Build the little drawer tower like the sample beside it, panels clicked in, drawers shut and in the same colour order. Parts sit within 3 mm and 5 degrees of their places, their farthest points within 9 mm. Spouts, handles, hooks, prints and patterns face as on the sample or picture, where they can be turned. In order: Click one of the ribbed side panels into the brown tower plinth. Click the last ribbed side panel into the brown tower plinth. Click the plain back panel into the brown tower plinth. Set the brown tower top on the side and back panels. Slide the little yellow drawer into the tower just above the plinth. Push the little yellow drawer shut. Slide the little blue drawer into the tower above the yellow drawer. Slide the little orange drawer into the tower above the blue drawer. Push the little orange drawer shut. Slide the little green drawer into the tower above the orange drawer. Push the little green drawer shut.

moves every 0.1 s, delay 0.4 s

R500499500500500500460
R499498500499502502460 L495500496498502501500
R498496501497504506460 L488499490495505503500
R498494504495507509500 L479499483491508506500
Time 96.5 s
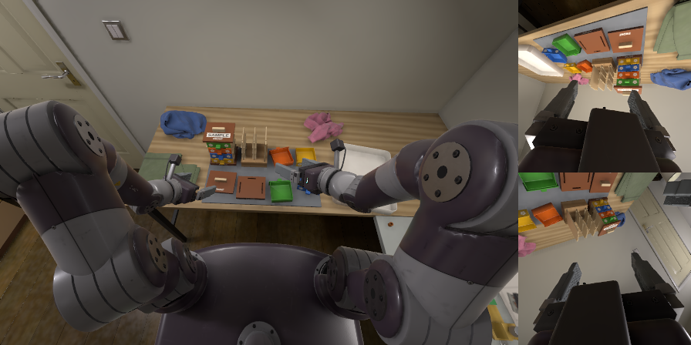C557 R522629344446549568416466457094e549539276 L451655342534573559413500550094e440547290

R500493507494510511500 L472500478488510508500
R504492510495513511500 L467500475487511509500
R508492513496515510500 L466500475487512510500
R511492514496517509500 L465500474487512512500
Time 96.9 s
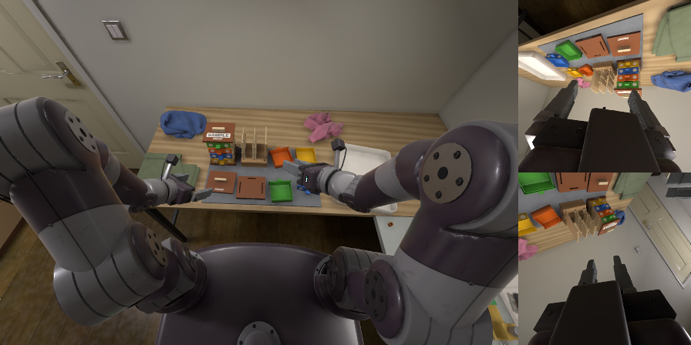C557 R521628344446548569417460462033e549539275 L447655339535577553416501554094e439546290

R512493514497517509500 L465500475487512513500
R512493513497516510500 L465499475488512513500
R512494513497516510500 L465499475489512513500
R512494512497516510500 L464498475489512513500
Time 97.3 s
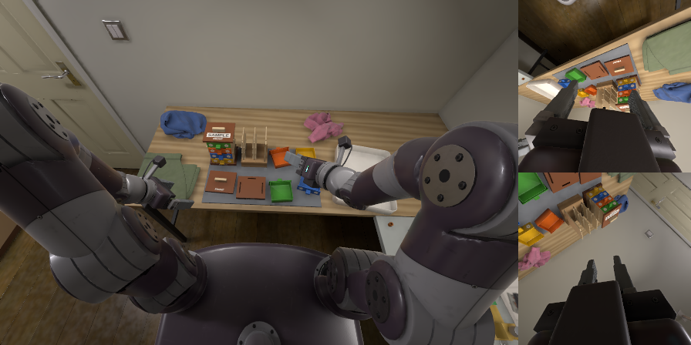C557 R524625349452546575419445482033e549538275 L434655329531589533426501567094e435541289

R511494511497515511500 L464498476490512514500
R511494511497514512500 L464498475490512515500
R510495512497514512500 L464497475490512515500
R509496512497514512500 L463497476491512515500
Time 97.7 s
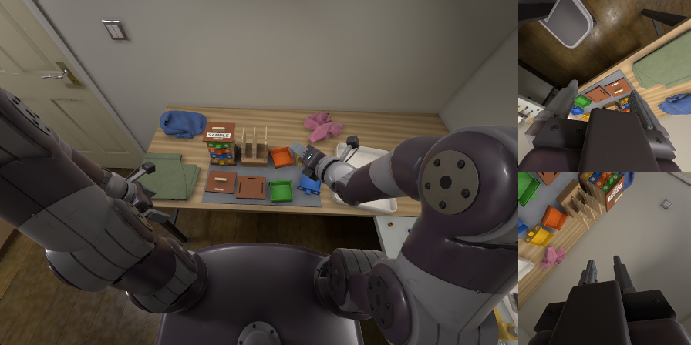C557 R528622355465543583426433504033e548538274 L419655319518597514439500579094e433538287

R508496511498514512500 L463497477492512516500
R507496511498514513500 L463496477493512516500
R507497511497513514500 L463495477494512516500
R506498511497512514500 L467495480495511515500
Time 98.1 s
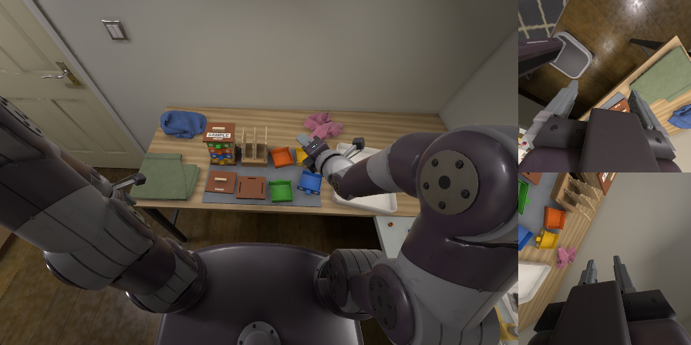C557 R532620360475542587442421521033e547538274 L403654309499600499454500589094e432537285

R504498512498512514500 L473495484496509513500
R502501512497512514500 L483496490497506509500
R499503511495511515500
R496505509494509515500
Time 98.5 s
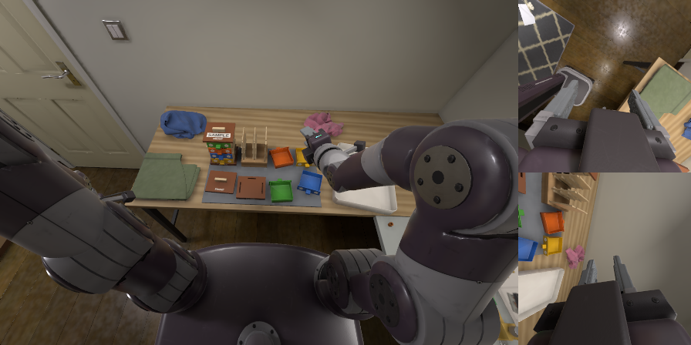C557 R535619365483542589464413534033e547538276 L388653299477597493470500595094e431538283

R494507508493508515500
R492509507492508515500
R490511506491507515500
R489511506491507515500
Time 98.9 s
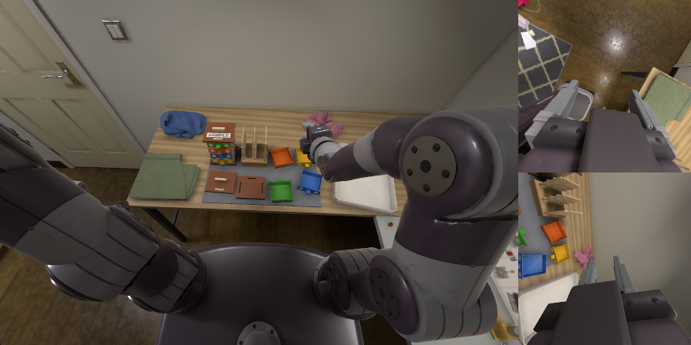C557 R535620370489544589490410543033e546538280 L382652296467594492477500597094e431538281

R489511506490507515500
R489512505490507514500
R488511506490508514500
R488511506490509513500
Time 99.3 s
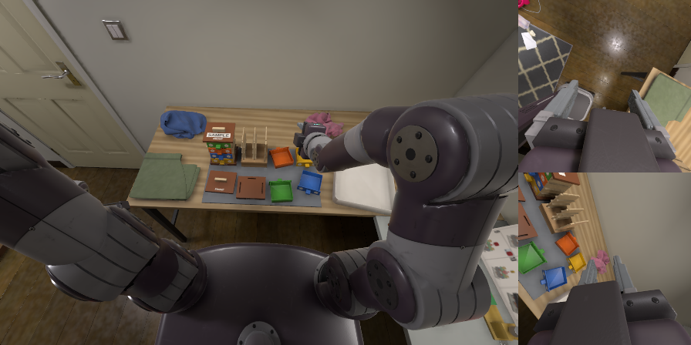C557 R531624373488552584515417554033e545539284 L382652296467594492477500597094e431539281

R488511506490509513500
R487511506490509513500
R487510507489510512500
R486510507489510512500
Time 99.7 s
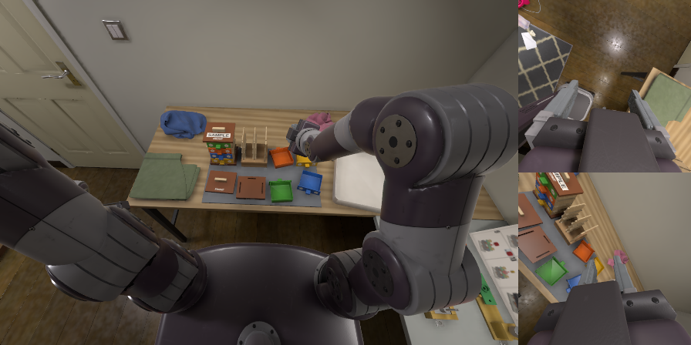C557 R526629376485562577538431562033e543540289 L382652296467594492477500597094e431539281

R486510506490510511500
R486509507490511510500
R485509507489512510500
R484509507489512510500
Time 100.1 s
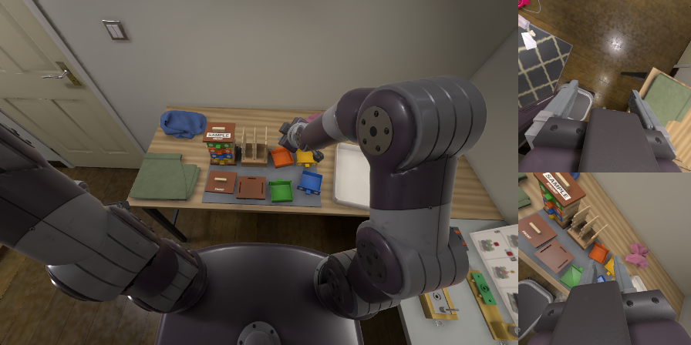C557 R520634380484570569558450564033e540542295 L382652296467594492477500597094e431539281

R484509507490513510500
R484509507490513509500
R484508507489513508500
R484507507489514507500
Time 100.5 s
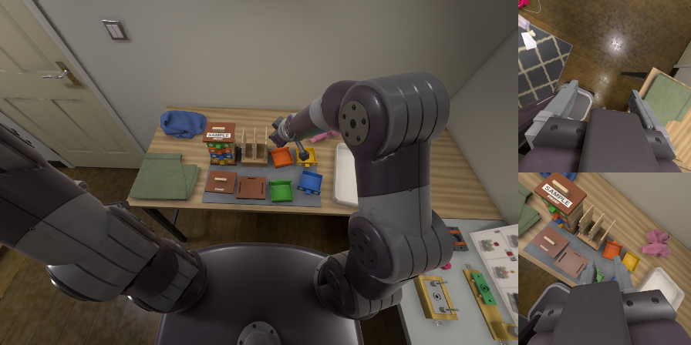C557 R514638383483578560575470560033e537545301 L382652296467594492477500597094e431539281

R484507506490514507500
R486508506490515506500
R490507506491515504500
R494506506492516501500
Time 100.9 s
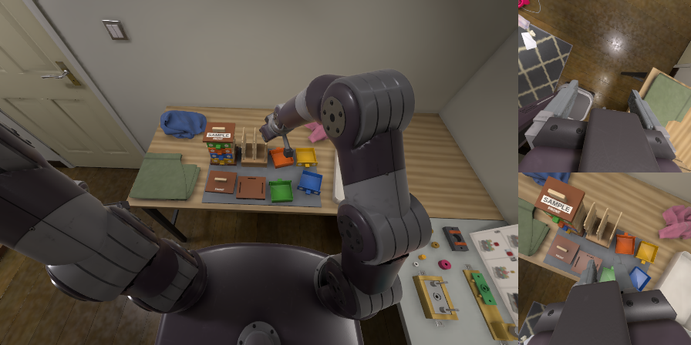C557 R507642386484585550588489547033e534548308 L382652296467594492477500597094e431539281

R499505507493517499500
R502504510495518498500
R502502512498518498500
R500500515500518498500
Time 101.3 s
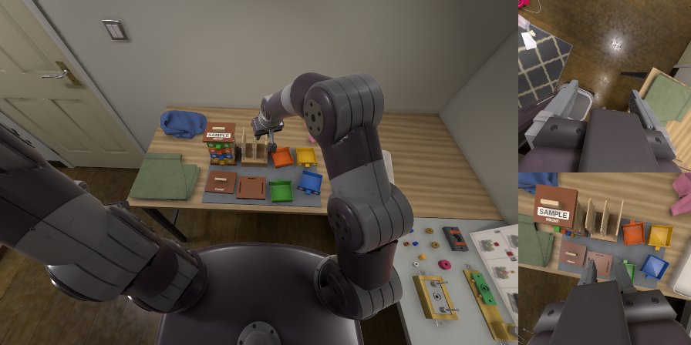C557 R501646389488591540596501527033e529553314 L382652296467594492477500597094e431539281

R498499518502519499500
R495498518503517501500
R492497516503513502500
R493498510503508502500
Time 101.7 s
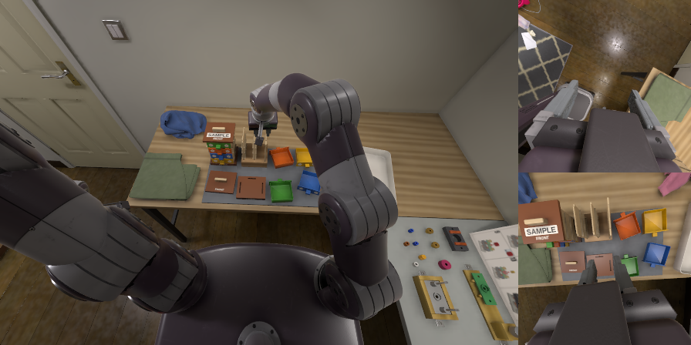C557 R501647395500593536600500501033e525559319 L382652296467594492477501597094e431539281

hold
hold
R501498499
hold
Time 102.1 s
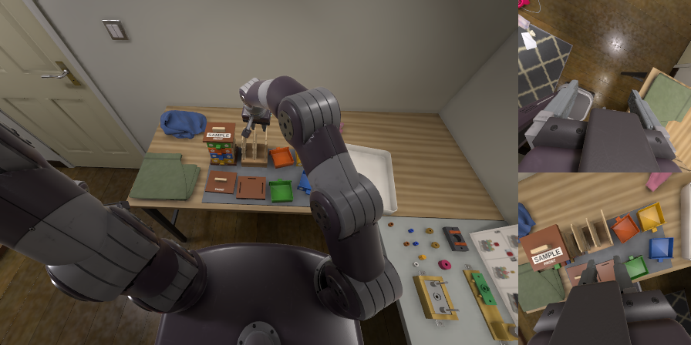C557 R498647402507592538598501478033e521566323 L382652296467594492477501597094e432538281

hold
L501498498
L501498497
hold
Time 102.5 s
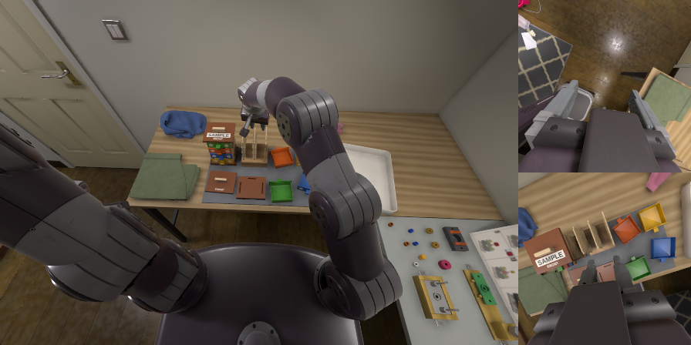C557 R498647403507592539597502477033e520566324 L382652296467594492477501597094e432538281

hold
hold
B501499502
B509494512
B522487529
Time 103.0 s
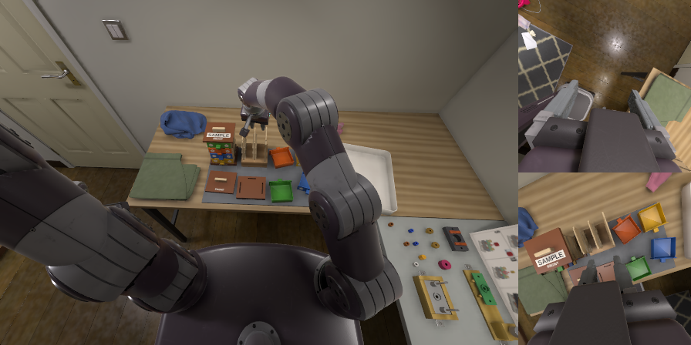C557 R498647403507592539597502477033e520566324 L382652295467594492477500597094e432538280

B535480545
B541476553
B539477550
B530482539
B517490522
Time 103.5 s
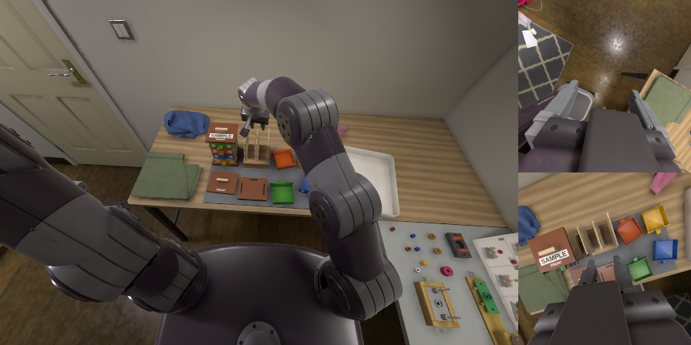C556 R498646404507592539597502477033e522566326 L382652296467594492477500597094e433538283

hold
hold
hold
hold
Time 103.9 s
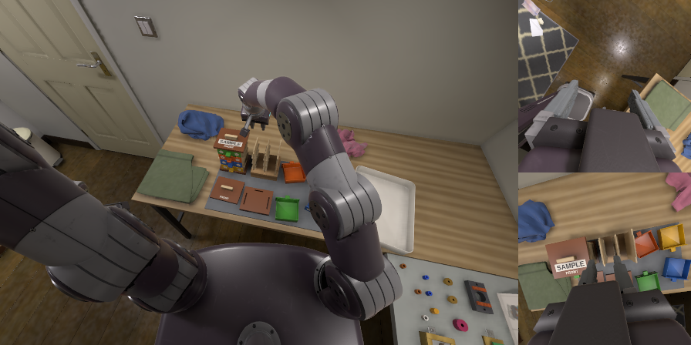C557 R497648402507592538597502477033e518567321 L381651295466594491477501597094e430538278

hold
hold
hold
hold
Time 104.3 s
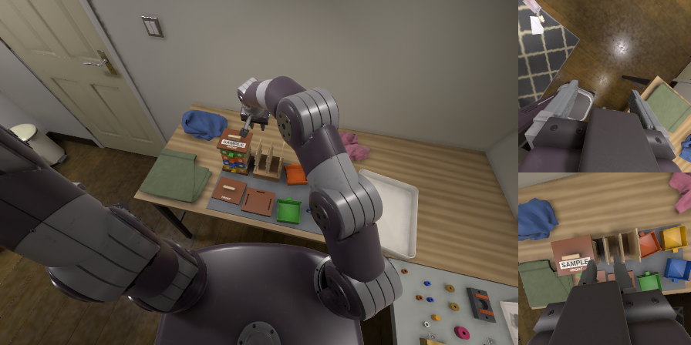C556 R498646403507592539597502477033e521566324 L382652295467594492477500597094e433538282

hold
hold
R502501500 L502500500
R502505500e500506500 L502504500e500505500
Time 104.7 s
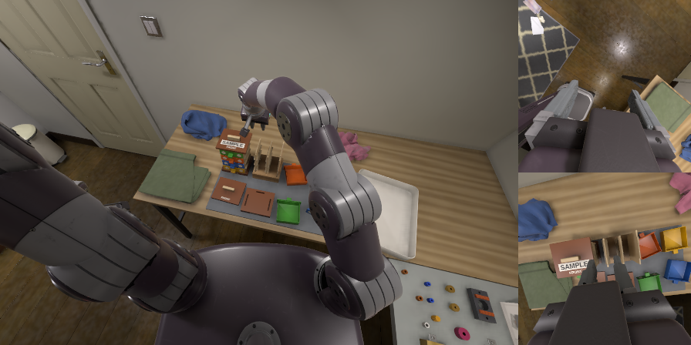C557 R498647402507592538597502477033e520567323 L382652295467594491477501597094e431538280

R501511499e500513500 L501511499e500513500
R501518498e500519500 L501519498e499520500
R501523498e499523501 L500524498e497524502
R501526499e499525501 L501526499e497525502
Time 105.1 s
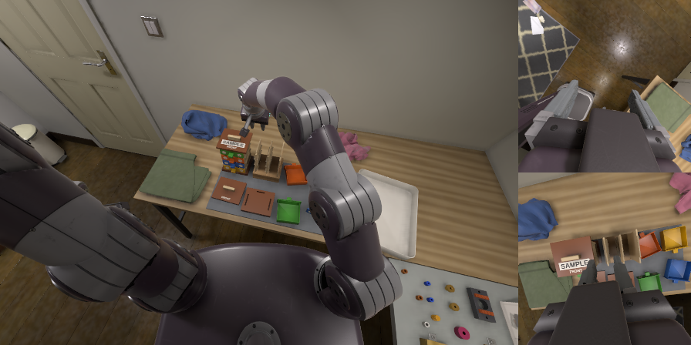C557 R498647403507592539597502477033e520567324 L382652296467594492477501597094e432538281

R501524499e499524501 L501524500e499524501
R501522499e500523500 L501522500e500523500
R501521499e500523500 L501521499e500522500
R501522499e500524501 L501522498e500523500
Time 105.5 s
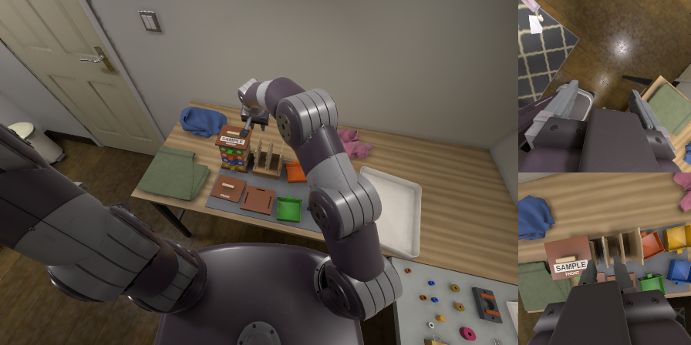C557 R498648403507592539597502477033e520567324 L382653295467594492477501597094e431539281

R501521499e500522500 L501521499e500522500
R501520498e500521500 L501519499e501521500
R501517499e500520499 L501516499e503519499
R501510499e501515499 L501509499e504513498
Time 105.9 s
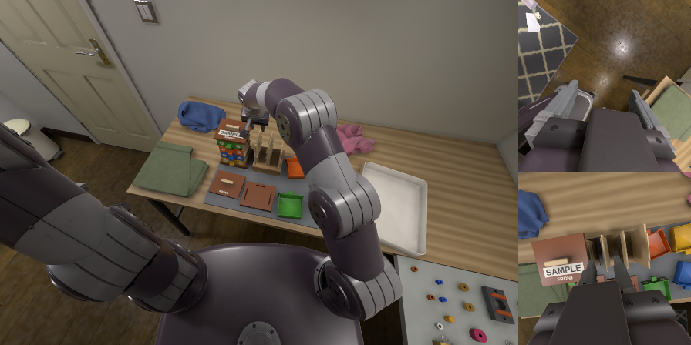C557 R498648403507592539597502477033e520567324 L382653296467594492477501597094e431539281

hold
hold
R501498499
hold
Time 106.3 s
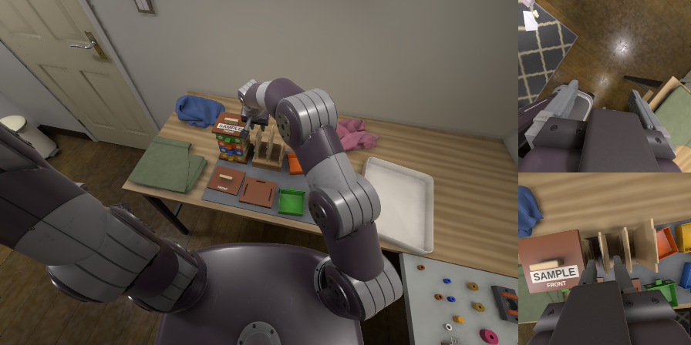C557 R498648403507592539597502477033e520567324 L382653295467594492477501597094e431539281

L501500499
R501504501
R500512506500501500500
R501520510
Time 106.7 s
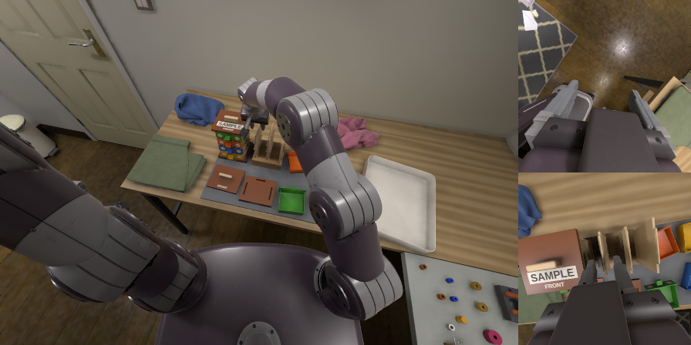C557 R498647403507592539597502477033e520567324 L382652296467594492477500597094e432538280

R502525511501501500500
R503525510 L501499499
R503521507
R503514505500500501467
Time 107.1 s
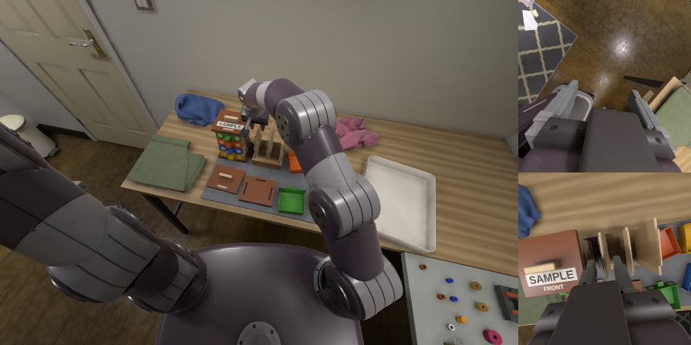C557 R497649404507592539597502477033e520569325 L382652296467594492477500597094e432538281

hold
R501501500
hold
hold
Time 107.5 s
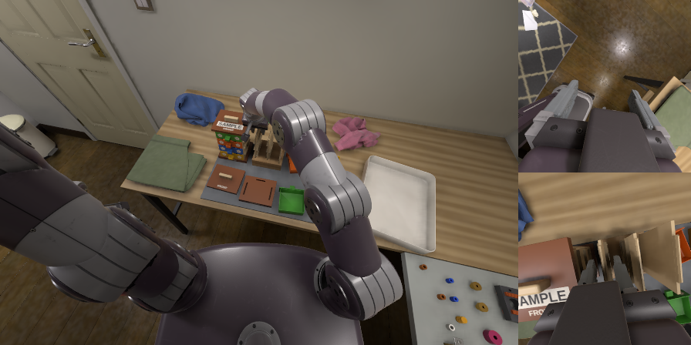C557 R498660409508592539597502476033e519577329 L382652295467594492477501597094e432538280

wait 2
R501490499
R501478498
R500465497
R499459492
R496463477500500499500
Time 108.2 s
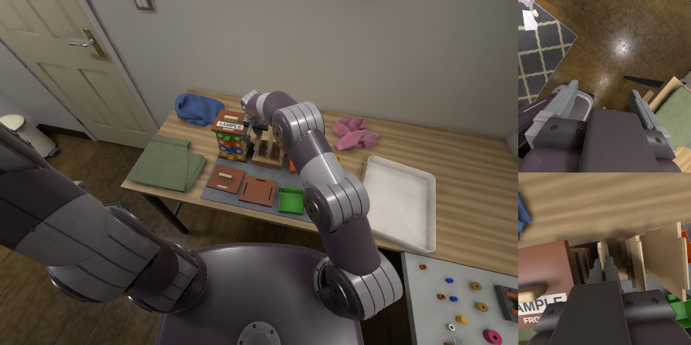C557 R498661410507592539597502476009e519579331 L382652296467594492477501597094e432538280

R492474462
R489488452500500499500
R487502448
R486512448
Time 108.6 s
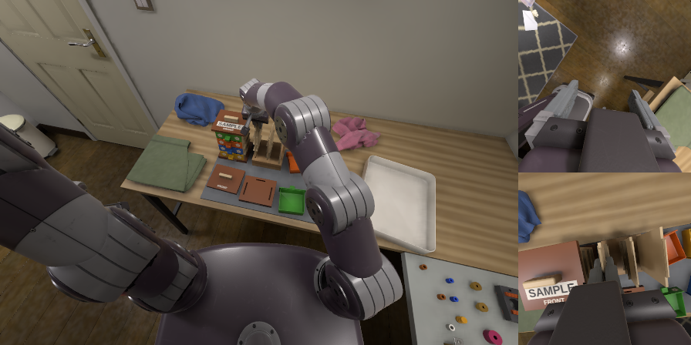C557 R498649408507592539597503476009e520572327 L382652295467594492477501597094e432538280

R485516449
R485518450
R486518451
R490514460
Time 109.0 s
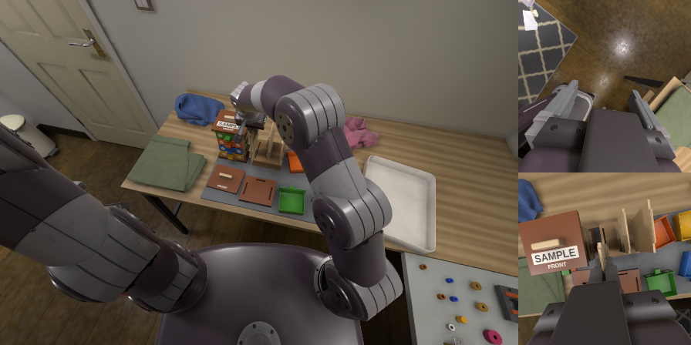C557 R493643390508591540597502476009e519559315 L382652296467594492477501597094e432538281

R493509470
R497505484
R499501494500500500500
hold
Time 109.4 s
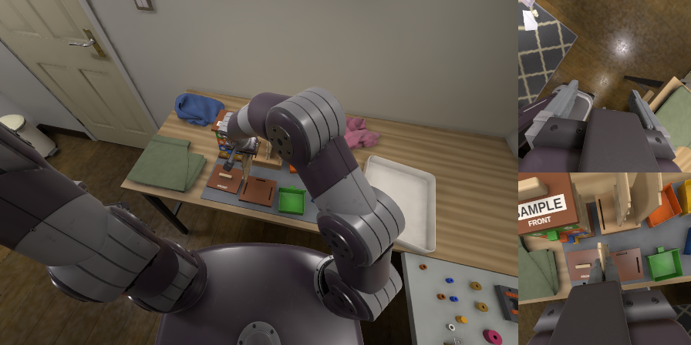C557 R487651370508592539597501476009e515555306 L382652296467594492477501597094e432538281

hold
hold
hold
hold
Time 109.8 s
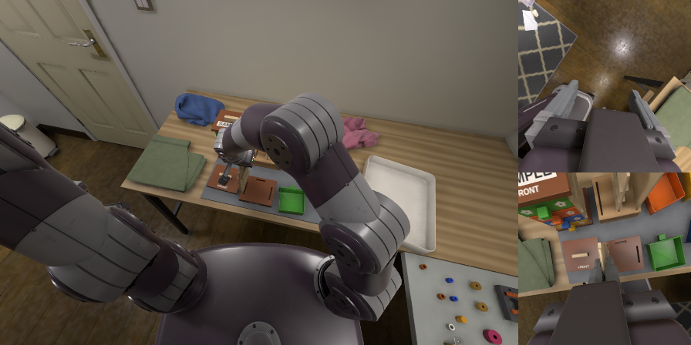C557 R485654362508592539597501476009e513554302 L382652296467594492477501597094e432538281

R502499499
hold
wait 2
R501505499499500500500
R501510499
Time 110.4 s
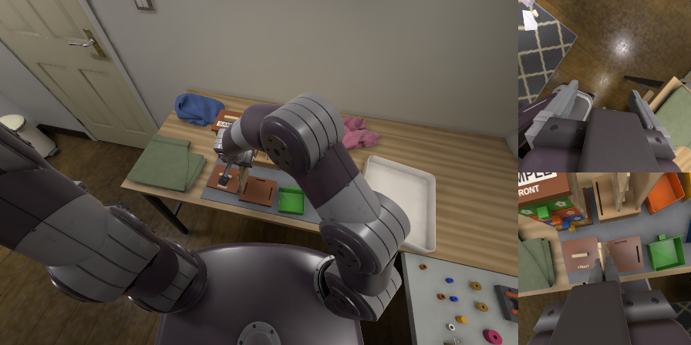C557 R485654362508592539597501476009e514554302 L382652296467594492477501597094e432538281

R501511499
R501508499
R501506499
R501507499
R501509499
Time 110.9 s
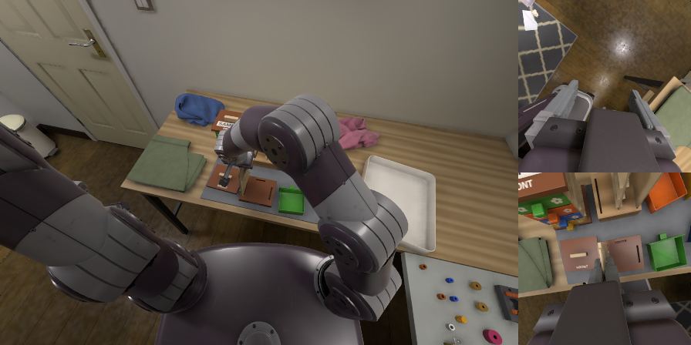C557 R485657362509592538597501476009e513555303 L382652296467594492477500597094e432538281

R501510500
R502512501
R503516501
R503516502
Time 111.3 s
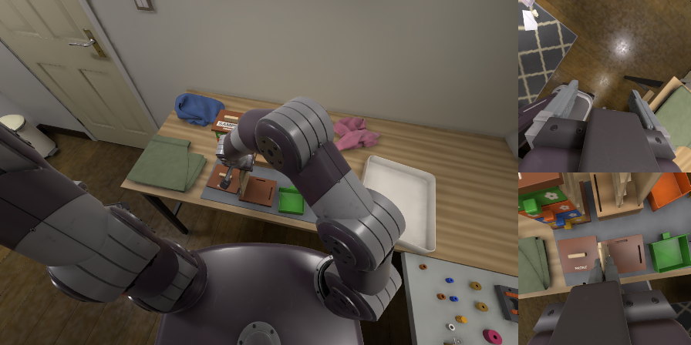C557 R485660362508592538597501476009e512557305 L382652296467594492477500597094e432538281

R503514501499500499500
R503506500
R502497499
R502495499
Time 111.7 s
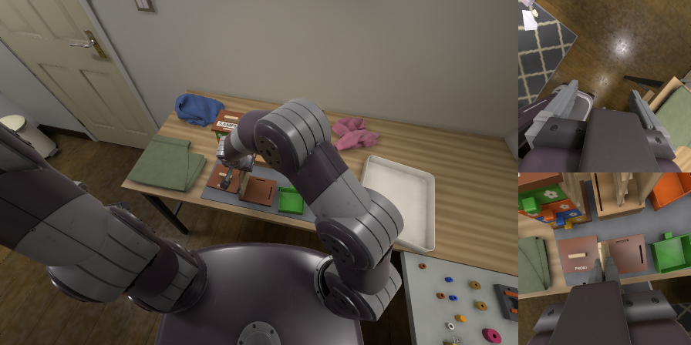C556 R484661363508592539597502476009e511558307 L381652296467594492477500597094e431539282

hold
R502496498
hold
hold
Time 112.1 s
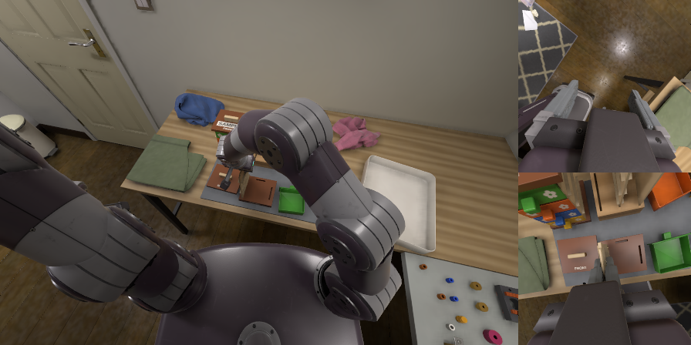C557 R485660362508592538597501476009e512558305 L382652295467594492477501597094e432538280

hold
R500500499
R501501499500500499516
R501501499
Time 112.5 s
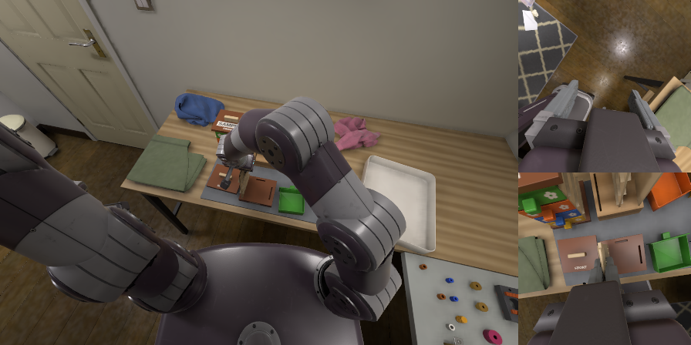C557 R485660362508592538597501476009e512557305 L382652296467594492477500597094e432538281

hold
hold
R501498499
R500490495
R499479492
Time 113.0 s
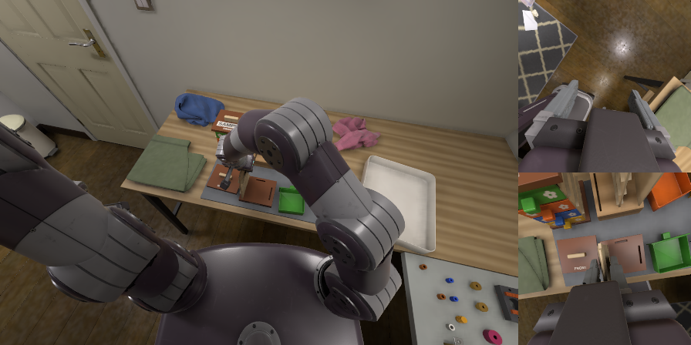C557 R485660362509592538597501476025e511558305 L382652296467594492477501597094e432538281

R499465492
R501456496500500500508
R509459512
R517470530500500501500
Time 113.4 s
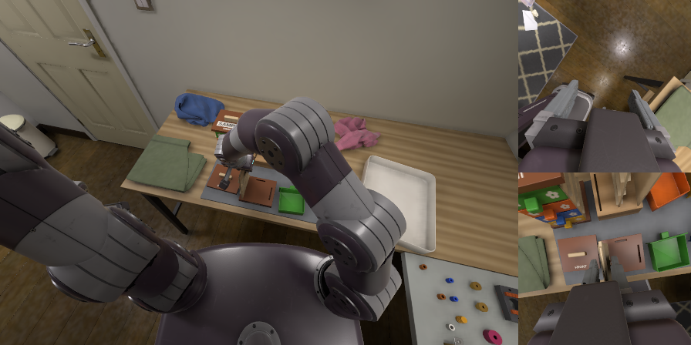C557 R485658361509592538597500476025e512557304 L382652296467594492477501597094e432538280

R526486540
R533499542
R535507541501500500500
R534509542
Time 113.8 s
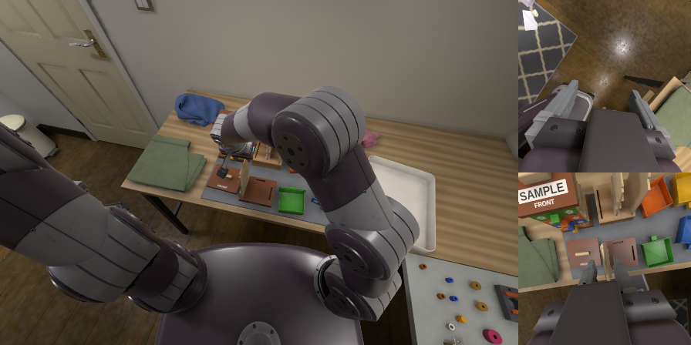C557 R486641363509592538597501476033e517549299 L382652296467594492477500597094e432538281

R531510544
R527511543
R521510536
R514506525
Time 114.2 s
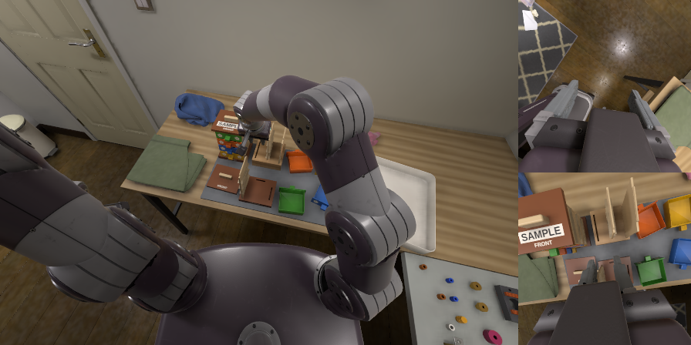C557 R499641381508592538597502476033e523551307 L382652296467594492477500597094e432538281

R507503512
R503500503
hold
hold
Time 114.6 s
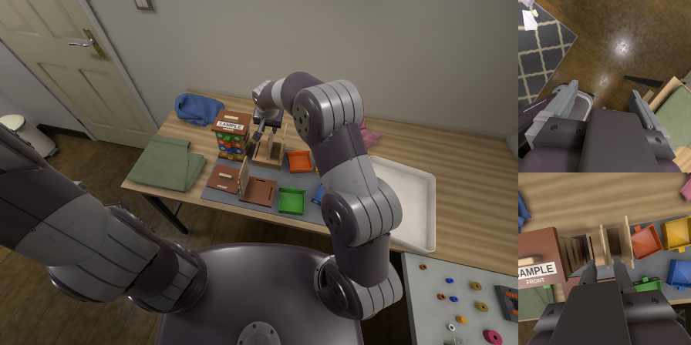C557 R509645397508592538597501476033e526559318 L382652295467594492477501597094e432538280

R502510504501500501500
R503520508
R504527510
R503528511
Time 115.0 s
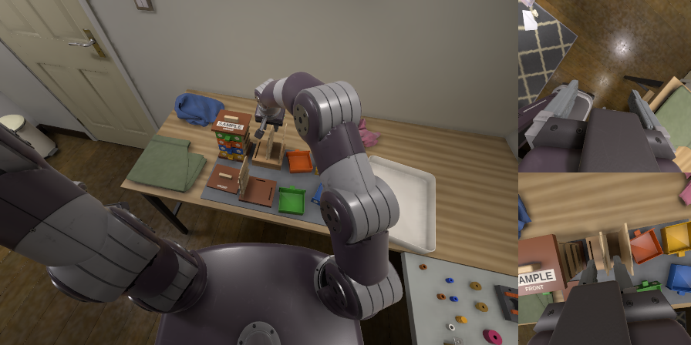C557 R510646400508592539597501476033e527561321 L382652295467594492477500597094e432538281

R503525508
R503518506501500500467
R502509503
R502503501
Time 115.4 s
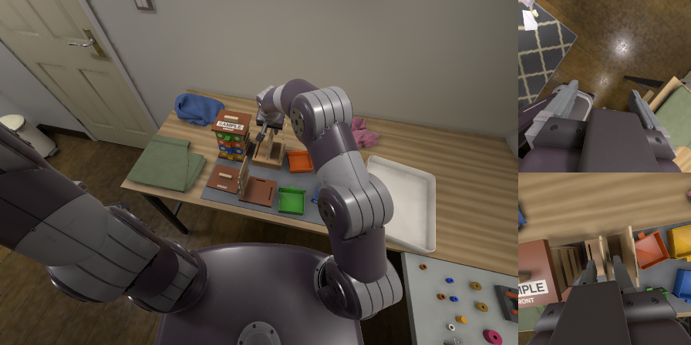C557 R511655404507592539597502476033e526566324 L382652296467594492477501597094e432538280

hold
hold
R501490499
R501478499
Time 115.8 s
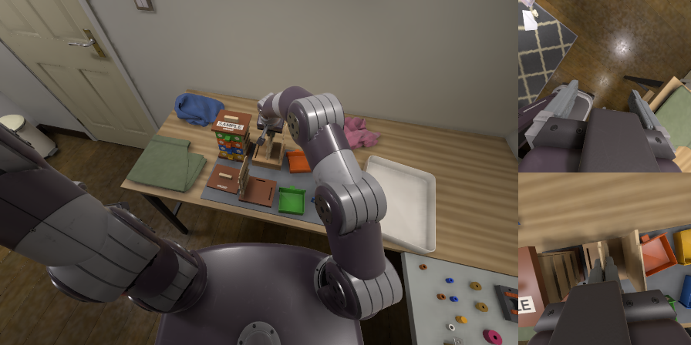C557 R511661406508591540597502476009e526572329 L382652295467594492477500597094e432538281

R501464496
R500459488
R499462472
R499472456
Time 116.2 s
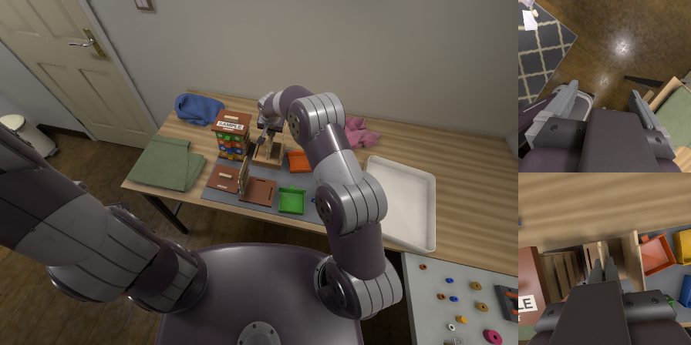C557 R511658406508591540597502476009e526571328 L382652295467594492477501597094e432539280

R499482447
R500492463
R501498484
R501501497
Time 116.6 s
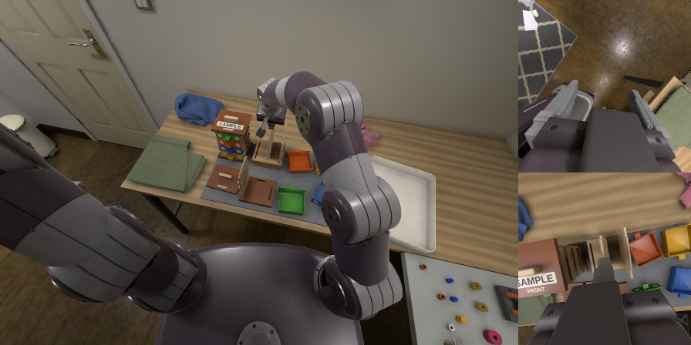C557 R511643398507591541597503476000e528561320 L382652295467594492477501597094e432538280

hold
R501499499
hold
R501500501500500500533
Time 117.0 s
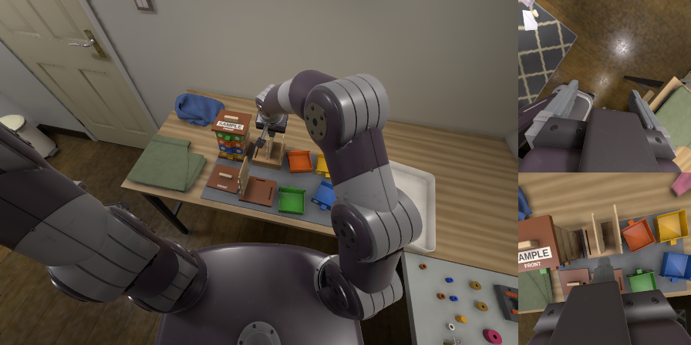C557 R511640387507591540597502476000e529551311 L382652296467594492477500597094e432539281

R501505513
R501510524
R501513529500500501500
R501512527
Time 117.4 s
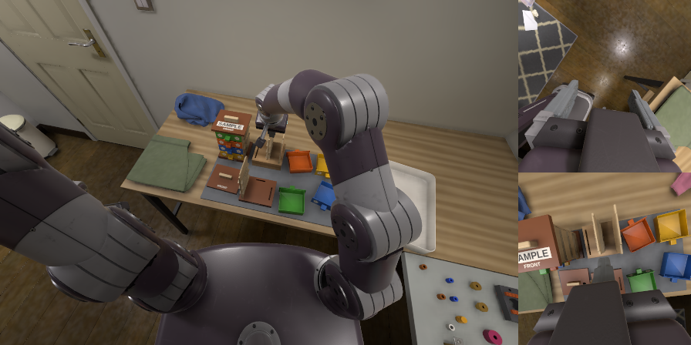C557 R511641387508591540597502476000e529551310 L382652296467594492477501597094e432539281

R501506515
R501501504
hold
hold
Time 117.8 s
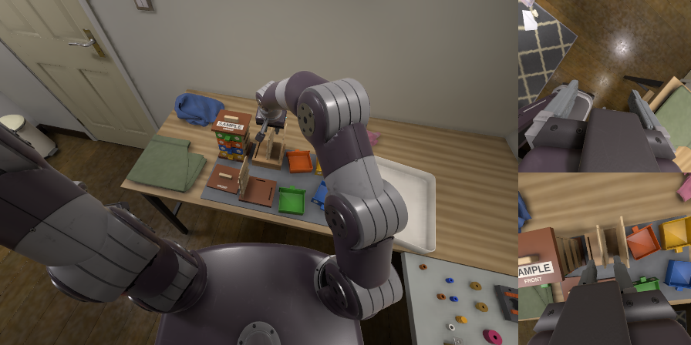C557 R511645397507592539597502476033e528557317 L382652296467594492477500597094e432538280

R501509504
R502519509
R503526511
R503528511
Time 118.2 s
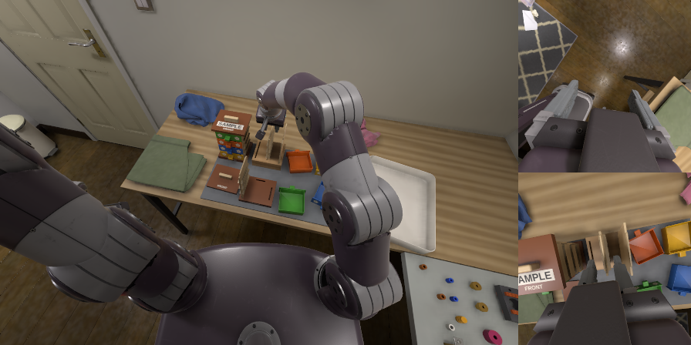C557 R511646399507592539597503476033e527560320 L382652295467594492477500597094e432538281

R503524509
R503517506501500501467
R502509503
hold
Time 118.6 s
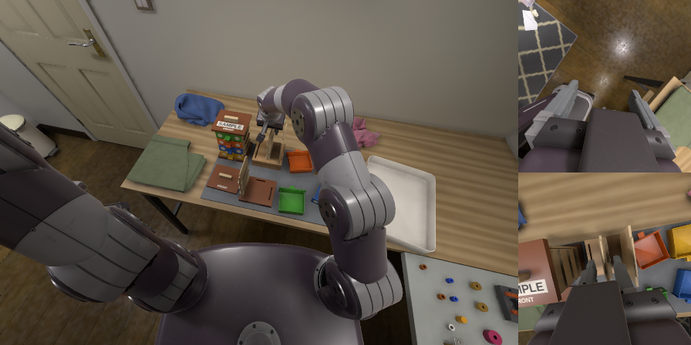C557 R511655403507592539597503476033e527566324 L382652296467594492477501597094e432538280

R501501499
hold
hold
hold
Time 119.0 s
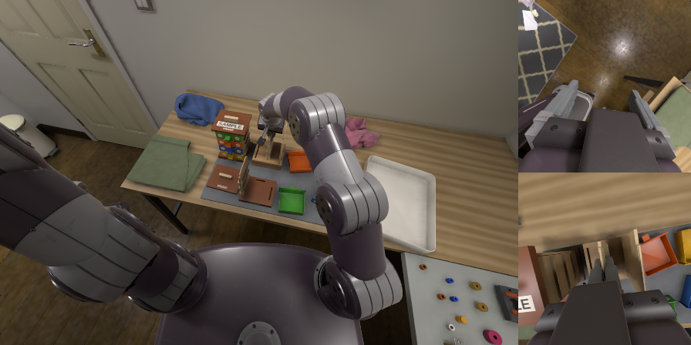C557 R512661406507592540597503476009e526572328 L382652295467594492477500597094e432538281

hold
hold
R501490499
R501477499
R500463496
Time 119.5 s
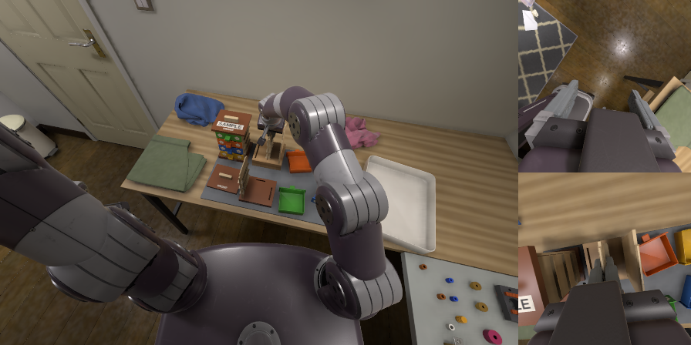C557 R512661406506592540597503476009e526572328 L382652296467594492477501597094e432539281

R498458489
R493461474
R490470458
R493483448499500499500
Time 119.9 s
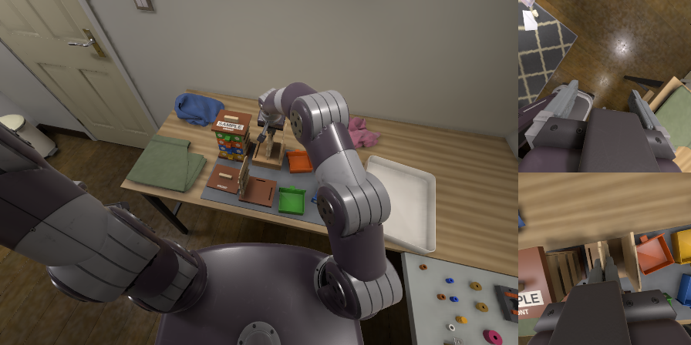C557 R512655406506592540597503476009e527569327 L382652295467594492477501597094e432538280

R498493444
R503504442
R506512444499501499500
R507520445
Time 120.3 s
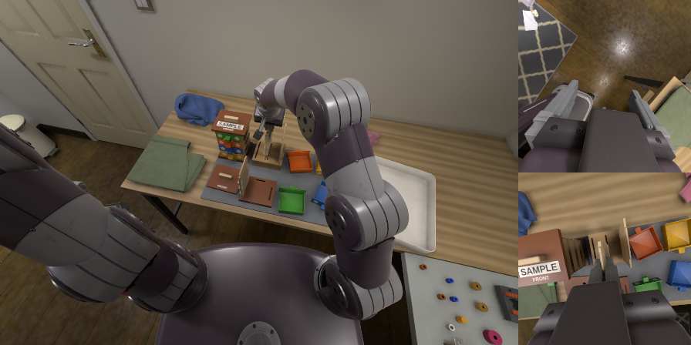C557 R508641393506591541597504476009e527557316 L382652295467594492477501597094e432538280

R506524450499500499500
R505523460
R503519472
R502511485
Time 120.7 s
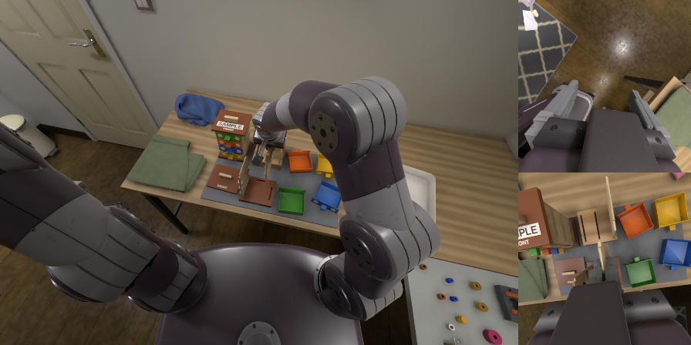C557 R509644371508591540597502476009e529548302 L382652296467594492477501597094e432538281

R501503494499500500500
hold
hold
R502506499
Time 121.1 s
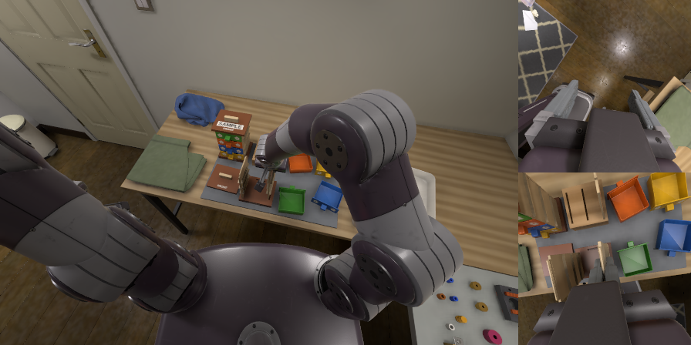C557 R511653356508591540597502476009e529548296 L382652296467594492477501597094e432538281

R503511499
R503511499
R502508499
R501507499
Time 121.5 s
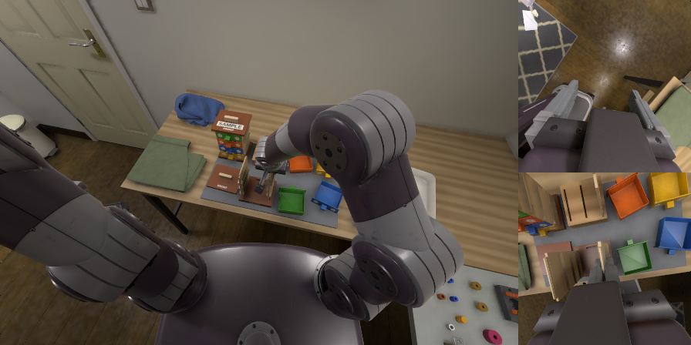C557 R511654355508592539597501476009e529548296 L382652296467594492477501597094e432539281

R501507499
R501508500
R501510501
R502513501
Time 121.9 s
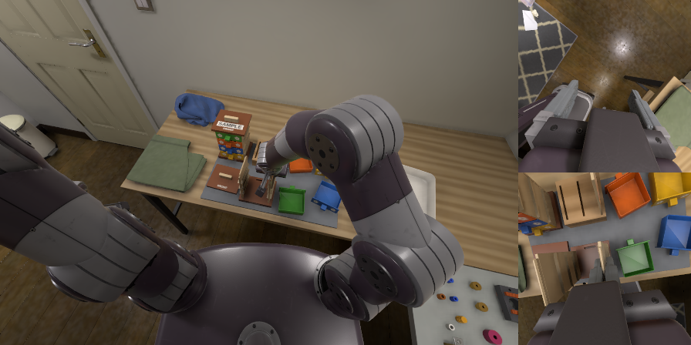C557 R511658355508592539597501476009e528551297 L382652296467594492477500597094e432538281

R503517501
R503517502
R503515502
R502507500
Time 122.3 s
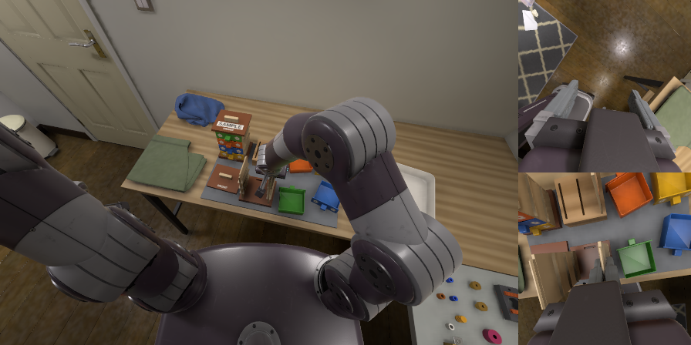C557 R511660356508591540597502476009e527552299 L382652296467594492477500597094e432539282

R502498499
R501496499
R501496499
hold
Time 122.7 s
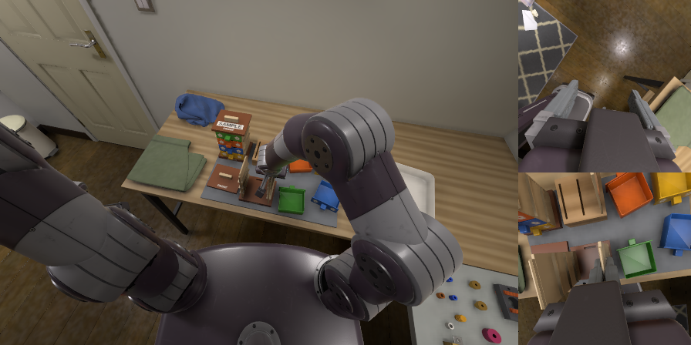C556 R511661357508591540597502476009e527553300 L382652296467594492477500597094e431539282

hold
hold
hold
R501499499
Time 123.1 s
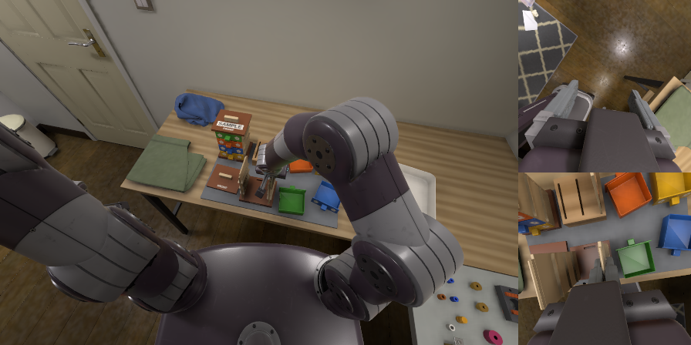C557 R511660355509592539597501476009e527552298 L382652296467594492477501597094e432538280

R501500499500500501516
hold
R501501499500500500500
hold
R501498499
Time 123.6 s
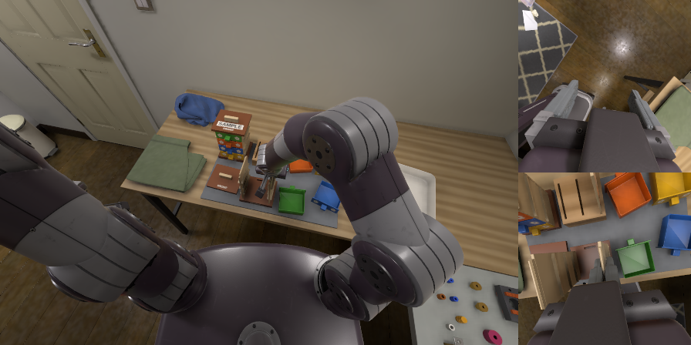C557 R511660355509592539597501476009e527552298 L382652296467594492477501597094e432538281

R500490495
R499481492
R499468490
R502461493500500500509
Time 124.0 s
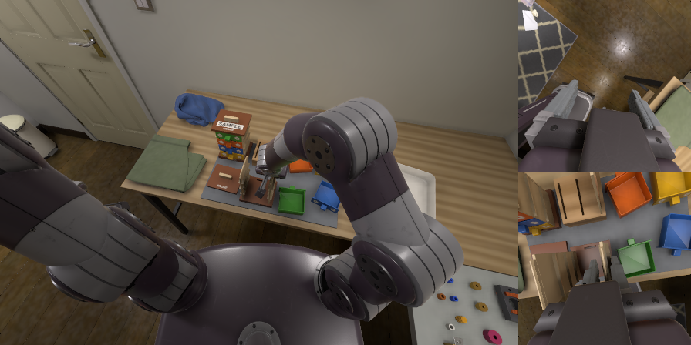C557 R511660355509592539597501476025e527552298 L382652296467594492477500597094e432538281

R508467511
R514479532
R516492546
R515499551
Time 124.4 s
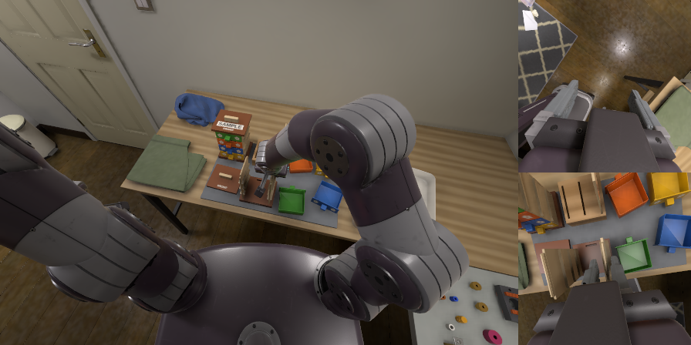C557 R511652353508592539597501476025e529547293 L382652296467594492477501597094e432538281

R513503550
R513505549
R513507548501500501500
R513507546
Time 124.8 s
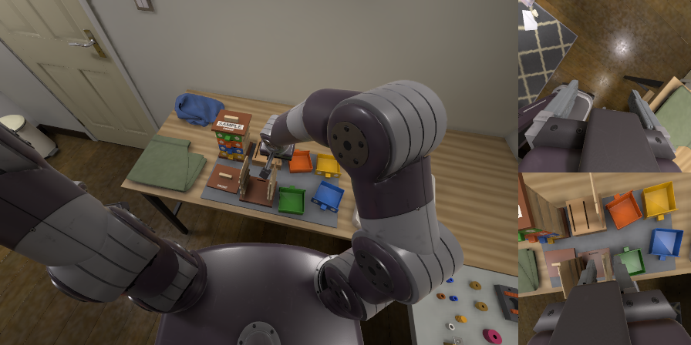C557 R515643364508592539597501476034e532544296 L382652296467594492477500597094e432538281

R511506537
R508504526
R504502513
R502500504
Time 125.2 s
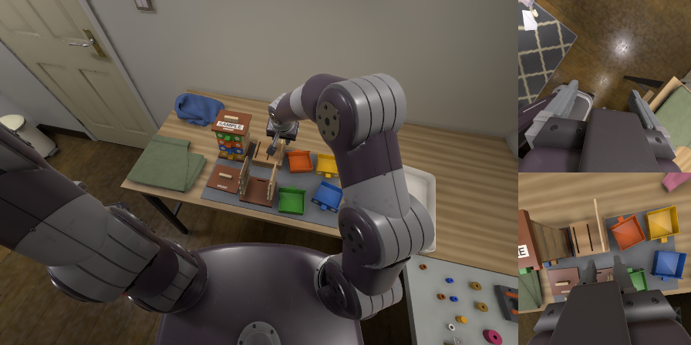C557 R520645384508592538597502476034e533551310 L382652296467594492477500597094e432538281

hold
hold
R501507503
R501516506500500499500
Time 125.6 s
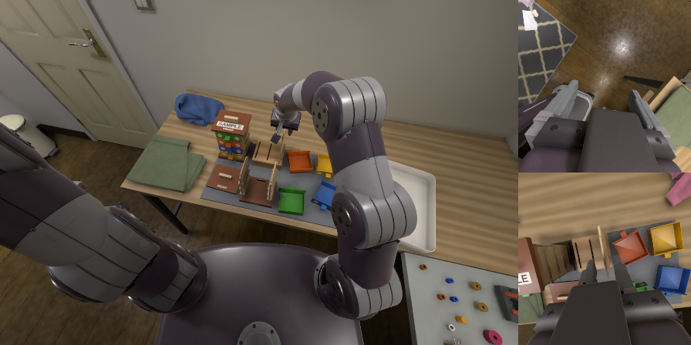C557 R523647396508592539597502476034e533557318 L382652295467594492477501597094e432538280

R503523509
R503526510
R503525510
R503523508
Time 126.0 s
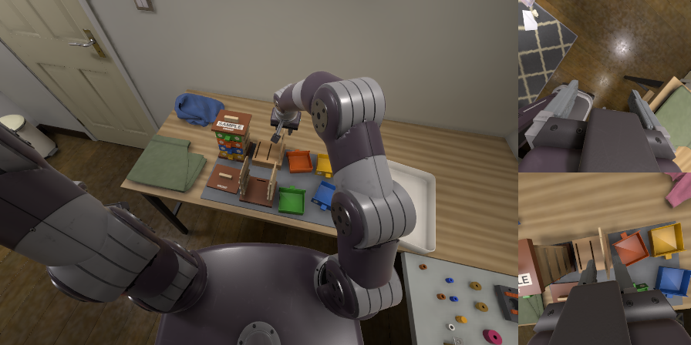C557 R523648397508592539597502476034e533558319 L382652296467594492477500597094e432538281

R503518506
R503514505501500500466
R502508502
hold
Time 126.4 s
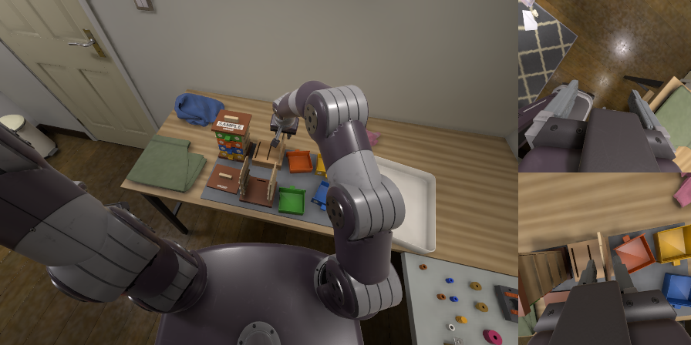C557 R524659402509592539597501476034e532566325 L382652296467594492477501597094e432538280

hold
hold
R501499500
hold
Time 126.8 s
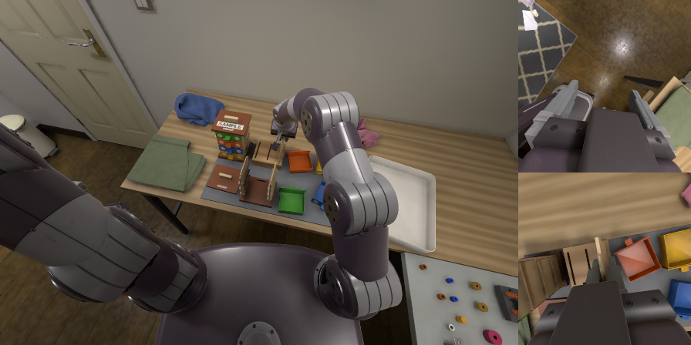C557 R524665404509592539597501476009e532571328 L382652295467594492477501597094e432538280

hold
hold
R501488499
R501477499
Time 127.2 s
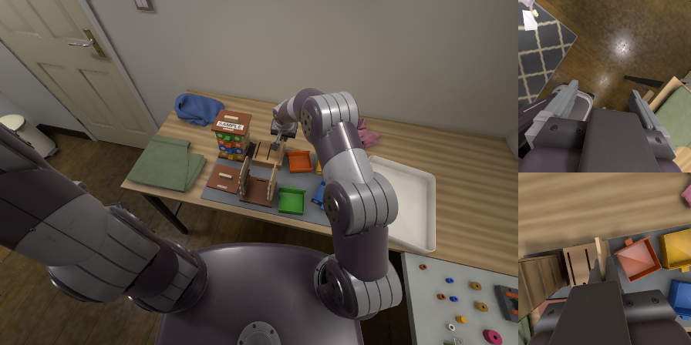C557 R524665404509592539597501476009e532571328 L382652295467594492477501597094e432538280

R499467498500497500500
R498465497500494500500
R495473495500488500500
R492486493500484500500
R491494493500481500500
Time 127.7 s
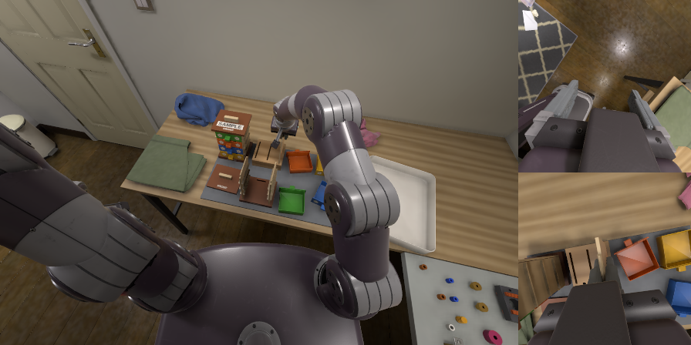C557 R524661404509592539597501476009e533568327 L382652295467594492477501597094e432538280

R491497492500481500500
R491497491500481500500
R490498490500481500500
R490499488500481500500
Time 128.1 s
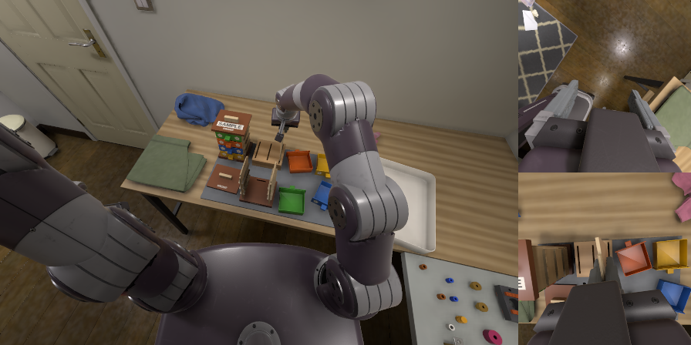C557 R522650402503591540600500492009e534562323 L382652295467594492477501597094e432538281

R489498487500480500500
R488499485500480500500
R488499484500481500500
R488499483500481500500
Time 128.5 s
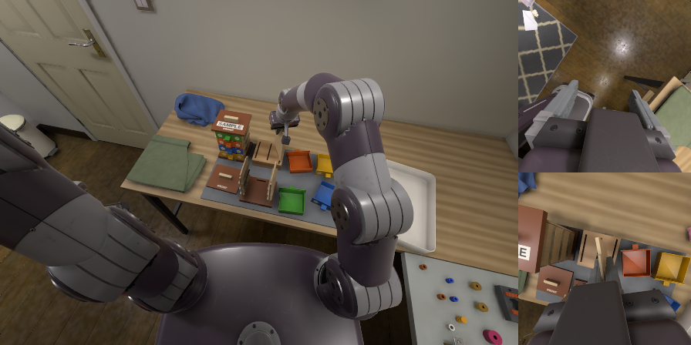C557 R518650399492591540598500520009e535559320 L382652295467594492477501597094e432538280

R487499481500480500500
R486500480500480500500
R486501479499481500500
R487502480499481500500
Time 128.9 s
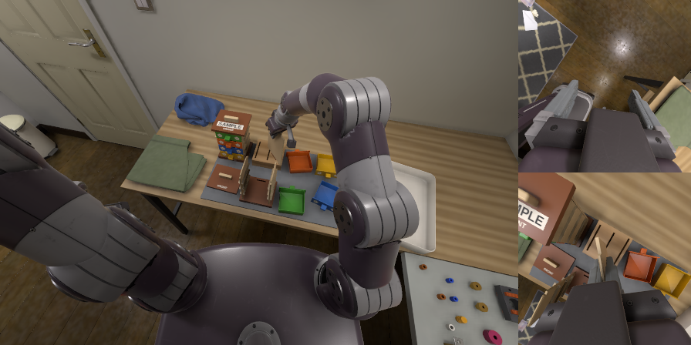C557 R512650393482591536589499546009e536557318 L382652295467594492477501597094e432538280

R488503481500481500500
R489504481500481500500
R490506481500481500500e498500501
R491507482500480500500e498502503
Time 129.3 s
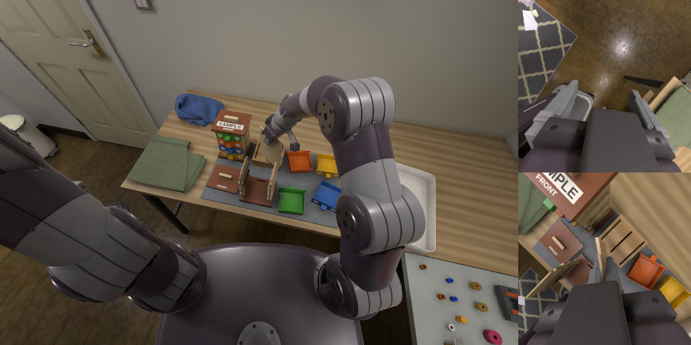C557 R506650385473592530572499569009e535556316 L382652296467594492477501597094e432538281

R492509483500481500500e498504503
R493509485500483500500e498506503
R495508488500486501500e498505503
R498504493500492500500e499503503
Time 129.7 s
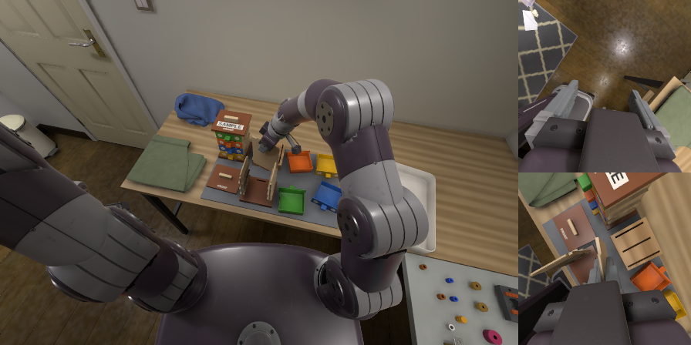C557 R501653378466592521550499587009e534556315 L382652296467594492477501597094e431539281

R501501497e500501501
R501499499500500500500e500500500
Re500500500
R501498499
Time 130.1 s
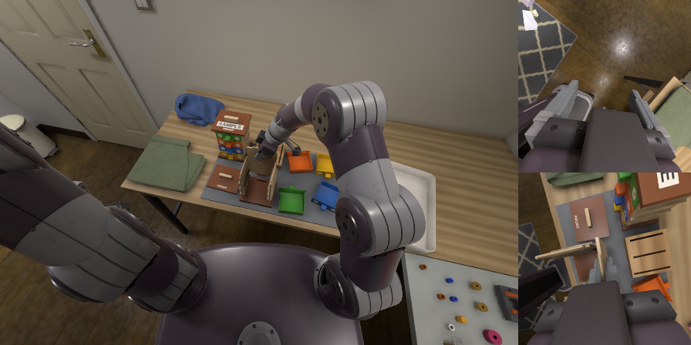C557 R498657372462592512526499596009e534558316 L382652296467594492477501597094e432539281

hold
R501500498
R502505494
R502510491499499501500
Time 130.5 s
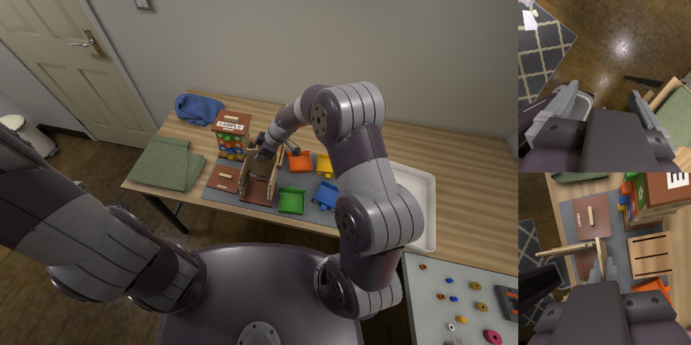C557 R497658371462592511524499597009e533558317 L382652296467594492477501597094e432539281

R502510493
R501508496
R501506499
R501507499
R500508499
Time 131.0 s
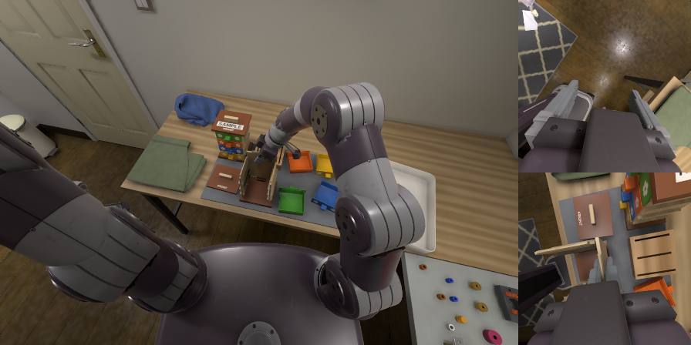C557 R498660370462592510524499597009e533559317 L382652296467594492477501597094e432539281

R500510499
R499511499
R499515499
R499516499
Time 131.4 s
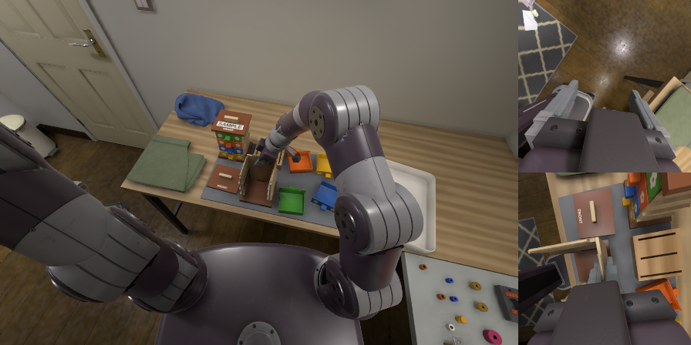C557 R498664369461592509523500597009e533561318 L382652296467594492477501597094e432539281

R499514499
R500506498
R501497498
R502495498
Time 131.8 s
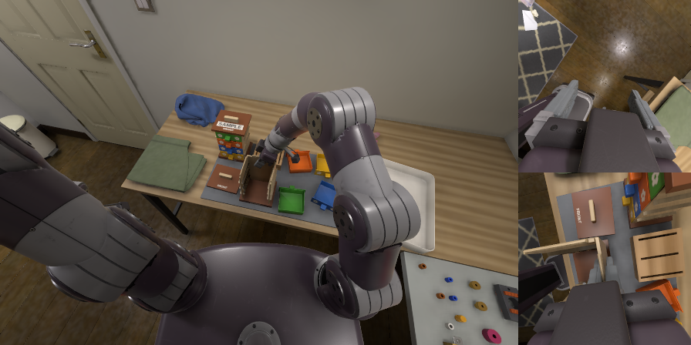C556 R497665371461592510523499597009e532562321 L381652296467594492477500597094e431539282

hold
hold
hold
hold
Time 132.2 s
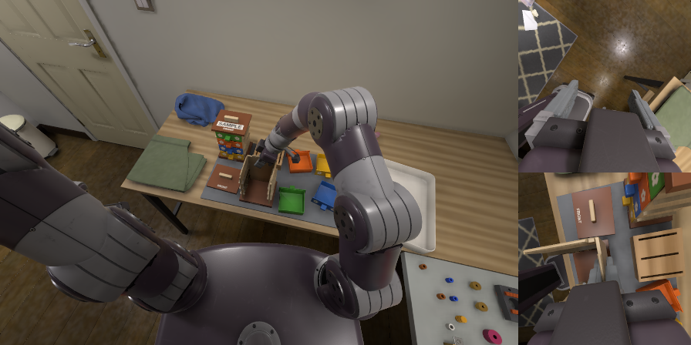C557 R498665369461592510523500597009e533562319 L382652296467594492477501597094e432539281

hold
hold
hold
R501499498
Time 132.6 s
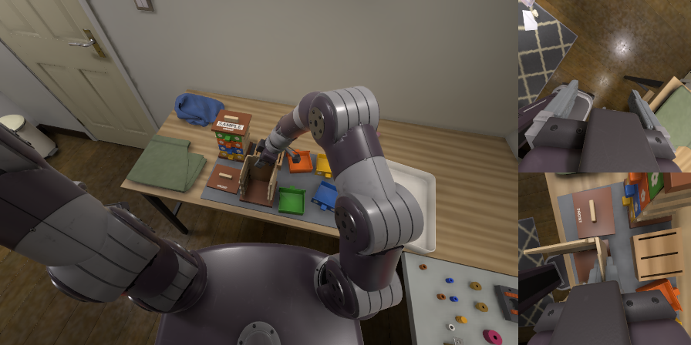C557 R498664369461592510523499597009e533561318 L382652295467594492477500597094e432539281

R501501499500500500515
hold
hold
hold
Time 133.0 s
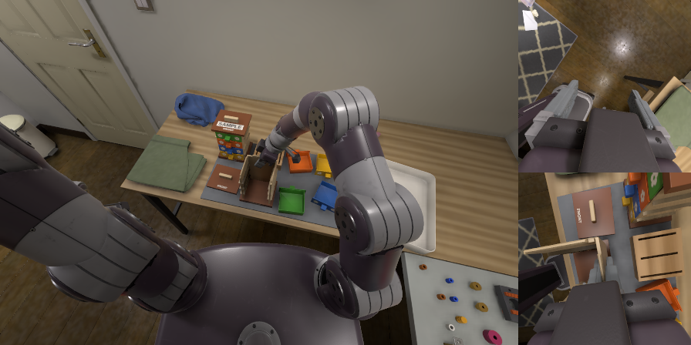C557 R498664369461592510523499597009e533561318 L382652295467594492477501597094e432539280

R501498498
R505490497
R509479497
R514465495500501500500
R514458492499504500540
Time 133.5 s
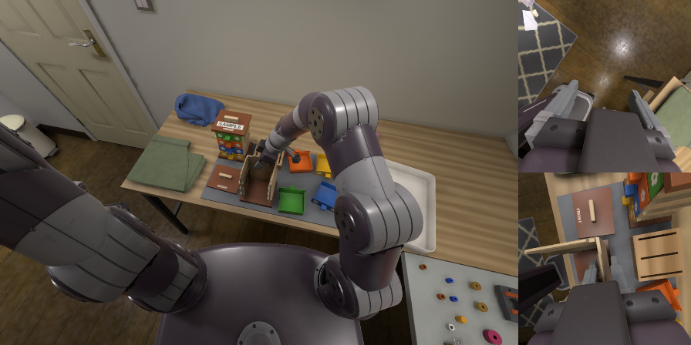C557 R498664369461592510523499597024e533562319 L382652296467594492477501597094e431539281

R505463489499510500540
R492474487499515500540
R479483490499518499516
R470488495499519499500
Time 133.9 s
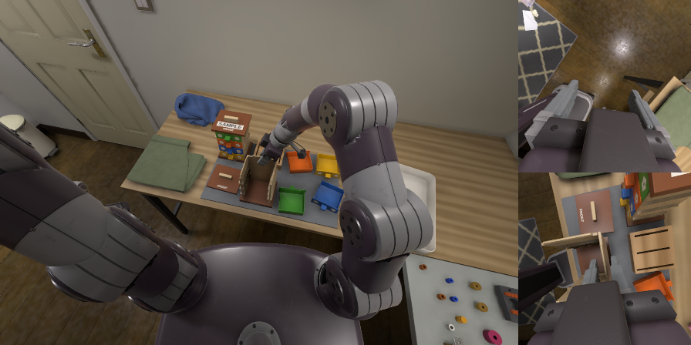C557 R502654368461592511525499597024e536556314 L382652296467594492477501597094e431539281

R464490500500518499500
R461492502500518499500
R461494504499519500500
R463497504499519501500
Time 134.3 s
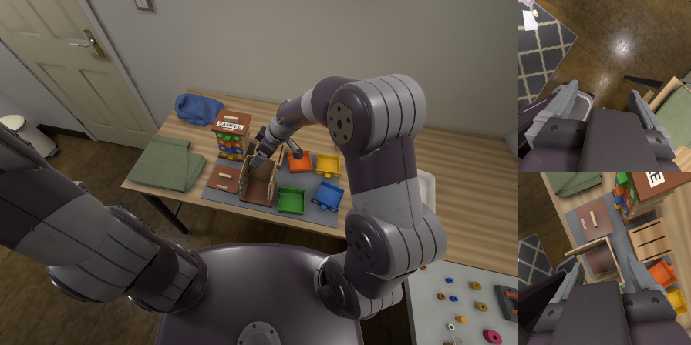C557 R497644364465592518546500589080e535548305 L382652296467594492477500597094e431539281

R468503504500519501500
R475509504500519500500
R481515504499519500500
R485518503499519500500
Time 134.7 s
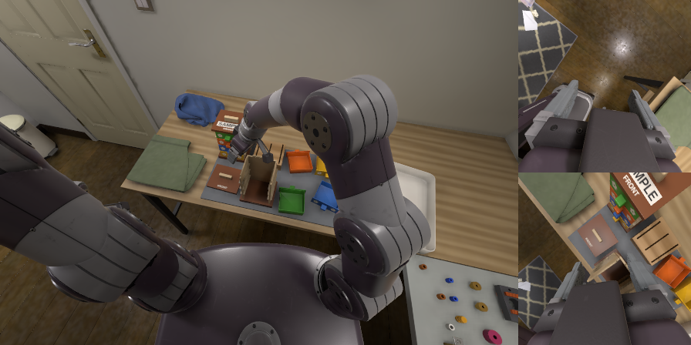C557 R480641365472593526568500573080e526547303 L382652296467594492477500597094e432539281

R488521502500519500500
R491523502500519500500
R493524502500519501500
R494526501500519501500
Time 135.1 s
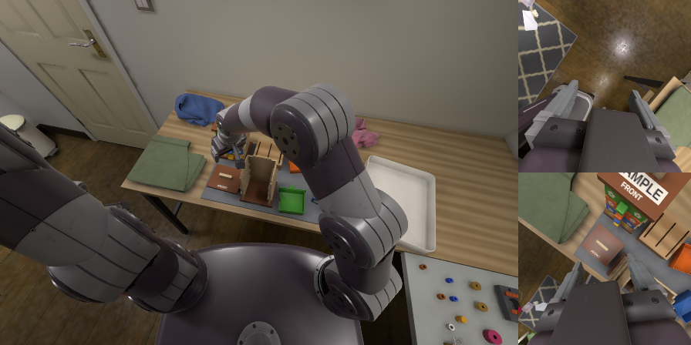C557 R470646367481593531585500552080e517552305 L382652296467594492477500597094e432539281

R495527501500519500500
R496528501500519500500
R496529501500519500500
R498529501499519501500
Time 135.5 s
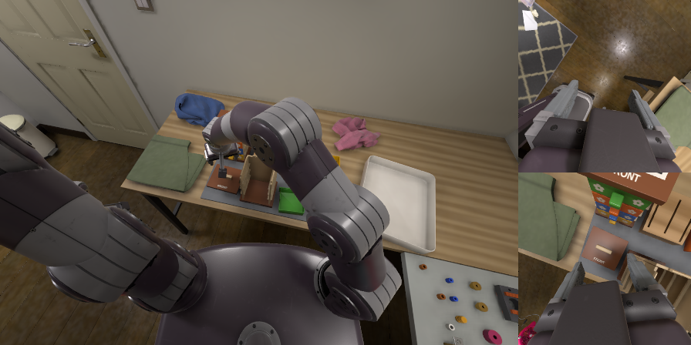C557 R465656368490593535596501526080e509560308 L382652296467594492477500597094e432539281

R498529500500519501500
R499529500500518500500
R500525500500515500500
R500520500500511501500
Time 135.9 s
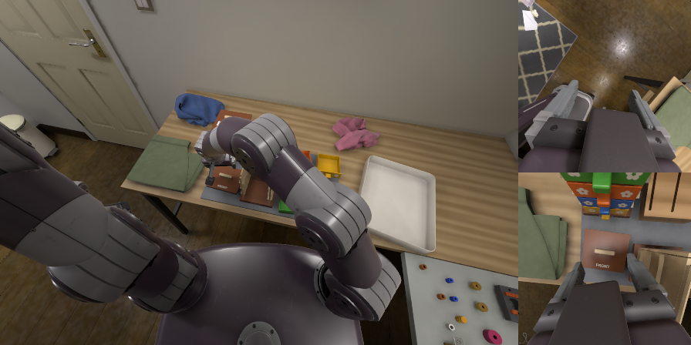C557 R463669369500594535600500498080e502570311 L382652296467594492477500597094e432539281

R500510499500506501500
hold
hold
hold
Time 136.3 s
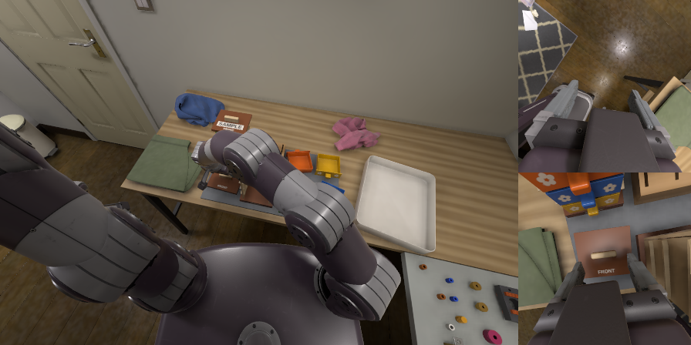C557 R462680370509594533597500474080e496582314 L382652296467594492477500597094e432538281

hold
R501511504501500500500
R501523508
R502526508
R503522507500500500460
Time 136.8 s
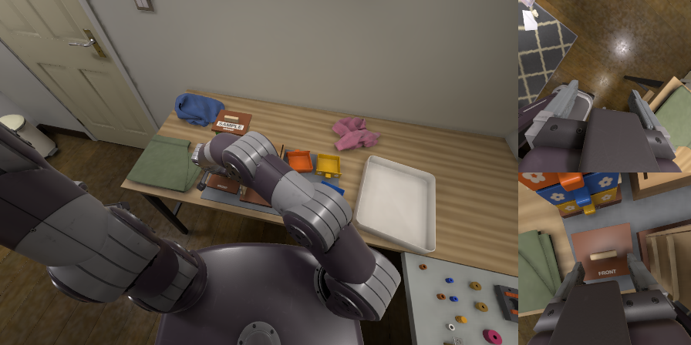C557 R462682370509594533596501471080e495584315 L382652296467594492477501597094e432539281

R503513504500500500460
R502505501501500500460
R501500499501500500490
R501500499500500500490
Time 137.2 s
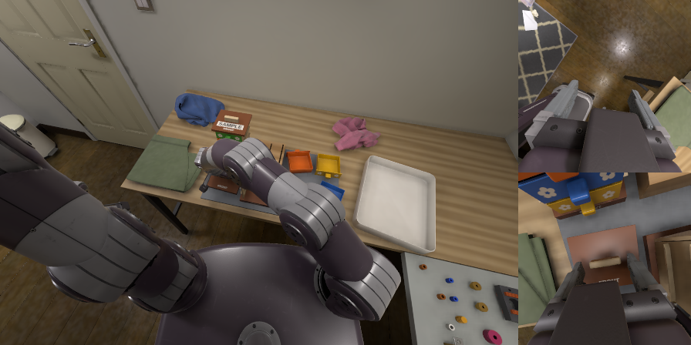C557 R462691373510594533596501471080e494591317 L382652296467594492477501597094e432539280

R501501499500500500490
hold
hold
hold
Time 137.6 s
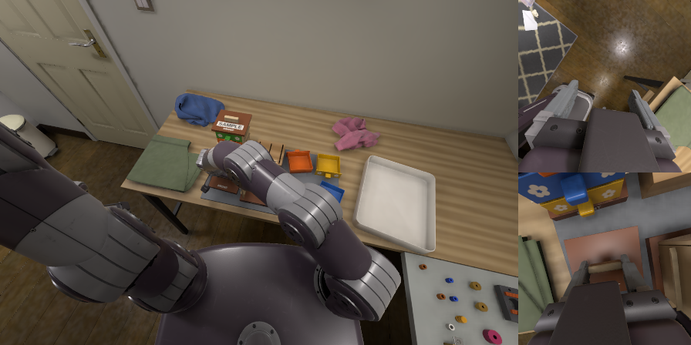C557 R463693374510594533596500470058e494595318 L382652296467594492477500597094e432538281

R500489499
R499478496
R495467484
R491464470
R487463462
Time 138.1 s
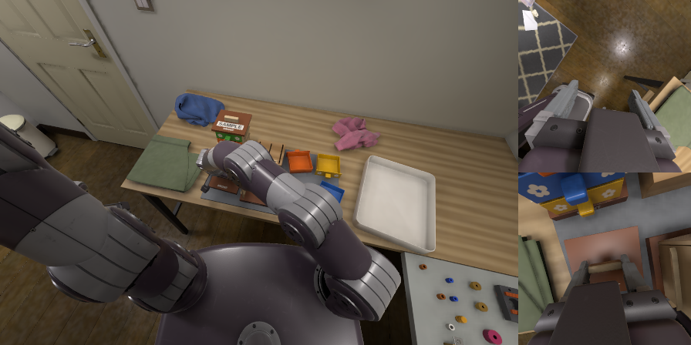C557 R463693374510594533595500470058e494595318 L382652296467594492477500597094e432538281

R486465458500500500500
R486466457
R487465456
R490463458
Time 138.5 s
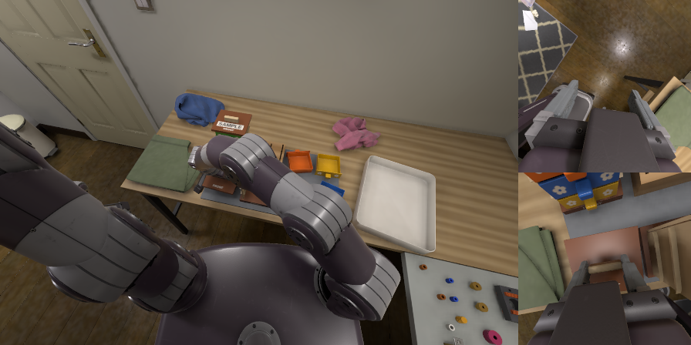C557 R460680365510594534596501471058e494584313 L382652295467594492477501597094e432538280

R494461460
R503457465499499499500
R513454473499498499500
R526457487500498500500
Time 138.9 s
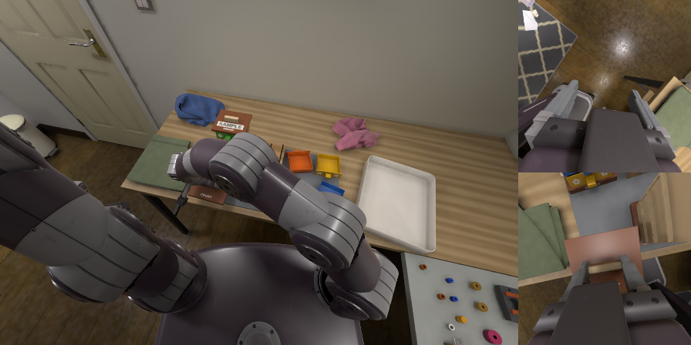C557 R454666348509594534596501471058e494571301 L382652296467594492477501597094e432538281

R538464502500498500500
R546474515
R549485523499499499500
R549495527500499499500
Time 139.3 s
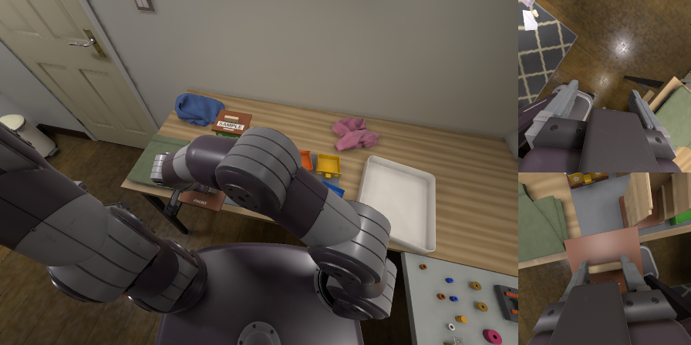C557 R456648335509594534596501473058e500557290 L382652296467594492477501597094e432539281

R549501529e521491511
R547505530
R544507529
R537508524
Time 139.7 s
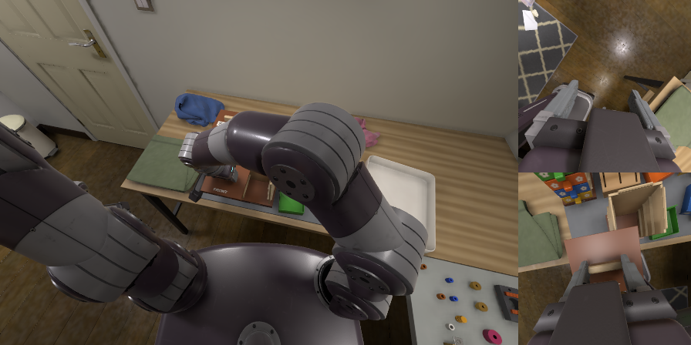C557 R475639342507594534597501475058e514547288 L382652296467594492477500597094e432539281

R527506517
R515503509
R506500503500499500500
hold
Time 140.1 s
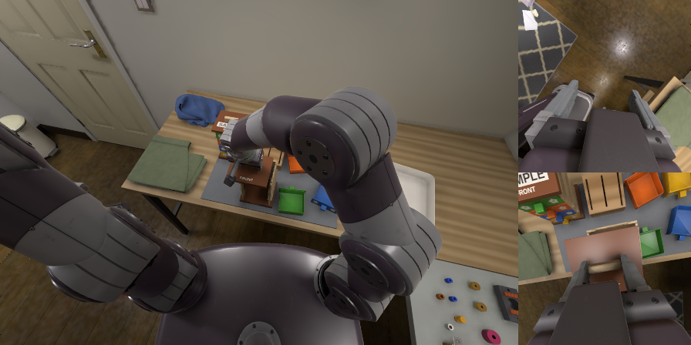C557 R493643354508594534597501476058e522546293 L382653296467594492477501597094e431539281

R501499499500500500500
hold
R502502500
R503506500
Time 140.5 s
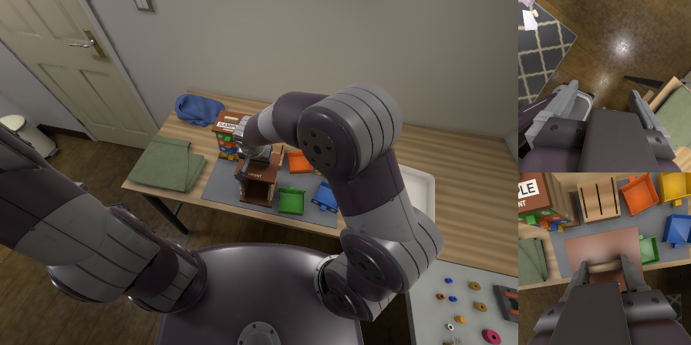C557 R498645358508594534597501476058e524546296 L382653296467594492477501597094e431539281

R503508499
R502509499
R501511499
R501511500
R502508500
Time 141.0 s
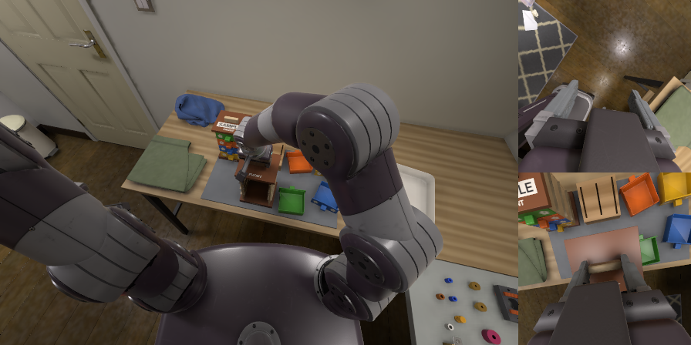C557 R499646358508594534597501476058e524547297 L382653296467594492477500597094e431539281

R502503500
hold
hold
hold
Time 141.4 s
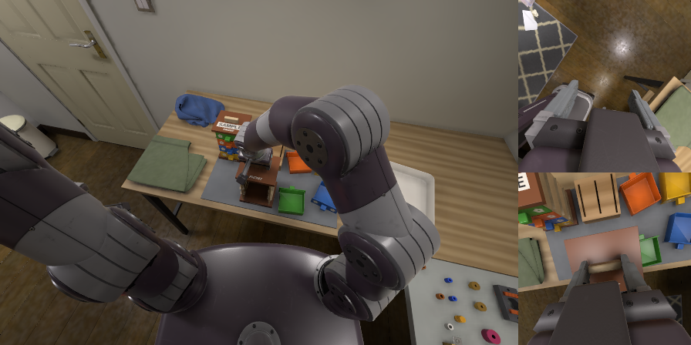C557 R499649358508594534597500476058e523548299 L382653296467594492477500597094e431539282

R502503500499501500516
hold
R501500500500500501500
hold
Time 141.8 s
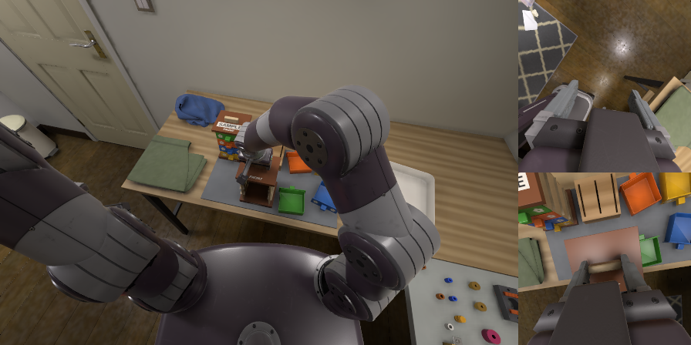C557 R499649358508594534597500476058e523548299 L382653296467594492477500597094e431539281

R500491496
R498474491
R500466500501497500500
R505472524503491500500
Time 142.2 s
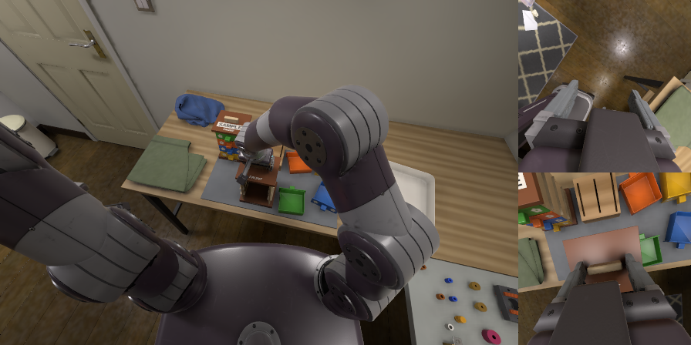C557 R499650358508594533597501476074e523548299 L382653296467594492477501597094e431539281

R509485543504488499500
R510500551504488499500
R511512550503491500460
R514522546503495500460
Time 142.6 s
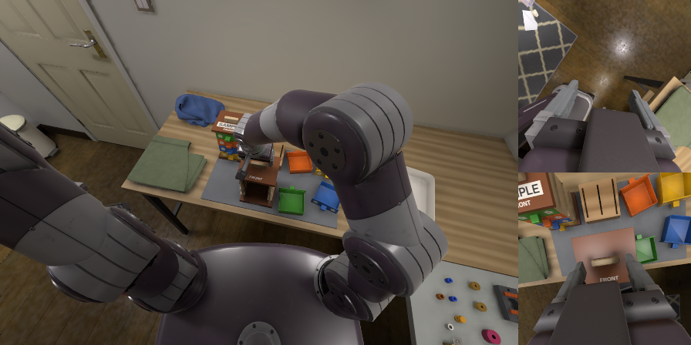C557 R499640358507593535598501479074e526545295 L382653296467594492477500597094e431539281

R516527542502497500469
R516529539502498500500
R515527534
R512521526
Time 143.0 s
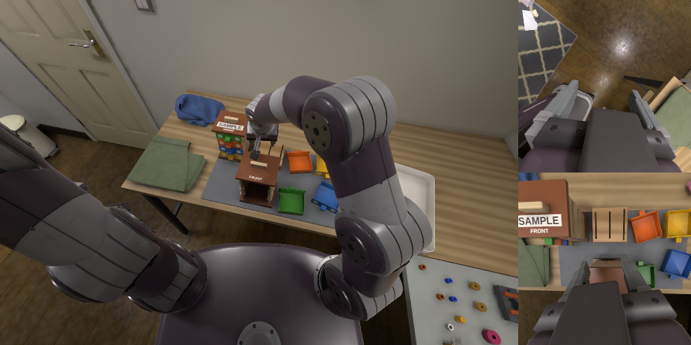C557 R503641378502592539600501494044e527548303 L382653296467594492477500597094e431539281

R508512515
R504505506
hold
hold
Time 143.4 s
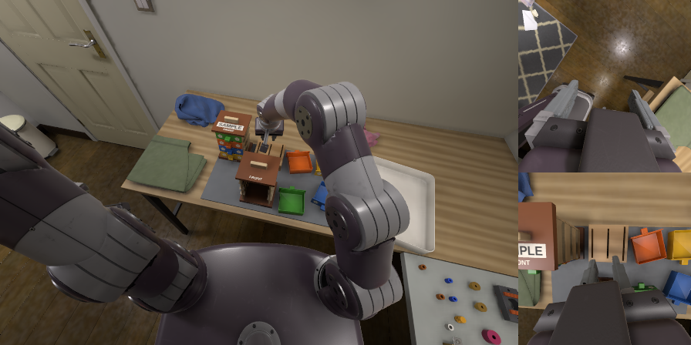C557 R508653394501591541600500496028e527559317 L382653295467594492477500597094e431539281

hold
R501499499 B497498498
B489492492
B478484484
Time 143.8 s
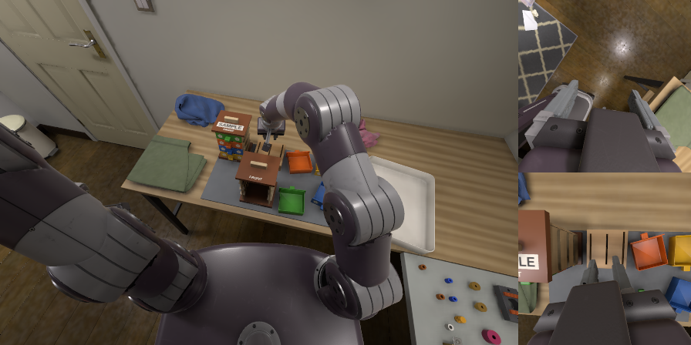C557 R509655397501591541600500496028e528563321 L382653295467594492477500597094e431539281

B467476477
B458470471
R503498496500499501500 B452467466
B449466465
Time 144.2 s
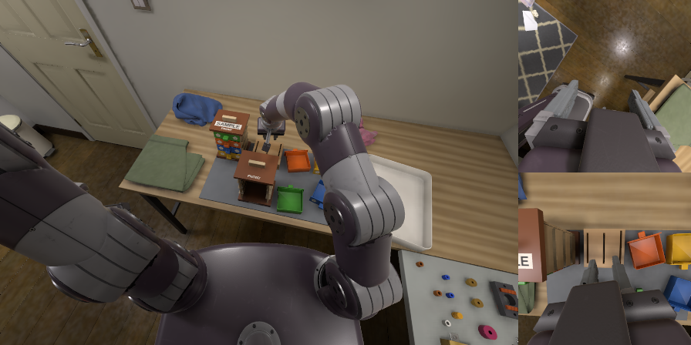C557 R510656396502591541600500496028e528563320 L382654295467594491477501597094e432539280

R498500500500500500500 B451466466
R498501501 B455468468
R500500501 B462474473
B473481481
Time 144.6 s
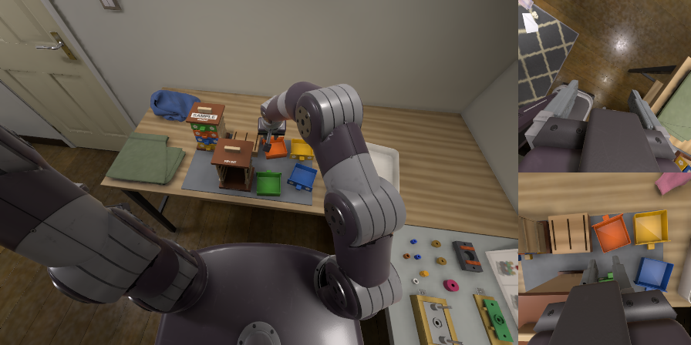C557 R509655397500591541600501497028e525562324 L382652295467594492477500597094e429539282

B484489489
hold
hold
hold
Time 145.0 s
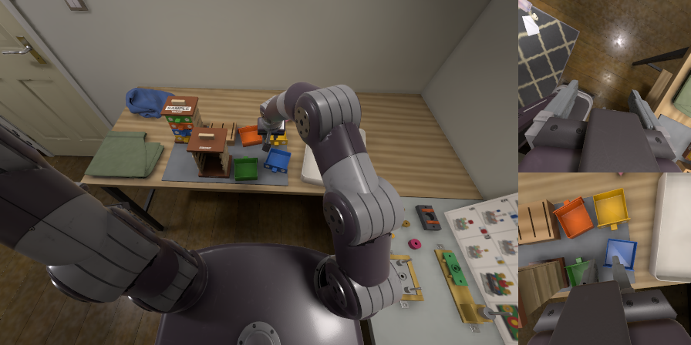C556 R509655398500591542600501497028e525563324 L381652296466594492477500597094e428539283

hold
hold
hold
hold
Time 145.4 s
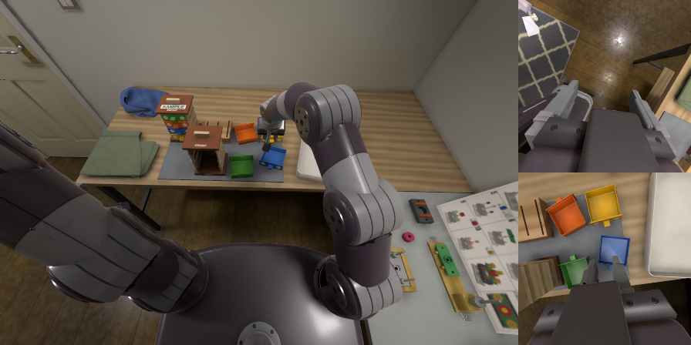C557 R509656397501591541600501497028e528563321 L382653295467594492477501597094e431539281

hold
R502509506
R505519513500499500500
R508531521501498500500
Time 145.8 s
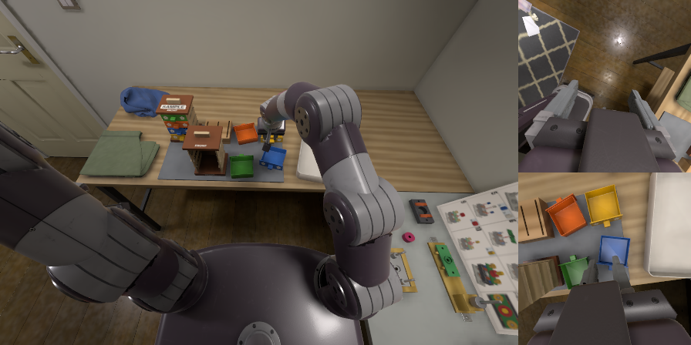C557 R509655397501591541600501497028e527563321 L382653296467594492477500597094e431539281

R509539528501497500500
R509544530501497501500
R509543529502498501500
R508535524502498500500
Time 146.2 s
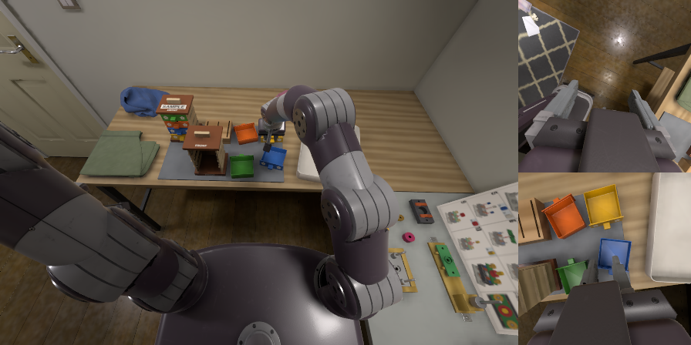C557 R510661401500591541600501498028e528566324 L382653296467594492477500597094e431539281

R506524517
R503513508
hold
hold
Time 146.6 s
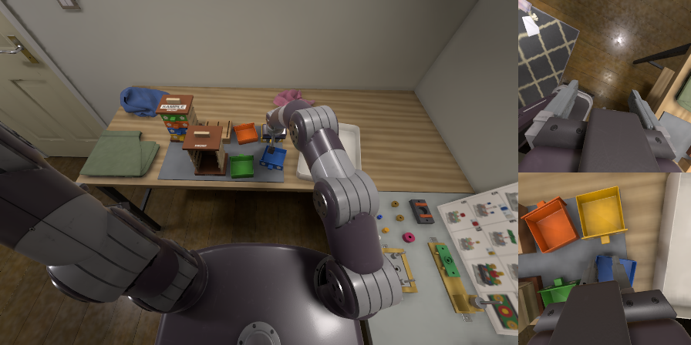C557 R514679414499591542600501501028e529584335 L382653295467594492477501597094e431539281

hold
R501506504
R501514509
R501521511
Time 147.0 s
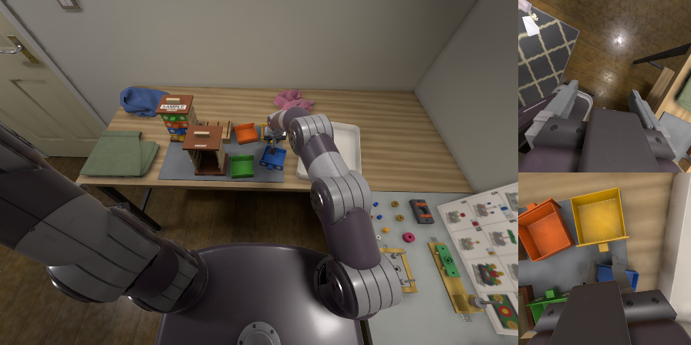C557 R514684417499591542600501502028e529593338 L382653295467594492477500597094e431539281

R501522510
R501520508
R501514506501500501472
R501507503
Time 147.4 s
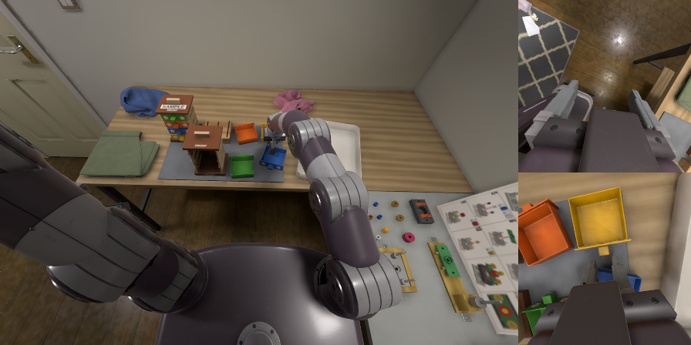C557 R514688420499591542600501502028e529597339 L382653295467594492477500597094e431539281

R501503501501500500500
hold
hold
hold
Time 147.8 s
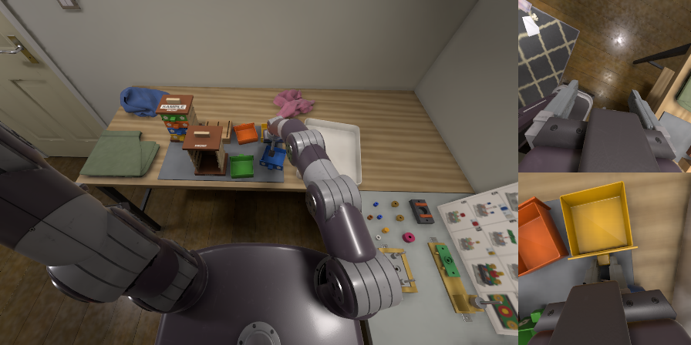C557 R514695424498590543600501502020e530608341 L382653295467594492477500597094e431539281

hold
R501492497
R502480495
R503463490
R505453482499501500500
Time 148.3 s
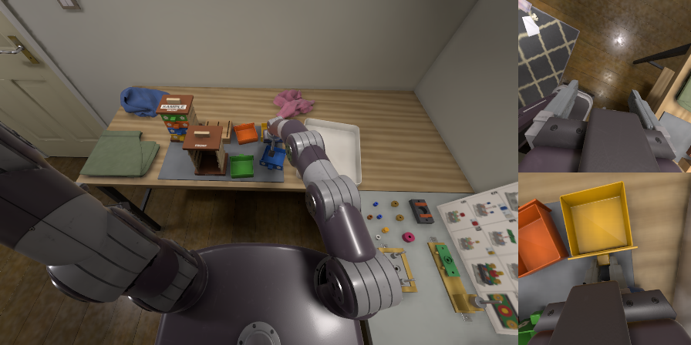C557 R514695425498590544600501502020e530609342 L382653296467594492477500597094e431539281

R505447477
R504450474499501500500
R497457467500501500500
R490467459
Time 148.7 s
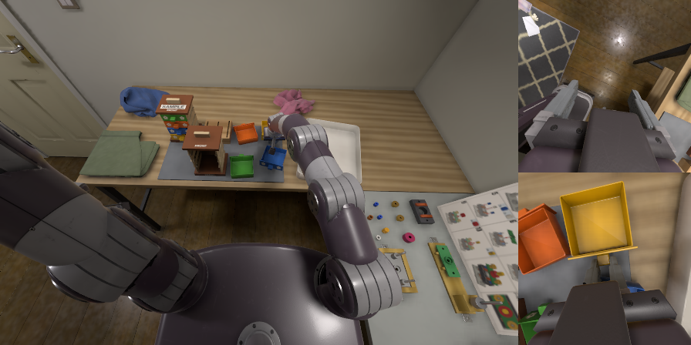C557 R515688422498590543600501502020e530600340 L382653295467594491477501597094e431539280

R484477453
R480486451
R477493449499501500500
R475498449
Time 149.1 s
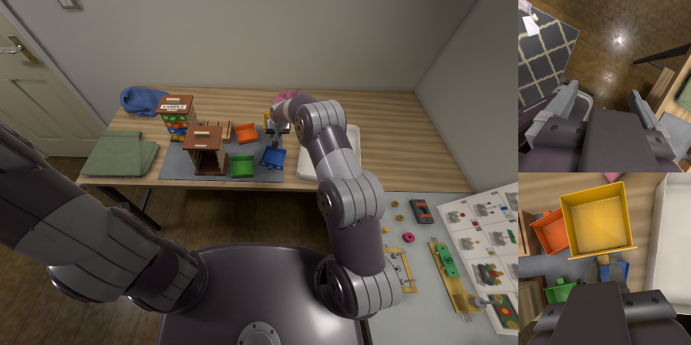C557 R515668411499590544600501500020e530577332 L382653295467594492477501597094e431539281

R474501449
R474503450
R474506451499500500500
R472508451
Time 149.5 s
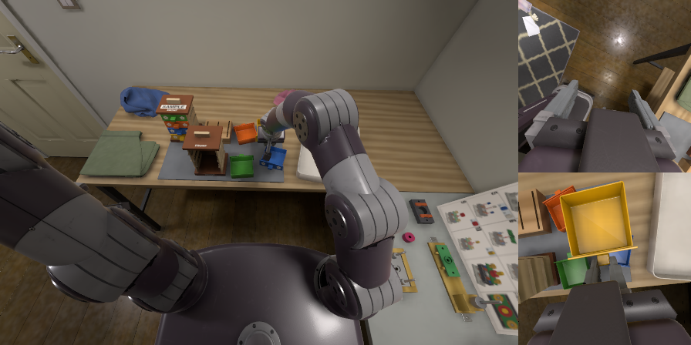C557 R508662392499590544600501500020e527564319 L382653296467594492477501597094e431539281

R470510453
R468512456500500500500
R465515459
R462517464
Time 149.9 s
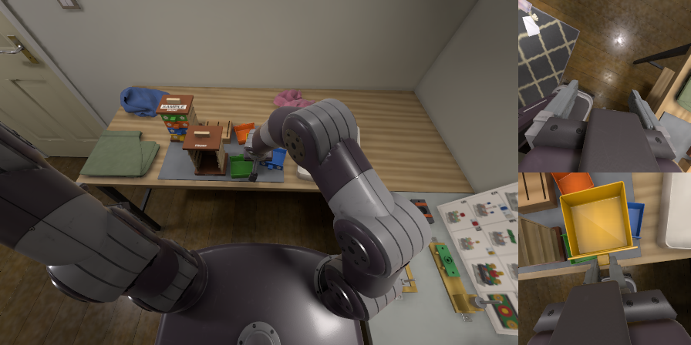C557 R496663371500590544600501499020e521560307 L382653296467594492477501597094e431539281

R458520471
R455523477499501501500e467523496
R454526485e464527500
R454527493500500501500
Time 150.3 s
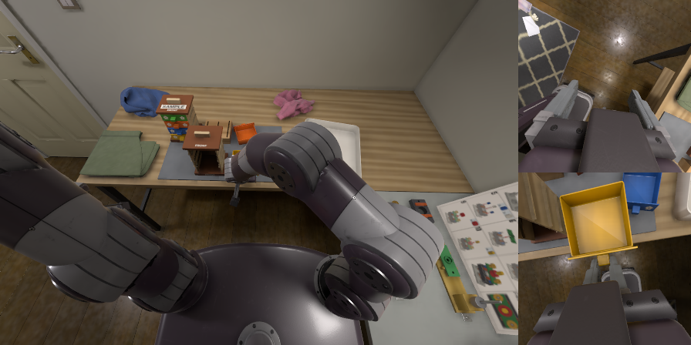C557 R482668353500590544600500498020e514564298 L382653296467594492477501597094e431539281

R455528502
R458527507501500501500
R466522509
R476515508
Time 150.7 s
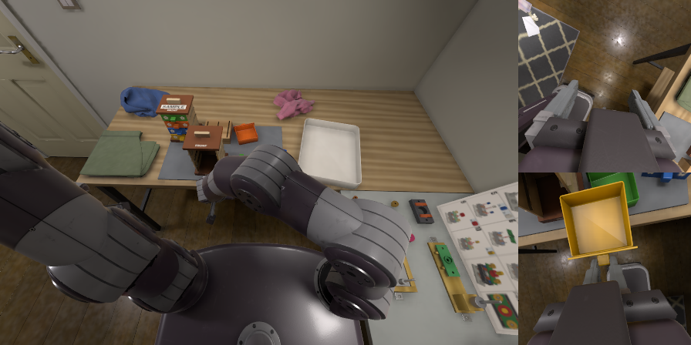C557 R464678344501590543600500497020e500573295 L382653296467594492477500597094e431539281

R487508505
hold
hold
hold
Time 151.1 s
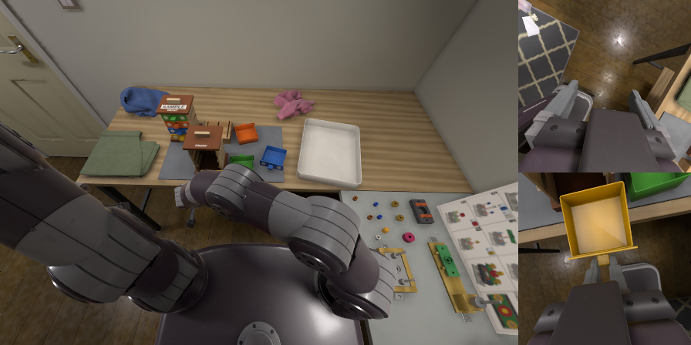C557 R447689346502590543600500496020e489588297 L382653296467594492477500597094e432539281

R500498500499500500500
R499497503499501501500
R499497511
R501498520
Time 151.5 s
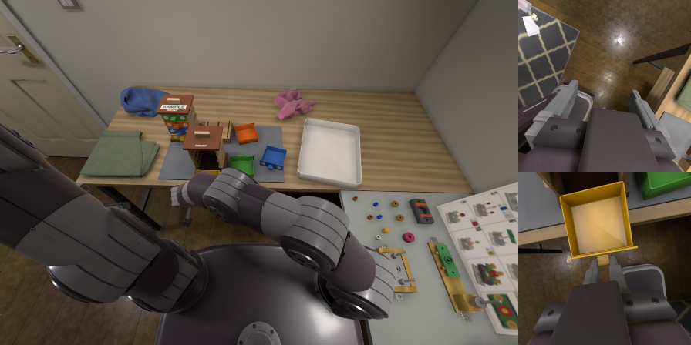C557 R443691347500590543600501497020e487592298 L382653296467594492477500597094e432539281

R502499528
R501499532
R501499535
R502499535
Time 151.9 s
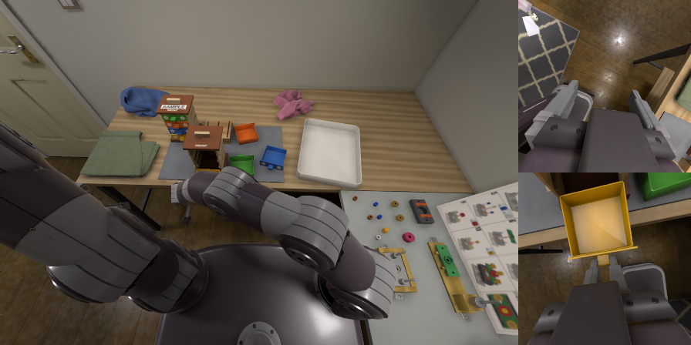C557 R443691349500591542600502496020e487592300 L382653296467594492477500597094e432539281

R502500527
R502501517500499501510
R501500508500499500509
hold
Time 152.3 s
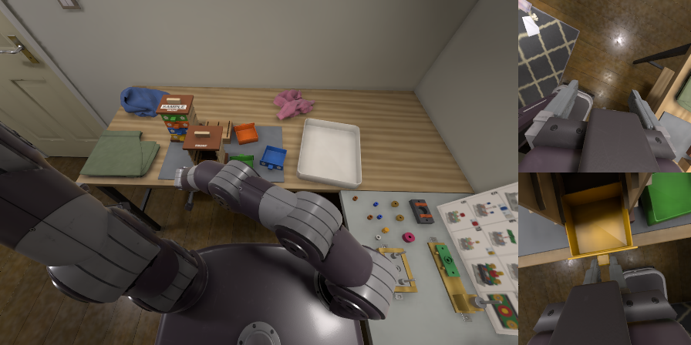C557 R443691363500591542600501496020e488597307 L382653296467594492477500597094e432539281

hold
R501499499
R501499503
R501499507
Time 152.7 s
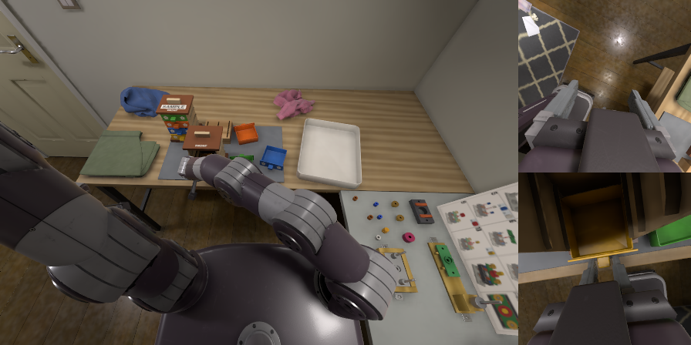C557 R443691371500591542600502497029e489601311 L382653296467594492477501597094e432539281

R501499510
R501499510
hold
R501498501
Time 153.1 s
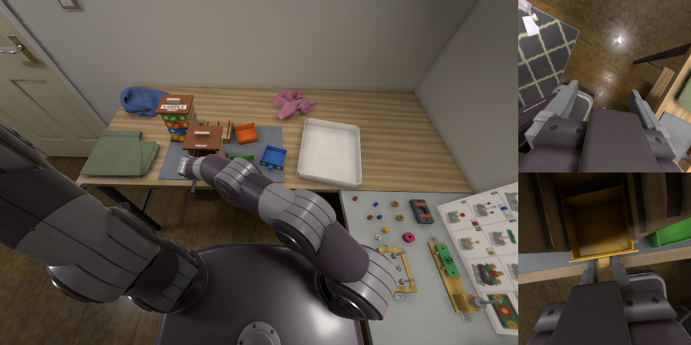C557 R443691372500591542600501497029e489602312 L382653296467594492477500597094e432539281

hold
hold
R500497484
R502494470501501500500
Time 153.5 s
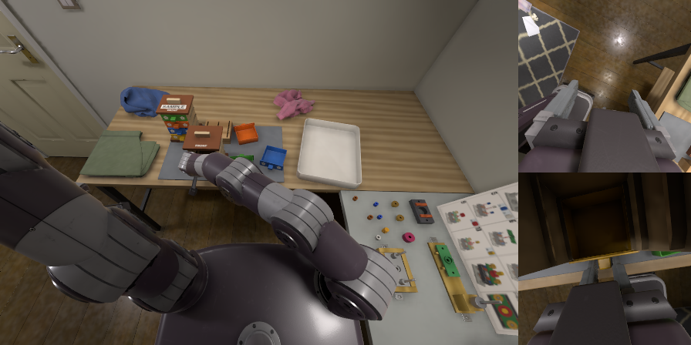C557 R443691375500591542600501497029e489604313 L382653296467594492477501597094e432539281

R516488468501506500500
R532485475500511500517
R544485489500511500500
R551487500500510500500
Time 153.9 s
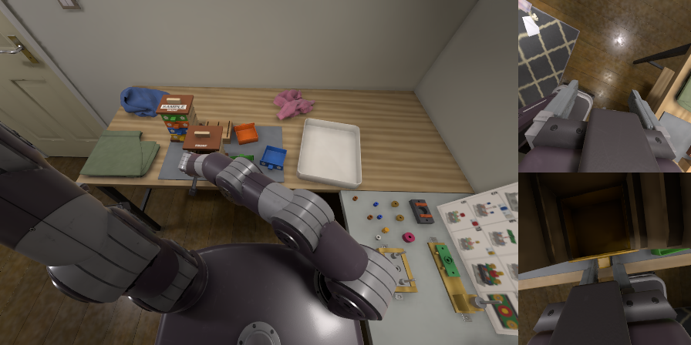C557 R443691373500591542600501497029e489602312 L382653295467594492477501597094e432539281

R553489507499508500500
R553490509499507499500
R552491510500506499500
R552493512500506499500
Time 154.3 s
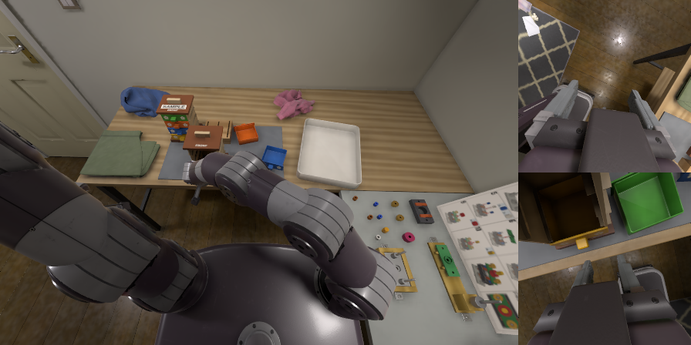C557 R454686364504590543599502485046e493589308 L382653296467594492477501597094e432539281

R552496514500506500500
R551498516500505500500
R551501517
R546504517500502499500
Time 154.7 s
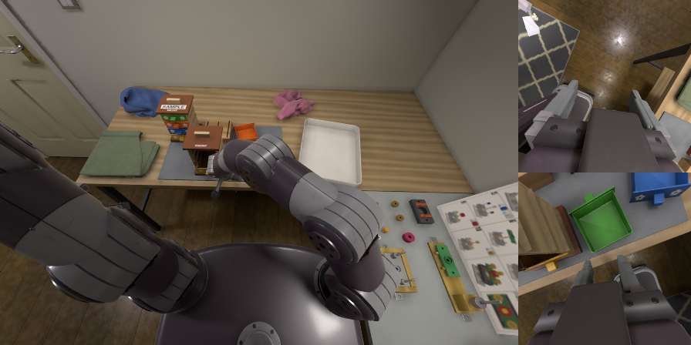C557 R476682367508591542597502476046e504580310 L382653296467594492477501597094e431539281

R536504515
R526504511
R514502506
hold
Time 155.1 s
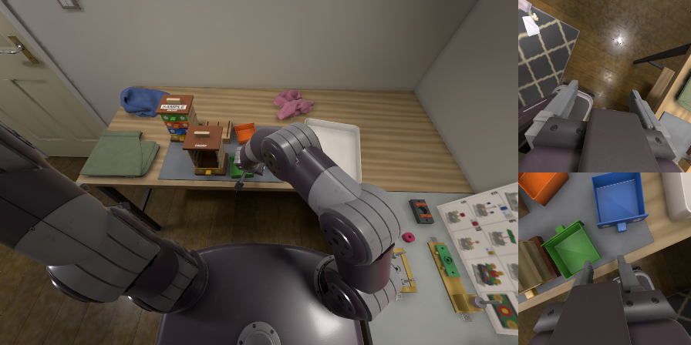C557 R497682374511591541595502470046e515577314 L382653296467594492477501597094e431539281

hold
hold
R502507502
R504516506
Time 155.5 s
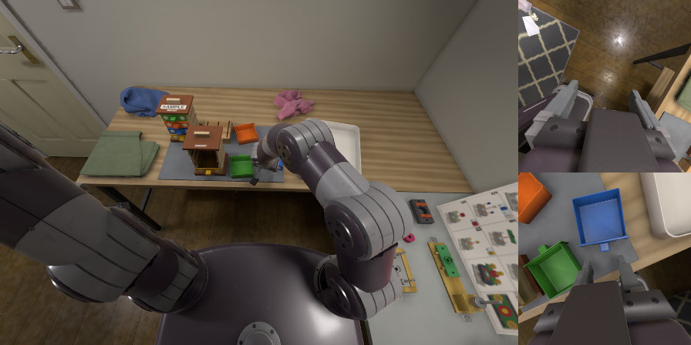C557 R508684379512591540595502469046e521578317 L382653296467594492477501597094e431539281

R505522509
R505523510501500500500
R504520508
R503515506501500500460
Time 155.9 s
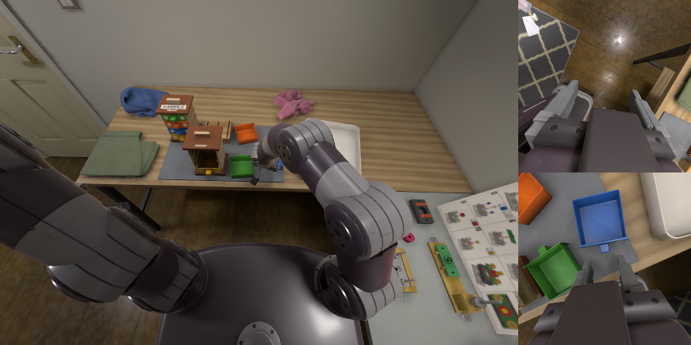C557 R509685380512591541595502469046e521579318 L382653296467594492477500597094e431539281

R502508503501500500460
R501502501500500500460
R501500499500500500479
R501500499
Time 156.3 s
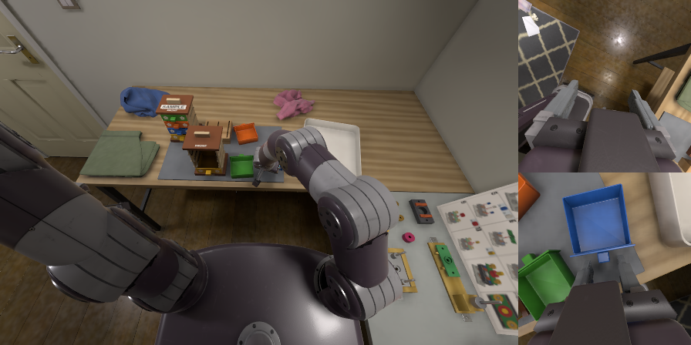C557 R510694384512590541595501468046e521588322 L382653295467594492477501597094e431539281

hold
hold
hold
hold
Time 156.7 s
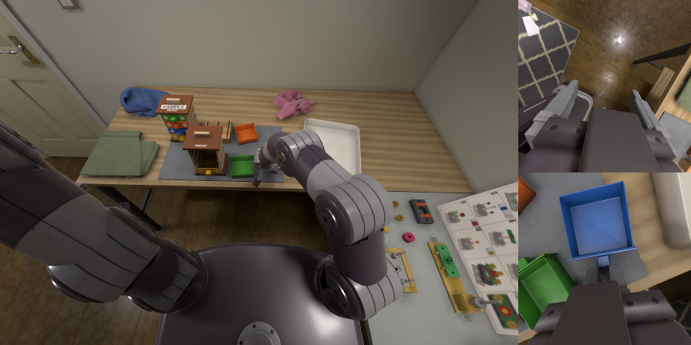C557 R510697386513590541595501468020e521591323 L382653296467594492477501597094e431539281

R500489496
R498478491
R493467481e497468484
R486463469500499500500e494463477 Le500499501
R477468462500498500500e490469472
R469478459e485479471
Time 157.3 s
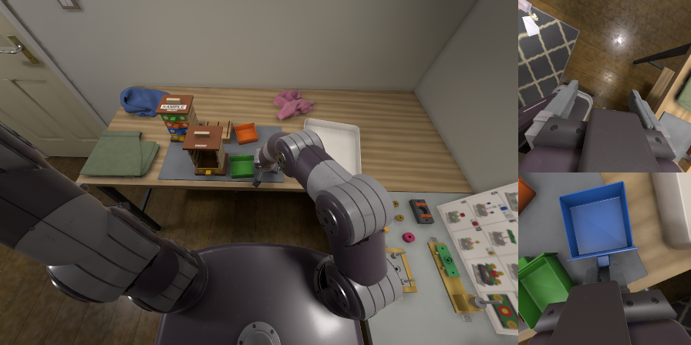C557 R510695385513590541595501468020e521589322 L382653296467594492477501597094e431539281

R463486460499498500500e481487474
R460492461499497500500e479493476
R458497462e477498478
R456500463500497500500e476502480
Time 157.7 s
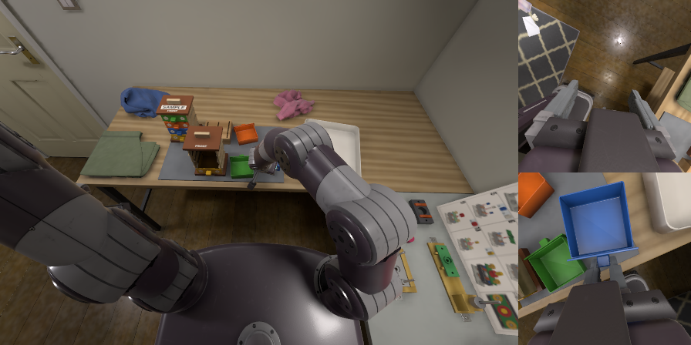C557 R504683374512590542595502470020e519577313 L382654296467594492477501597094e431540281

R455501465500496500500e475505482
R452502469500496501500e474507484
R449502475500494501500e473511487
R446503483500492501500e473515491
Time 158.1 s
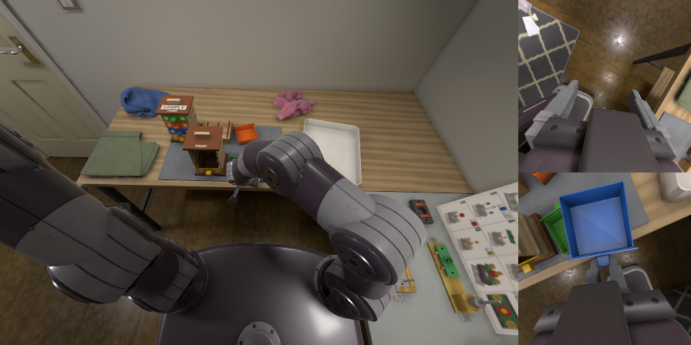C557 R488679357511590542596501472020e511573303 L382654296467594492477501597094e431540281

R445504494500490501500e473519497
R448504504500489501500e476521502
R458503510500490501500e481519505
R471501511500492501500e488515506
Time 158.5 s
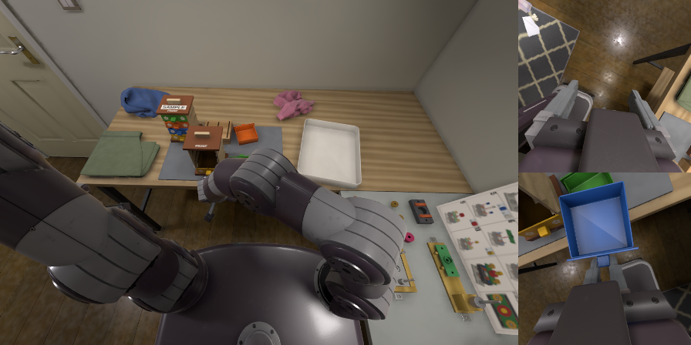C557 R468680345509590543598501478020e500576296 L382653296467594492477500597094e431539281

R485499507e494509504
R495499502e498503501
Re499501500
hold
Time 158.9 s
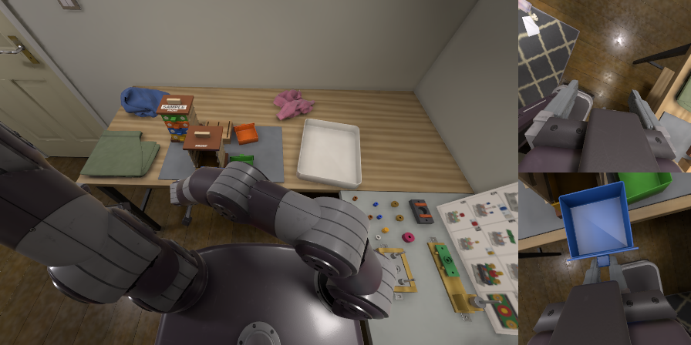C557 R447681345503590543600500492020e490584296 L382653296467594492477500597094e432539281

Le504504498
R500498502
R500497506499499501500
R500497514
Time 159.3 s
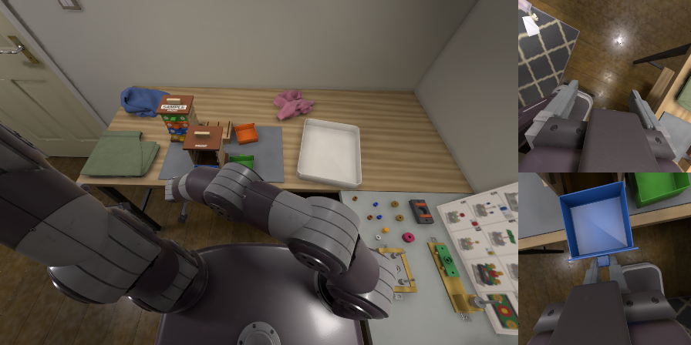C557 R443681347501590543600501496020e489586297 L382653296467594492477500597094e431539281

R501500521
R502500528
R502499532
R502499535
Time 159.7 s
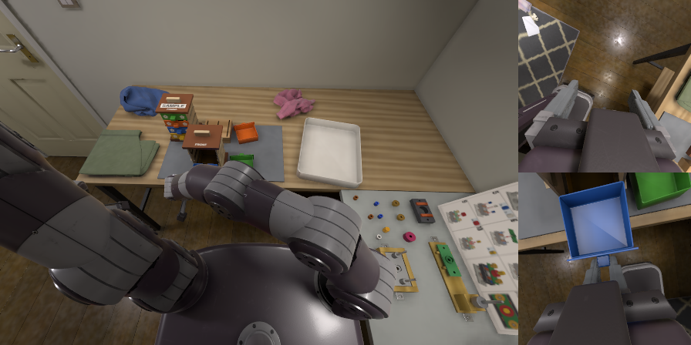C557 R443679348500590543600502496020e489584297 L382652296467594492477500597094e433539280

R502499534
R502500527
R501500518500500500510
R501500508500500500509
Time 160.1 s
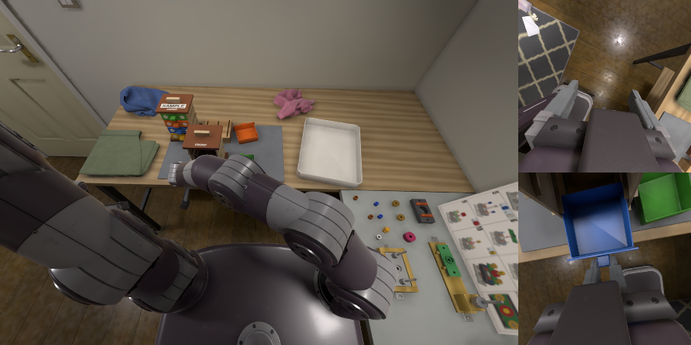C557 R443680359500591542600501497020e490588304 L382652296467594492477500597094e433539280

hold
R501499499501500501500
hold
R501499503
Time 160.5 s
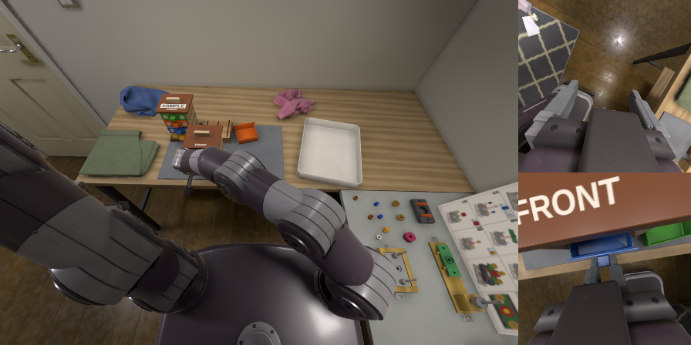C557 R443680371500591542600501496031e490594310 L382652296467594492477500597094e433539280

R501499507
R501499508
R501499507
R501499504
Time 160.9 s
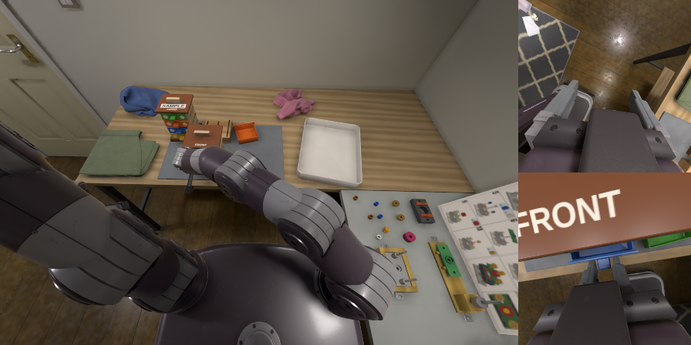C557 R443680372500591542600502496029e490594310 L382652296467594492477501597094e433539280

hold
hold
R500497484
R503494469500501500500
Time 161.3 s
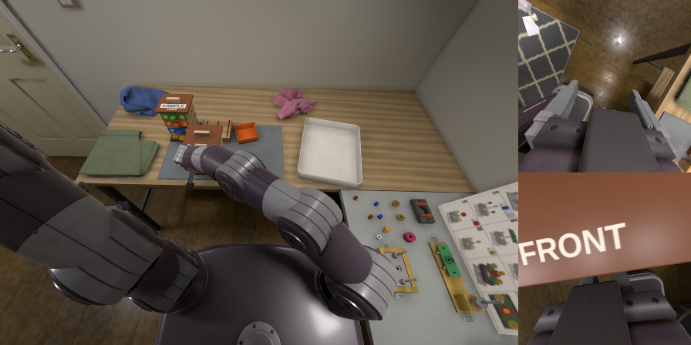C557 R443680375500591542600502497029e490596312 L382652296467594492477501597094e433539280

R520488466500507500500
R539484471499513500522
R551483477499516500500
R555485484499518500500
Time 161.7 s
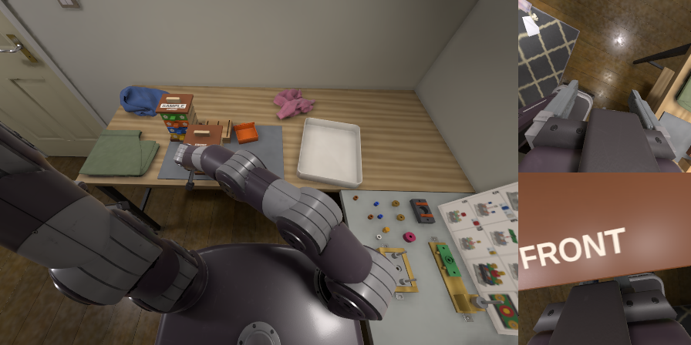C557 R443680373500591542600502496029e490595311 L382652295467594492477501597094e433539280

R557488492498518499500
R558491500498518499500
R558493505498518499500
R559494508499517500500
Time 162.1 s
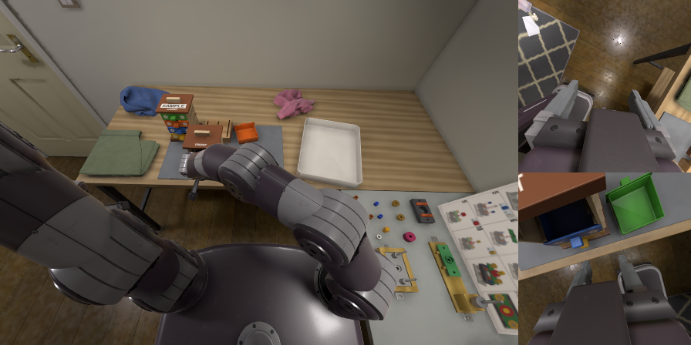C557 R456675361505591541598503482051e496580305 L382652296467594492477501597094e433539281

R558495511499517500500
R557496513499516500500
R556497514499516499500
R556497514499516499500
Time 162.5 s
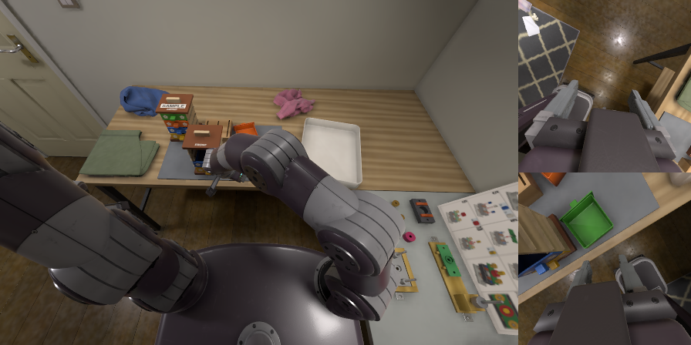C557 R480671361515592537590502457051e507571304 L382652296467594492477501597094e432539280

R556497514499516500500
R556496515500516500500
R557495515500516500500
R556494514500516500500
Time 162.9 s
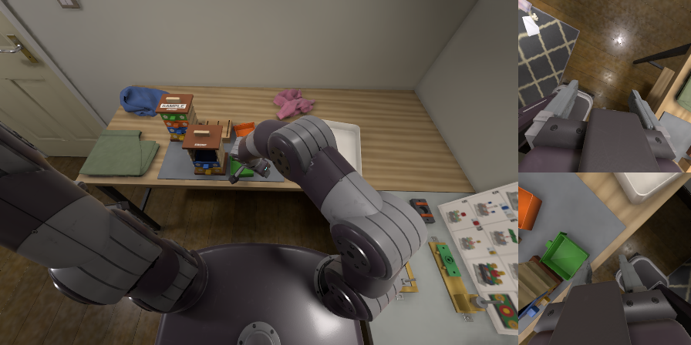C557 R503670366522592531578502438051e518568308 L382652296467594492477500597094e432539280

R557494513500516500500
R556493513500516500500
R557491512499517500500
R557490512499517500500
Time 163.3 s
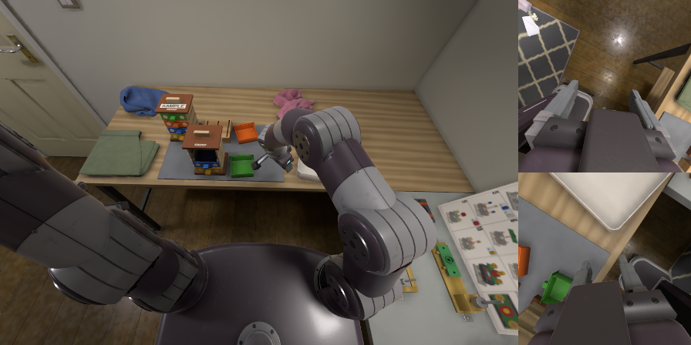C557 R526669373528593524562502422051e528567313 L382652296467594492477500597094e432539280

R555489511500516500500
R552488510500515500500
R542489507500513500500
R530492504500509499500
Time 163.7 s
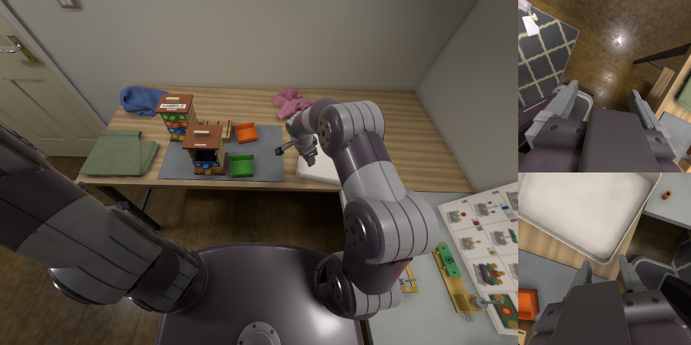C557 R549666378531594516542502409051e539567318 L382652296467594492477500597094e432539280

R516496502500505499500
R506497500
R501499499
hold
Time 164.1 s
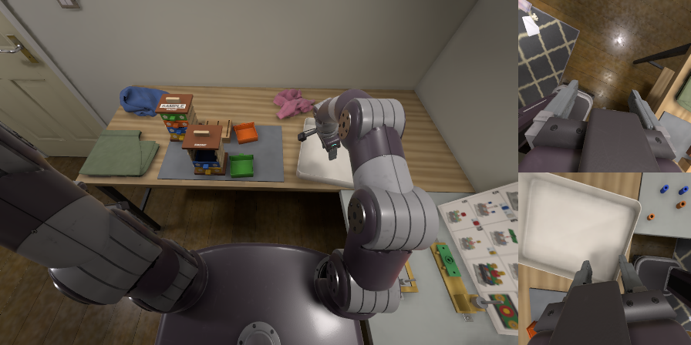C557 R570662383533594508522501402051e549568322 L381652296467594492477500597094e432539280

hold
hold
B502502502
B506509509
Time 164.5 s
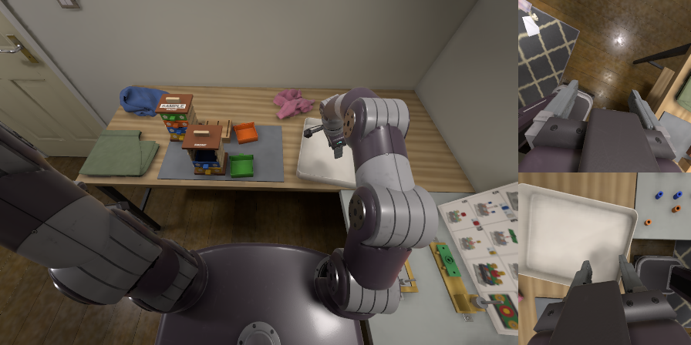C557 R574661383534594507517501401051e551569323 L381652295467594492477501597094e432539280

B513519519
B519529528
B525537536
B530545544
B534551550
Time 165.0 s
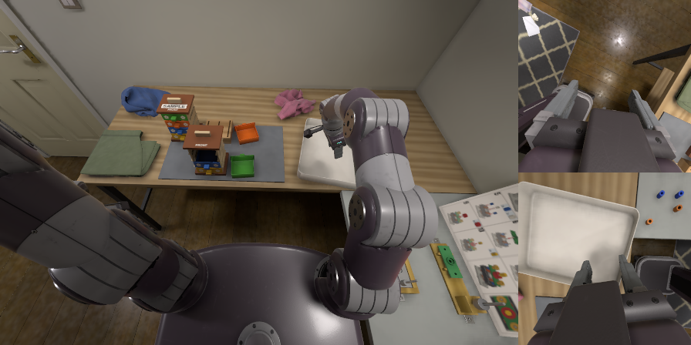C557 R573661384534594507517501402051e549569323 L381651296466594492477500597094e430539281

B535554553
B536555554
B536556555
B535554552
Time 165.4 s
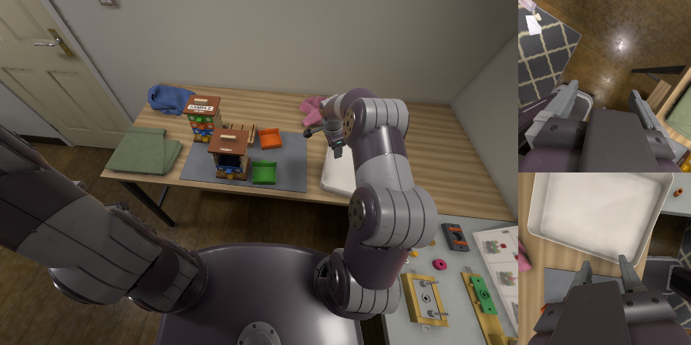C557 R573661383534594507517501402051e550569323 L381652296467594492477500597094e431539281

B532549547
B528543542
B523535535
B518526526
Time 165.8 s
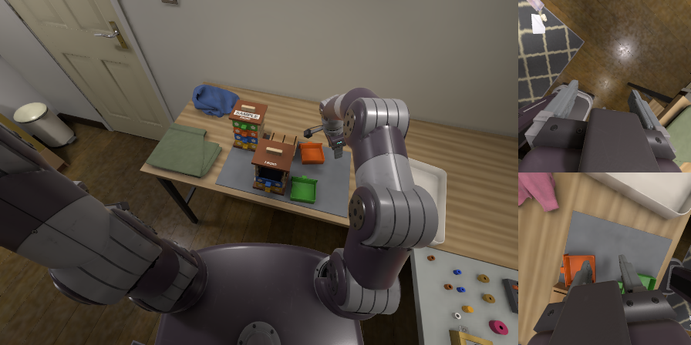C557 R574661383534594507517501401051e551569322 L381652295467594492477500597094e432539280

B512517517
hold
hold
hold
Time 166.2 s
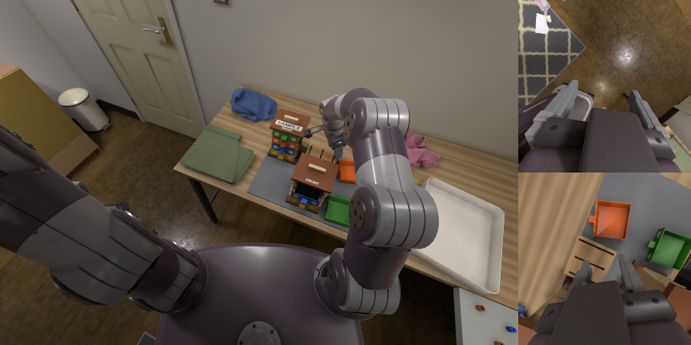C557 R575661382534594506517500401051e552569321 L382652295467594492477501597094e433539279

hold
hold
hold
hold
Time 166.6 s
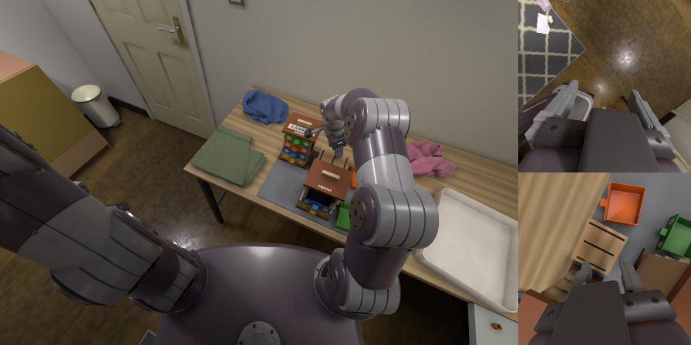C557 R575661383534594507517501401051e552569322 L382652295467594492477501597094e433539279

hold
hold
R510500497500501500500
R521502497500502500500
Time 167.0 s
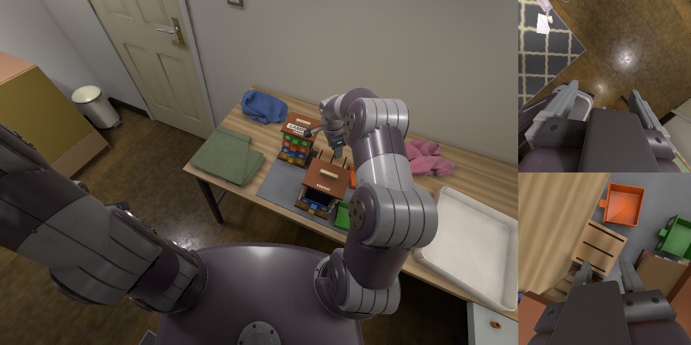C557 R574661383534594507517501401051e551569323 L382652296467594492477501597094e432539280

R534506500500505500500
R543512504500509501500
R545521505500512501500
R543527504500514500500
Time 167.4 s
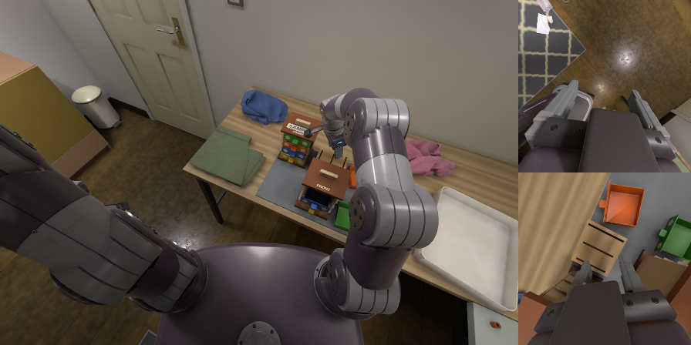C557 R575661383534594506517501401051e552569323 L381652296467594492477500597094e432539280

R540531502501515500500
R536532501501514500500
R529526500501511499500
R519517500501507499500
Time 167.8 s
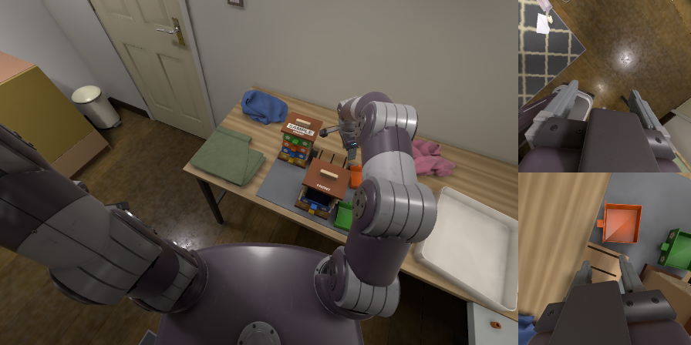C557 R591666385533594502505500400051e560576327 L381652296467594492477500597094e432539280

R509508500
R503502499500501500500
hold
hold
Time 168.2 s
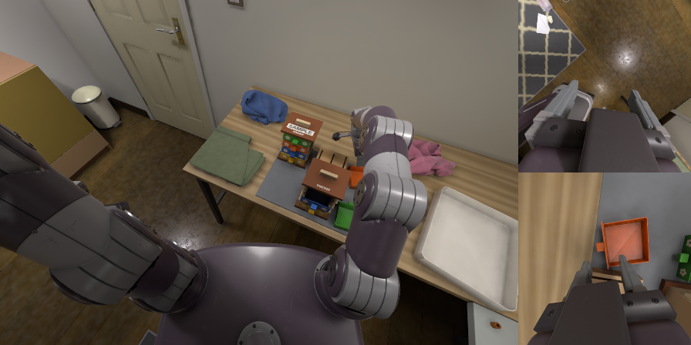C557 R606679385533594495485500401051e569590332 L381652295467594492477500597094e432539280

hold
hold
hold
R499499499
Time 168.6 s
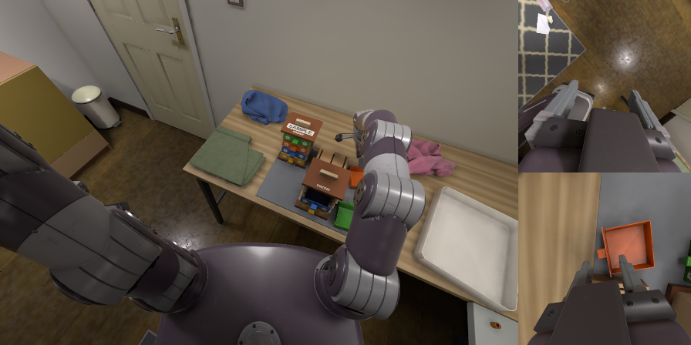C557 R609681386533594494482500402051e571593333 L381652295467594492477501597094e432539280

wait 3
R504507500501500499500
R508515501501500498500
R510522499
R509523498
R508520498
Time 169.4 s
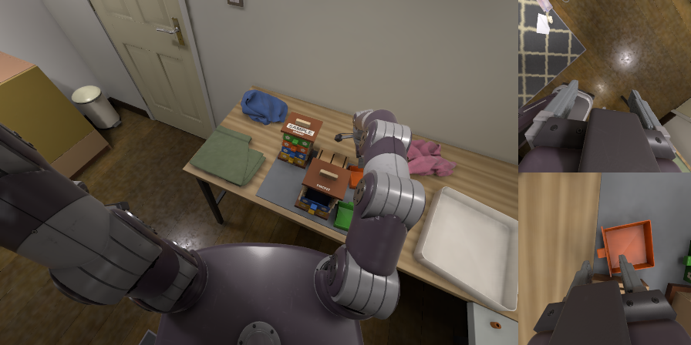C557 R608681386533594495482500402051e571592333 L381652295467594492477501597094e432539280

R506515498501499500460
R503508499501499500460
R501503499500500500467
hold
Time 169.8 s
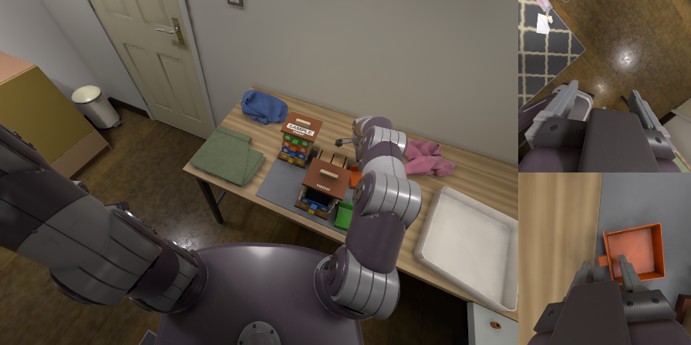C557 R612690386534594495482501402051e573599334 L381652295467594492477500597094e432539280

hold
R500492499500497500500
R499483498500494500500
R497477498500489500500
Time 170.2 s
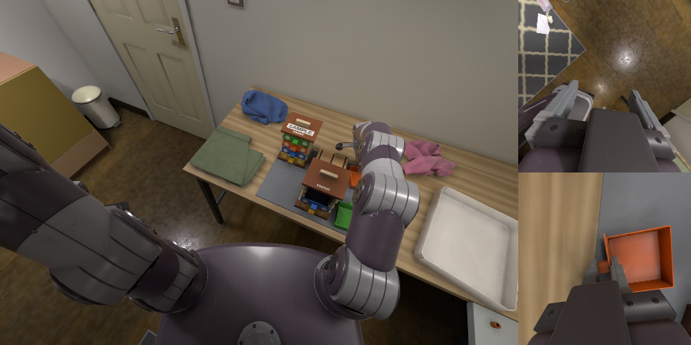C557 R614694386534594496483502401024e574603334 L381652296467594492477500597094e432539280

R496478497500484500500
R495479497500482500500
R495481497500481500500
R495482498500481500500
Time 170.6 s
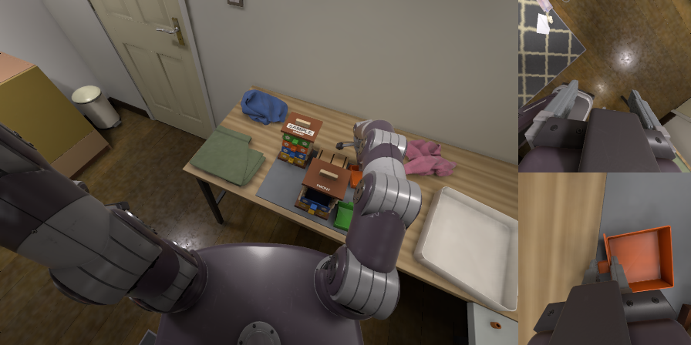C557 R614691386534594497487501401024e573599333 L381652295467594491477501597094e432539280

R496482498500481500500
R495484497499482500500
R494484498499482500500
R493486498500481500500
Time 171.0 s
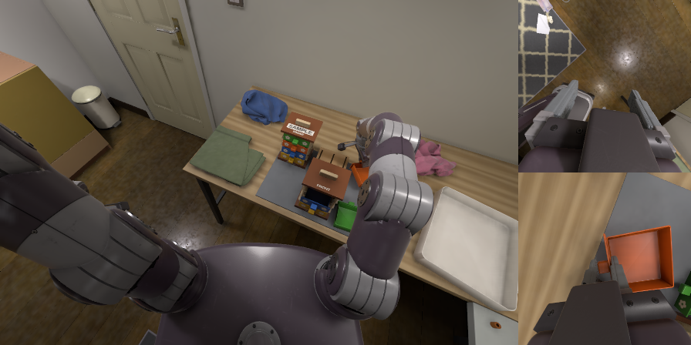C557 R612682385535594506513502401024e572588329 L381652295467594492477501597094e432539280

R493487498500481500500
R493488498500481500500
R492490499500482500500
R492491499500482500500
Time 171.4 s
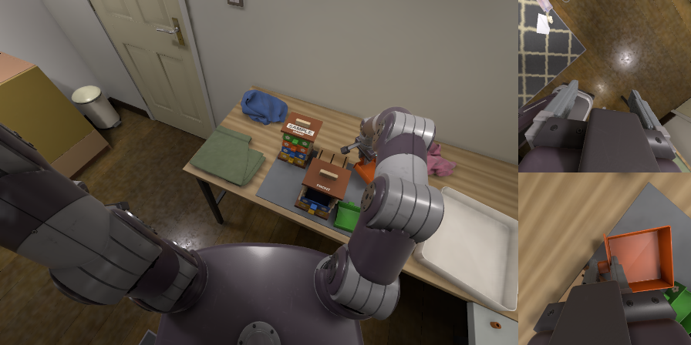C557 R609675384532594515540501408024e571580325 L381652295467594492477501597094e432539280

R492492499500481500500
R491493498500481500500
R491494498500481500500
R490494499500481500500
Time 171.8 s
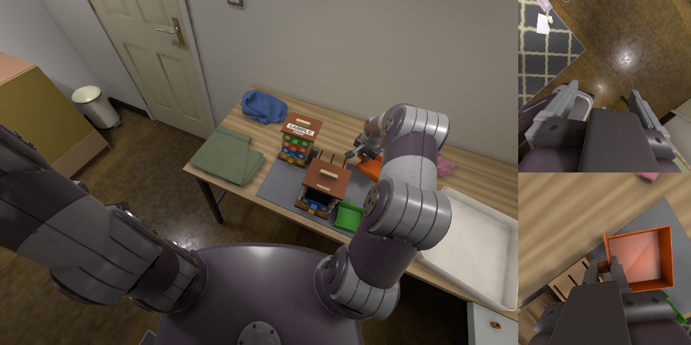C557 R606671384527593523564501423024e571573322 L381652296467594492477501597094e432539280

R490494499500481500500
R490496498500481500500
R490497497500481500500
R491498497500481500500
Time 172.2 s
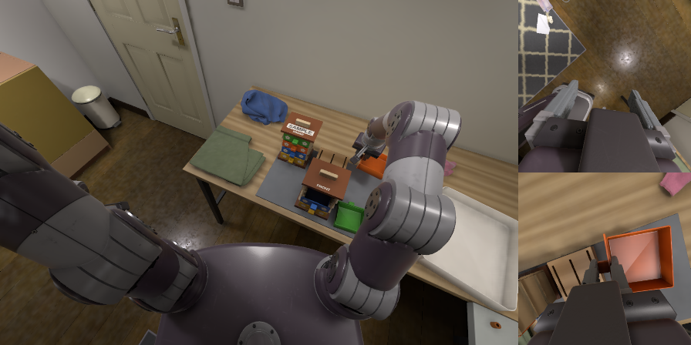C557 R602668384520593530582500443024e571569319 L381652296467594492477501597094e432539280

R491498497500481500500
R491500496500481500500
R491502496500481500500
R493504495500482500500
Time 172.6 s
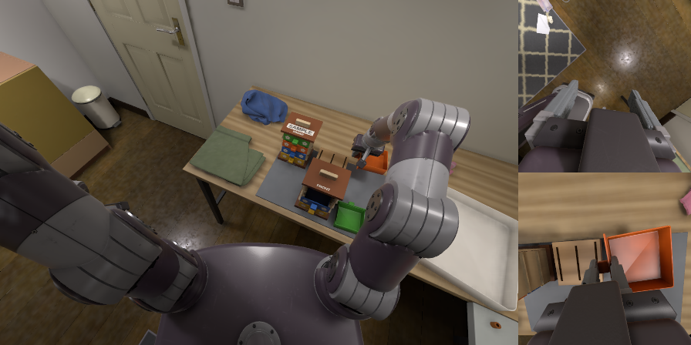C557 R598667383512593534595500469024e571567317 L381652296467594492477501597094e432539280

R495505494500485500500
R498503496500492500500
hold
hold
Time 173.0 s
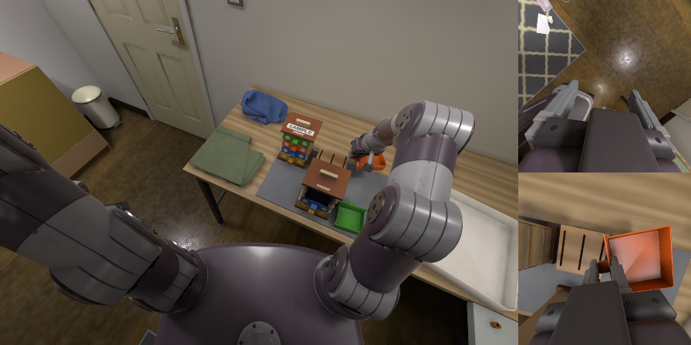C557 R594667382502593536600499495024e572567316 L381652296467594492477501597094e432539280

hold
B496500496
B484499484
B468499468
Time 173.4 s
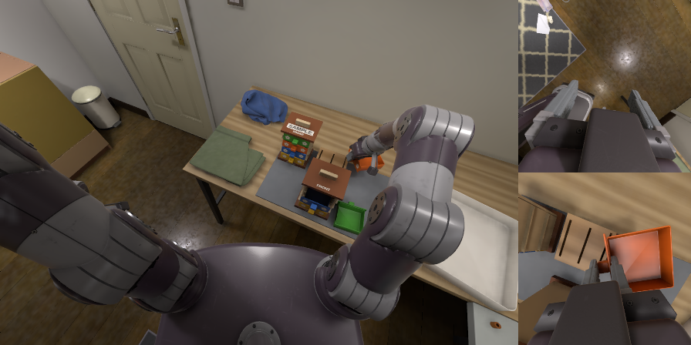C557 R593669381497593536600500509024e573568315 L381652296467594492477501597094e432539280

L501498494 B454499455
B447499447
B447499447
B454500454
B467500466
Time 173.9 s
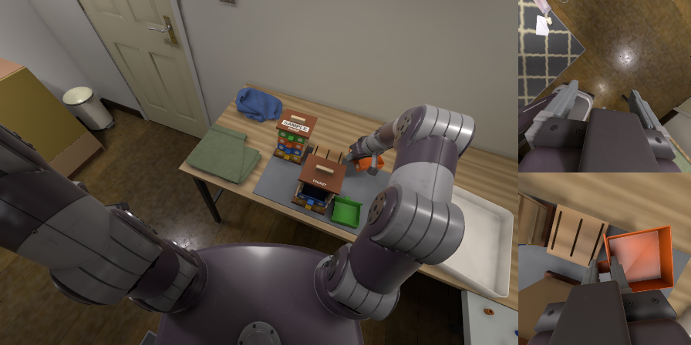C557 R593670379497594535600499509024e573568312 L382652294467594491477501597094e432539277

B484500483
hold
hold
hold
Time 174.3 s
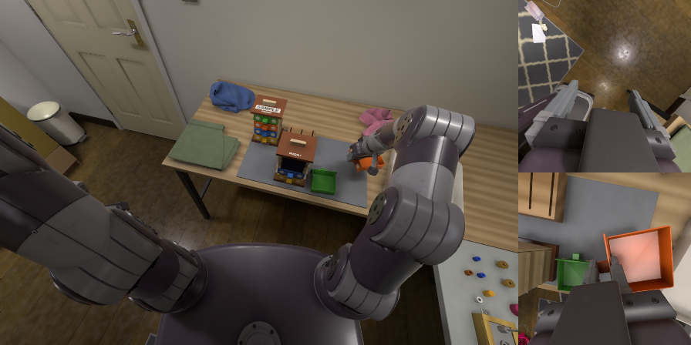C556 R593669382497593536600500509024e572568317 L381651296467594492477500597094e431539282

R500498498
hold
hold
hold
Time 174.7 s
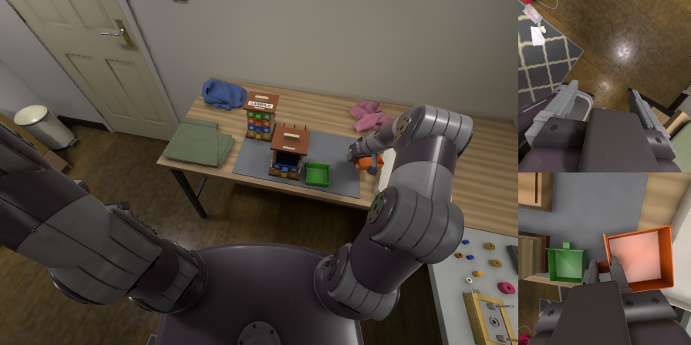C557 R593669381497593536600499509024e573569315 L382652296467594492477501597094e432539280

hold
R497498490500497500500
R493496478500493500500
R488494464500488500500
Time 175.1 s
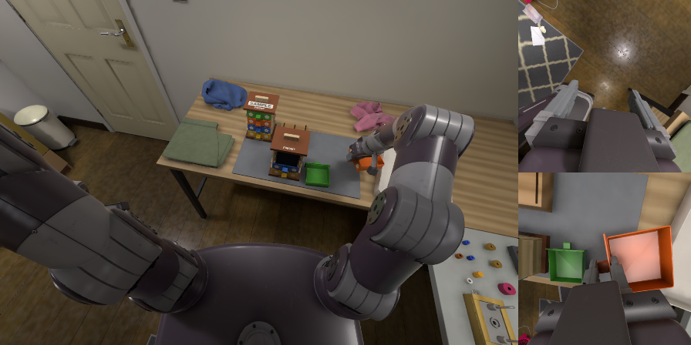C557 R593669381497593536600499509024e573568316 L381652296467594492477500597094e432539281

R483493454500484500500
R478492450499482500500
R474493451499481501500
R470494455499481501500
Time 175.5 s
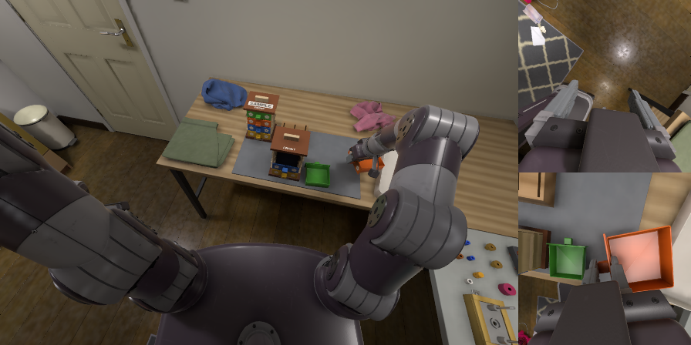C557 R591668377496593536599499514024e572567312 L381652295467594491477501597094e432539280

R466494459499480500500
R462495465499480500500e486484485 Le501500500
R457495470499480501500e488482493 Le501500500
R453496478499480501500e486483499 Le501500500
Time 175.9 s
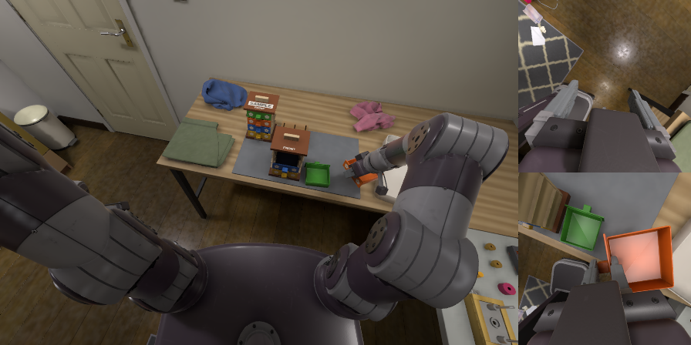C557 R583666358488593534593499538024e568560300 L381652296467594492477501597094e432539281

R449498485499480500500
R446500492499480500500
R446501497499481501500
R448503503500481501500
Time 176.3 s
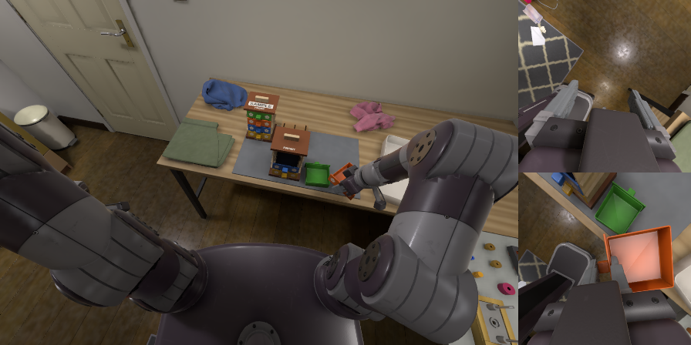C557 R567664343479594529578498562024e562554292 L381652296467594492477500597094e432539281

R449505509500480501500
R451507514500480501500
R454508517500482501500
R464507516500486501500
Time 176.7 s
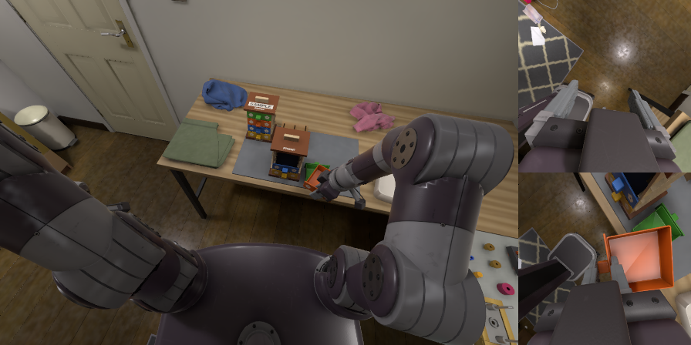C557 R545665339473594520558499581024e554552292 L382653296467594492477500597094e432540280

R476504512500490501500
R487502506501494501500
R496500502501498501500
hold
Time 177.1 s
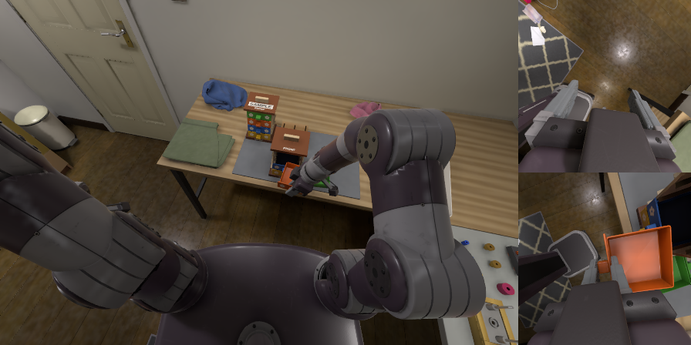C557 R525668344469594511533500594024e545556301 L382653296467594492477500597094e432540280

hold
hold
hold
hold
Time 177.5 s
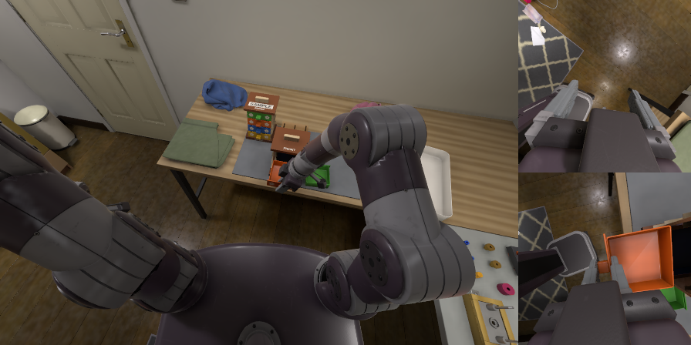C557 R518669347467594509524499597024e542558304 L382653296467594492477501597094e432540280

R501500500
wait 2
R501499499
hold
R502499500
R503498501
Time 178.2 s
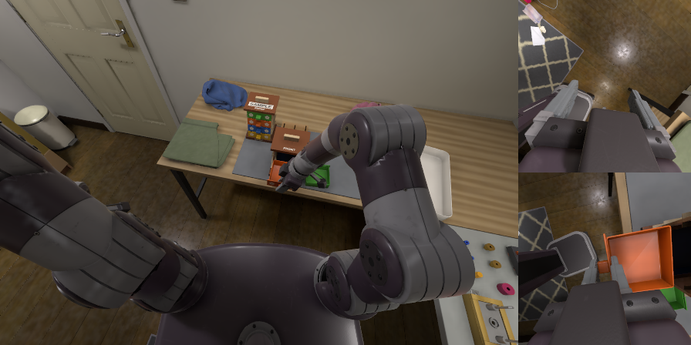C557 R518669347467594509524499597024e542558305 L382653296467594492477501597094e432540280

R504498506499500500500
R505499514
R506500522
R508500528
R507502526504500499500
R505505517508500498500
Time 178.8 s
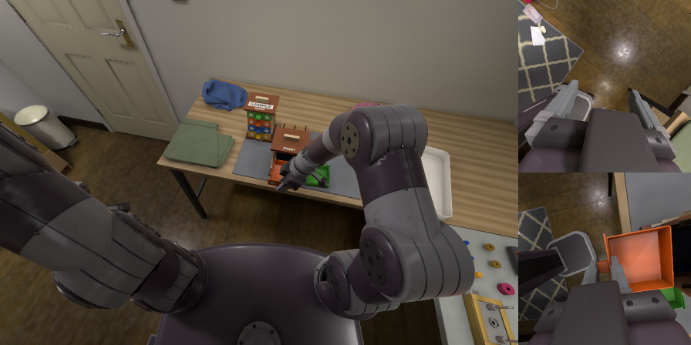C557 R519669348467594508524500597024e543558306 L382653296467594492477500597094e432540280

R502506506509500498528
hold
R501500499
hold
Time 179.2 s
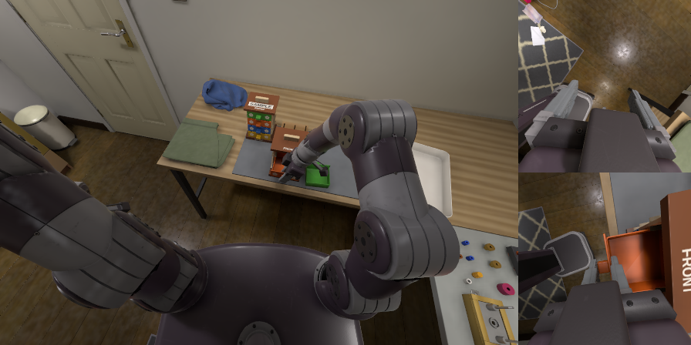C557 R522670359467594509523499597024e544561311 L382653296467594492477500597094e432540280

R501494499498500501500
R500483497494501502500
R499476494493501502500
R498476490
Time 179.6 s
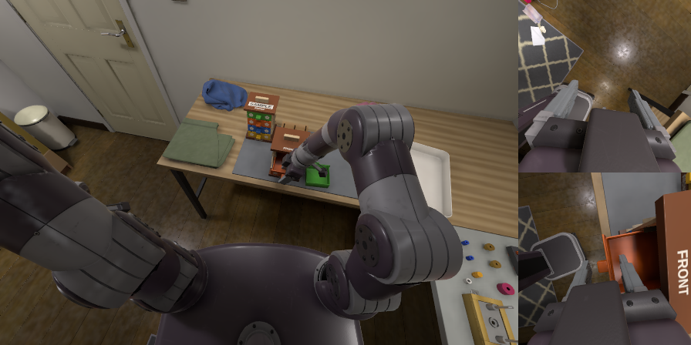C557 R522671361469594516523491597052e544562311 L382653296467594492477500597094e432540281

R495482481
R492492468
R492504464
R493515469
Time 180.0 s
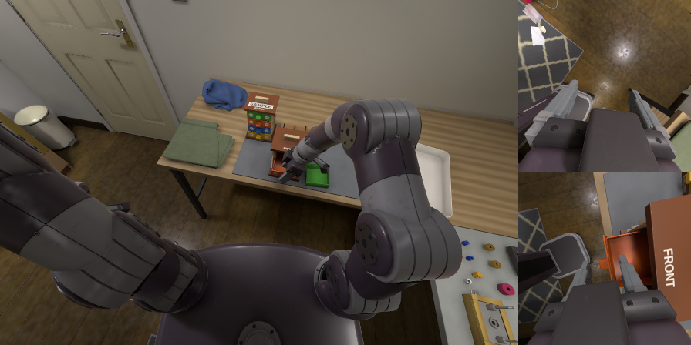C557 R522666360467594510524498597052e544559310 L382653296467594492477501597094e432540280

R496526482
R501536496
R504531508499500500500
R506513515
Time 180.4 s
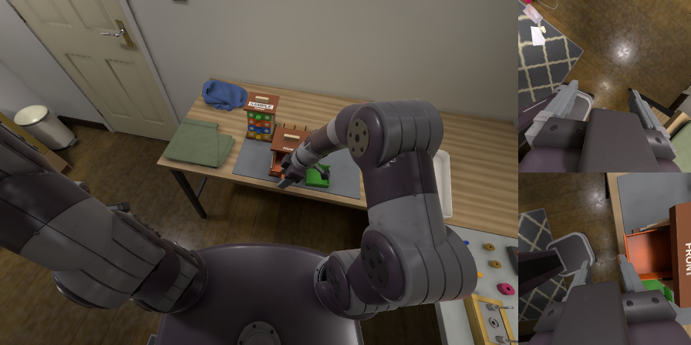C557 R519662349467594510524498597052e543554301 L382653296467594492477501597094e432540280

R506497518
R505492518
R504494514
hold
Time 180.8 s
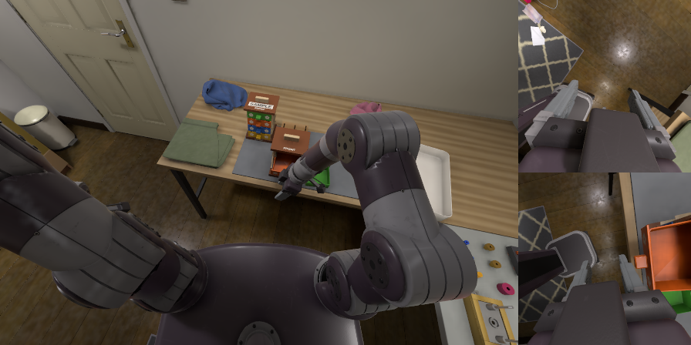C557 R518675346467594509524499597052e542562306 L382653296467594492477500597094e432540280

R501499501
R501499500
hold
R502498506
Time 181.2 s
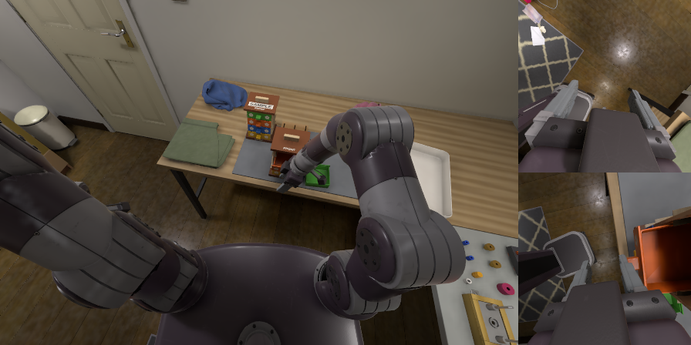C557 R520673353467594509524499597052e543563310 L382653296467594492477500597094e432540280

R505497517
R506497521
R505498516
R503499509
hold
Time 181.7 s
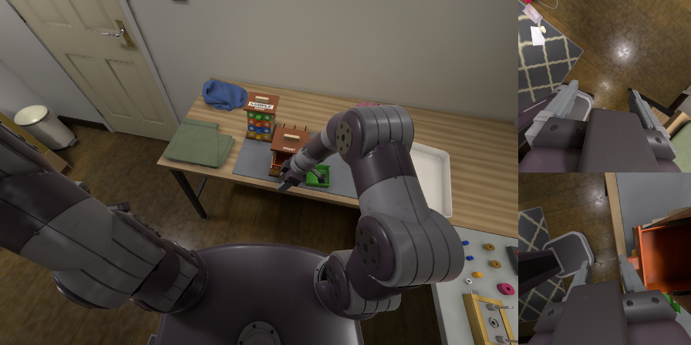C557 R520673355467594509524499597052e544563310 L382653296467594492477500597094e432540280

hold
hold
hold
R505497491
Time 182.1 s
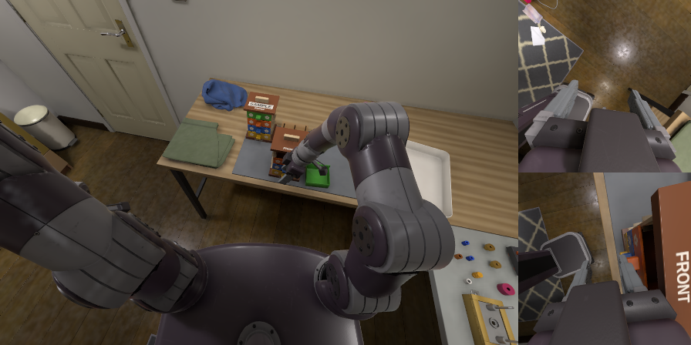C557 R522672361467594509524500597052e544564314 L382653296467594492477501597094e432540280

R513495482
R528497476500499500500
R543499477500498499500
R551500490499497498500
R554499507498496497500
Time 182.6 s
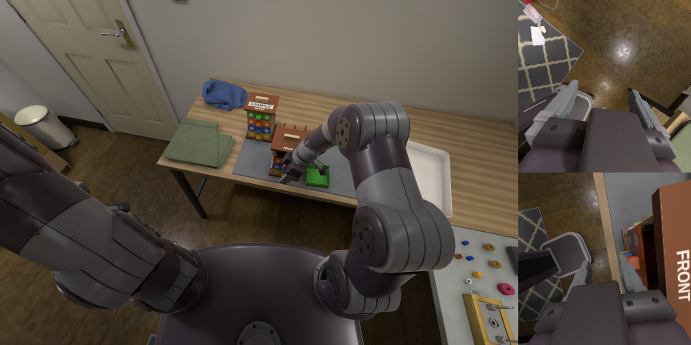C557 R523672360467594509524499597052e545564313 L382653296467594492477501597094e432540280

R547501526498495496500
R538504538499495496500
R533510545500497496500
R530515547500498497500
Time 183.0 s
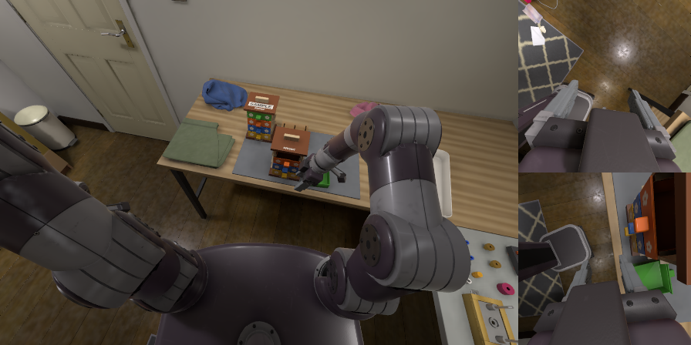C557 R538671353468594509522499598052e553561309 L382653296467594492477500597094e432540281

R527519547
R525521545501499499500
R520519536501499499500
R513513526
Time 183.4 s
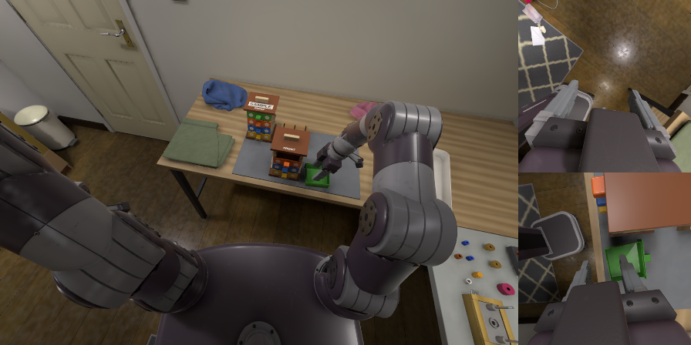C557 R556673367472596505516500599052e561569318 L382653296467594492477500597094e432540280

R507507514
hold
hold
hold
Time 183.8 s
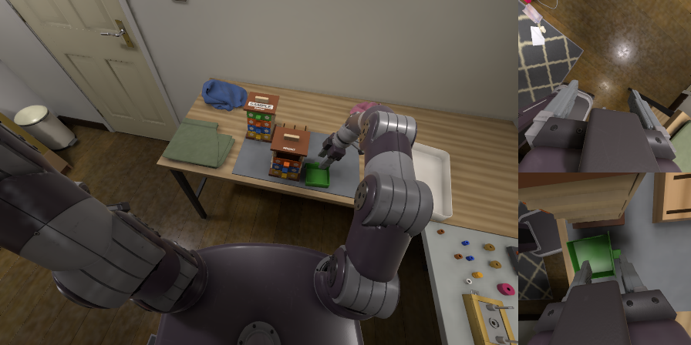C557 R565681385473596503514500599052e566585330 L381653295467594492477500597094e432540280

hold
hold
R498507501500500499500
R496515502
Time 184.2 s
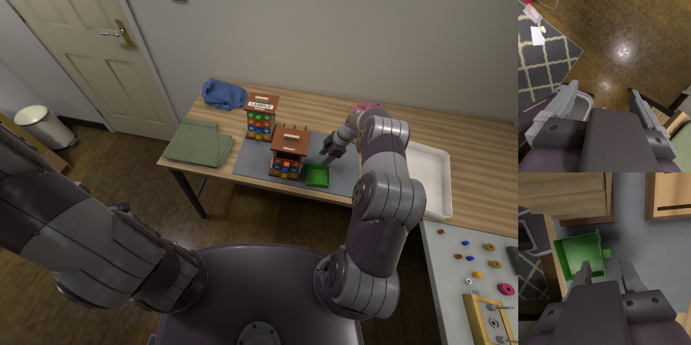C557 R567683389473596504514500599052e567589332 L381653295467594492477500597094e432540280

R494521502500501499500
R494522501
R494520500
R496515500
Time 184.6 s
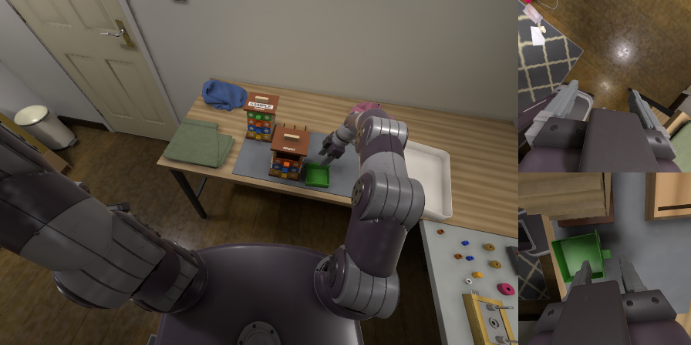C557 R567685390474597504514500599052e567590333 L381653296467594492477500597094e432540280

R498508499
hold
hold
R500498499500500500460
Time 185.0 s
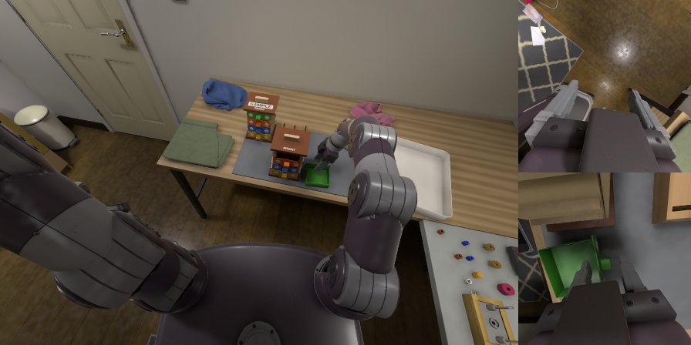C557 R564694390475597504515500599052e566596335 L381653295467594492477501597094e432540280

R500499499500500500460
R500500500500500500466
hold
R500500499
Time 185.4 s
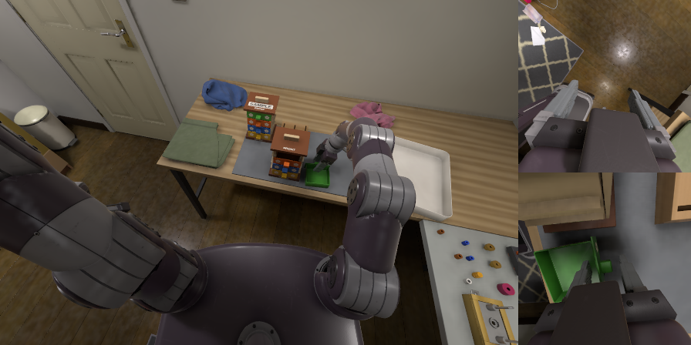C557 R564695390475597504515499599050e566598335 L381653295467594492477500597094e432540280

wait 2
R501490497500502500500
R503481495500506500500
R507477491500512500500
R510478487500517500500
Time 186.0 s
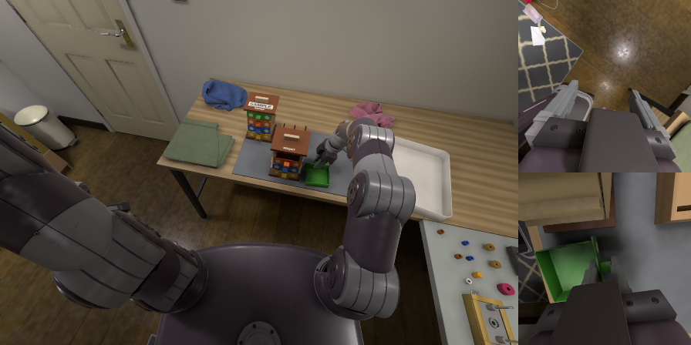C557 R564695391475597504515500599024e566598335 L381653296467594492477501597094e432540280

R511480484500519500500
R511481484499520500500
R511481485499520500500
R511481486500520500500
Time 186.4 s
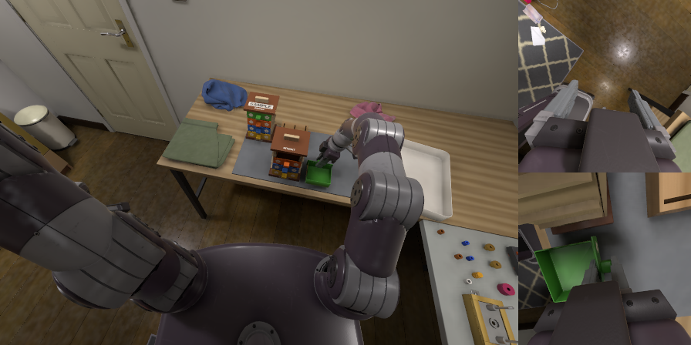C557 R566688388476597508527499596024e566591332 L381653295467594492477501597094e432540280

R511482485500519500500
R511481485499519500500
R512481485499520500500
R511481485500520500500
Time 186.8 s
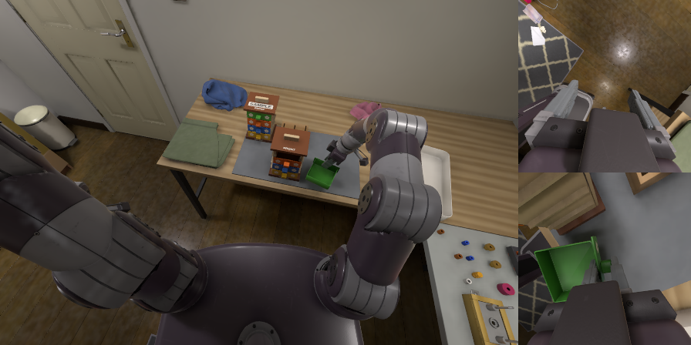C557 R570680382479597515554499584024e567580326 L381653296467594492477501597094e432540280

R511482484500520500500
R510482484499519500500
R510482485499519500500
R508483485500519500500
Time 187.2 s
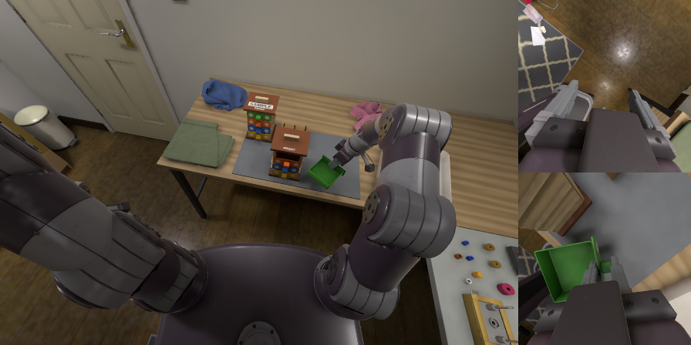C557 R575673376484597521577499564024e568570319 L381653296467594492477501597094e432540280

R507485485500519500500
R505485484500520500500
R503486484500520500500
R501487484499519500500
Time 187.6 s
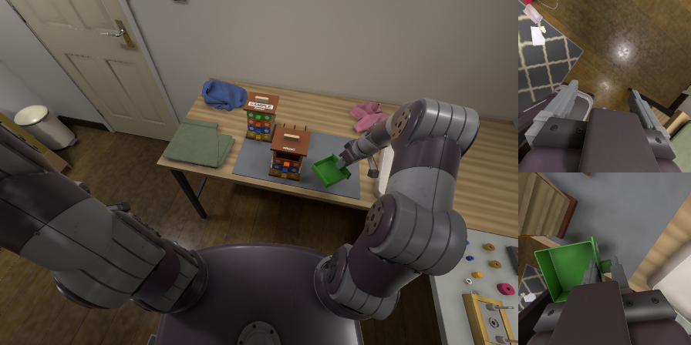C557 R579665369490597524592499539024e567562312 L381653296467594492477501597094e432540280

R499488484499519501500
R497489484500520500500
R495491483500520500500
R493492483500520500500
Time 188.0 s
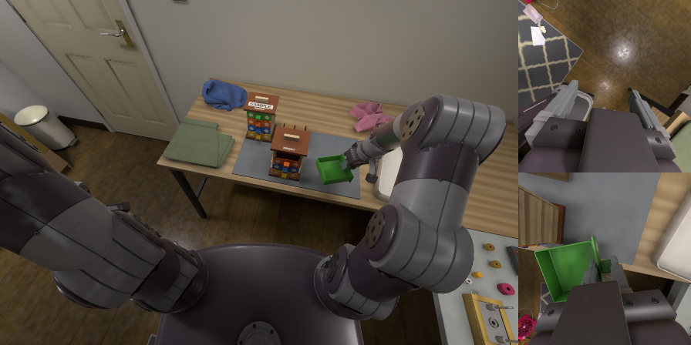C557 R581660363498596527599499511024e565555305 L381653296467594492477501597094e432540280

R490493483499520500500
R487495483499520501500
R483497483500520501500
R480499483500520500500
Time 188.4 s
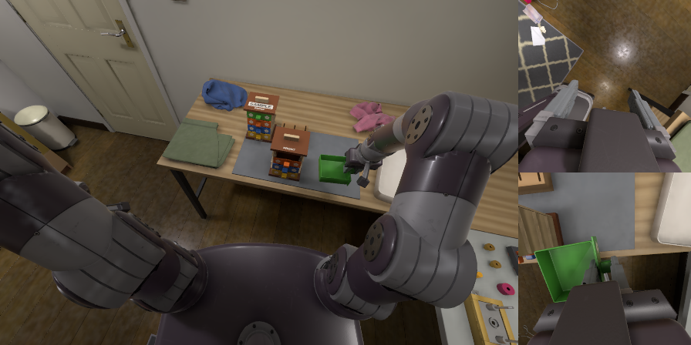C557 R580655356505596527598499482024e561550299 L381653296467594492477501597094e432540280

R475501483500520500500
R472503483500520500500e486498493
R468505483500520501500e485498498
R466506485500520501500e485499501
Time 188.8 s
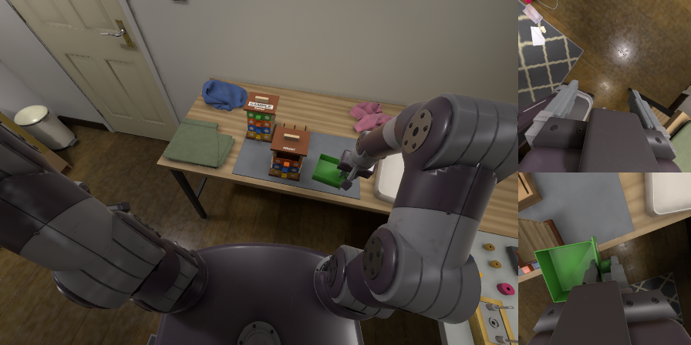C557 R573654349512596524589500455024e556546293 L381653296467594492477501597094e432540280

R466507487500520501500e484501505
R467507488500520501500e484500509 Le500500500
R467506491500521501500
R469505495500520501500
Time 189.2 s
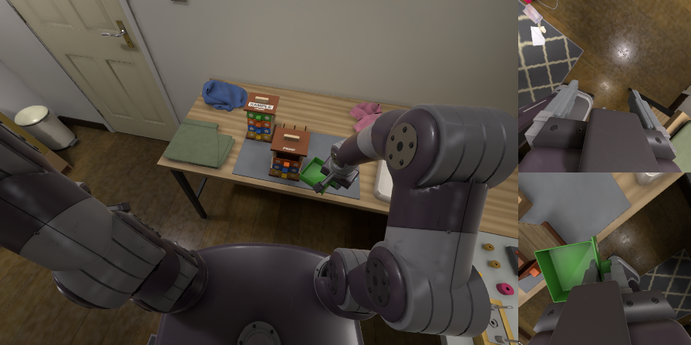C557 R561656342519596520572500431024e549546290 L382653296467594492477500597094e432540281

R471504497500520501500
R472503499500520501500
R473502502500521501500
R475502505500520501500
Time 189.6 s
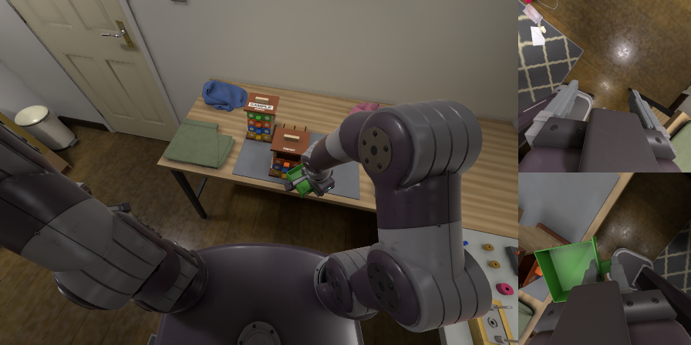C557 R547659338524596514549500413024e542547292 L382654296467594492477501597094e432541281

R476501508500520501500
R476500510500520501500
R478500512500520501500
R480499513500519501500
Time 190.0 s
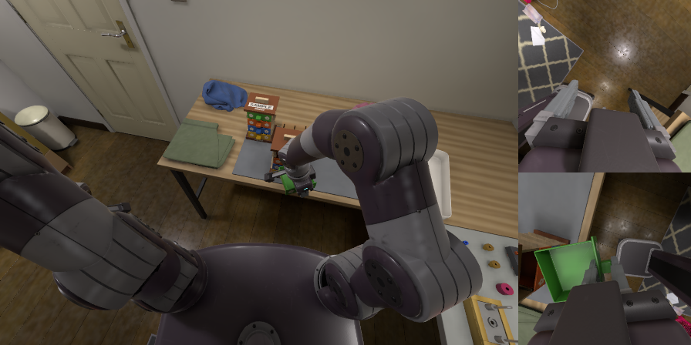C557 R535660338527596506522500402024e536550296 L382654296467594492477500597094e432541281

R483498513501517501500
R487498511501514500500
R494499506500508500500
hold
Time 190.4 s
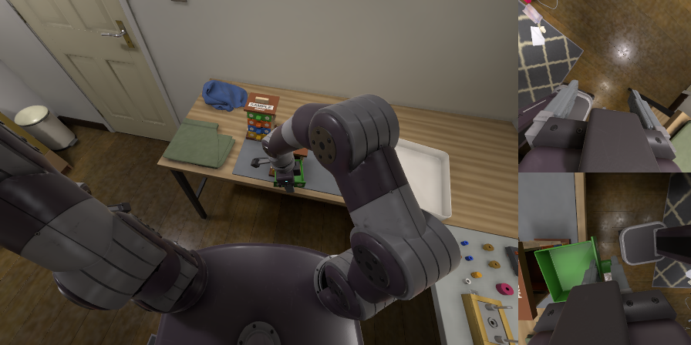C557 R525660343527596498492500400024e530553302 L382654296467594492477500597094e432541280

hold
hold
hold
hold
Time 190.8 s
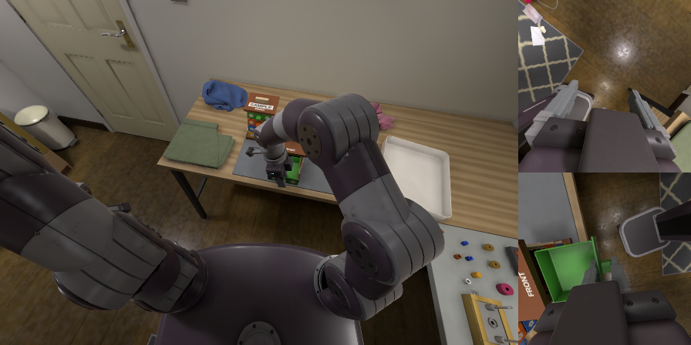C557 R520660347526596493475500403024e527557306 L382654296467594492477500597094e432541280

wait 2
R502499501501500501500
R504500504
R505501511501499500500
R506500520501499500500
R508500530
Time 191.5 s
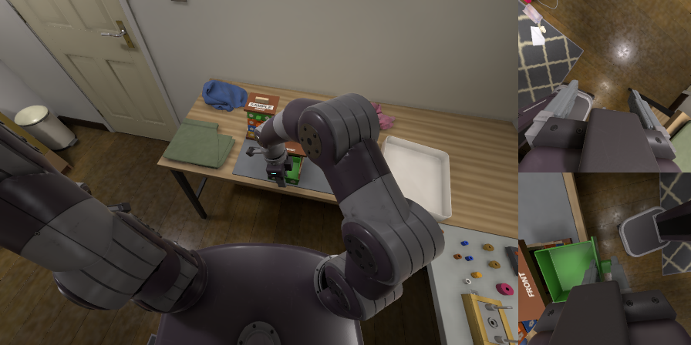C557 R520660347525597494476500403024e527557307 L382654296467594492477501597094e432541280

R510500533501500500500
R508503525505500499500
R504505514508500498528
R502504504506500499500
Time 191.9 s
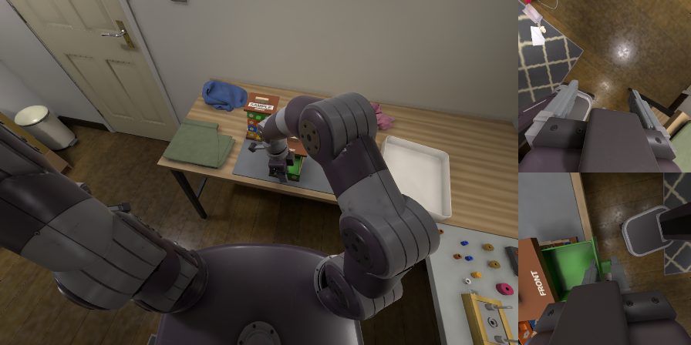C557 R522660353525597495476501403024e528558309 L382654296467594492477500597094e432541281

hold
hold
R501497499
R500488497497500501500
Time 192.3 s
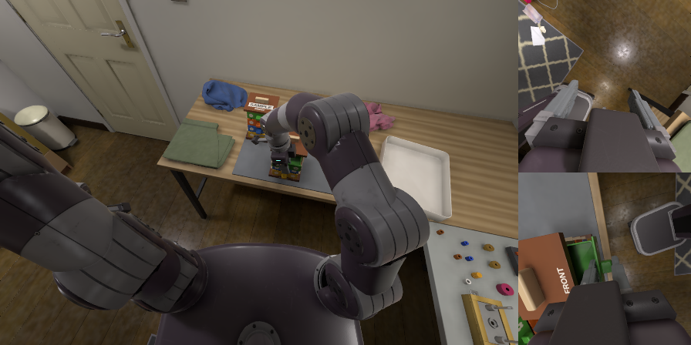C557 R524662363526596501476507403042e528562314 L382654296467594492477501597094e432541280

R499478495493500502500
R499475492
R498479487498500500500
R495487475
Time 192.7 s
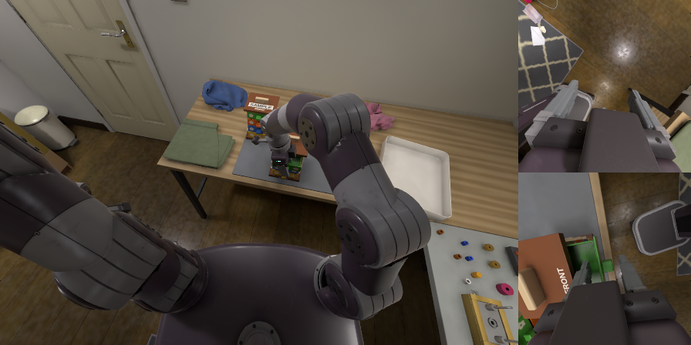C557 R525661362526596501476508403052e528561314 L382654296467594492477501597094e432541280

R493496465
R493508465
R495520473
R498530489
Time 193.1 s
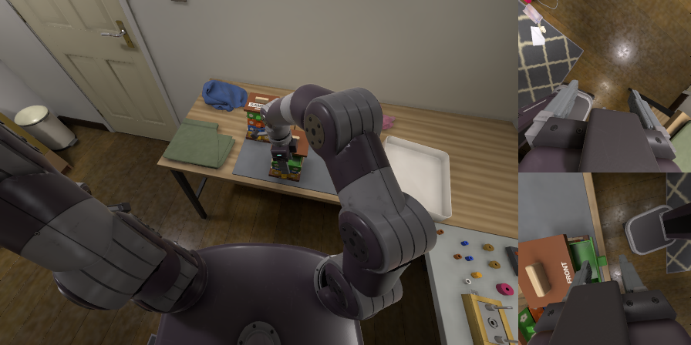C557 R523652358525597496476502403052e530557310 L382654296467594492477501597094e432541280

R501534503
R503521513
R505505517
R506495518
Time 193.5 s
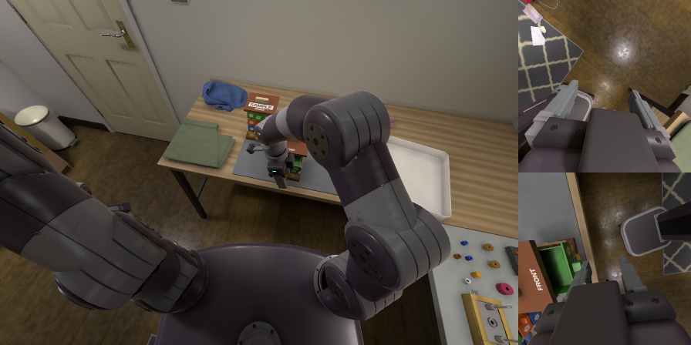C557 R521657346525597496476502403052e528554305 L382654296467594492477500597094e432541281

R505494516
R503497509
R502499503
hold
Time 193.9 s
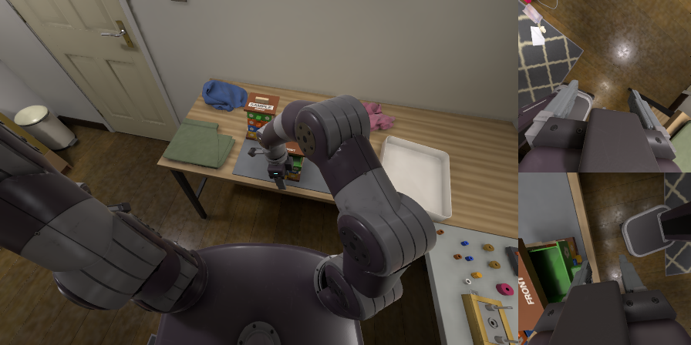C557 R522664351525597495476501403052e527560310 L382654296467594492477501597094e432541280

R501499499
hold
R501499501e501504498 Le505504497
R503500507
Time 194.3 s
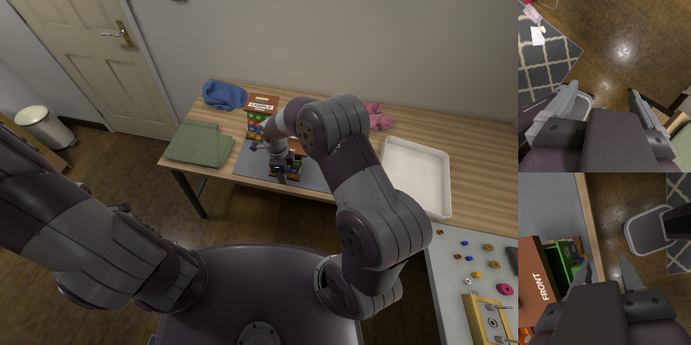C557 R523663355525597495476501403052e527561312 L382654296467594492477501597094e432541280

R504499512
R504499513
R503500510
hold
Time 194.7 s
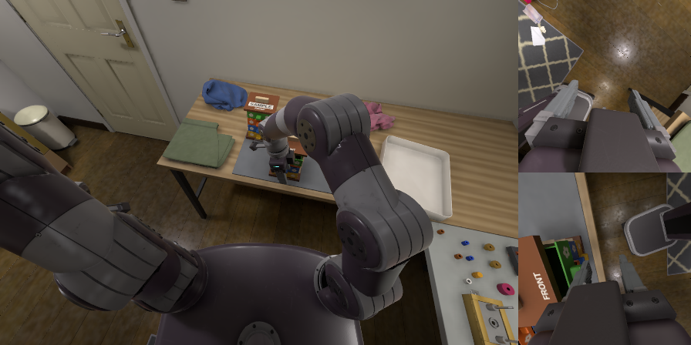C557 R523662356525597495476502403052e528560312 L382652296467594492477501597094e433539280

R502499501
hold
hold
R502495489
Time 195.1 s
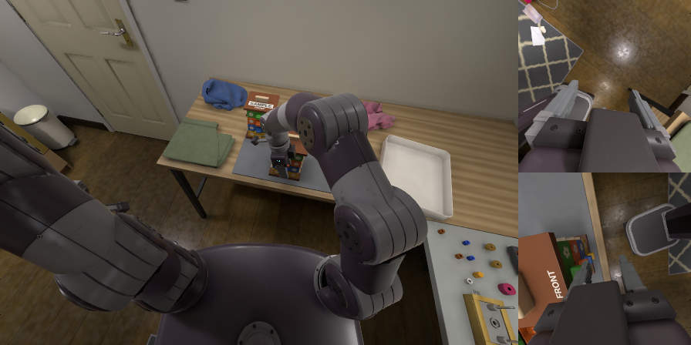C557 R524662361525597495476501403052e528562315 L382652296467594492477501597094e433540279

R504490477
R512485464
R519482458500500500540
R519483461499500500540
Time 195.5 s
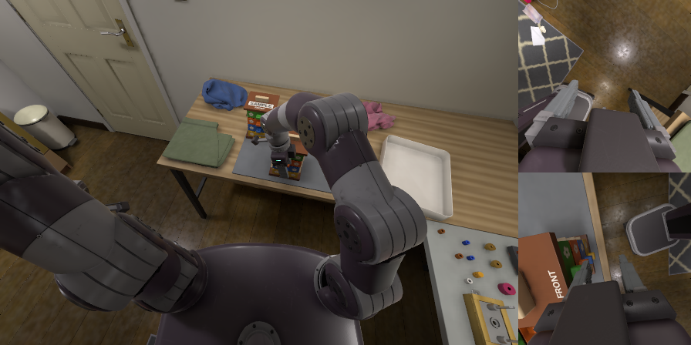C557 R524662361525597495476502403052e528562315 L382652296467594492477501597094e433540280

R514487471499500500533
R508493484
hold
hold
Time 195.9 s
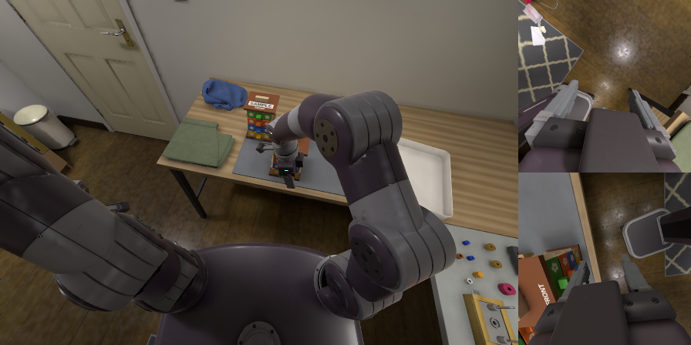C557 R529656346525597496476502403076e532554305 L382652296467594492477501597094e433540280

R501500500
hold
hold
hold
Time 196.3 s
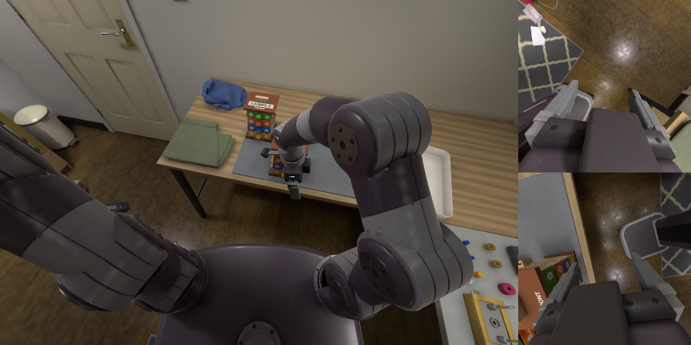C557 R532653341525597496476502403094e535549298 L382652296467594492477501597094e433540280

hold
hold
hold
hold
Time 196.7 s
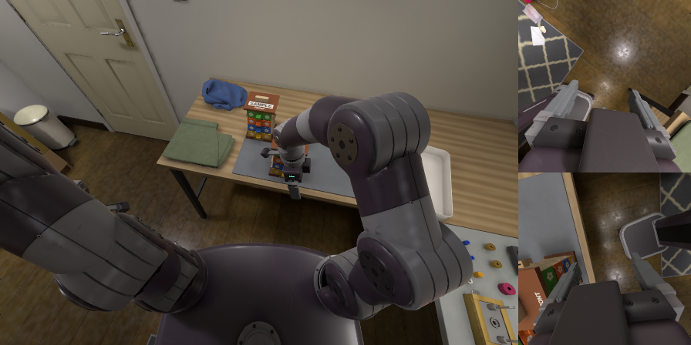C557 R532653341525597495476502403094e535549298 L382652296467594492477500597094e433540280

hold
hold
hold
hold
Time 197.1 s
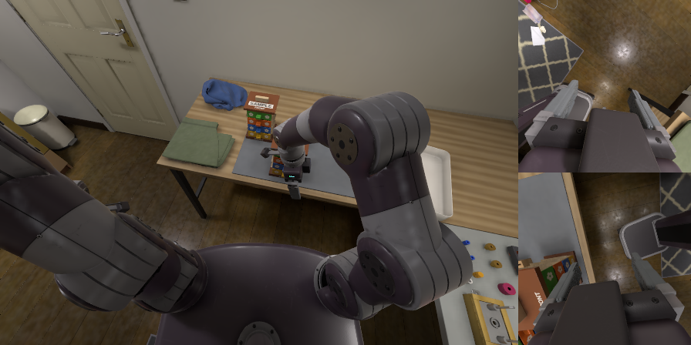C557 R532653341525597495476501403094e535549298 L382652296467594492477500597094e433540280

done
